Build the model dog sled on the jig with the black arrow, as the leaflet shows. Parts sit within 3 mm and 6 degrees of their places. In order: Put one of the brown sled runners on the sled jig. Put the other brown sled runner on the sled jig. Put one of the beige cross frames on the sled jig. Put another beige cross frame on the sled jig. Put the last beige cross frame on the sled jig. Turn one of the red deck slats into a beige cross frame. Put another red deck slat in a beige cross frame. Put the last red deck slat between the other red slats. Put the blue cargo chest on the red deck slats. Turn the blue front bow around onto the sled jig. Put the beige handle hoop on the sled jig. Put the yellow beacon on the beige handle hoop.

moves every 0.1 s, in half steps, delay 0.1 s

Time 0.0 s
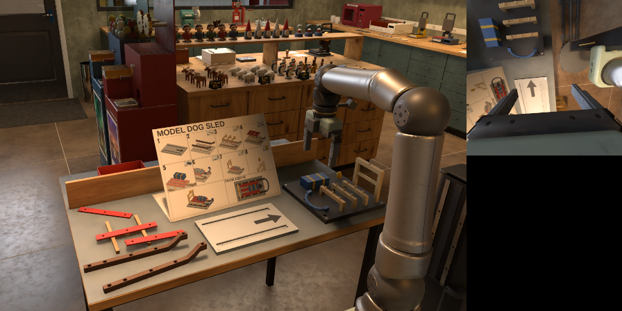C525 R567625520500600500543500410110e591560433

hold
B500500496
B500500486
B500500473
B500500461
B500500450
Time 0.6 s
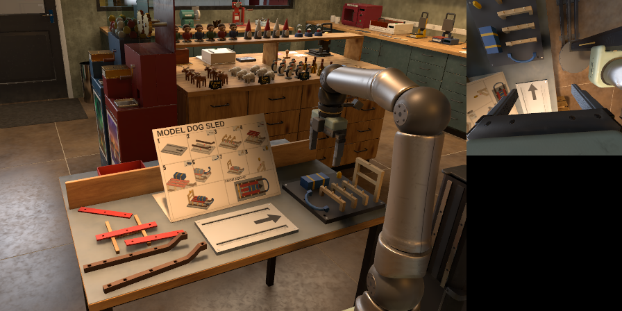C525 R573625522500600500538500407110e592560433

B500500440
B500500433
B500500428
B500500426
B500500427
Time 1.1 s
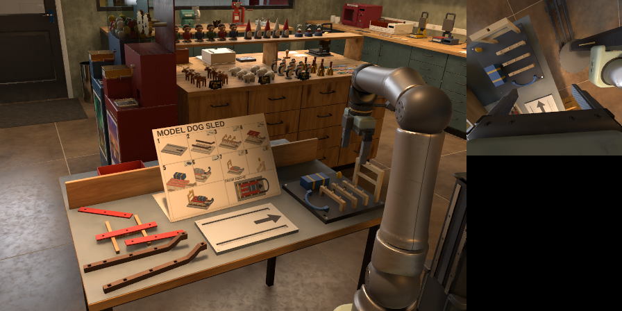C525 R597625526500600500513500401110e594560436

B500500431
B500500437
B500500445
B500500454
B500500466
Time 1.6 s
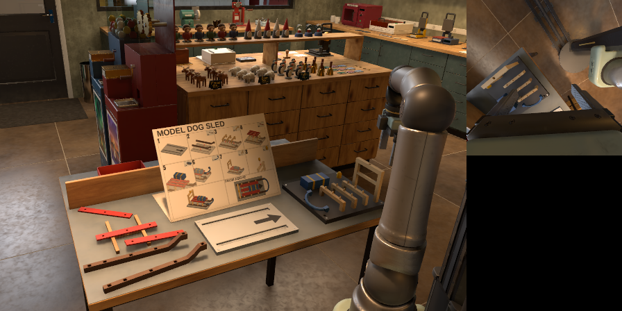C525 R621625525500600500489500401110e596560438

B500500479
B500500491
hold
hold
R497490499500500500460 B500500500
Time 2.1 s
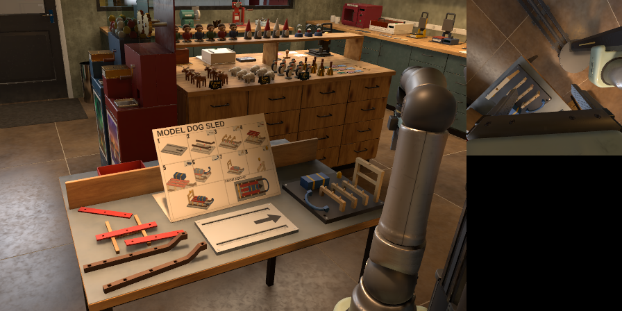C525 R627625524500600500484500401110e597560438

R489482497500500500460
R469480491500500500460
R447480486500500500461
R423490482500498500500
R405502476500496500500
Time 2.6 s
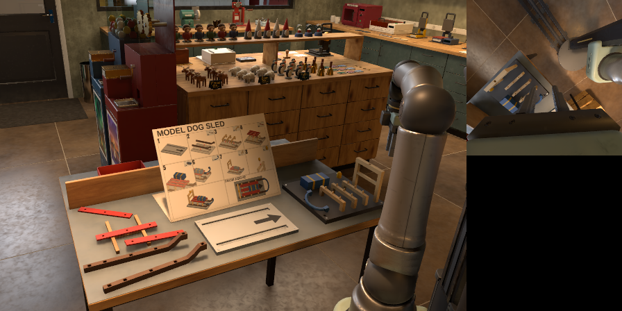C525 R618621521500600500484500401031e595560435

R399510473500494500500
R399516473500492500500
R400520475500490500500
R400522475498490501500
R400522475498488501500e486502481
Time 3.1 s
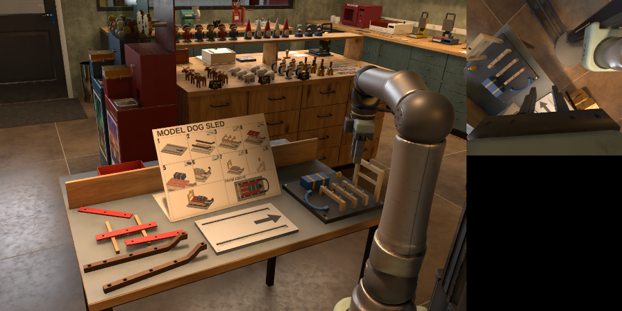C525 R590625514501600500491500400031e589560425

R398524476501488502500
R397522474501488502500
R400522475500488500500
R400522475500488500500
R399524473498488501500
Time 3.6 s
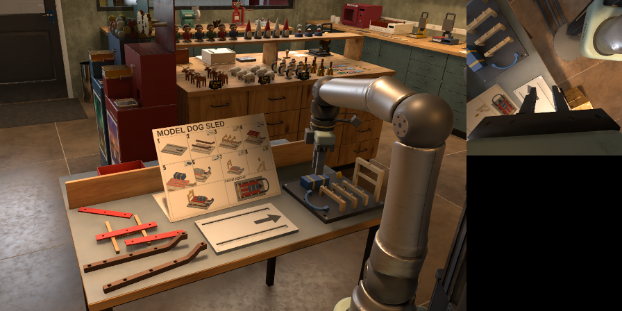C525 R562631507501600500502500400031e587560421

R400524475499488503500
R400522475501488502500
R400522475500488500500
R398522476498488501500
R398522476501488502500
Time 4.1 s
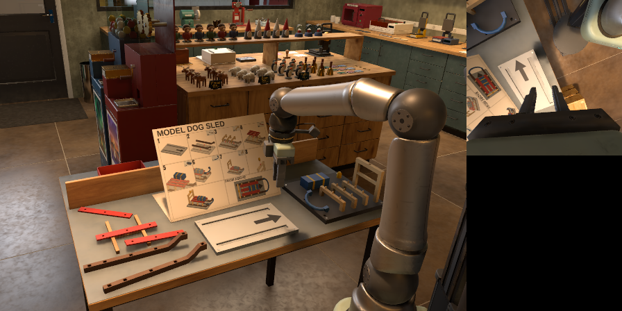C525 R533638500501600500514500401031e587560429

R399522473501488502500
R400522475500488500500e487512583
R398524476498488501500
R398522476499488503500
R399522473501488502500
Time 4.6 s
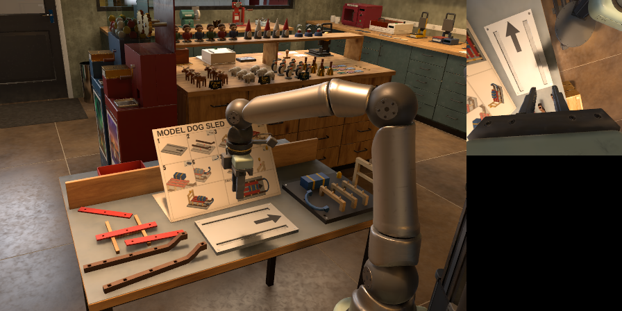C525 R505644493500600500525500403031e584563450

R400522475500488500500
R400524475500488500500
R400524475501488502500
R400522475501488502500
R400524475500490500500
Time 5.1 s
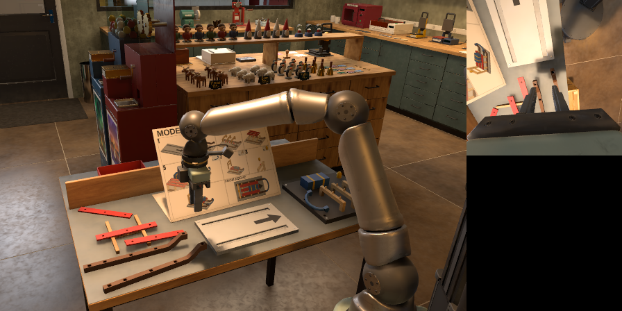C525 R477650486500600500537500407031e566573468

R400528475500490500500
R400530475501492502500e413560516
R404534477501494502500
R414538478
R427542481
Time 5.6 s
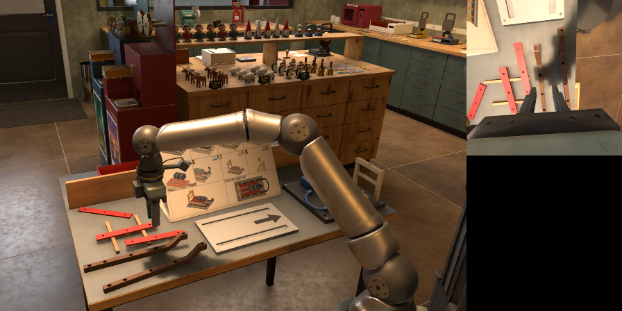C525 R450659480501600500543500410031e541589473

R450540488
R472534493
R489520497
R498510501
hold
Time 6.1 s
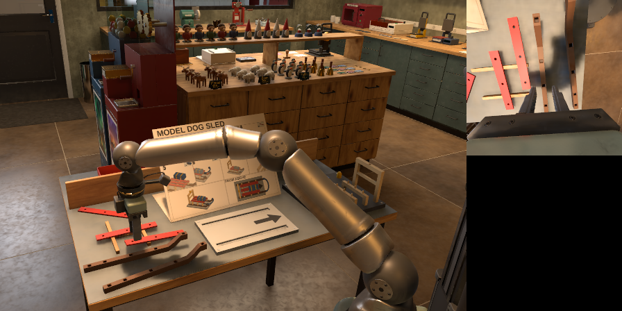C525 R440667477500600500544500410031e529599472

hold
hold
R500510500
R501524502
R503546505
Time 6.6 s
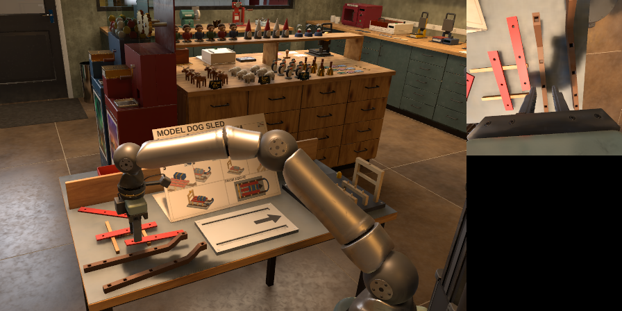C525 R440669477500600500544500410031e530599472

R503560505
R502558503
R501548502e495518515
R501532502
R498518501
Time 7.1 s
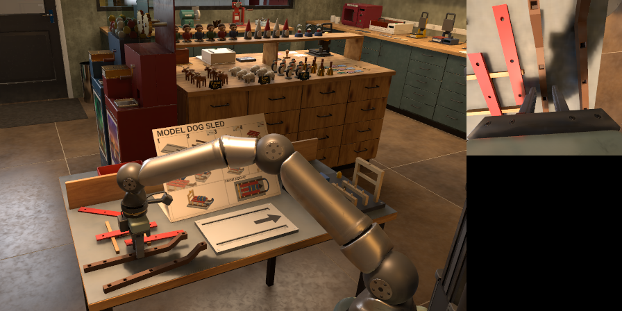C525 R441683478500600500543500410031e529603475

R499508498
hold
hold
R502500499500500500469
hold
hold
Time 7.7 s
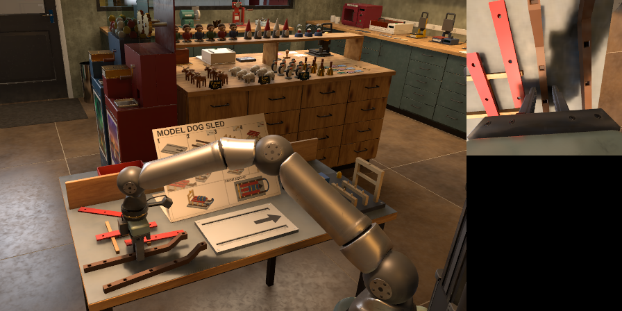C525 R441685478500600500543500410031e528604476

hold
R500494500
R500484500
R506470506
R517454513
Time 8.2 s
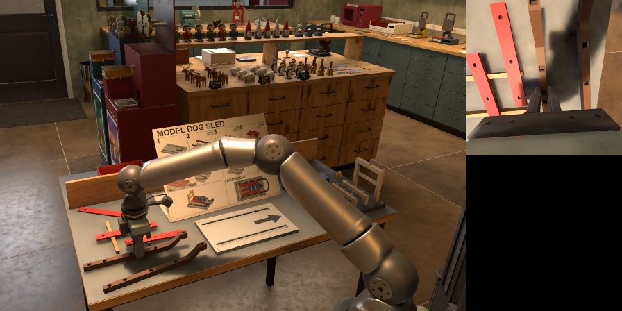C525 R441683478500600500543500410013e529603475

R535448526
R555452539
R571464550
R581476559
R584486561
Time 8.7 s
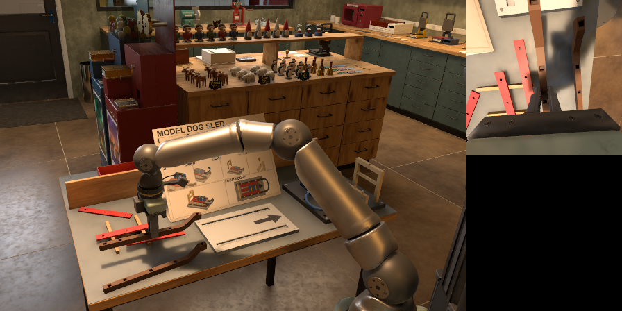C525 R452671487500600501544501410013e541593478

R587492562e573468523
R586496560
R585498563
R585498563
R585500563
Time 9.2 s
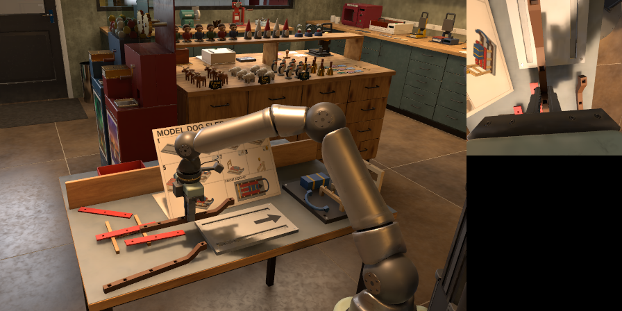C525 R476669503500600500544500410013e560584482

R584502561
R586502560500498500500
R587506562
R584512561e551498511
R576522554
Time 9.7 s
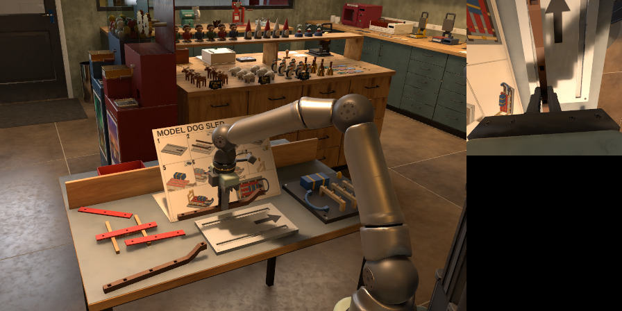C525 R501670521500600500544501410013e577579483

R563528546
R542532530
R519532516
R508526505
R503514501
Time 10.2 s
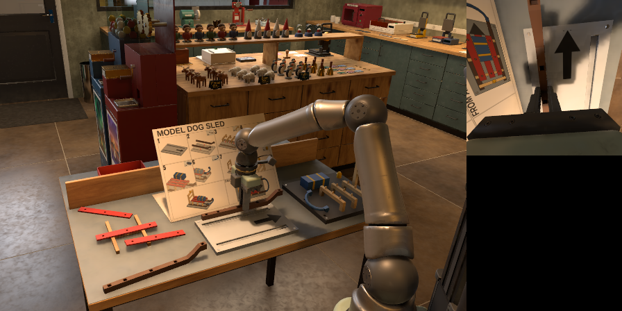C525 R515677531500600500544500410013e584580487

hold
hold
R500500500
R501504502
R504506502
R503508501
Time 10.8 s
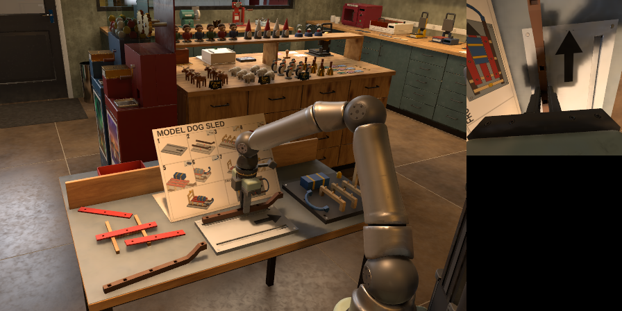C525 R516680531500600500544500410013e584581487

R500510500
R497510499
R499510498
R499510498
R499510498
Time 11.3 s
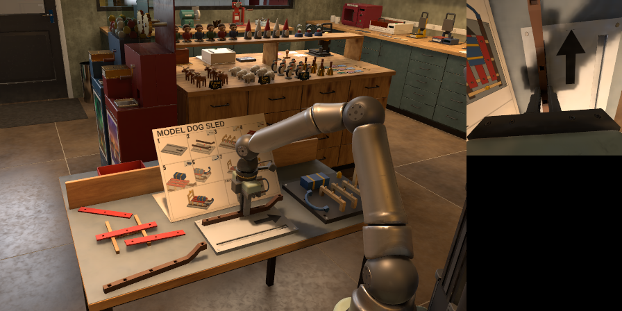C525 R516682531500600501544500410013e584582488

R500506500
hold
hold
R500500500
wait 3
R500500500500500500513
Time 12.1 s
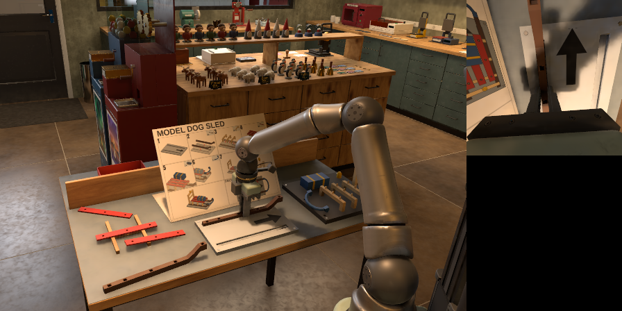C525 R516683531500600500544500410013e583582488

hold
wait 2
R500498500
R500490500
R498478497
R491466489
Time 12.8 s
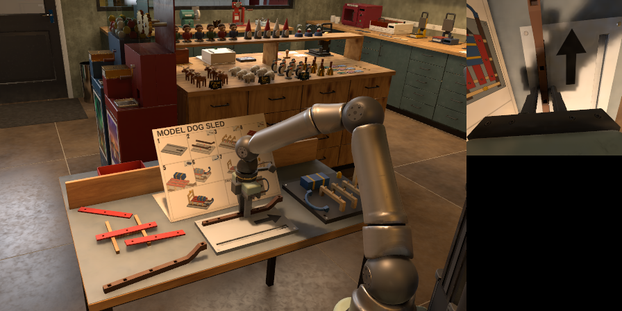C525 R516682531500600501544500410026e583582488

R479460478500500500505
R462460458
R448466438500498500500
R438474430500496500500
R435482425
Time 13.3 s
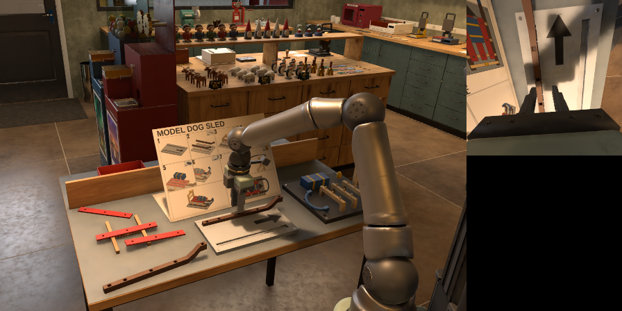C525 R508672522500600501545501411031e580577482

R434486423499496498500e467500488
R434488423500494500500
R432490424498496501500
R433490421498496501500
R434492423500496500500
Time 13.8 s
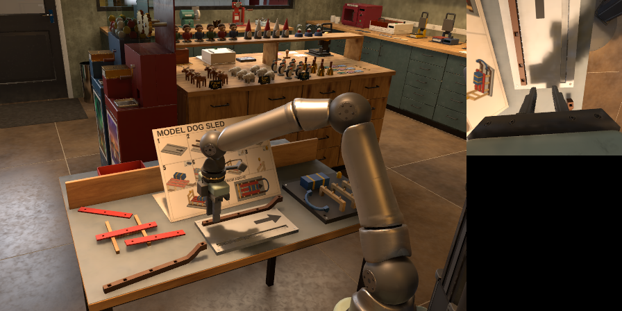C525 R489668501500600500548500412031e570577477

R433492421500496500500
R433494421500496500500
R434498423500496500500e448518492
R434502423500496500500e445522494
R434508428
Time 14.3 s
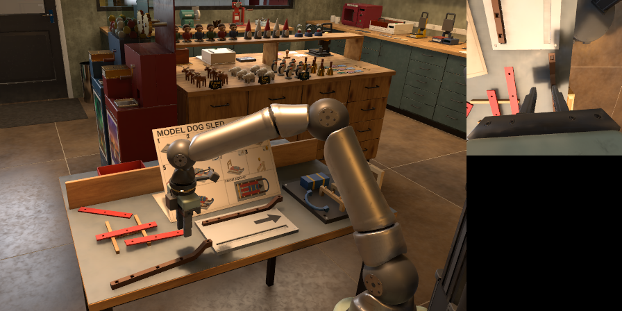C525 R470666479500600500552500414031e556580474

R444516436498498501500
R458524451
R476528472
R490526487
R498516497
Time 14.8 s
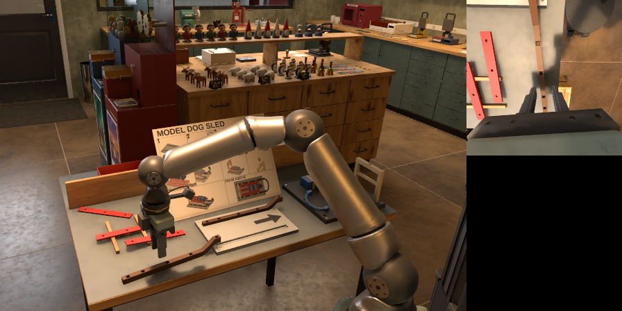C525 R457671464500600500553500415031e543586471

hold
hold
R502494503
R506486506
R520484518
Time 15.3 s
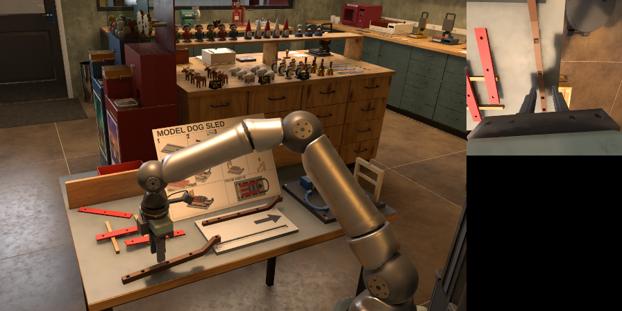C525 R457673464500600500553500415031e543586471

R534490528
R539502533500498500500
R534516528
R521524520
R511526510
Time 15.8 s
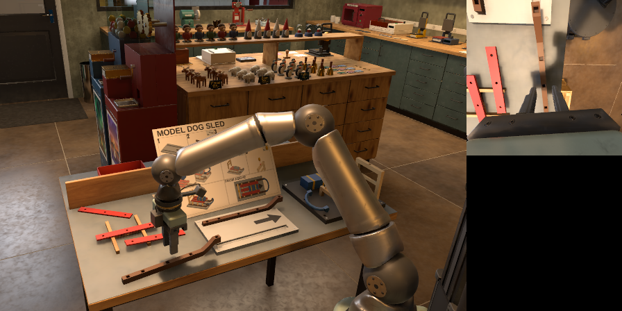C525 R465672470500600500554500416031e550583473

R504518502
hold
R500500500
hold
hold
R500510500
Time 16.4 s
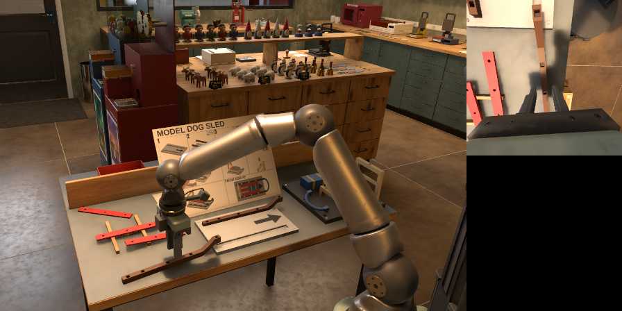C525 R466676472500600500554500416031e550583474

R500522500
R501530502e493514511
R501534502500502500500e491514512
R501528502e493510507
R499518498e495506503
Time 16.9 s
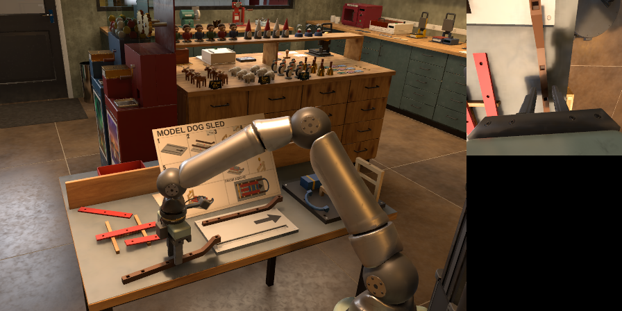C525 R467683472500600500553499415031e549586476

hold
hold
R500500500500500500469
hold
hold
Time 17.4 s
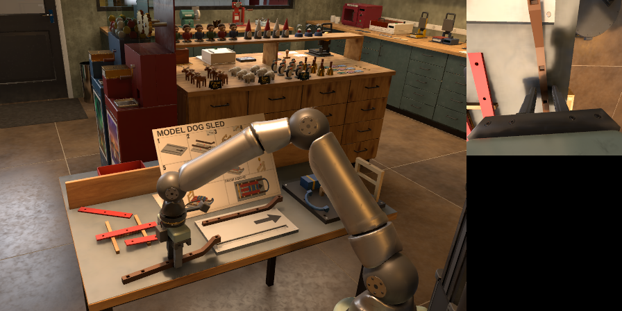C525 R466685472500600500553500415017e548586476

hold
R501498502
R501488502
R503476501
R513462506
R528450515
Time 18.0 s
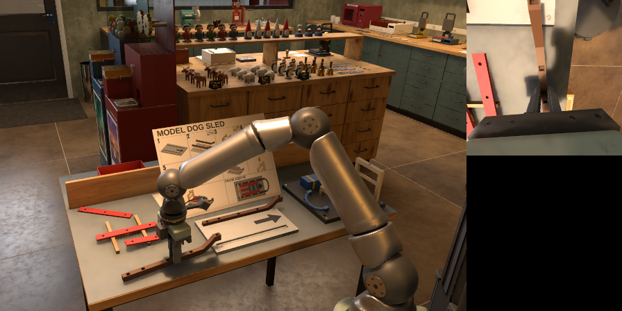C525 R467682472500600500553500415013e549585476

R551450530500502500500
R569458540500504500500
R584470549500504500500
R591482552500504500500e574466487
R594490553499506498500e571472485
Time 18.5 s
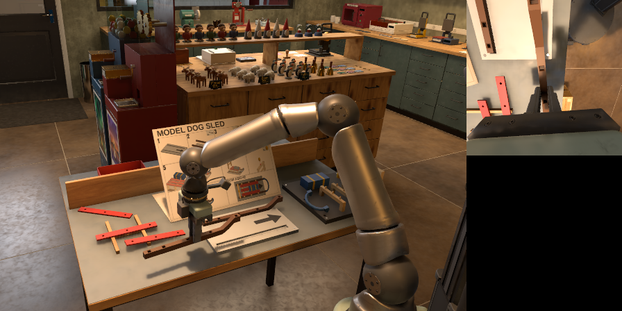C525 R482670481499600500551500414013e565575472

R594496553499506498500e565474479
R594500553502506499500e558476476
R592504554502506499500e553480475
R591510552500506500500
R588516552500504500500
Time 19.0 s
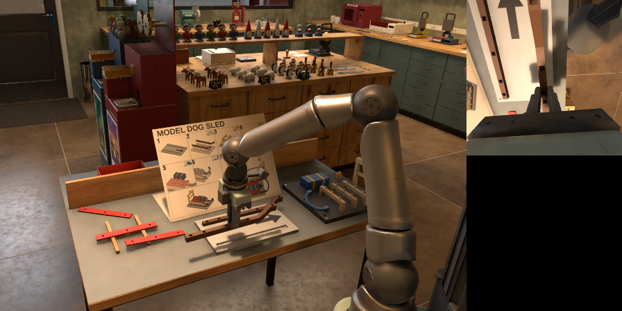C525 R508669496500600500546500411013e583568466

R577522544
R561530535
R536534520
R515532509
R504520502
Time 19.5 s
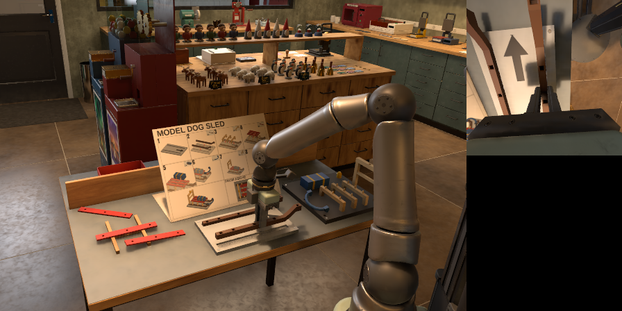C525 R527676506500600500545500410013e590567465

R500508500
hold
R500500500
hold
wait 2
R503504501500502500500
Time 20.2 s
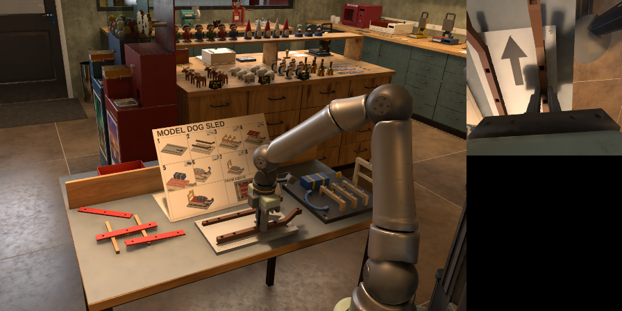C525 R527679506500600500545500410013e589568466

R504506502
R503508501
R500510500
R500510500
R498508501
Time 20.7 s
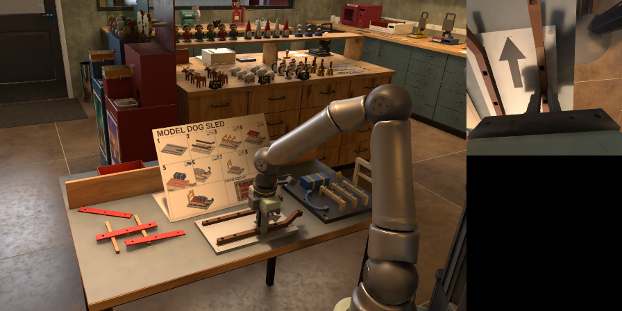C525 R528681507500600500544500410013e589568467

R497508499
R497508499
R500506500
hold
hold
R500502500500500500513
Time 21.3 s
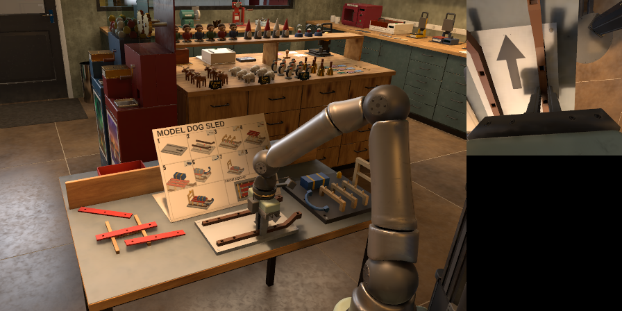C525 R528683507500600500544500410013e589569469

hold
hold
hold
R500494500
R500486500
R505474504
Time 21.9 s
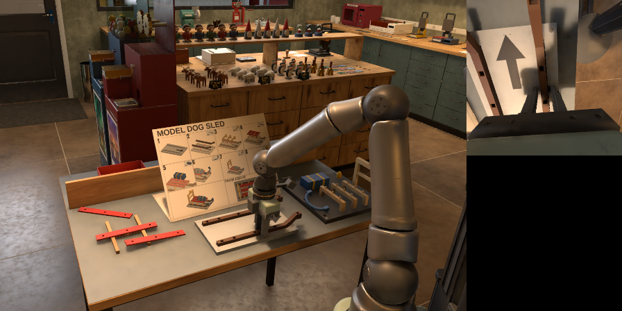C525 R528683507500600500544500410026e589569469

R512460509
R530454519500510500503
R550454532500524500500
R561458542500538500500
R566464546500552500500e518492475
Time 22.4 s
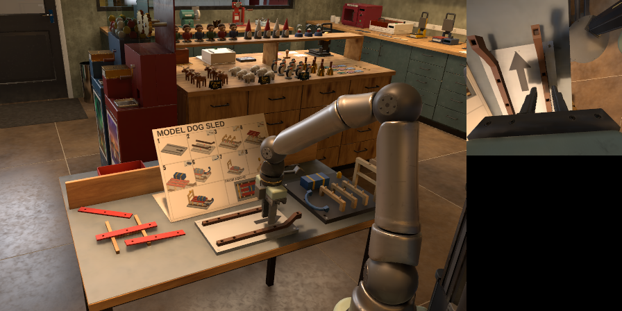C525 R534672511500600501536501407029e592565460

R568470545499558498500
R570474546499560498500
R568478545500562500500
R569480547500562500500
R569480547500560500500
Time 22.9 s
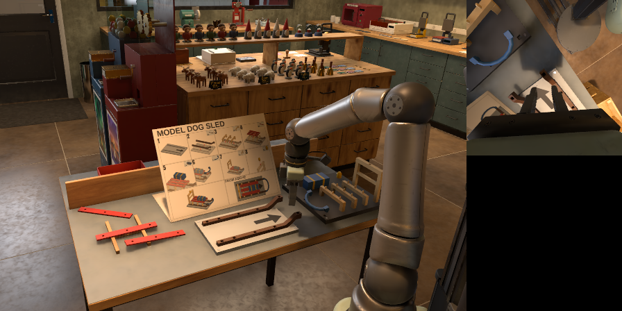C525 R553664524500600500482500402029e595564455

R570480549500560500500
R572482548500560500500
R570484546500560500500
R572486548502558499500
R574488551501556497500e524510528
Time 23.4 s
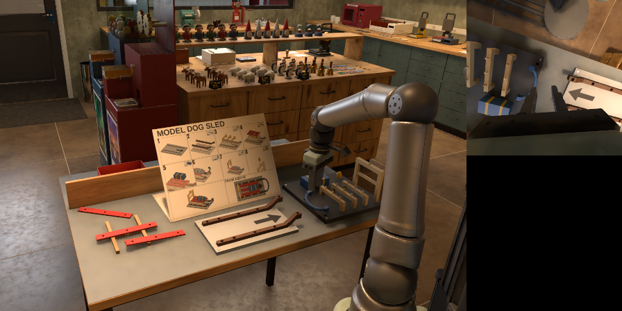C525 R573659537499600500430500428029e598565457

R571496550499544498500
R564506543500524500500
R547518530502510499500
R525526518
R510522508500500500500
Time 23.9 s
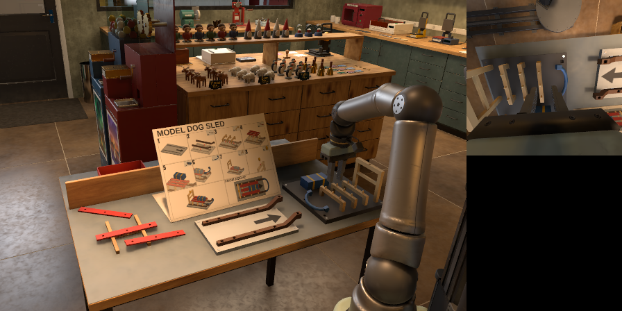C525 R591659548500600500410500456029e605568465

R504512502
hold
hold
hold
R500510500
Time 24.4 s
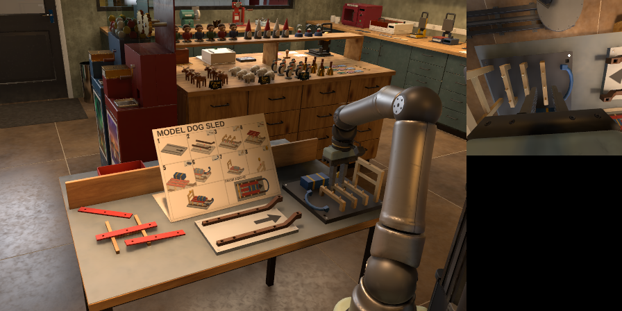C525 R592662549500600500410500456029e605569467

R500524500
R501544502
R501556502
R500556500
R500544500
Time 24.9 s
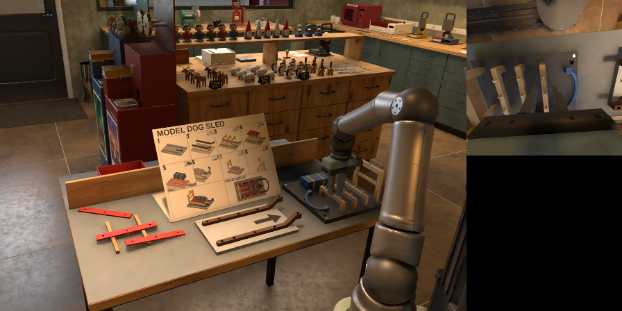C525 R592673550500600500410500456029e606571471

R500530500
R500518500
hold
hold
R500500500500500500471
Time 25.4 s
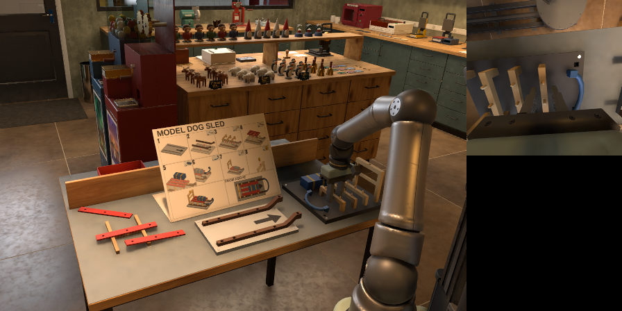C525 R592679550500600500410500456029e607573474

R500500500
hold
hold
R500498500
R500490500
R499478498
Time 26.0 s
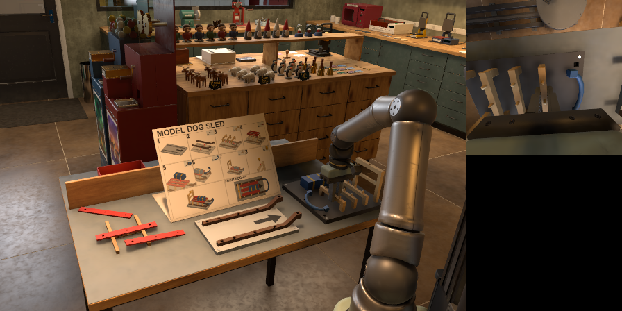C525 R592678550500600500410500456011e607572474

R493464497
R483452492e497488476
R461448482
R439454469
R419466460
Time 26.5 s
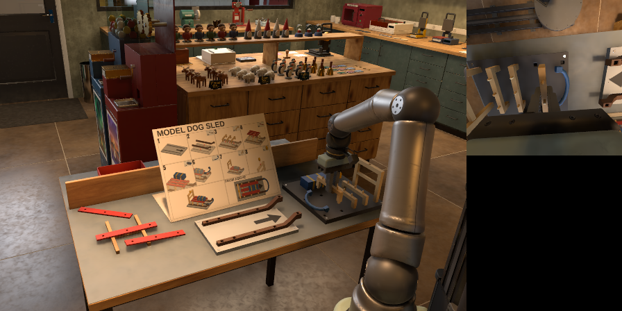C525 R586667547500600500410500456011e605569468

R410478457
R406488454
R406494454
R406498454
R403500454
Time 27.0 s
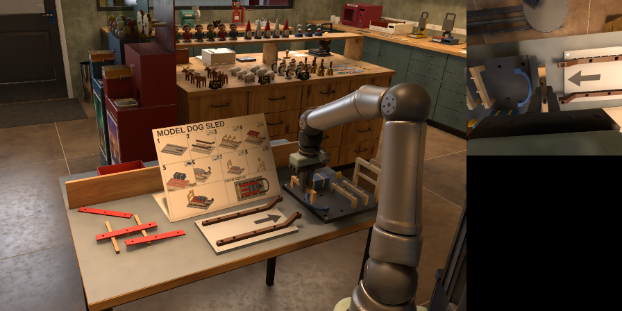C525 R561662535501600500410501456011e596565460

R405500455
R406500454e482500502
R406500454
R406500454
R405502455
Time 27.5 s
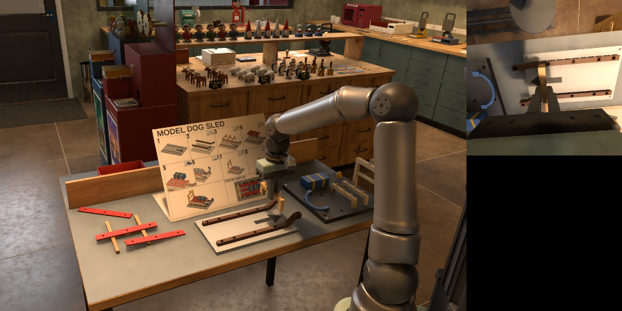C525 R534662522501600500410501456011e589565460

R406506454
R406510454
R410516457
R424524464e467518530
R440530471e473518528
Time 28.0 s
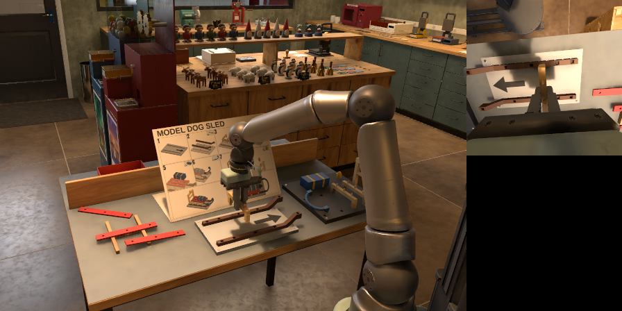C525 R509665510501600500410501456011e579568465

R466534483
R486532492
R497518499
R500508500
hold
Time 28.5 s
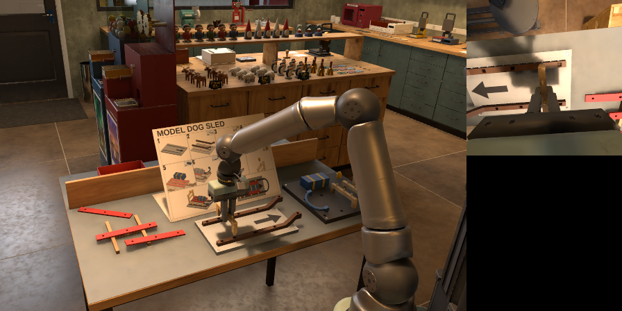C525 R502672507500600500410500456011e574572471

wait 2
R500500500
R500504500
R500508500
R500510500
R500510500
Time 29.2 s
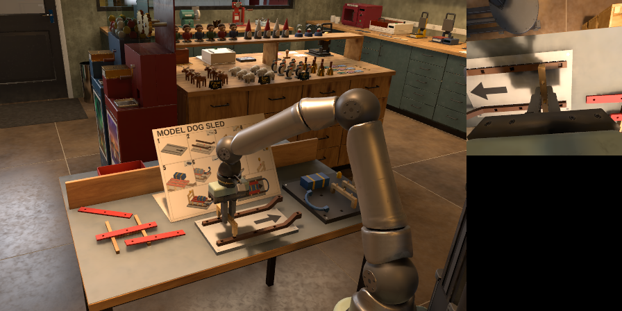C525 R502674506500600500410500456011e574572471

R500508500
R500508500
R500508500
R500508500
R502510499
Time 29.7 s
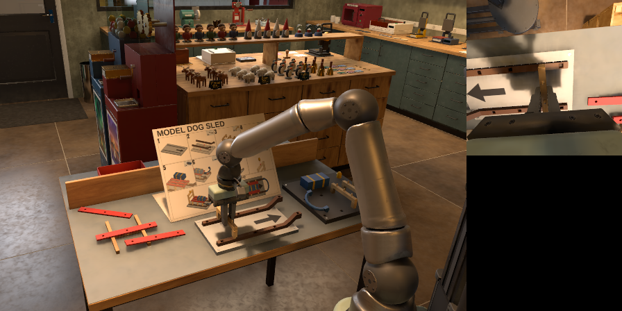C525 R502676506500600500410500456011e573573472

R502508499
hold
hold
R500502500500502500513
hold
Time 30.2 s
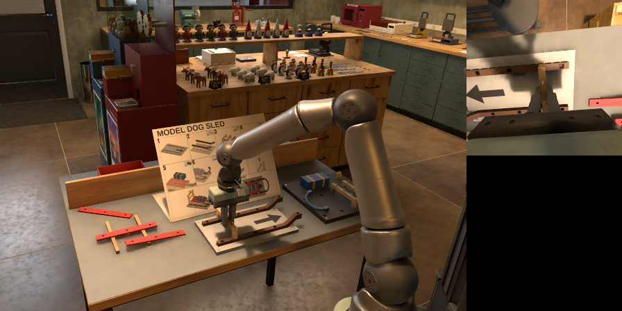C525 R502677506500600500410500456013e573573472

hold
hold
R500494500
R500484500
R501466502
R501444502
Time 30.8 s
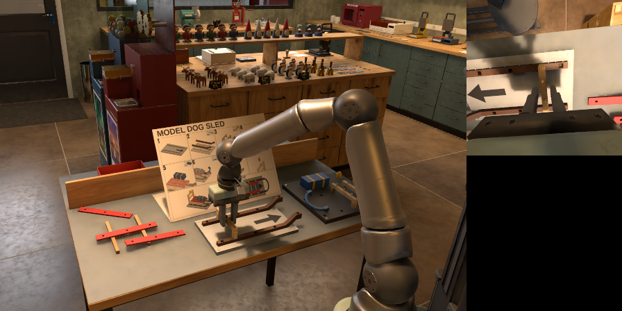C525 R502675506500600500410500456024e573573472

R510432505
R525432510
R547440523500500500505
R569450535e542482469
R584464542
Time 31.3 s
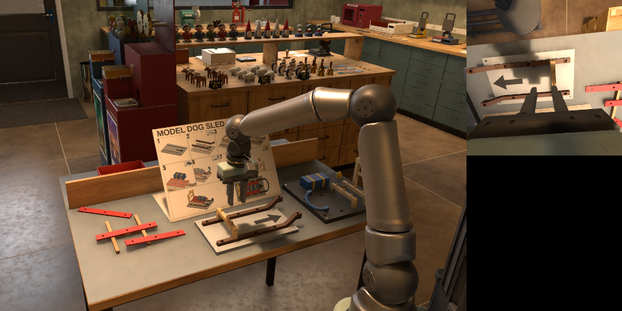C525 R510658510500600500410500456029e579568463

R594478546
R597488546
R599494547
R600498549
R598500548
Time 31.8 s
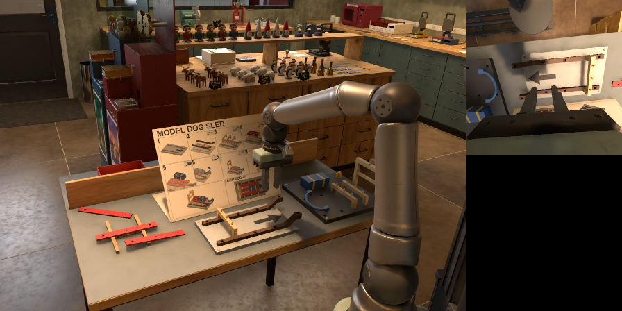C525 R537653523500600500410500456029e588564456

R598502548
R598500548
R598500548e529504513
R598500548
R600500549
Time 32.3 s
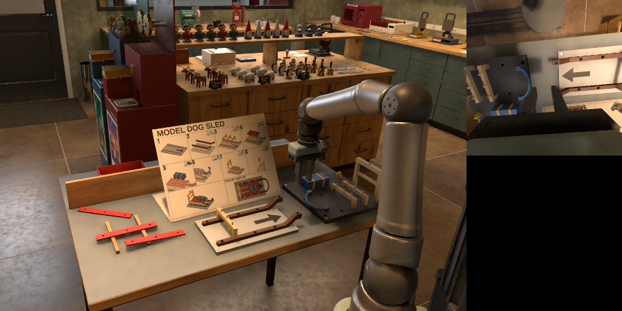C525 R564653536500600500410500456029e595564456

R598502548
R599506550
R598508548
R593516544
R583524540
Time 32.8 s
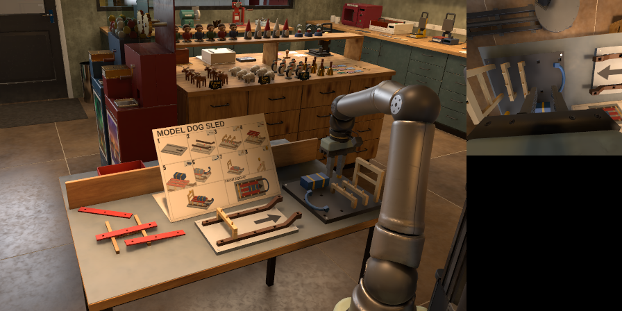C525 R591654549500600500410500456029e602567463

R562530532e533518531
R537534517
R517528508
R504516502
hold
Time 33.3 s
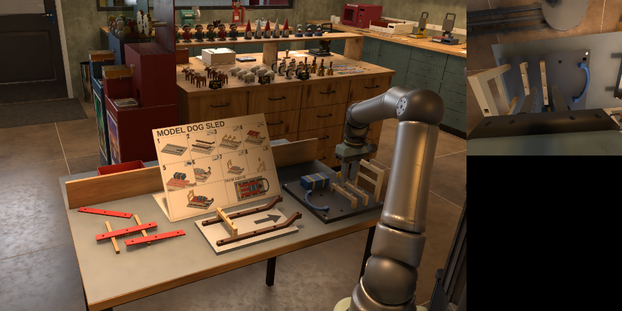C525 R604662555500600500410500456029e609571471

R500500500
R500500500500498500500
hold
R500500500500500500500
R500506500
R500514500
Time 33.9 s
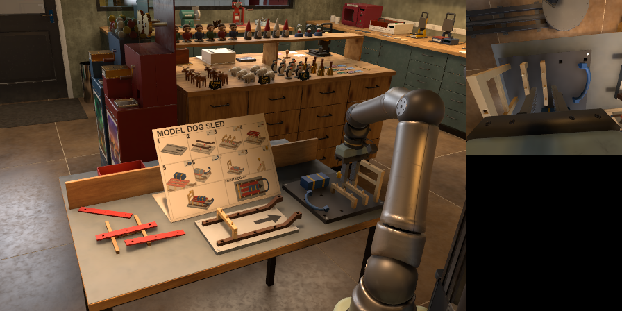C525 R604662555500600500410500456029e610571471

R498530501
R498550501
R500558500
R500550500501498502500
R500538500
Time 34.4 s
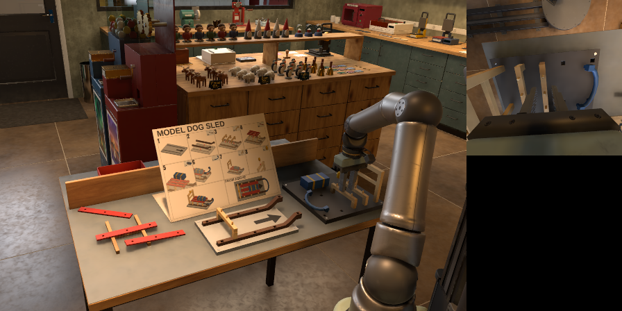C525 R603673555500600500410500456029e610574475

R500524500500500500500
R500510500
R500504500
hold
hold
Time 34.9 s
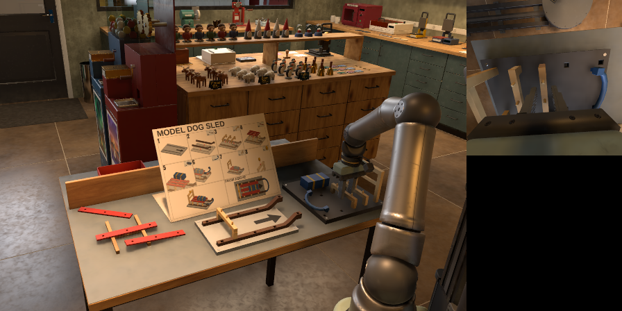C525 R604678555500600500411500455029e611575477

R500500500500500500471
hold
hold
hold
R500494500
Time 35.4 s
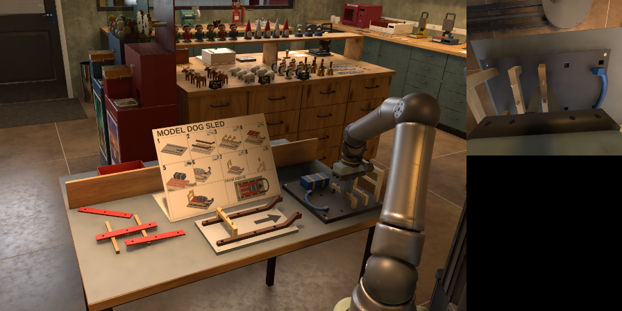C525 R603679555500600500411500455011e611575477

R500486500
R496472498
R491458496
R477450489
R455452476
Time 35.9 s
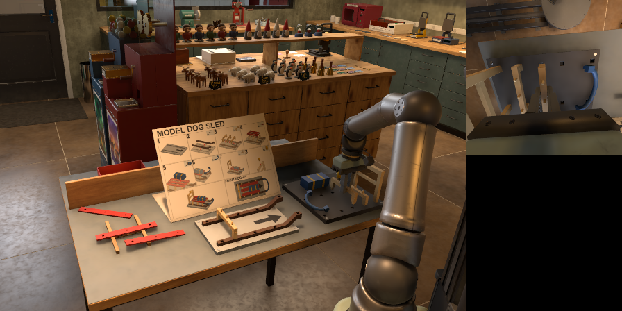C525 R602671555500600500411500455011e610573474

R432460466
R419470460e473482467
R411480458
R410490457
R407496456
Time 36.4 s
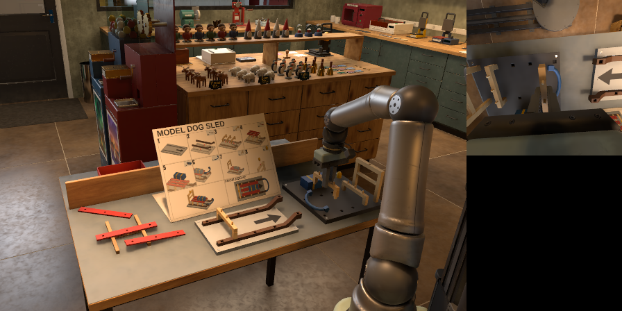C525 R581663545500600500411500455011e602568465

R409498455
R409498455
R409500455
R409500455
R408500458
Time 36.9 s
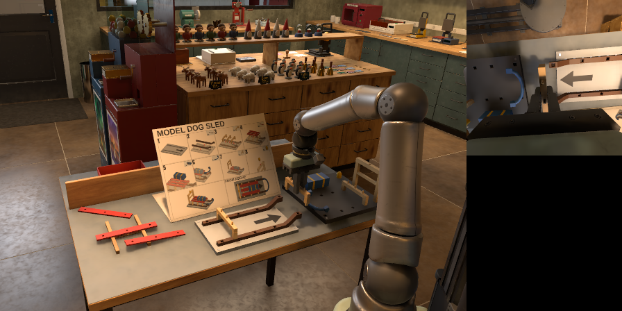C525 R556662532500600500411500455011e594565460

R408502458500502500500e482502504
R409504455e482504509
R412508456
R410514457
R420522462
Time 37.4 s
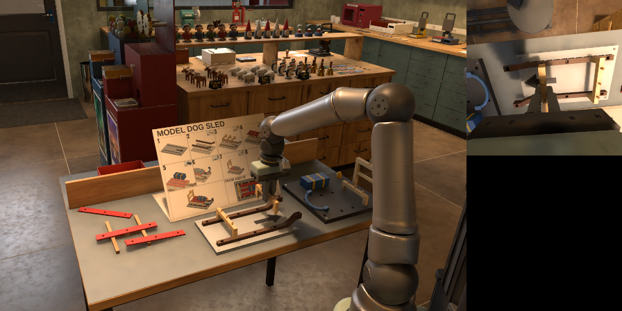C525 R530664520500600500410500456011e588566461

R437528470
R460532480
R480532491
R493524497
R500512500
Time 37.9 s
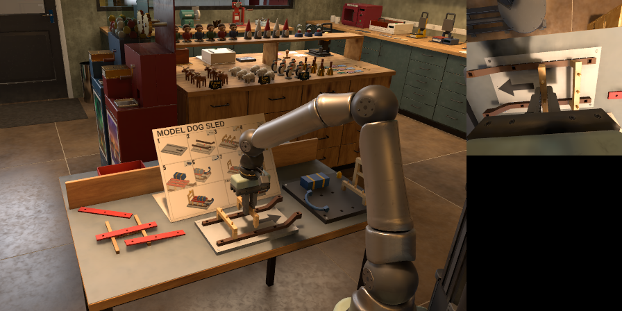C525 R518672514500600500410500456011e581569466

hold
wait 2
R500502500
R500504500
R500508500
R500510500
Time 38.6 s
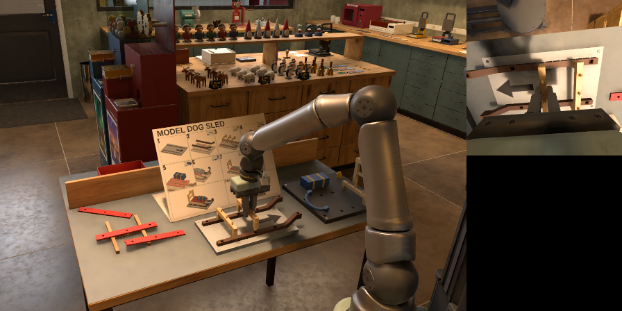C525 R518673514500600500410500456011e581569467

R500508500
R500508500
R500508500
R500508500
R500508500
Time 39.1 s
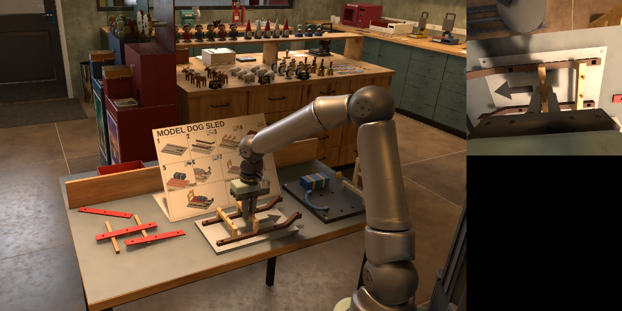C525 R518675514500600500410500456011e580570468

R500510500
hold
R500502500
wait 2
R501502502500500500513
hold
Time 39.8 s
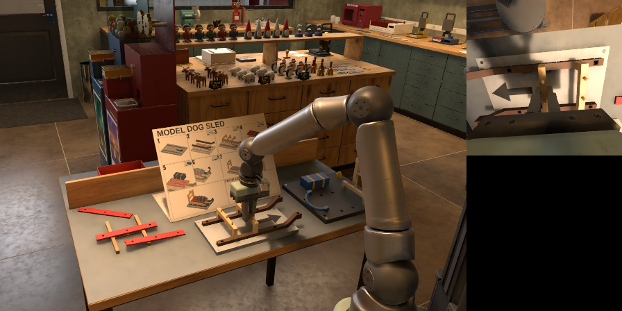C525 R518677514500600500410500456011e580570469

hold
hold
R499494498
R499484498
R500468500
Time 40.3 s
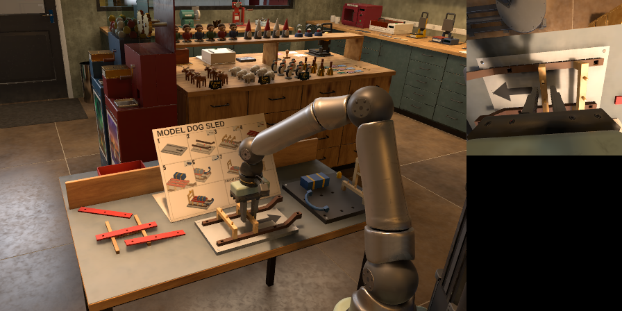C525 R518676514500600500410500456024e580570469

R501448502
R511436503e520484471
R526436508501500502500
R548444517504500502505
R570454525507498503500
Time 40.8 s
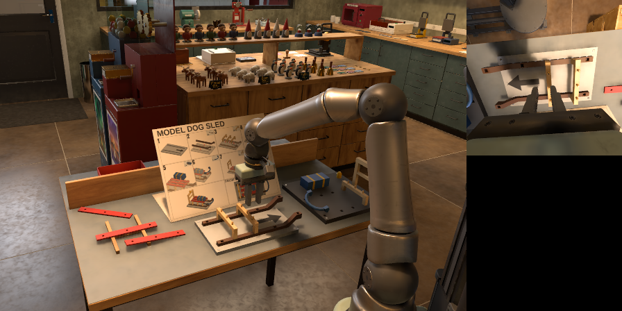C525 R522661516499600501410500456024e584566462

R587468531509500504500
R595480536512500504500
R597488536513500506500
R599494538514500508500
R599496538516500507500
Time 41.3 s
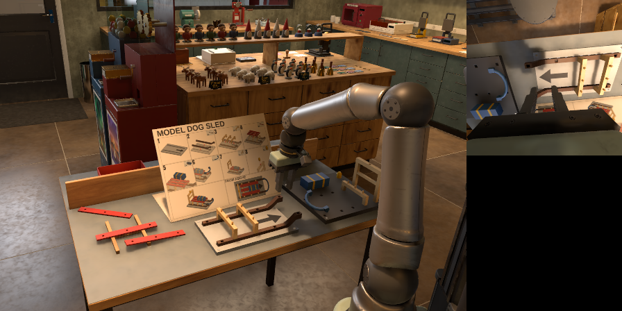C525 R547654525494599512410500456029e590562446

R600498537516500507500
R600500537516500507500
R599500538516500507500
R599500538513500506500
R600498537513500506500
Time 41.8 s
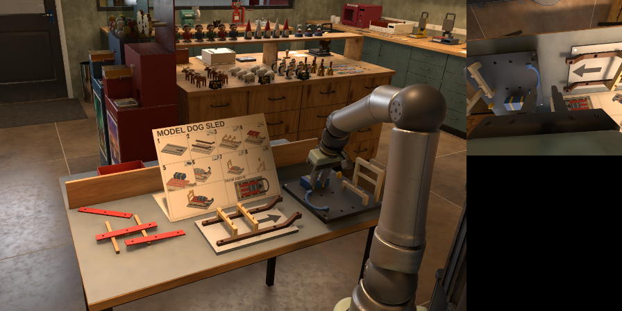C525 R575654535487596526410500456029e592560438

R599498538516500507500
R597500536516500507500
R599504535513500506500
R600508537512500504500
R593516532509500504500e541508536
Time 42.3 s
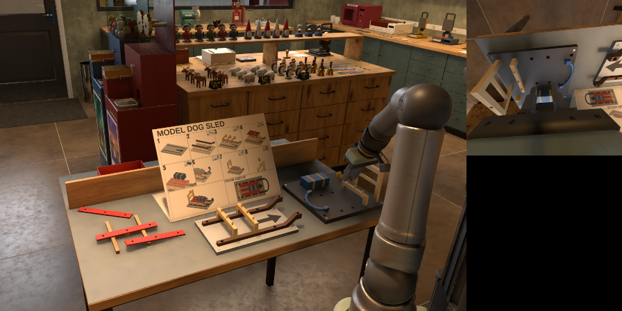C525 R603654545481590539410500456029e597561442

R581524528507500503500
R562530521
R533534512
R515528505
R504514502
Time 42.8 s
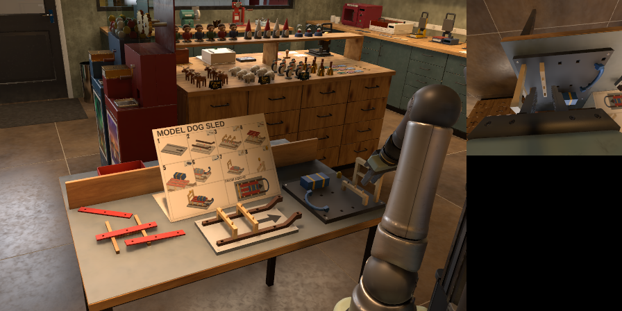C525 R619662551479588542410500455029e607564452

R500504500
hold
hold
hold
R498510501
R498524501
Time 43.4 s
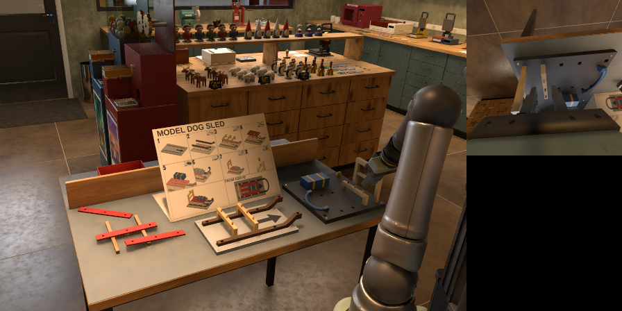C525 R620663551479588542410500456029e608564453

R500542500
R500556500
R500556500
R500544500
R500530500
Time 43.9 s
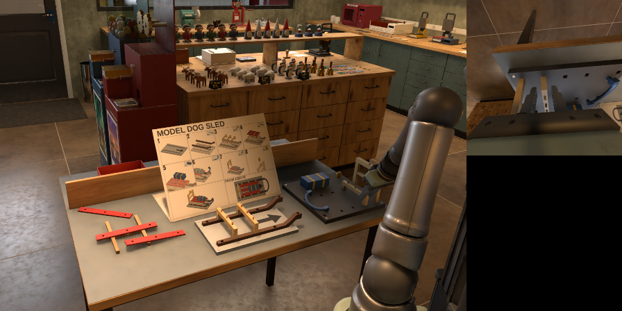C525 R619676551479588542410500456029e612567458

R500518500
hold
hold
R500500500500500500471
hold
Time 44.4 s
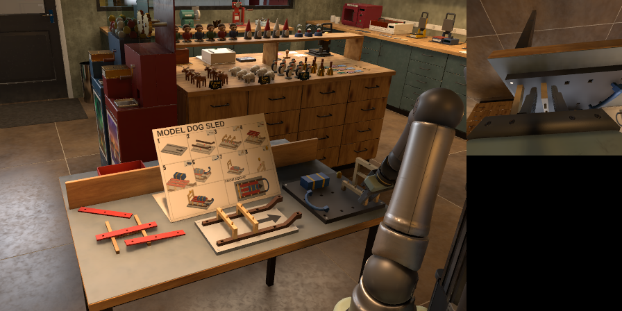C525 R619679551479588542410500456029e614568461

hold
hold
R500498500
R500490500
R500478500
R499460498
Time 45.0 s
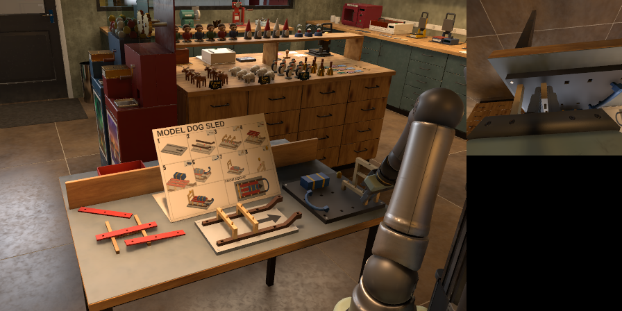C525 R619678551479588542410500456011e614568460

R493448497
R480446491
R463452483
R437466470
R418482461
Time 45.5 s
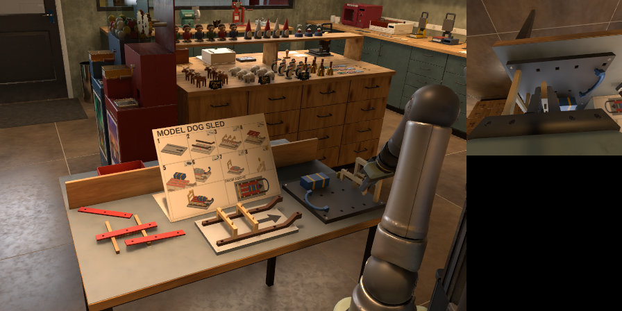C525 R615665549479588542410500456011e606564452

R407492456
R406496454
R406500454
R403500454
R405500453
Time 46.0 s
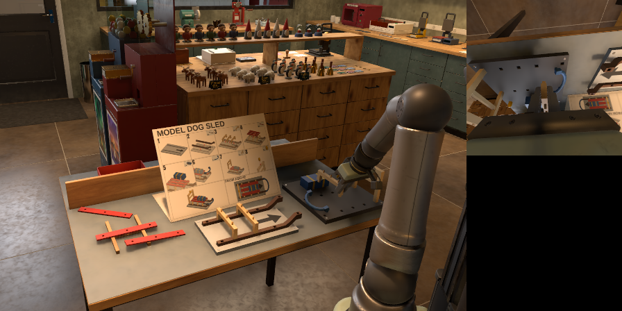C525 R590663537480588542410500456011e594560438

R405500453
R405500455e472502458
R405500455e471502461
R406500454
R406500454
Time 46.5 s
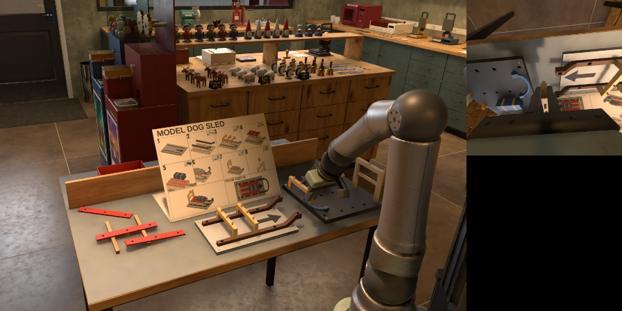C525 R563663524480588542410500456011e586560426

R407506456
R417514460
R440526471
R461536482e491500524
R481538493
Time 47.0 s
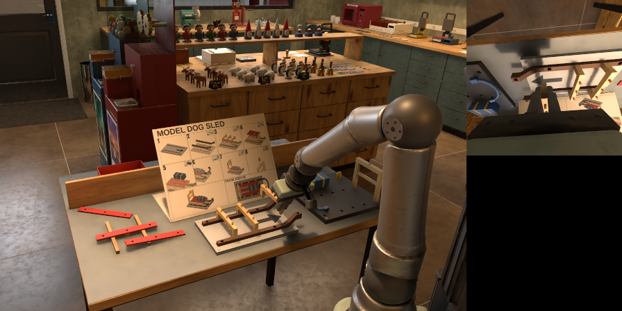C525 R541666513480588542410501456011e582561422

R494532499
R498520501
hold
hold
hold
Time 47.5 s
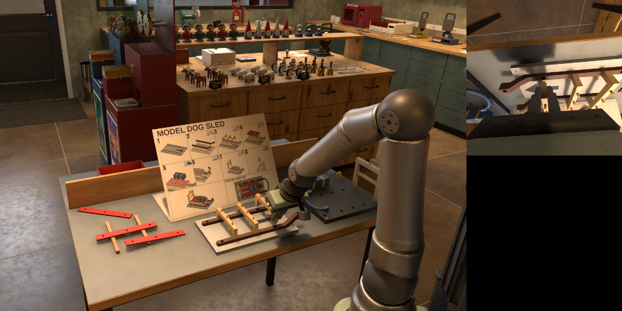C525 R538673512479588542410500456011e582561429

R502502499
R501506497
R501508497
R500508500500502500500
R500508500
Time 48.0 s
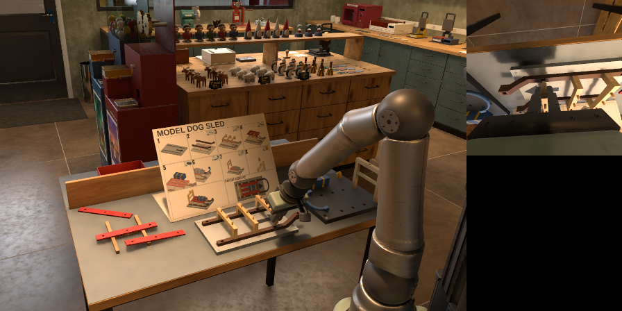C525 R538674512479588542410500456011e582561429

R500510500
R500510500
R500510500
R500510500
R500510500
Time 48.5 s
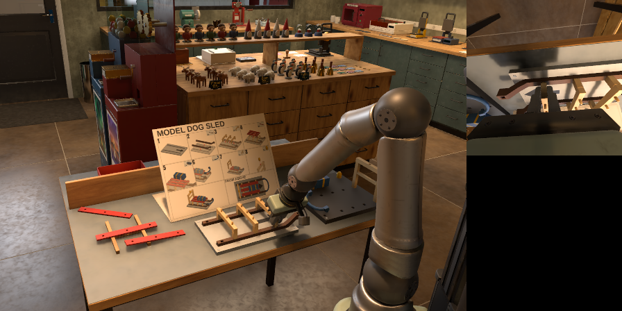C525 R538677512480588543410500456011e582561432

R502508499
hold
R500500500
hold
hold
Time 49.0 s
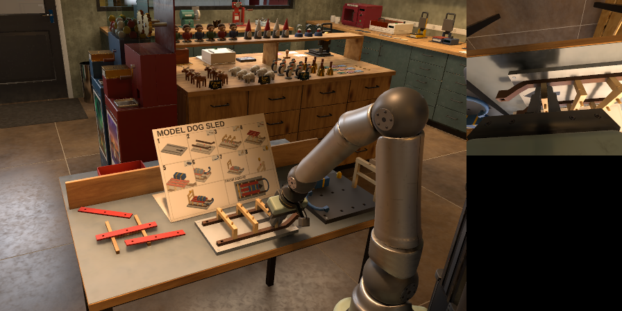C525 R538678512480588542410500456011e581561433

hold
hold
hold
R499500498500500500513
hold
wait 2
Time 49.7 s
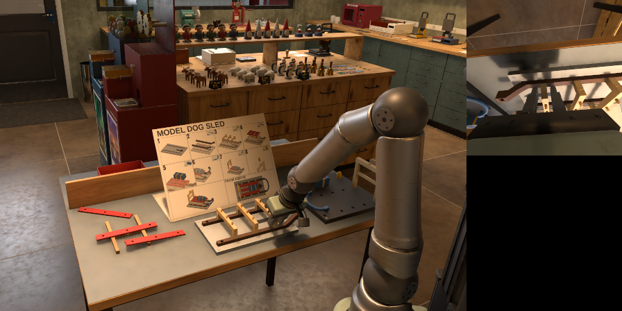C525 R538678512480588542410500456024e581561433

R501496502
R501486502
R500480500
R499474498
R499468498
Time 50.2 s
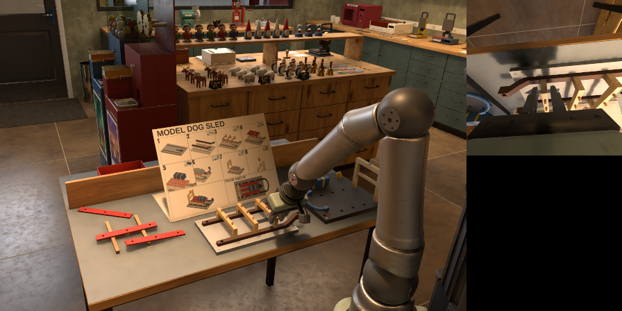C525 R538675512479588542410500456024e583560431

R499464498
R494458501
R479446504500498500500
R458442505500496500517
R436450507500494500500
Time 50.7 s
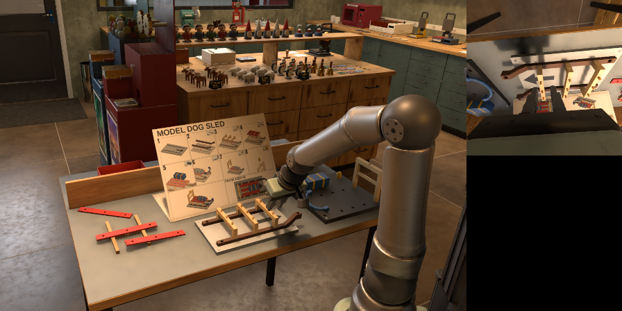C525 R535662512479588542411500455024e581561421

R424462509502490499500
R431478510501488502500
R440488506501488502500
R444492504501488502500
R438492505501488502500e562504617
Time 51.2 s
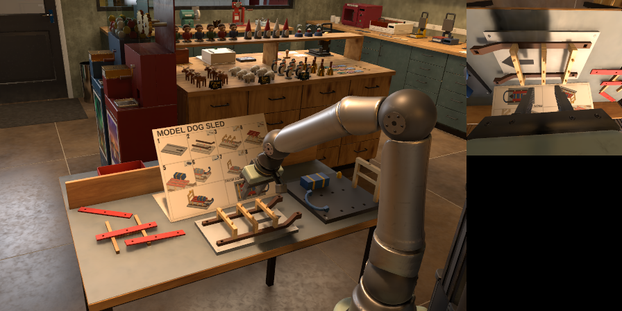C525 R516654514475588540415500447041e583560428

R426492510501484502500e552516635
R415498510503480501500e514524618
R405500509504478502500e485530601
R399500511502478503500e469534594
R394502511502476503500e457540587
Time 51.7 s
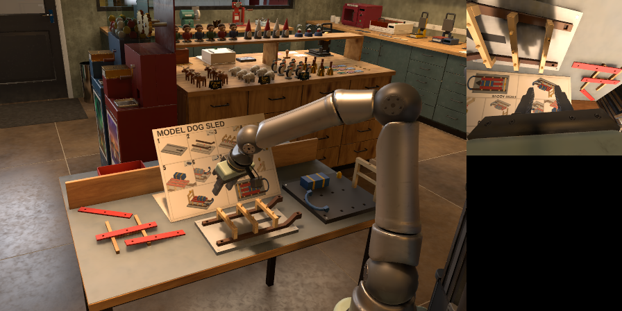C525 R494653517467587537426500433041e590565460

R392500512504474502500e450544580
R392498512504476502500e445550574
R393500514502476503500
R395500513502474503500
R393498514502476503500
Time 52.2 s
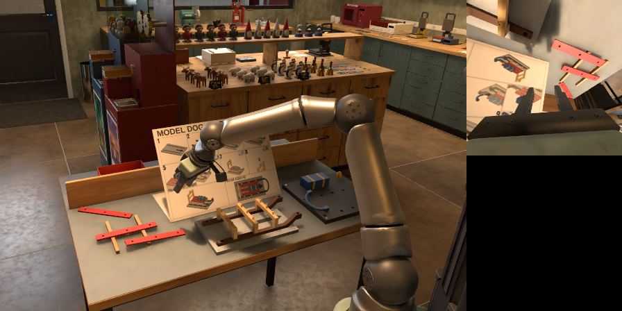C525 R464653520457586529444500417041e576579482

R392498515502476503500
R395498516502476503500e425574542
R395498520502476503500
R396498522500474504500
R398506521500476504500
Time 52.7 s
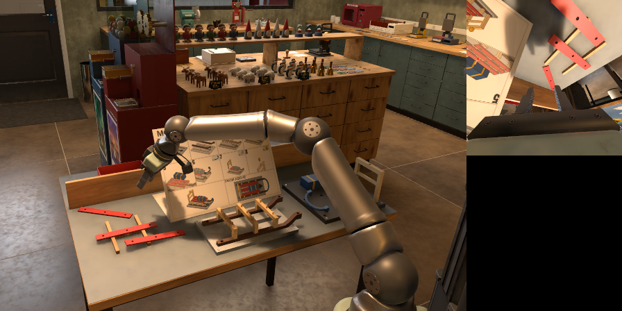C525 R434653525450584519465500407041e554598494

R402514525502480503500
R414532520502484503500
R429550518502488503500
R450562514502494503500
R470570509501496502500
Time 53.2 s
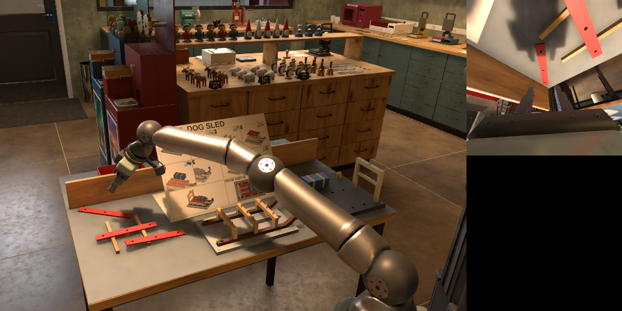C525 R411663531446583511480500402041e527624489

R485558507
R493544504
R498524501
R499510503
hold
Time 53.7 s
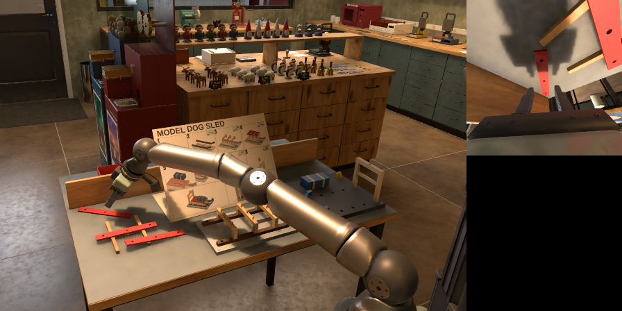C525 R408675532445583510482500402041e522633488

hold
hold
R500506500
R500514500
R500526500
R500536500
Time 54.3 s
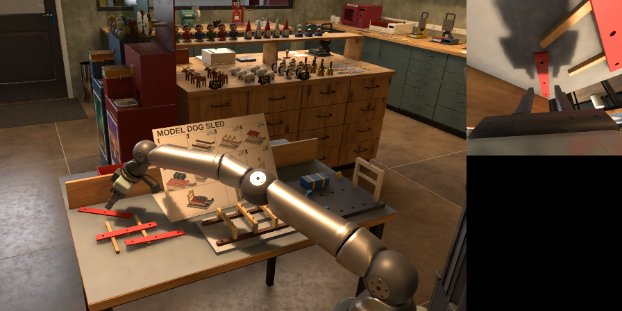C525 R408677532445583510482500402041e522633488

R500536500
R500528500e506514510
R500518500
R500510500
hold
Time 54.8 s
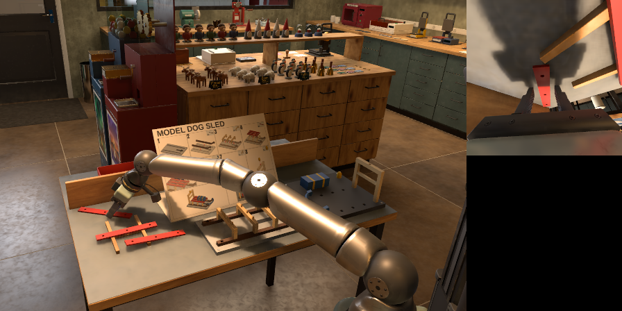C525 R408685532445583510482500402041e524637491

hold
R501500502500500500460
hold
hold
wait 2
R499492498
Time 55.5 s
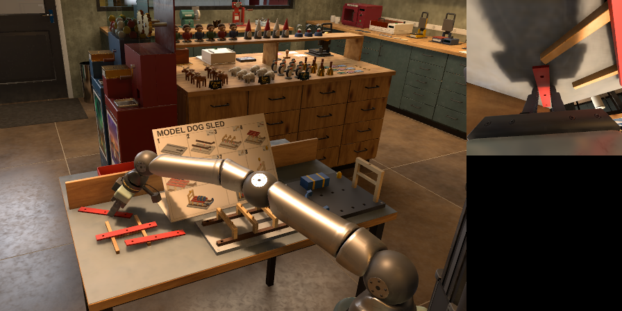C525 R408685532445583510482500402023e524637491

R499478498
R502458499
R503438501
R506420499500496500500
R511408495500494500500
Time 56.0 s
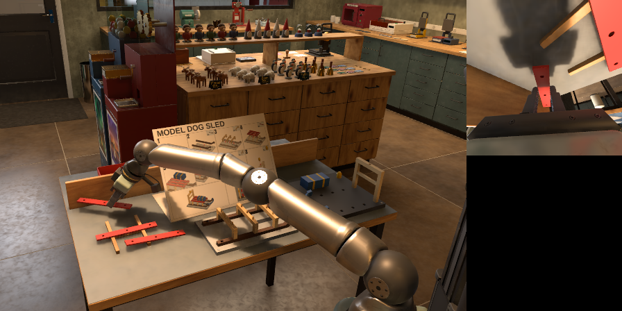C525 R408674532445583510482500402023e523633489

R522402494500490500500
R531404493500488500500
R542418493498488501500
R552436489500486500500e563448541
R564456489500486500500e581450551
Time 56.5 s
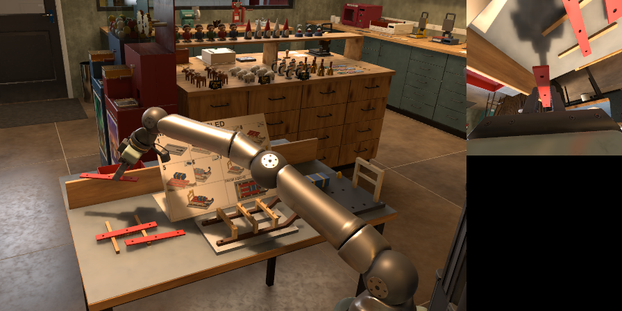C525 R417649529444583505492500400023e528621489

R573474488500486500500
R588490486498486501500
R598500487497484499500
R604500490499482498500
R605502494499482498500e608478530
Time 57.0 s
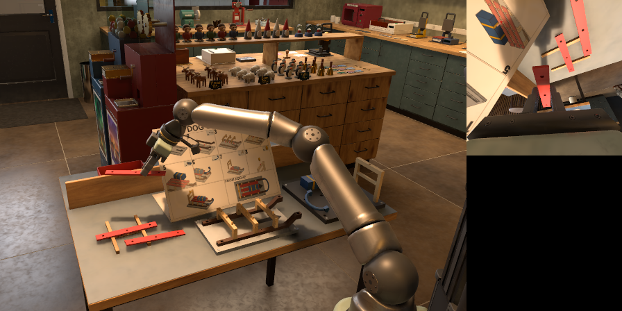C525 R440644526444583497506501400023e556607502

R606502496497482499500e606488527
R605502499497482499500e601494520
R604500502500482500500e598498515
R604500504500484500500e596502511
R605502506497484499500e592508509
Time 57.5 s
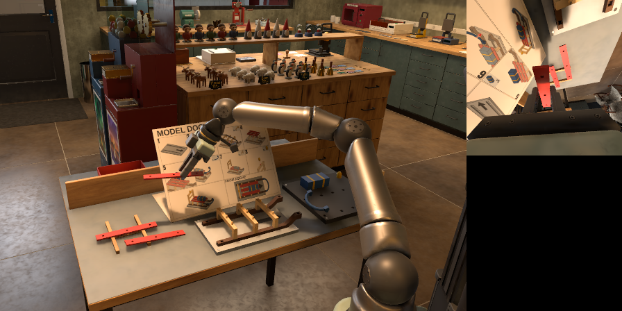C525 R469644525445583488523501403023e585602507

R605502506499482498500e590512506
R605504506499482498500
R603510507497484499500
R601520508498484501500
R599528508500486500500e582532496
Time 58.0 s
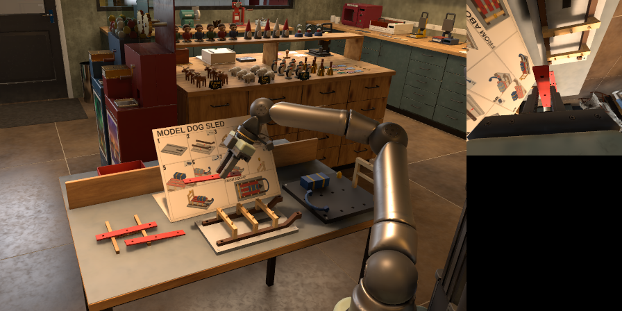C525 R498646526448583479537500407023e611605508

R586540506499490498500
R567552506499494498500
R547560504500496500500
R530560503
R515552502
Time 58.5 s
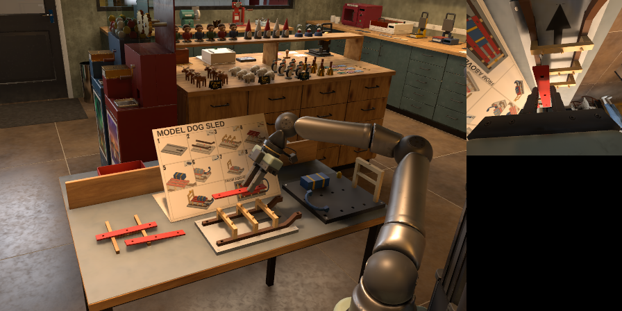C525 R517659528450583476544500410023e629613506

R504536500
R500520500
hold
hold
R500500500
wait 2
R500502500
R500504500
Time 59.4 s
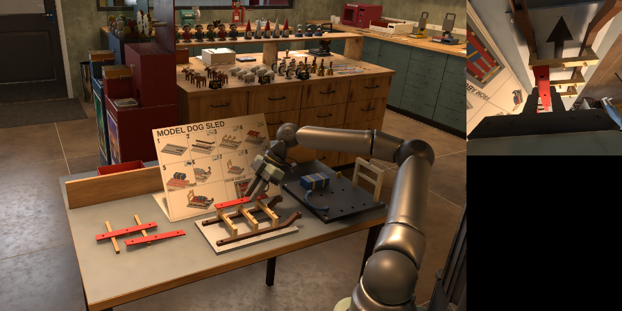C525 R518666528450583476544500410023e631617507

R499508498
R499510498
R500510500500502500500
R500508500
R500508500
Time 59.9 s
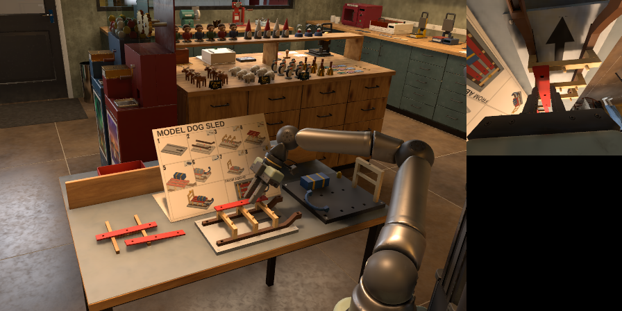C525 R518668528450583476544500410023e631617507

R500508500
R500508500e502510503
R501510502
R501508502
hold
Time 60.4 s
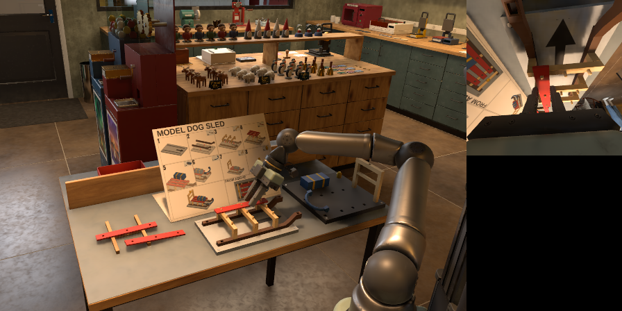C525 R518670528450583476543500410023e632619508

hold
R500500500
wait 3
R500500500500500500513
hold
hold
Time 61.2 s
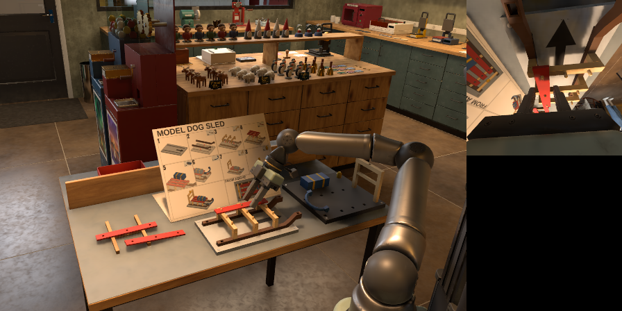C525 R518670528449583476543500410036e632619508

hold
R500496500
R500488500
R493478497
R478468490502500499500
R457466480502498496505
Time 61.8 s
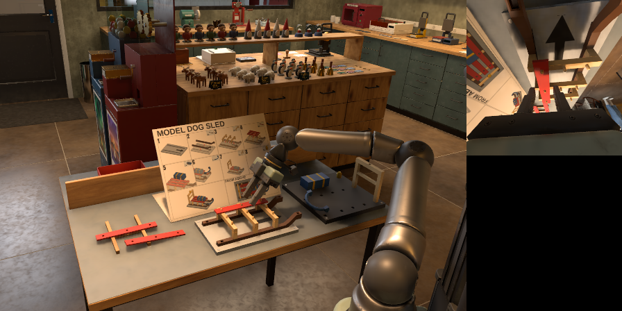C525 R517667527449583476543501410036e631618507

R432472469504498491500
R415480465508498486500
R408488460512498481500e391452501
R407494459512498478500e381458498
R404500458512498478500e376464489
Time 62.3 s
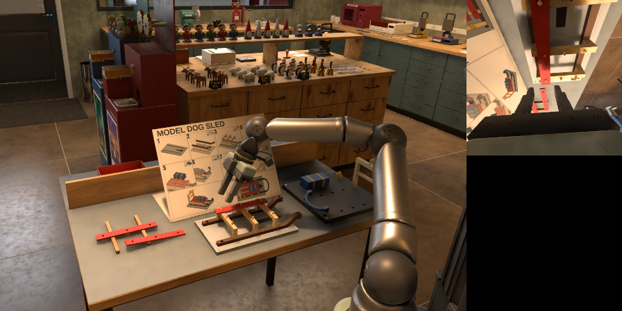C525 R496661518461590481545501411041e610606508

R407502459512498478500e373474484
R407504459514498480500
R405510460514498480500
R408518460514498480500
R410528461511498484500e380522473
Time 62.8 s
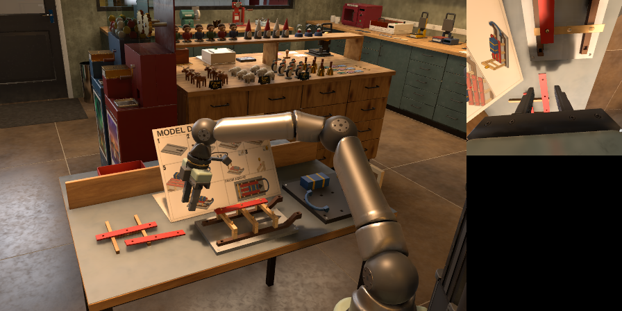C525 R470663507481598492547502412041e574600504

R425540466507498489500e403534480
R445548475505498492500e431532486
R468546487e462524495
R485536495e485516502
R497520499
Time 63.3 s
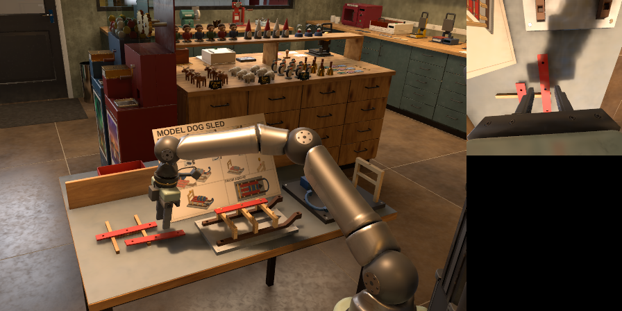C525 R454674500490599497549502413041e551607499

R500508500
hold
R500500500
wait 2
R500506500
R500514500
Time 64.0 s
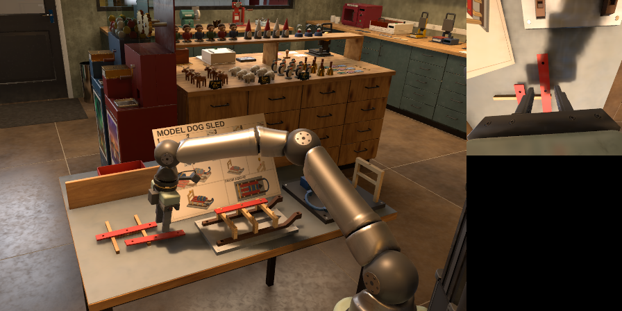C525 R454676500489599497549502413041e550608499

R500526500
R501536497
R501534497
R500526500498500501500
R500518500
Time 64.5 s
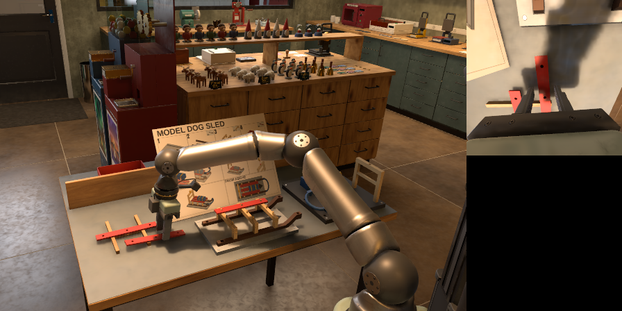C525 R454683500489599497549502413041e550610500

R500512500
hold
hold
R500500500500500500460
hold
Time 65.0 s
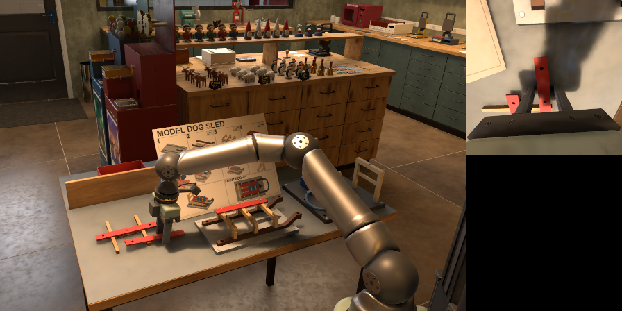C525 R454685500489599496549502413041e549612501

hold
hold
R500498500
R500488500
R501476502
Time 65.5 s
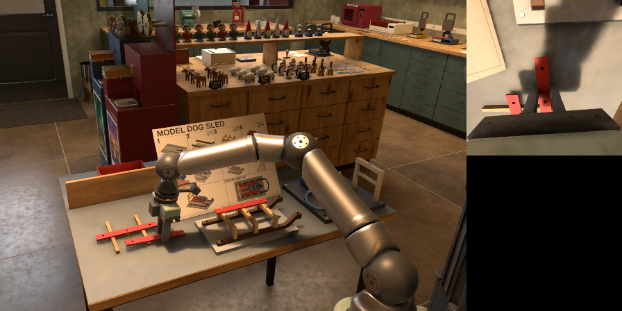C525 R454685500489599496549502413023e549612501

R504454502e507488496
R511434503501502497500e512478493
R527416502e526462489
R544410506501500497500e540452489
R567420510502502496500e559448492
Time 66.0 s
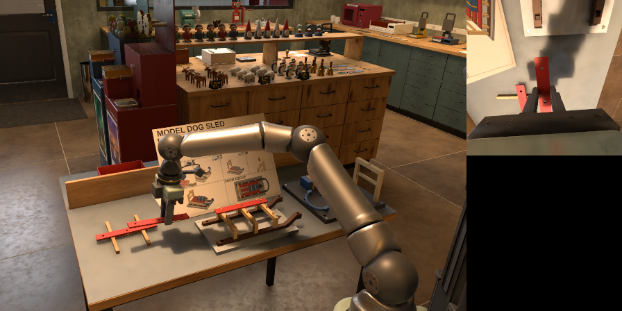C525 R458668500490599496548502412023e553606499

R585436511501502494500
R597456516501502494500
R604472516501502494500
R608486516500502493500e593466495
R609496517500502493500e593474495
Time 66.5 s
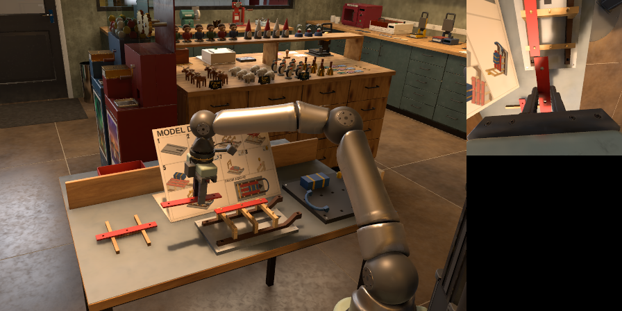C525 R484654504494600499547502411023e574591496

R609504517501502494500e593476487
R611506516501502494500e592478481
R608514516500502496500e588484479
R601524515500502496500e583490482
R586538513e568500489
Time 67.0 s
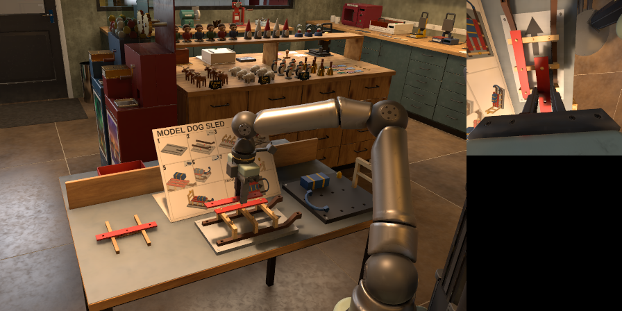C525 R514657509499600500545500411023e600585492

R563546511e549506496
R536544506e525508503
R515538502e507508507
R503524501e499506506
R500508500e497504502
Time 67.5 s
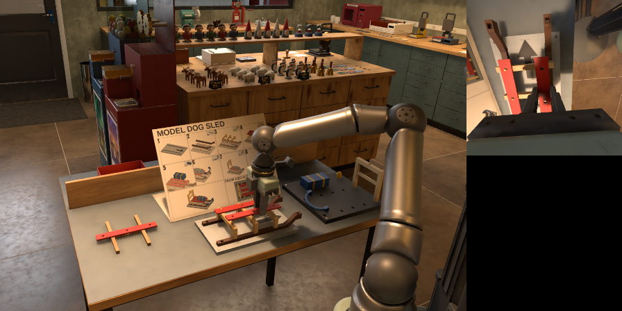C525 R526668510500600500544500410023e612586491

Re498502501
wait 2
R498502501
R497506499
R499508498
R499510498
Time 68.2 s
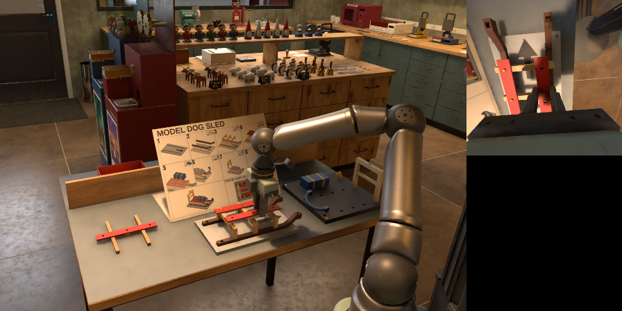C525 R526669510500600500544500410023e611587492

R500510500
R500510500
R502510499
R500510500
R500510500
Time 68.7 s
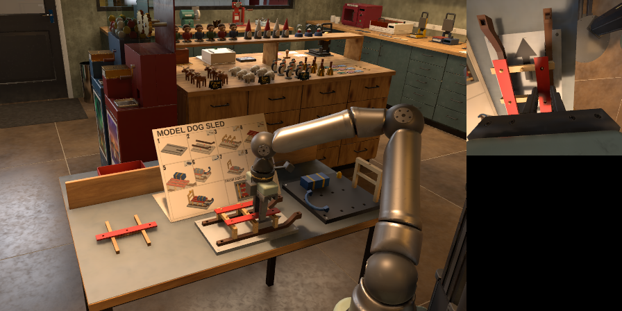C525 R526672510500600500544500410023e611587493

R500510500
R500508500
hold
hold
R500500500500500500500
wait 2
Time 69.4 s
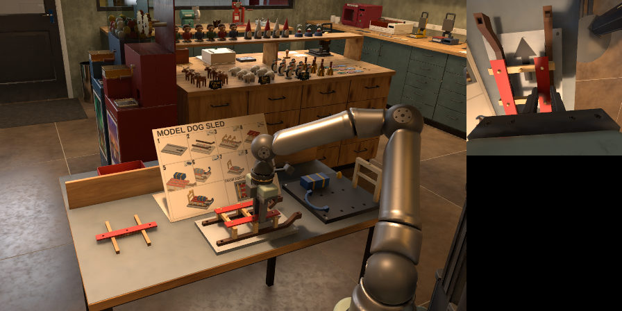C525 R526673510499600500545500410023e611587493

hold
R500500500500500500513
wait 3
R500498500
R500492500
R498480501
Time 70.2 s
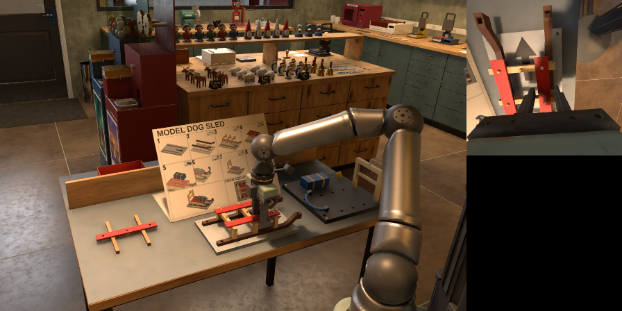C525 R526673510499600500545500410036e611587493

R493466500
R478460499500500500505
R454466498
R430478496498500501500
R410488494498500504500e429518530
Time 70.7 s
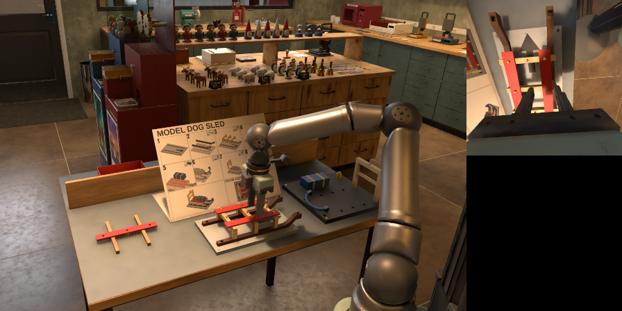C525 R520664510499600500544501410041e607585492

R399496496497500507500e422526534
R395500497497500507500e415528526
R394500495499500506500e414528520
R395500494499500506500e416530516
R396500496498500508500e416532512
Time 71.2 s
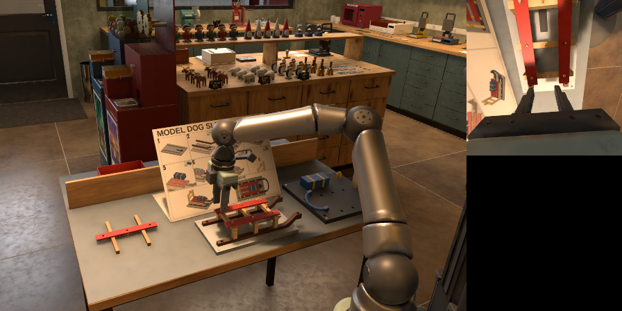C525 R493663509495600497544500410041e585592499

R396500496498500508500e414536506
R395500494497500507500e411538501
R395500494499500506500e410540494
R395500497500500507500
R395500497498500508500
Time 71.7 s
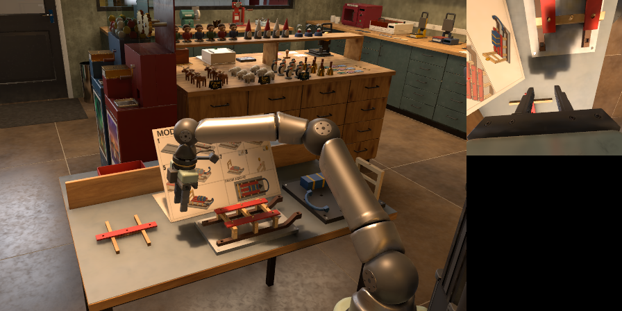C525 R464663508490599495544500410041e560602500

R396502496498500508500
R402510497
R414520497500500504500
R438532498
R463538501
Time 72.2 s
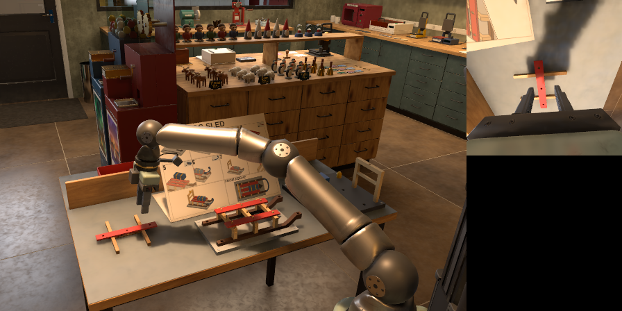C525 R436665506485599493545501410041e533615491

R484538501e488528503
R496532500
R501518502
R500506500
hold
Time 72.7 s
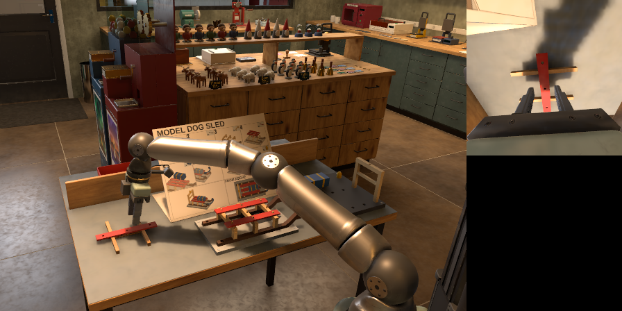C525 R431674506484598493545501410041e529622490

hold
hold
R500506500
R500514500
R501528502
R501536502497502499500
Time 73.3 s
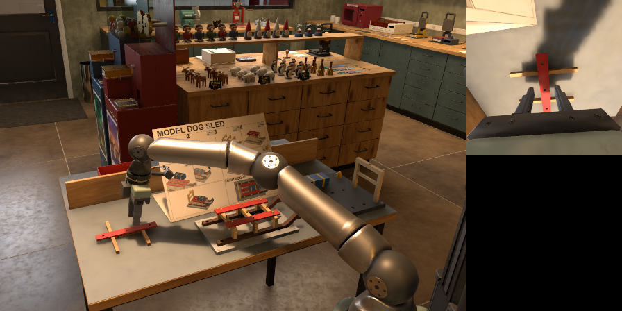C525 R431675506484598494544501410041e529622491

R500534500
R500528500500500500500
R501518502
R501510502
R500504500
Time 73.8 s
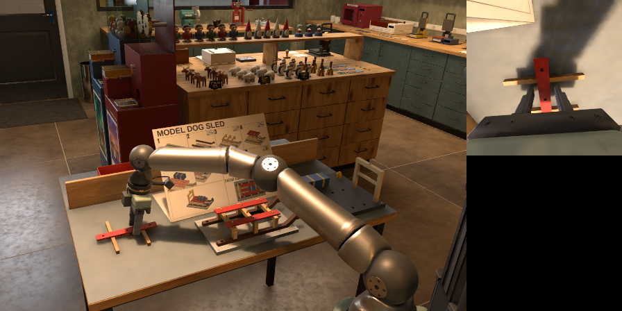C525 R431683507484598493544500410041e529625492

hold
R500500500500500500460
hold
hold
hold
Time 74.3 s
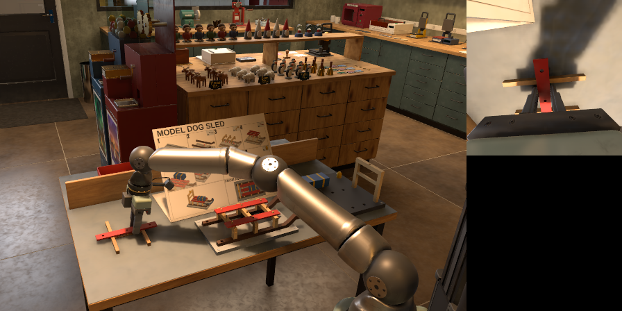C525 R432684507484598493544500410023e529625493

hold
R500490500
R503480501
R520468502
R541458505
R565454510e568452534
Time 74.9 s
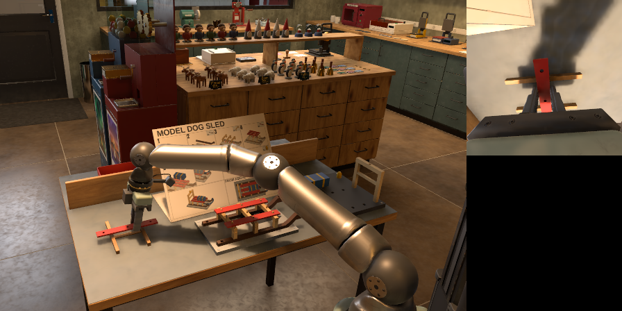C525 R433680507484598493544501410023e531622493

R585460511e589450542
R596466514
R600472514
R600478514
R603480514e599460516
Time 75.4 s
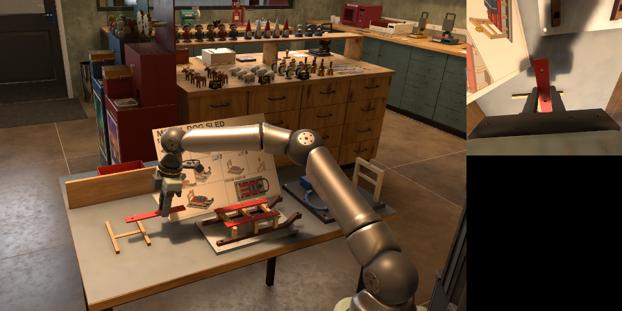C525 R456670510484598493544501410023e555608502

R603480514e599466512
R603482514e596468504
R600482514e595470498
R601482515e594472492
R601484515e593476487
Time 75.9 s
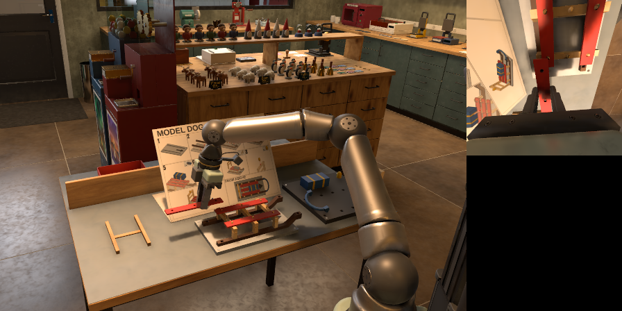C525 R485664514484598493544501410023e583598504

R603486514e593482483
R600492514
R596498514
R581510514
R562520509
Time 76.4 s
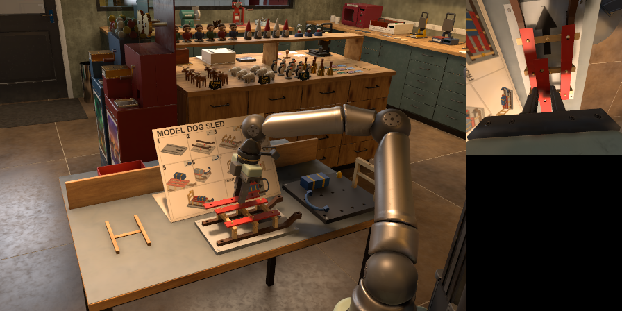C525 R512661518484598493544501410023e609592498

R535526504
R515526502e512514509
R503520501499500498500e504512510
hold
R500502500
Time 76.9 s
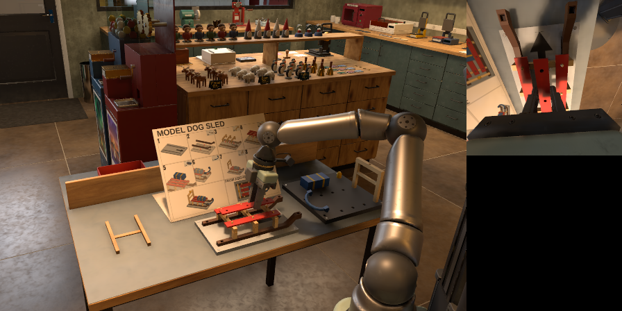C525 R522668519484598492544500410023e616594498

hold
hold
hold
R500502500
R500504500
R500508500500502500500
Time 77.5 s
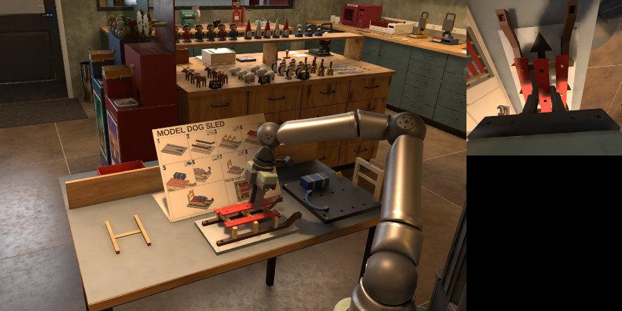C525 R522668519485599492544500410023e616594498

R500510500
R500510500
R500510500
R500508500
R500508500
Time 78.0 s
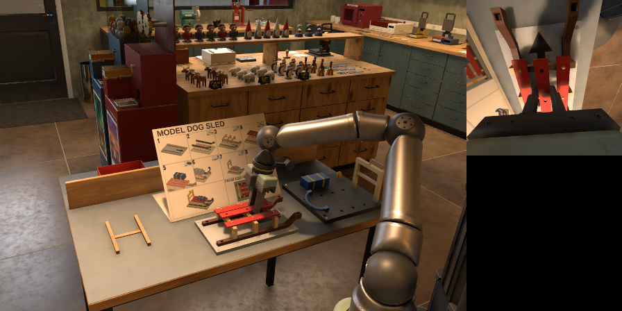C525 R522671519485599492543500410023e616595498

R500510500
R500510500
R500508500
hold
hold
R500500500
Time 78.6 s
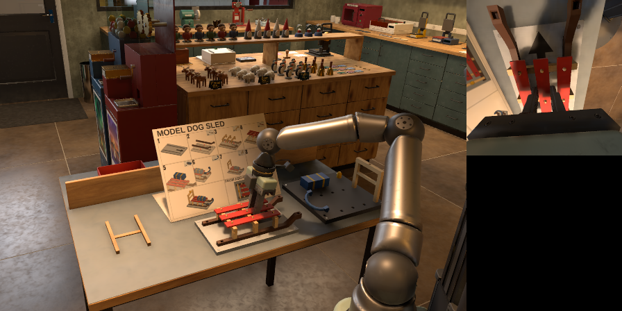C525 R522672519484599493543500410023e616595499

hold
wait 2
R500500500500500500510
R500500500500500500506
hold
hold
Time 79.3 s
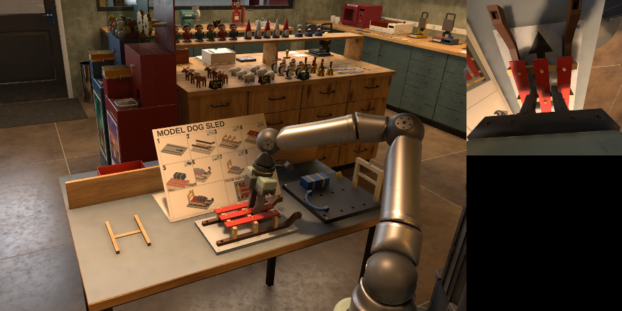C525 R522672519485599492543500410029e616595499

R500498500
R500492500
R504478502
R510460508
R519448519500500500536
R531448535501500497500
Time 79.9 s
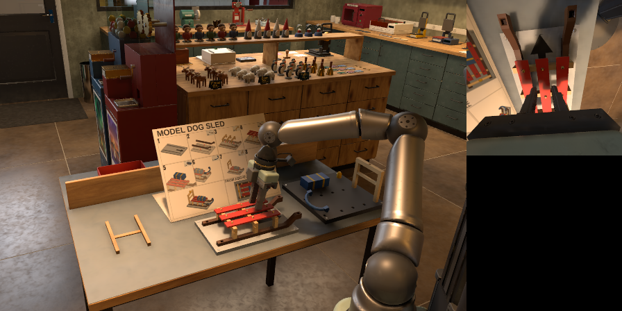C525 R523666520485599493543500410031e617593497

R546456549502500496500
R559468562502500496500e528508497
R567478571503500493500e527514502
R570488576503500493500
R569494575503500493500
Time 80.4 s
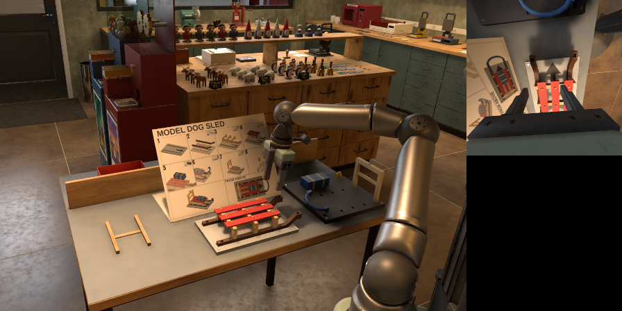C525 R538656536489599495543500410065e623594495

R572498575503500493500
R569500575503500493500
R570500576505500492500e512520512
R570502576505500492500e509522515
R571502574503500493500e506520513
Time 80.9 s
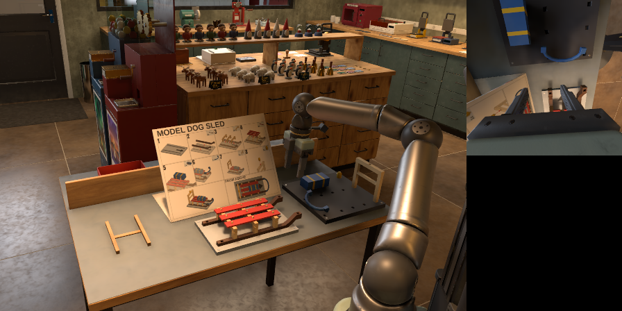C525 R558656557495600497543500410065e627598497

R571506574503500493500e502522515
R569510575504500495500e500526519
R563516569504502495500e498528520
R556524560e499530522
R543530547
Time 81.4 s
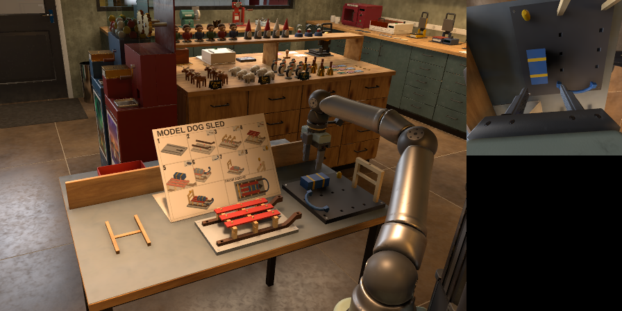C525 R577659577499600500543500410065e628605501

R524532528
R509528511
R502516503
hold
hold
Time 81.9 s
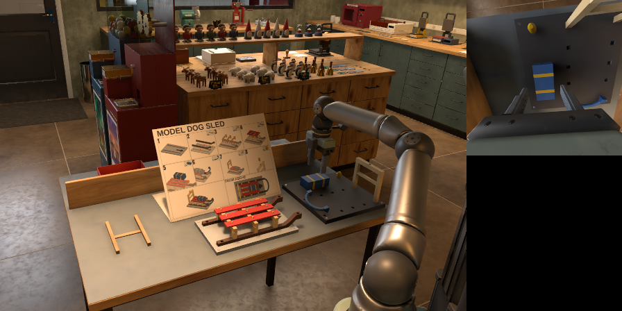C525 R582665582500600500543500410065e629610504

hold
R500508500
R500520500
R500538500499500498500
R500548500
R500548500
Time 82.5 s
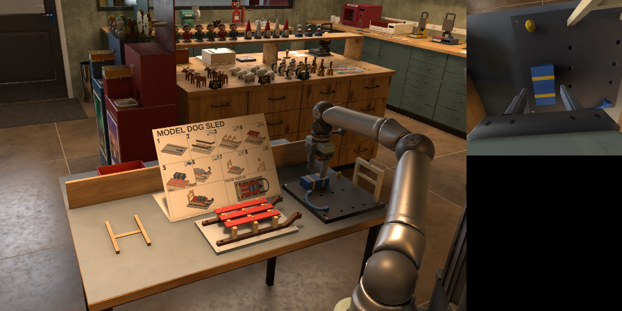C525 R582671582500600500543500410065e629611505

R502538499e510520505
R500526500
R500514500
R500504500
R500502500
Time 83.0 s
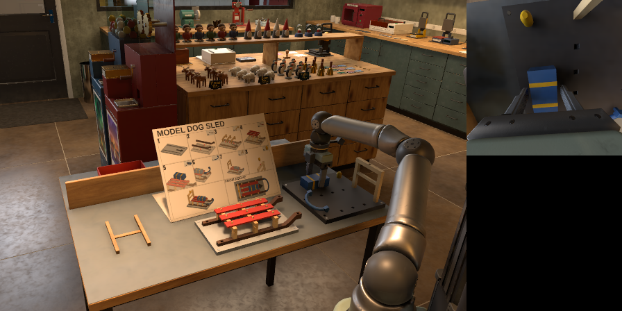C525 R582679582500600500543500410065e631615506

R500500500500500500460
R500500500500500500460
R500500500500500500460
R500500500500500500490
R500498500500500500490
R500490500500500500490
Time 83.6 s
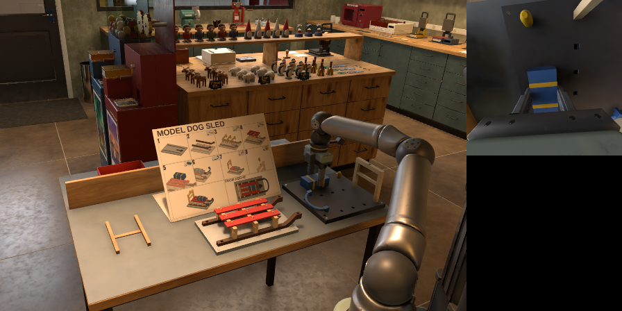C525 R582679582500600500543500410047e631615506

R496478498
R484464482
R469456465
R451456448e497464480
R439460434500498500500e496462479
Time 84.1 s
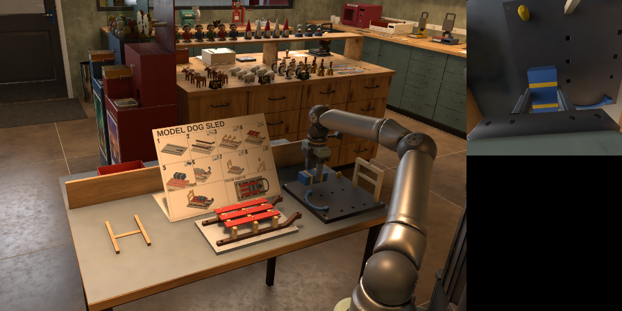C525 R577671577500600500543500410047e630610504

R432466424e494462478
R429472422
R427476423
R429478422
R429480422e480472486
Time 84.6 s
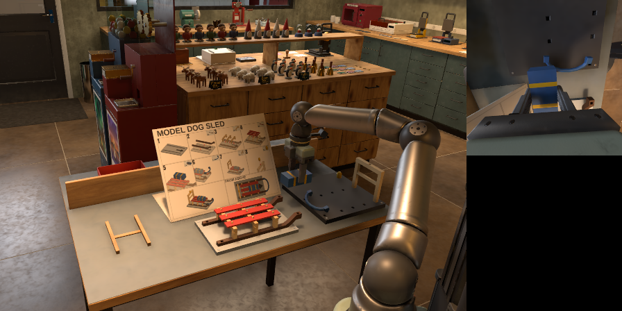C525 R558662556501600500544500410047e627599498

R429480422e477476489
R429482422e469474488
R426484421498498501500e465474489
R427490423e464476491
R430496424e462480495
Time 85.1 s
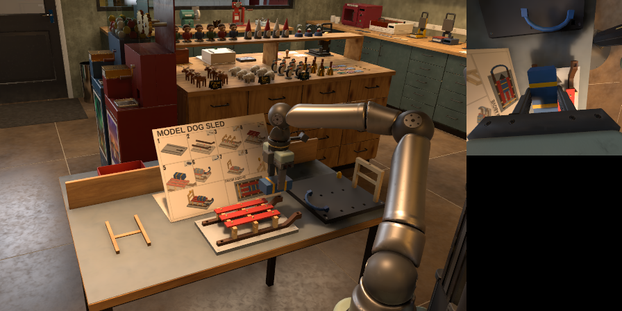C525 R537658534500600500544500410047e619592494

R441506435e466486498
R452516449e471494502
R472524470e482502504
R489528486e493506507
R498520497
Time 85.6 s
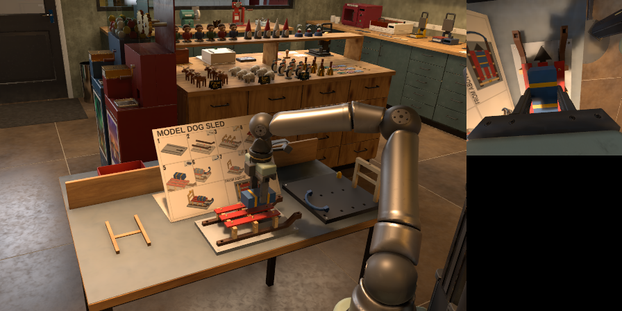C525 R525662520500600500544500410047e610588494

R497508499
R500502500
hold
hold
hold
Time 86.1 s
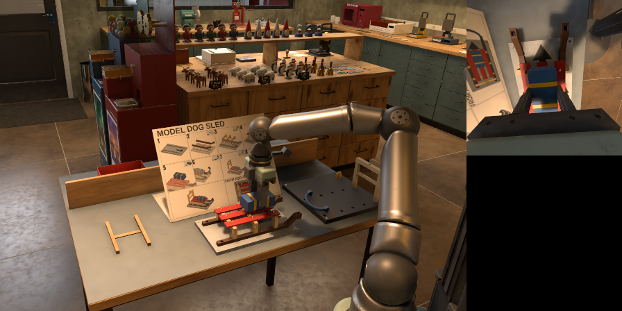C525 R525664520500600500544500410047e610589495

R500500500
R500504500
R500506500
R500508500
R502508499
R500510500
R500510500500502500500
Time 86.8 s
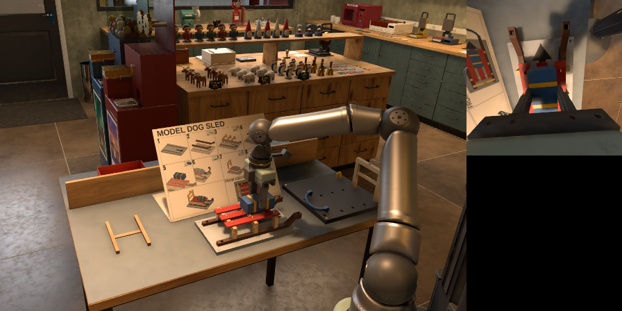C525 R525666520500600500544500410047e610590495

R500508500
R500506500
R500504500
R500504500
hold
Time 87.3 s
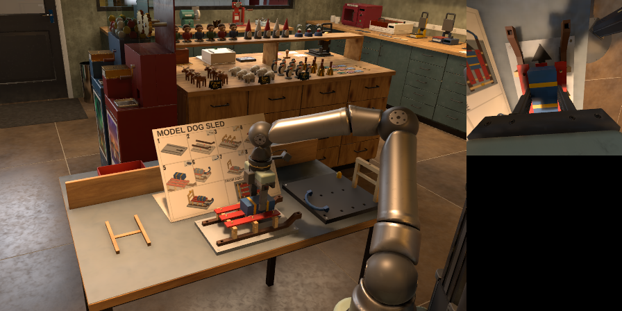C525 R525667520500600500543500410047e610590496

hold
R500500500
hold
hold
hold
R500500500500500500513
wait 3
R500498500
R500490500
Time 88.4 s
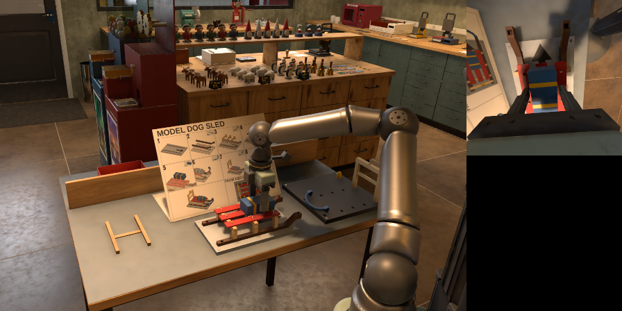C525 R525667520500600500543500410060e610590496

R501478502
R504464502
R511456507500504500500
R529460517500514500500
R543472525500528500466
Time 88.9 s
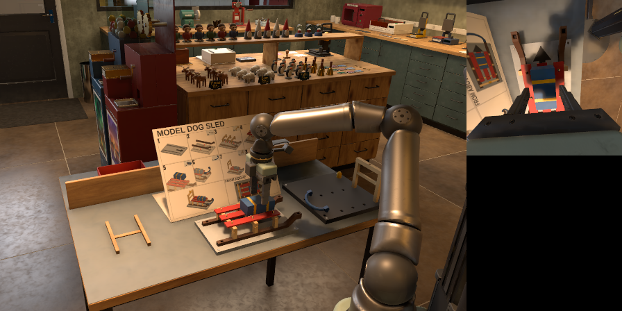C525 R526660521500600500542500409060e611587493

R551486530500546500500e526484474
R549496531502558499500e523484472
R549502531502562499500
R548504529502564499500
R548506529503564501500
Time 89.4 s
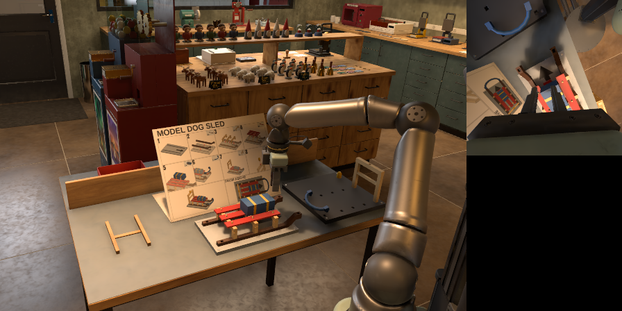C525 R539656529500600500499500400026e617582485

R548506529503564501500e508482474
R550508528502562499500e505486481
R548510529502562499500e500488481
R547510527502564499500
R548512529502564499500
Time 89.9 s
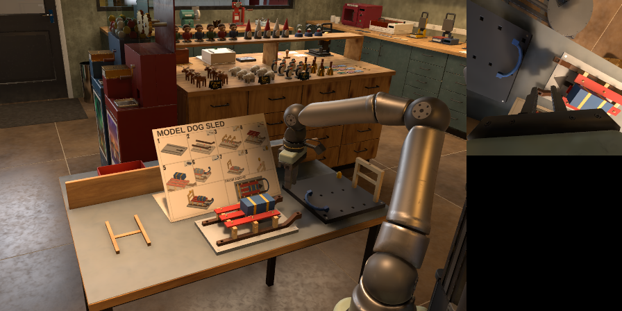C525 R553658537501600502441502419026e618578478

R547516527499562498500
R547522527499558498500e500500500
R549532531502546499500e510508508
R547538527502530499500
R528538515
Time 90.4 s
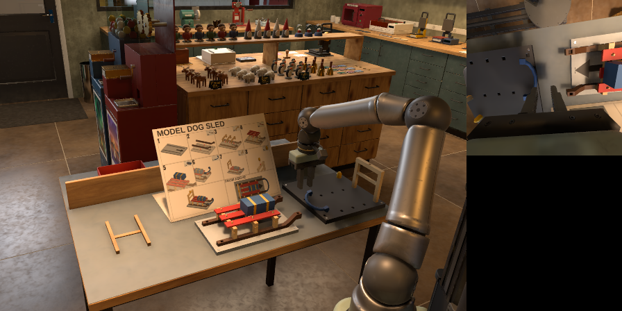C525 R566664545503600501407503463026e618577477

R511530507
R504516502
R500506500500500500500
hold
R500500500
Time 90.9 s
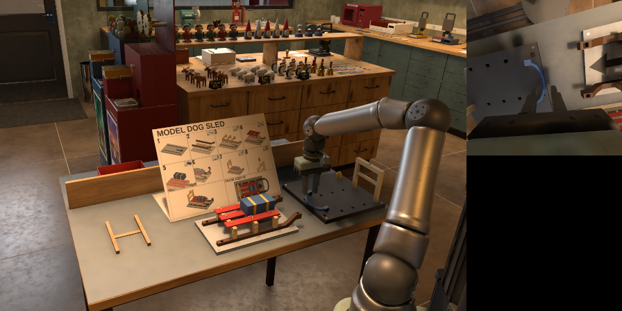C525 R570670547503600501405504468026e619579479

hold
hold
R499498503497500499500
R501496506489500497500
R504498502470500493500
R504502495456498489500
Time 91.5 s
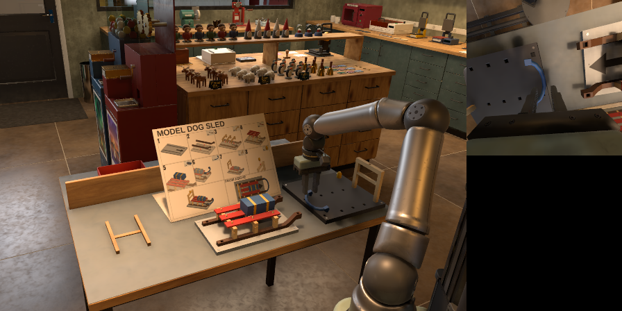C525 R571670547504600497405503468026e619580481

R501510494463498493500e489550563
R502514496478500495500e495536541
R502512499491500496500
hold
hold
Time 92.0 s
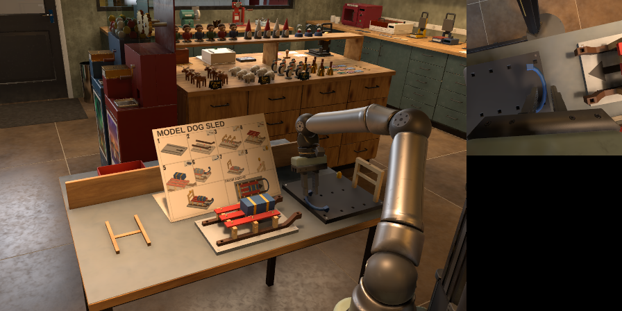C525 R571672547510595471406500467026e617591494

hold
R500512500
R500524500498500501500
R498534501
R498536501
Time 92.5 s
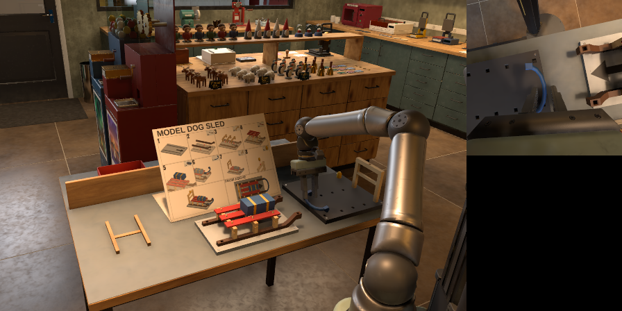C525 R571676547510595470406499467026e617592495

R500528500
R500518500500500500474
R500508500
hold
R500502500
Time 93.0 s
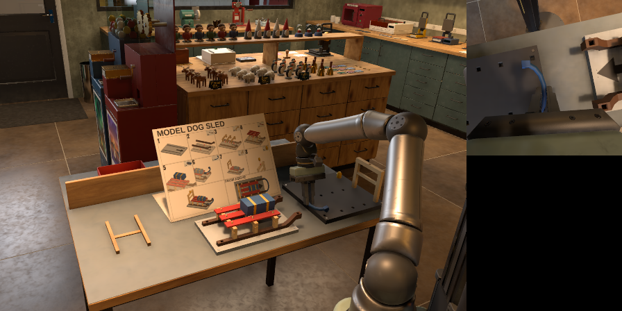C525 R571681547510595470406500466009e617594497

hold
Re484486493
Re462472484
Re449466482
Re446470481
Re447474483
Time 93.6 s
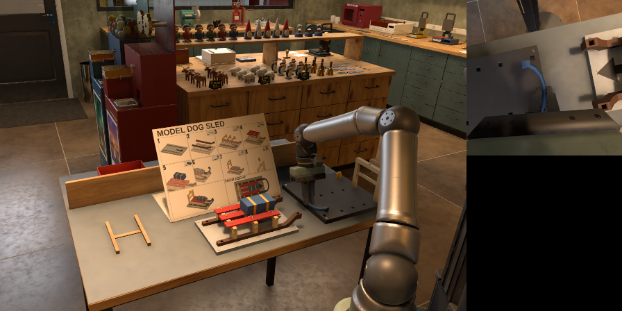C525 R571681547510595470406499467009e610589495

Re448478485
Re448480485
Re448484485
Re449488486
Re452490487
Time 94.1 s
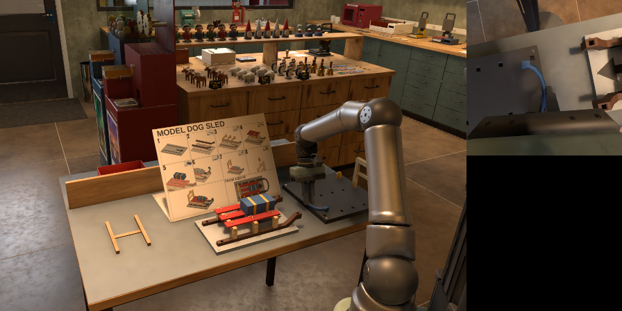C525 R571681547510595470406499467009e595583491

Re452494487
Re450496488
Re452498490
Re452498490
Re452502490
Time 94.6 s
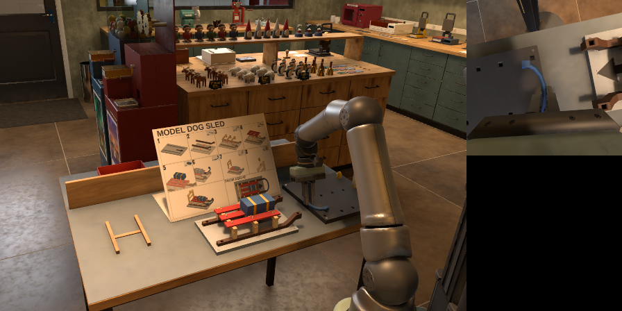C525 R571681547510595470406499467009e582581487

Re453504492
Re453506492
Re450508491
Re448512492
R500502500500500500500e448514492
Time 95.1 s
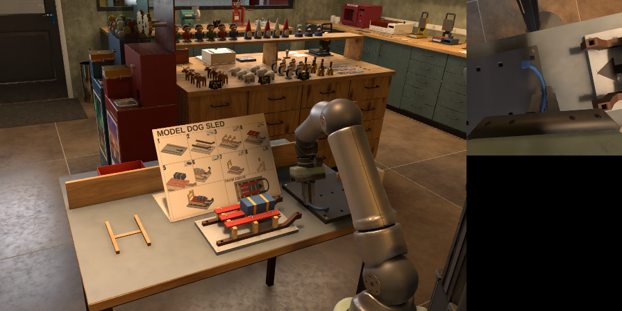C525 R571681547510595470406499467009e569583485

R500500500e453516492
R500492500e471508492
R500482500500502500500
R499468498500508500500
R496458498499520503500
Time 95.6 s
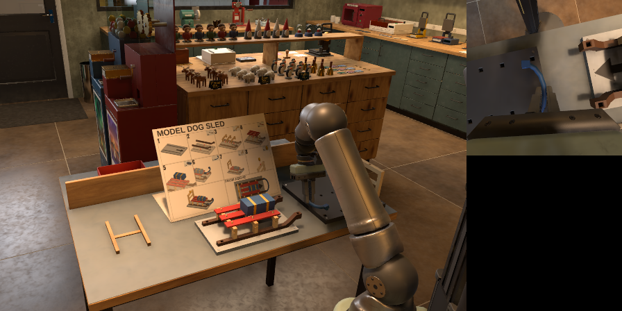C525 R571679547509595470405499468009e560585483

R491462494499544506500
R490474495500568507500
R487482494500578507500
R488484496500580507500
R486484497502580508500
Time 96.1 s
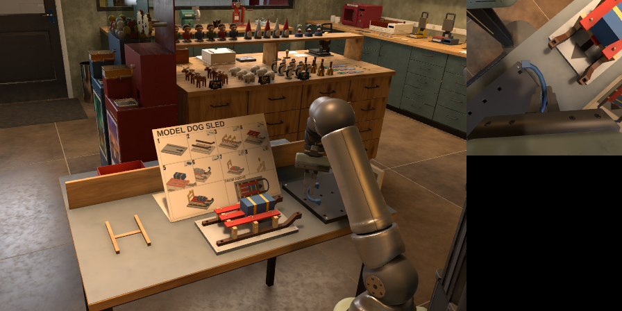C525 R568670545488595471403494522009e563581480

R486486497504580507500
R486486497506580506500
R487488498506580506500
R489490497508580505500e503470444
R489490497507580503500
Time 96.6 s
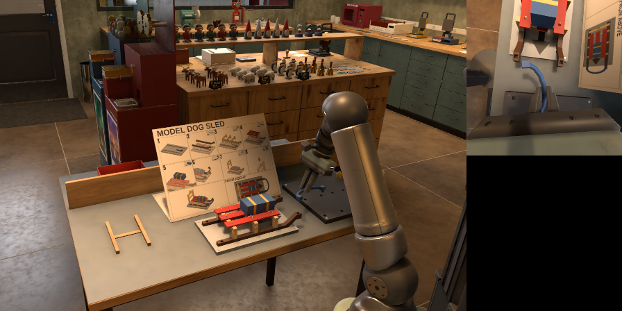C525 R565667545467594494447486584009e567574469

R491492496507580500500
R493494497507580500500
R492494495507580500500
R494494494509580499500
R496494493508580498500e481494439
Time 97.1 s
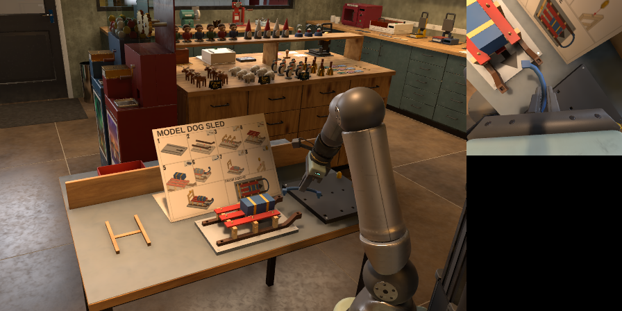C525 R562665544474593526520479596009e568566452

R498496492505580497500e441510447
R494498490506580494500e399528447
R492498486506578494500
R487502480504564495500
R484508474502546496500
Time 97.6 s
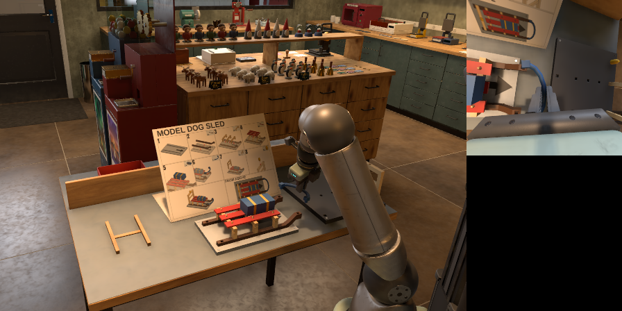C525 R561664540503591540579473556009e549571437

R487518480501524497500
R493526493
R497520499
hold
hold
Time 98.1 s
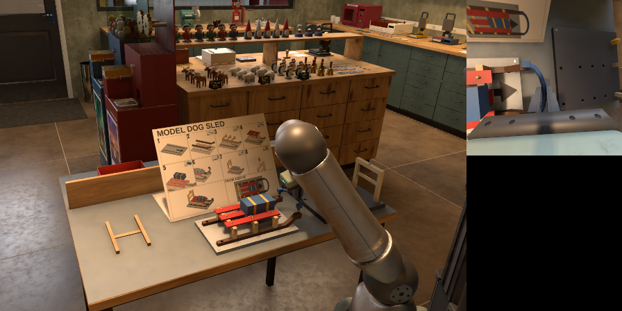C525 R558668537511591540586471542009e536579432

hold
R502502499502500499500
R501506497506502494500
R501510497506502491500
R499510498503500493500
R500510500
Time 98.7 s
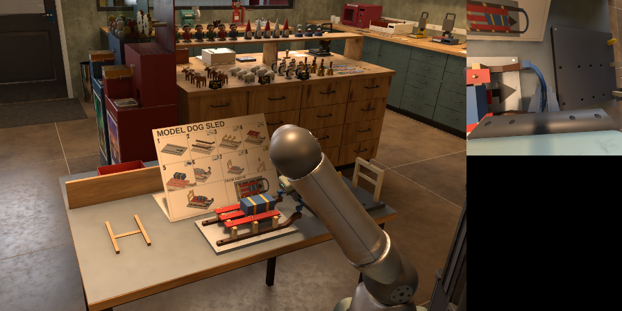C525 R559670537515589543585466541009e533581430

R500508500
R500508500499500503500
R500508500499500506500
R500508500497500507500
R499508498497500507500
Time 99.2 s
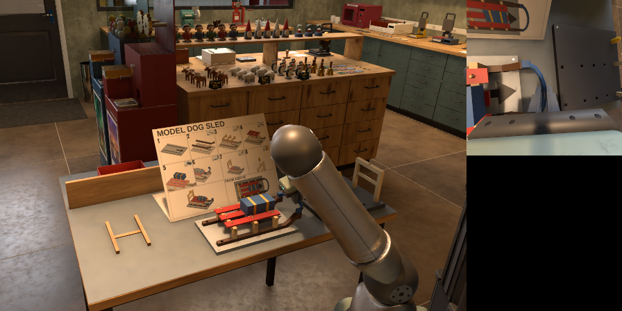C525 R559672537513590542585468541009e533581432

R500506500496500505500
hold
hold
R497502499
R496502498500500500512
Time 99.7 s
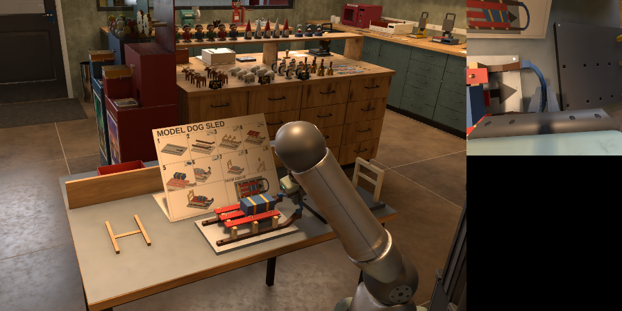C525 R559673537511591540586471542009e536580434

hold
hold
hold
hold
R500492500
R501478502
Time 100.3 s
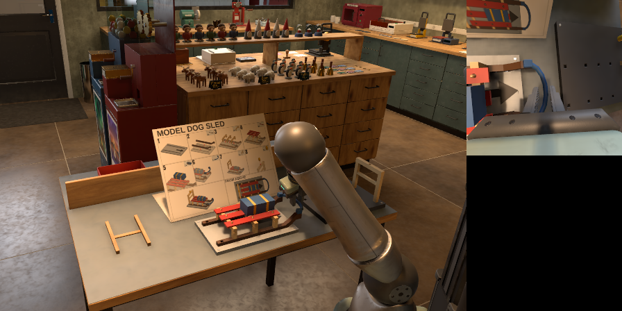C525 R558673536511591540586471542021e535580433

R504460502500498500500
R510444505500492500510
R524436513496472500500
R538436519493450500500
R546448521491434501500
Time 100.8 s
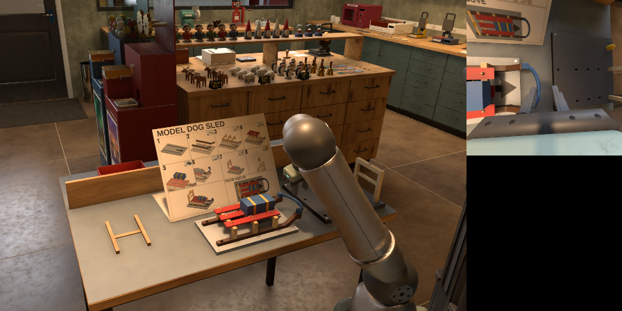C525 R561661538507592540581472551031e542575431

R541464517490424499500
R539472518489424497500
R538476516491428496500e566490546
R541480517492428495500e525502548
R543482516493426493500e501510556
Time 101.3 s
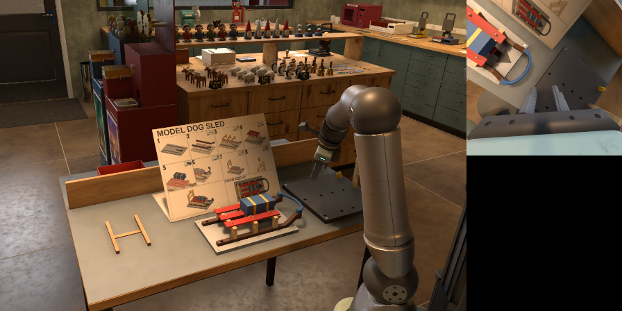C525 R572651543485595528530478593031e573563442

R548482517493424493500e492516564
R551484518493422493500
R555486520496420490500
R555488520498420489500
R555486520498420489500
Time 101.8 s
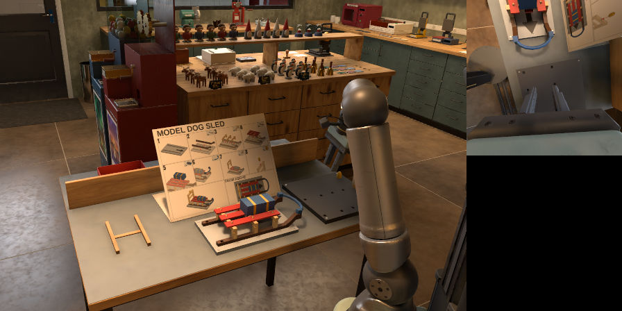C525 R586646548479597507458484589031e573568459

R556486522500420488500
R558488521503420489500
R556488522504420491500
R555488525505420490500
R557488524508420490500
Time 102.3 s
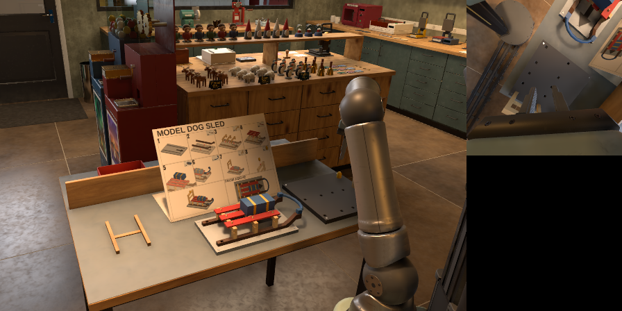C525 R601642554489599495406491534031e577573472

R562490528507420493500
R568492534507422493500
R570500534509438495500
R565506530505460497500
R550516523503480498500
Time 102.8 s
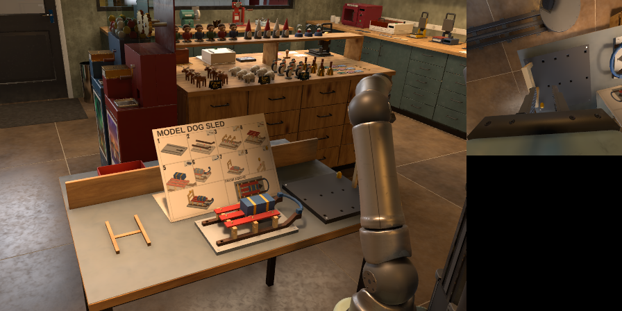C525 R619640562499600498407498464031e585576480

R527526514
R512522504
R504512502500500500500
R500504500
hold
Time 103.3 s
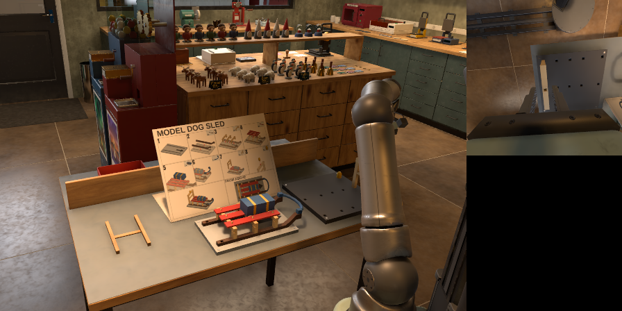C525 R627644565500600499410499456031e588579485

hold
R500502500
R500508500
R500518500
R497534499502500499500
R497546499e487504506
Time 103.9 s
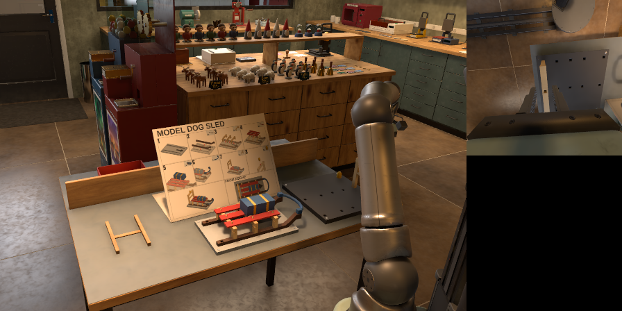C525 R627648565500600499410499456031e588579485

R500544500
R501536502
R502524499
R499514498
R500506500
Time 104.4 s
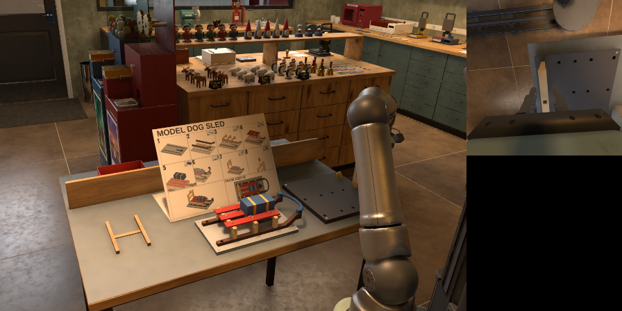C525 R627657565500600500410500456031e586580486

hold
R500500500500500500469
hold
hold
hold
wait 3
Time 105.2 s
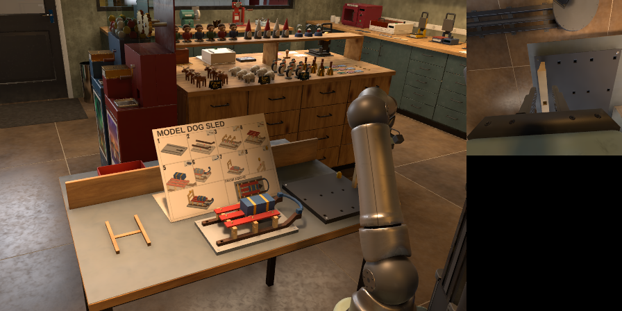C525 R626658565500600500410500456027e586580487

hold
R500498500
R500490500
R500478500
R500458500
R497442499
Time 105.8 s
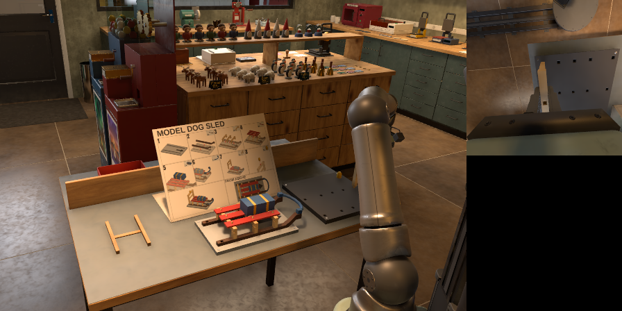C525 R626655565500600500410500456013e586580486

R486434492
R470438486
R447452474
R426468463
R412484456500500500500
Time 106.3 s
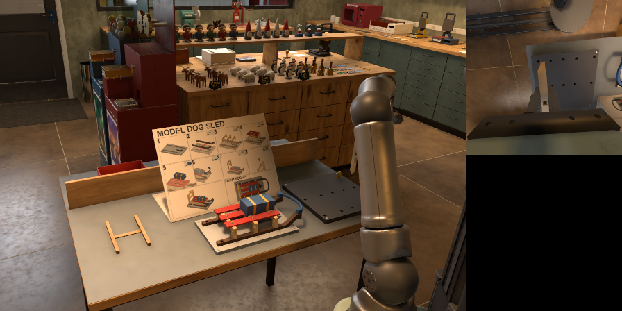C525 R620640562500600500410500456013e584575479

R406496454
R403500454
R402500452
R402500452
R403498454
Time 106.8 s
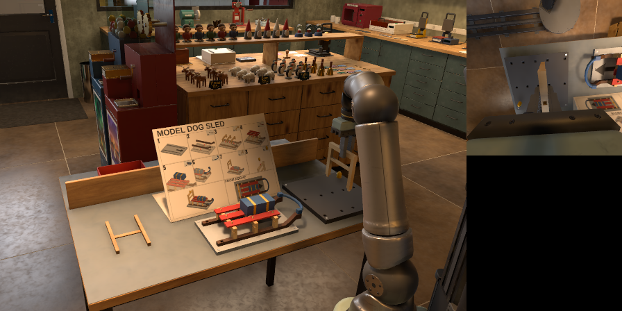C525 R594638549500600500410500456013e580567461

R403498454
R402500452
R402500452
R405500453
R405500453
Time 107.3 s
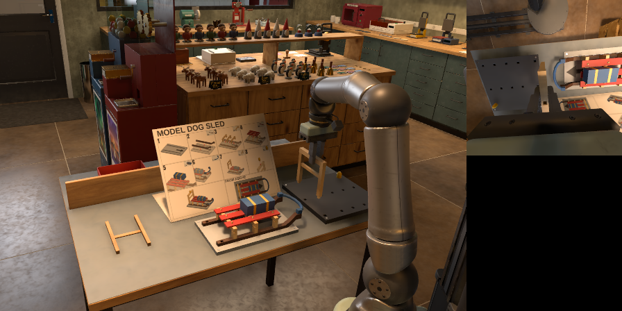C525 R566638536500600500410500456013e580563448

R402500452
R402500452
R403500454
R403500454
R402500452
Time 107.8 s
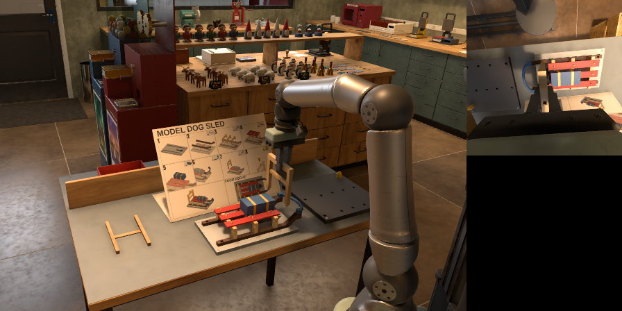C525 R539638523500600500410500456013e579562443

R402500452
R402500452
R403500454
R406504454
R410512457
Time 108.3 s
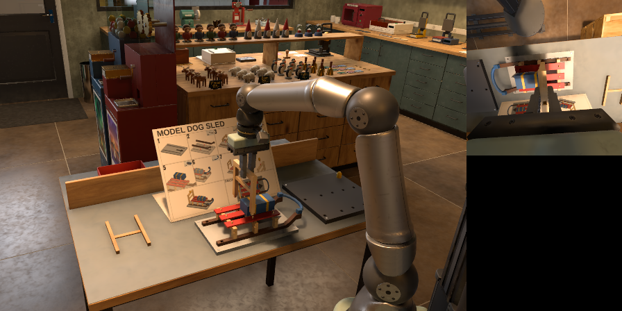C525 R512638510500600500410500456013e570564442

R420524462
R444540473
R470550486
R489546493
R497536499
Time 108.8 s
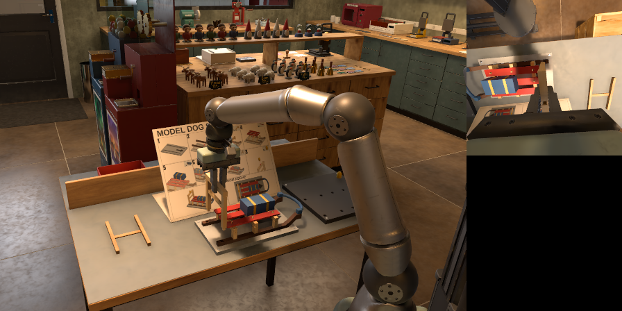C525 R494646501500600500410500456013e560567443

R501524502
hold
R502502499
hold
hold
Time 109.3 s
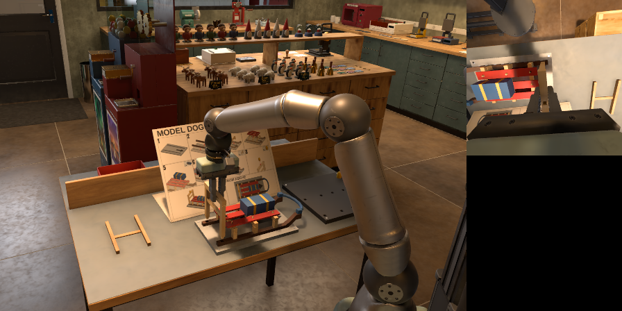C525 R494652501500600500410500456013e559568443

R500498500
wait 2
R500502500
R499506498
R499508498
R500508500
R500508500
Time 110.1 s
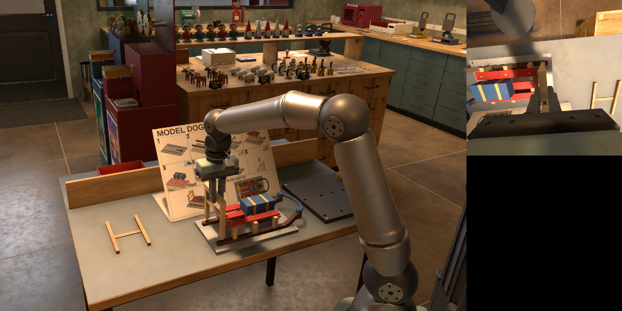C525 R494653501500600500410500456013e558568443

R500508500
R500508500
R500508500
R500510500
R500510500
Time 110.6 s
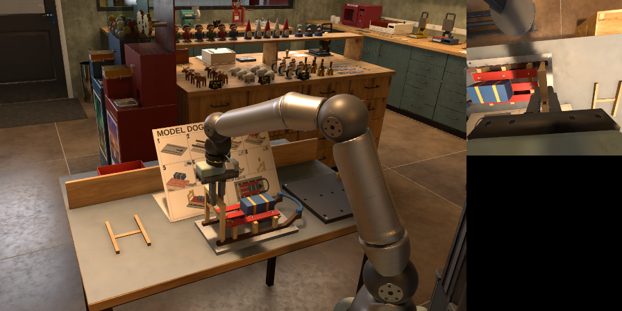C525 R494655501500600500410500456013e558568444

R500506500
hold
hold
R500502500500500500513
hold
hold
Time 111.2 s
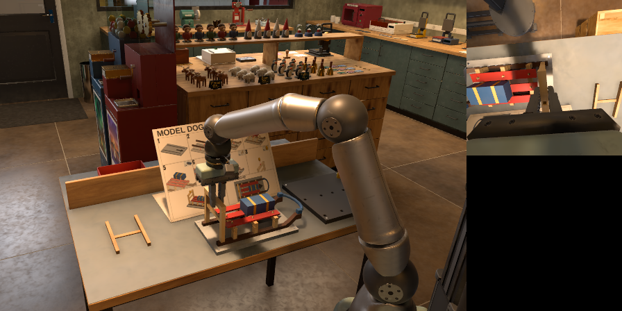C525 R494656501500600500410500456026e557568444

hold
R500494500
R500484500
R503470501
R505458504
R517456516
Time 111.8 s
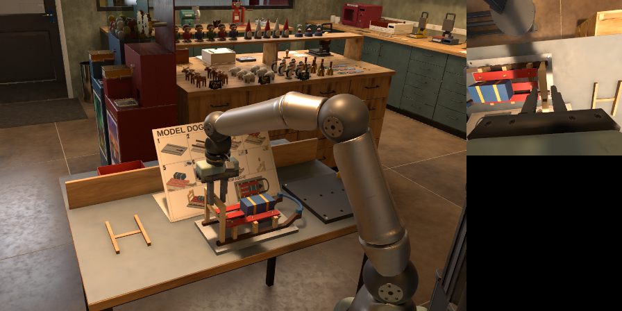C525 R494653501500600500410500456026e559568443

R536464532
R555476548500500500509
R571488562
R581498570
R581504570
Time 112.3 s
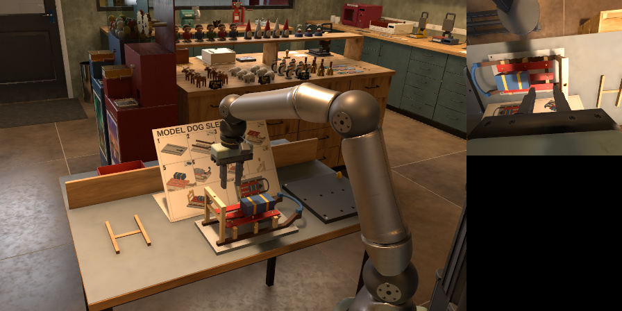C525 R506645511500600500410500456035e564566445

R581508570
R583512571
R583512571
R582512572
R581512570e493514535
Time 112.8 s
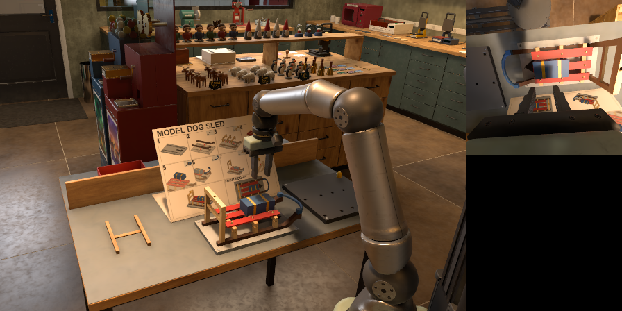C525 R529647531500600500410500456035e567567452

R581512570
R581510570
R582512572
R582512572
R581512570
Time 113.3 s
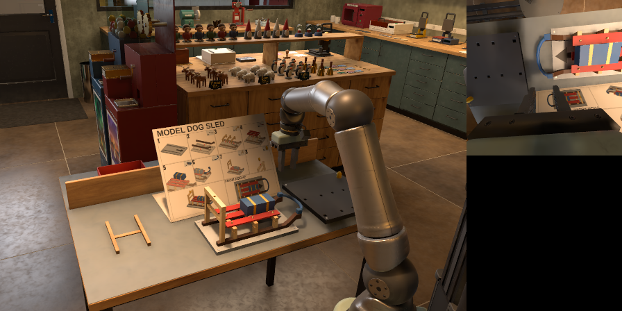C525 R552650550500600500410500456035e567571464

R582512569
R581512570
R582512572
R581512570
R581512570
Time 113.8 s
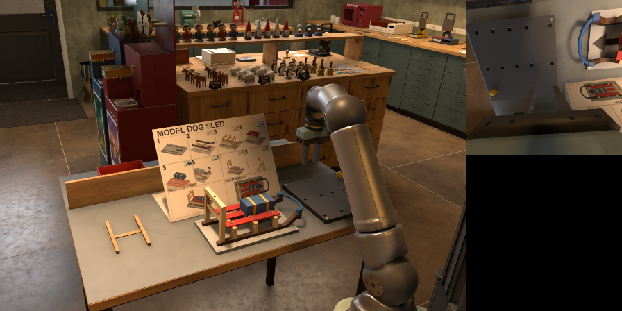C525 R575653570500600500410500456035e570580481

R581514570
R582518569
R581520570
R576526566
R567536560
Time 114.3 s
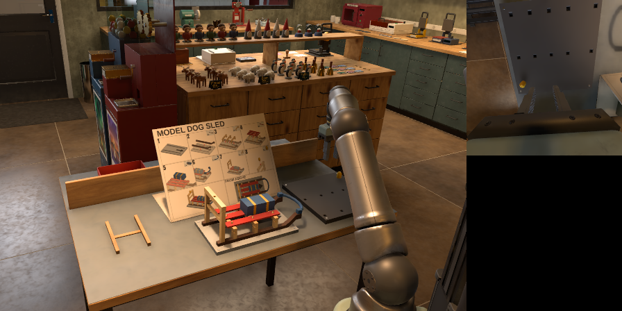C525 R597658589500600499410500456035e581595501

R552538546
R530540526
R512530512
R505514504
R501504502
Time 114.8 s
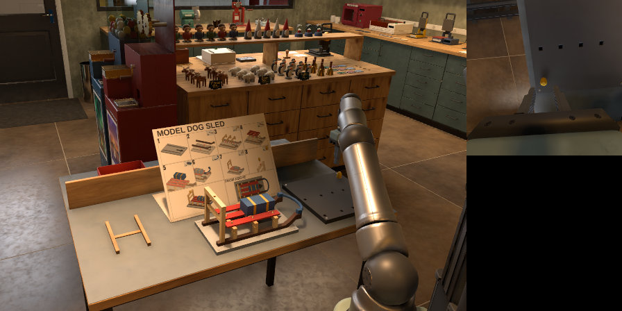C525 R609667600500600500410500456035e590609511

hold
hold
hold
R500508500
R500520500
R500536500
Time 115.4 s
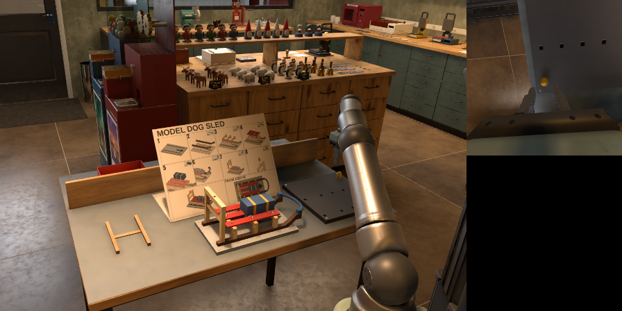C525 R609669600500600500410500456035e590609512

R500548500
R500548500
R500540500
R500526500
R498514501
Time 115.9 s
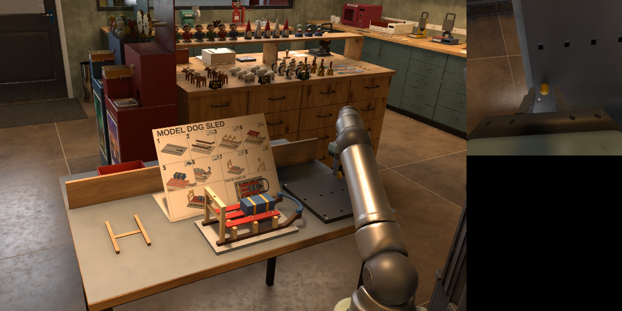C525 R610680600500600500410500456035e589611512

hold
R500502500
R500500500500500500465
hold
hold
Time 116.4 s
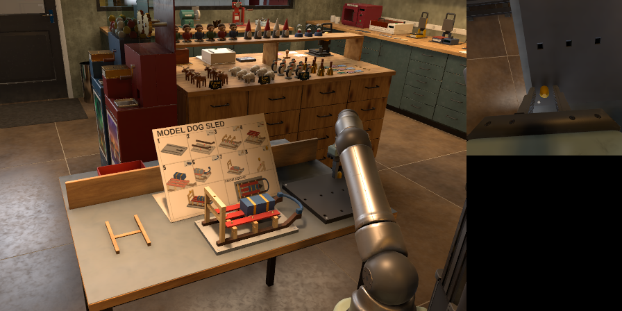C525 R609682600500600500410500456027e589611513

hold
R500498500
R500490500
R499478498
R492464491
R480454482
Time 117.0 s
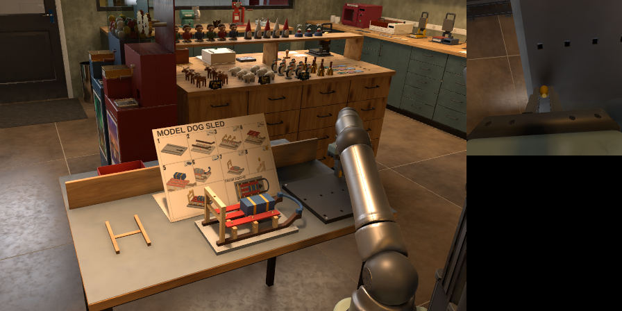C525 R609679600500600500410500456017e589611512

R458450467
R440454452
R427458439e443432441
R422464435
R420470434
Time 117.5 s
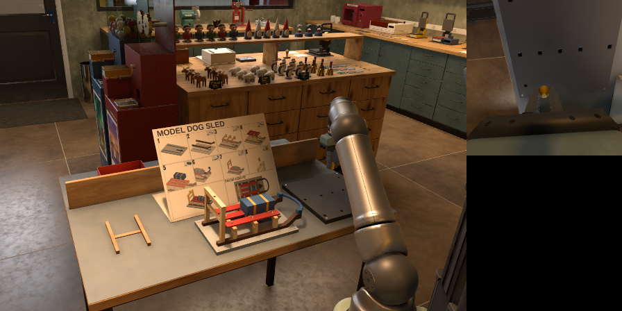C525 R596667589500600500410500456017e579596501

R421474433
R419474433
R418474431
R419476433
R419476433
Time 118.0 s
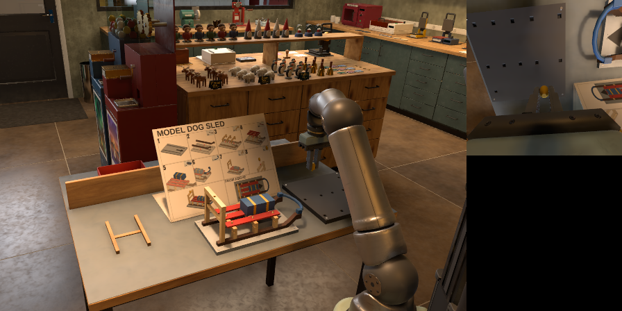C525 R574659571500600500410500456017e569581482

R417476434
R417476434
R419476433
R419476433
R419476433
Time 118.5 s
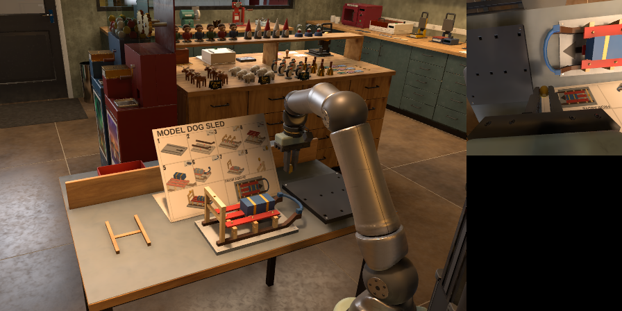C525 R551653552500600500410500456017e565572465

R419476433
R419476433
R420478434
R417476434
R417476434
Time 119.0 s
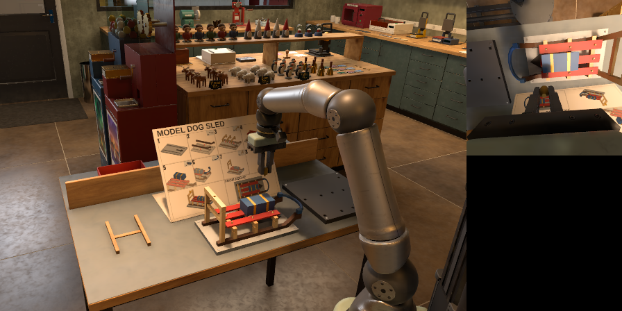C525 R528646533500600500410500456017e565568453

R419478433
R418480431
R418484431
R421492436
R430504444
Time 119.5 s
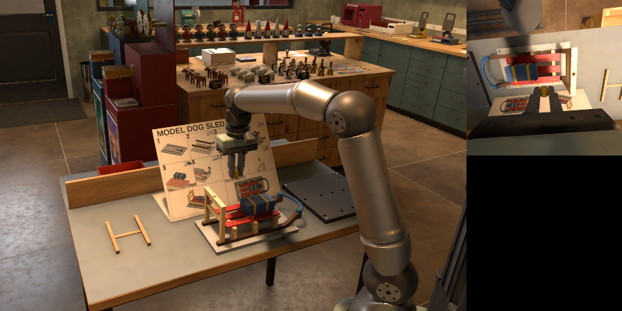C525 R505640514500600500410500456017e562567446

R445516456
R467524473
R485528488
R496520498
R500510500
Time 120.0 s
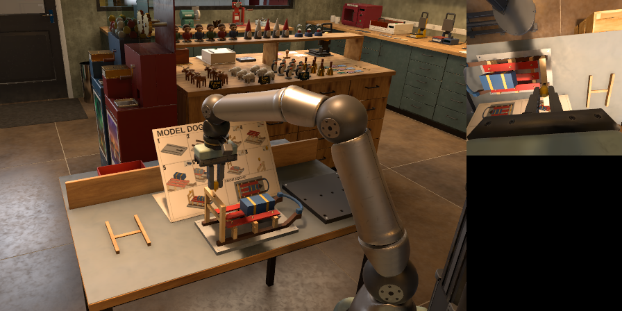C525 R492644504500600500410500456017e557569444

hold
hold
hold
R500502500
R500506500503500501500
R499508503
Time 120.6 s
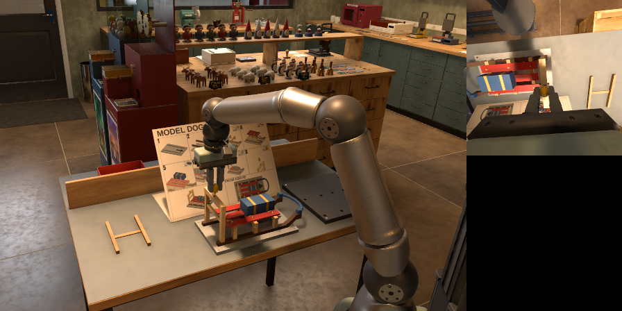C525 R492646504500600500410500456017e557569444

R501508502
R500508500
R500508500
R500510500
R500510500
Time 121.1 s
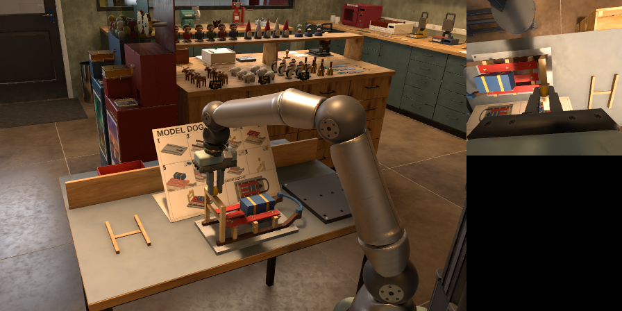C525 R492649505500600501410500456017e557569444

R500508500
R500508500
R500506500
R500504500
hold
hold
R500500500
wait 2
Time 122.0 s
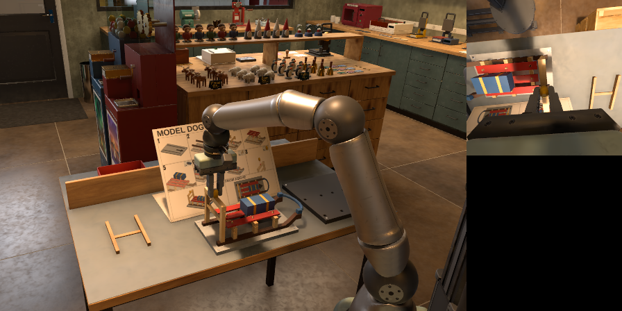C525 R492650505500600501410500456017e556569444

hold
R500500500500500500513
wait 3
R500498500
R500490500
R500478500
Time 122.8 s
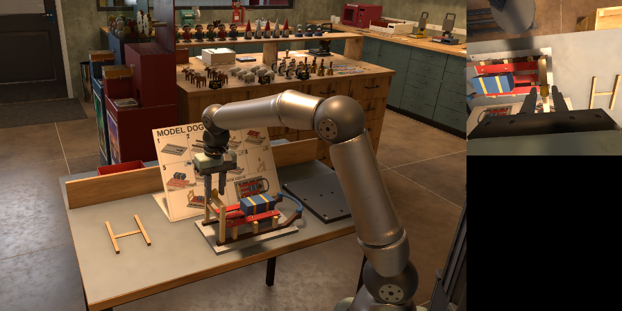C525 R492650505500600501410500456030e556569444

R503464501
R513458506500502500500
R531464516500508500500
R548478525500520500538
R563494530500538500500
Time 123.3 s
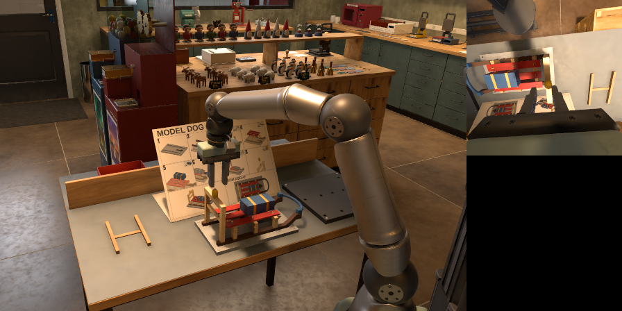C525 R495641506499600501409500458030e560567443

R569504533500552500500
R568508534500558500500
R565514533499562498500
R562516532499562498500
R561518531500562500500
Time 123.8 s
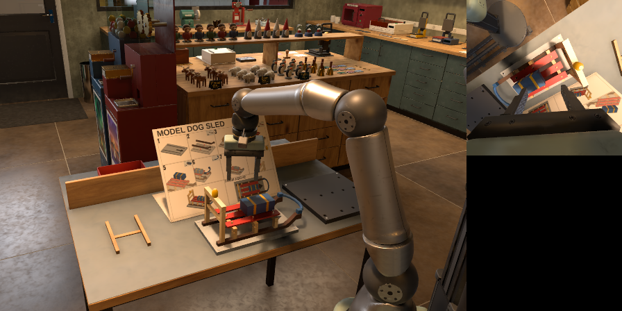C525 R513642515500600501400500506068e566565443

R563520530500562500500
R561524531500560500500
R558528530500560500500
R557532528500562500500
R554540528500562500500
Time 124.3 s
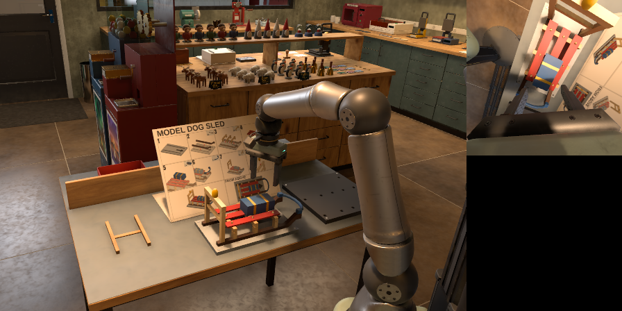C525 R531648523500600500421500561068e569565445

R551550525500554500500
R543560520500540500500
R530560514500526500500
R514550508
R507534503500502500500
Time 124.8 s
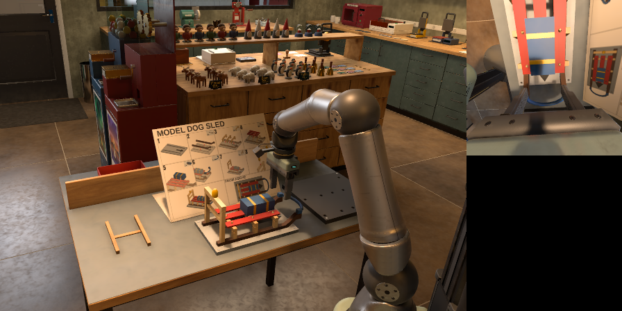C525 R543663529500600500455500589068e564567450

R503518501
hold
hold
R500508500
R500522500
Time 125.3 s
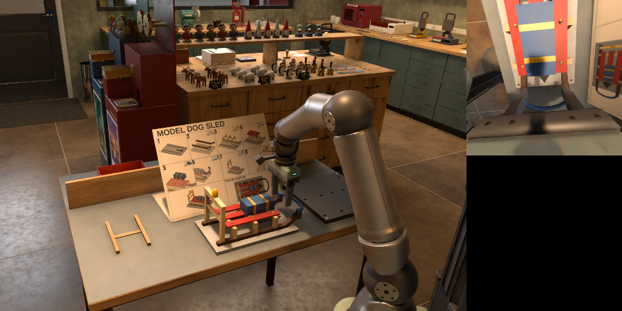C525 R544668530500600500456500590068e563568451

R500540500
R500552500
R500552500
R500542500
R500526500
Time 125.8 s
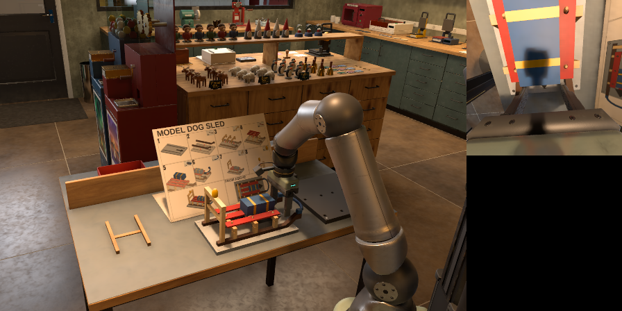C525 R544678530500600500456501590068e558571455

R500514500503500501512
hold
R500502500500500500500
hold
hold
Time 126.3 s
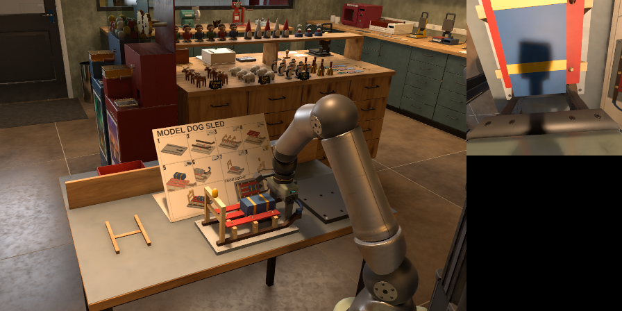C525 R544682530500600500456500590077e557572457

hold
R500500500500500500491
hold
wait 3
R500490500
R500478500
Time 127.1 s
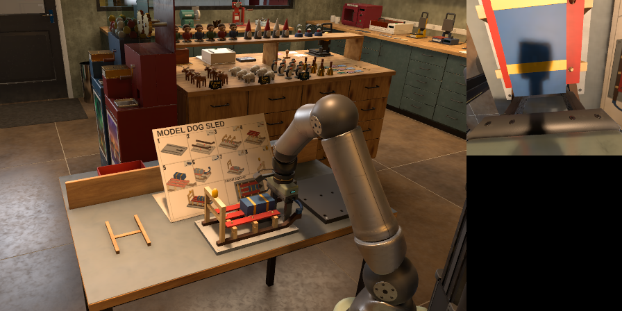C525 R544682530500600500456500590068e557572457

R500458500
R500442500498500501460
R509440504498500501460
R520448509496500505460
R537462517488500522500
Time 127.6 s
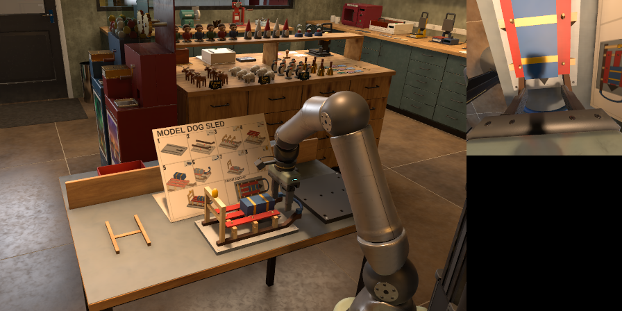C525 R545671530500600500456500590068e562569452

R552476524480500540500
R559492532475500551476
R558504530474500553500
R550522528477500547500
R540536520483500537500
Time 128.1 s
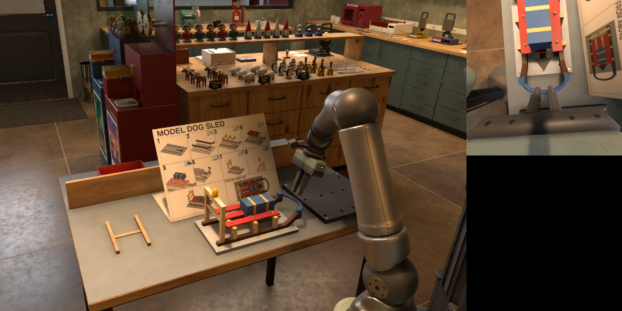C525 R558665537464592482456500590014e571571467

R522544512489500521500
R512540504
R503524501
R501510502
hold
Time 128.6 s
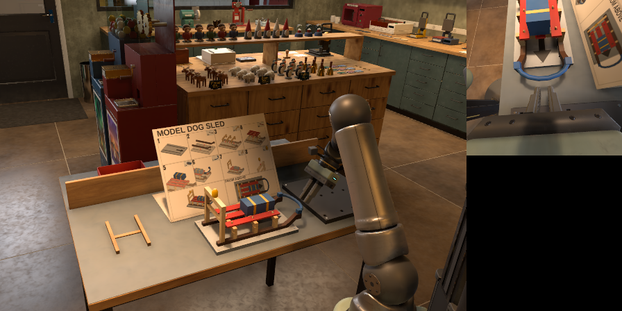C525 R564674540449582474456500590014e573579481

hold
hold
R494508494
R488514491
R483516492
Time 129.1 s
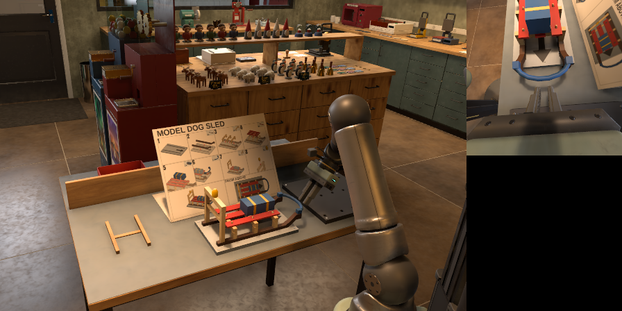C525 R564676539449582475456500590014e572579481

R481516493
R484510493
R490504495
R495498496
R497496499
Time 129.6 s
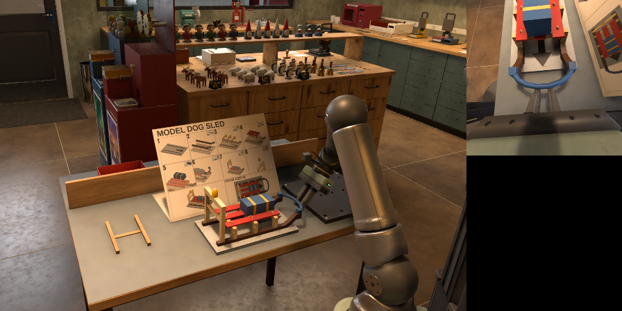C525 R560679537449582475456500590014e571579481

R500494500
R500494500
R503494501
R503496501
hold
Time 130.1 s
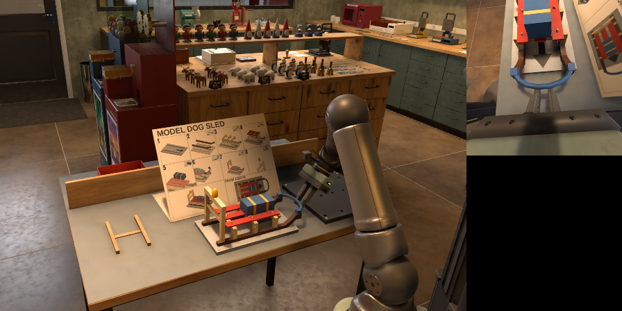C525 R560677538449582475456500590014e571578480

hold
R501500502
R504502502
R510502505
R516500507
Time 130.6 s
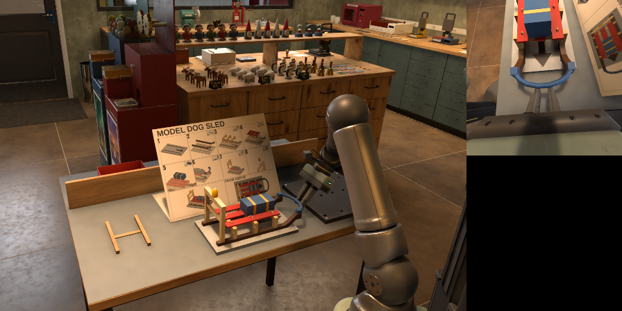C525 R560677538449582475456500590014e571578480

R517498508
R514492508499500503500
R521478511499500506500
R527460514497500507540
R527440514495500510540
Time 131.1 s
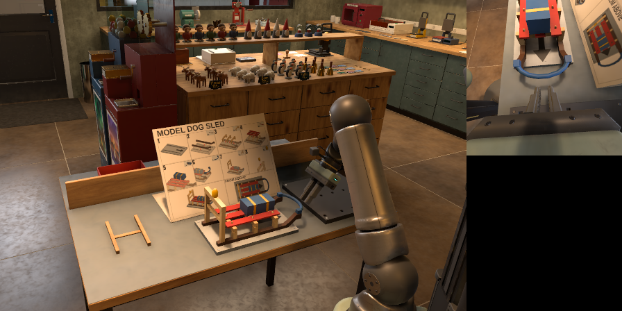C525 R566674541447581474456500590015e573579482

R524428513494500513540
R522428510494500513516
R517436508495500510500
R513452506495500508500
R508470505
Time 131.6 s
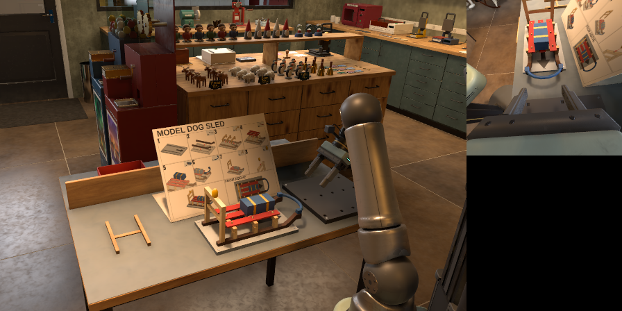C525 R572656543439573470456500590070e580578482

R504484502
hold
hold
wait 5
R501500502
hold
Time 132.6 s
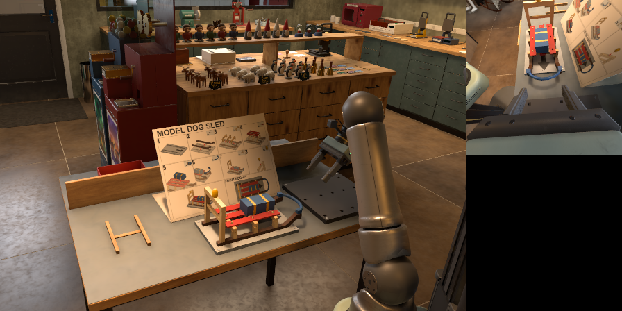C525 R573653544438573470456500590070e581578482

R500500500
hold
hold
hold
hold
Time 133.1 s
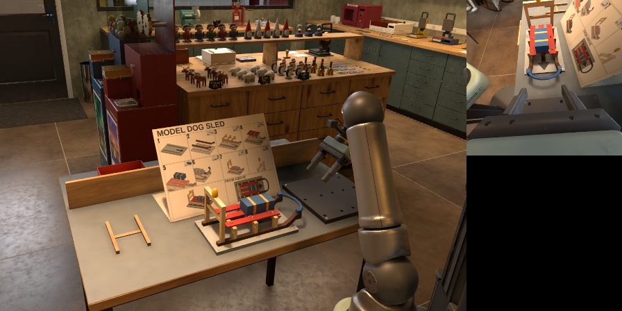C525 R573653544438573470456500590070e581578482

hold
hold
hold
hold
hold
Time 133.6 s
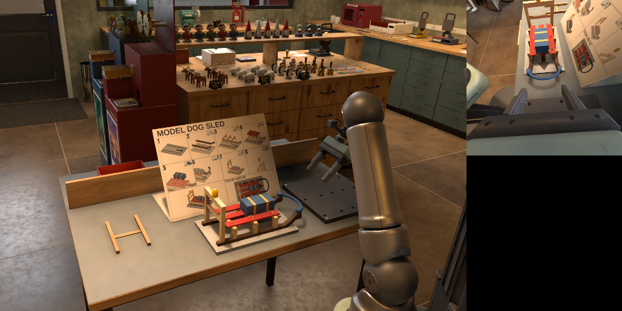C525 R573653544438573470456500590070e581578482

done
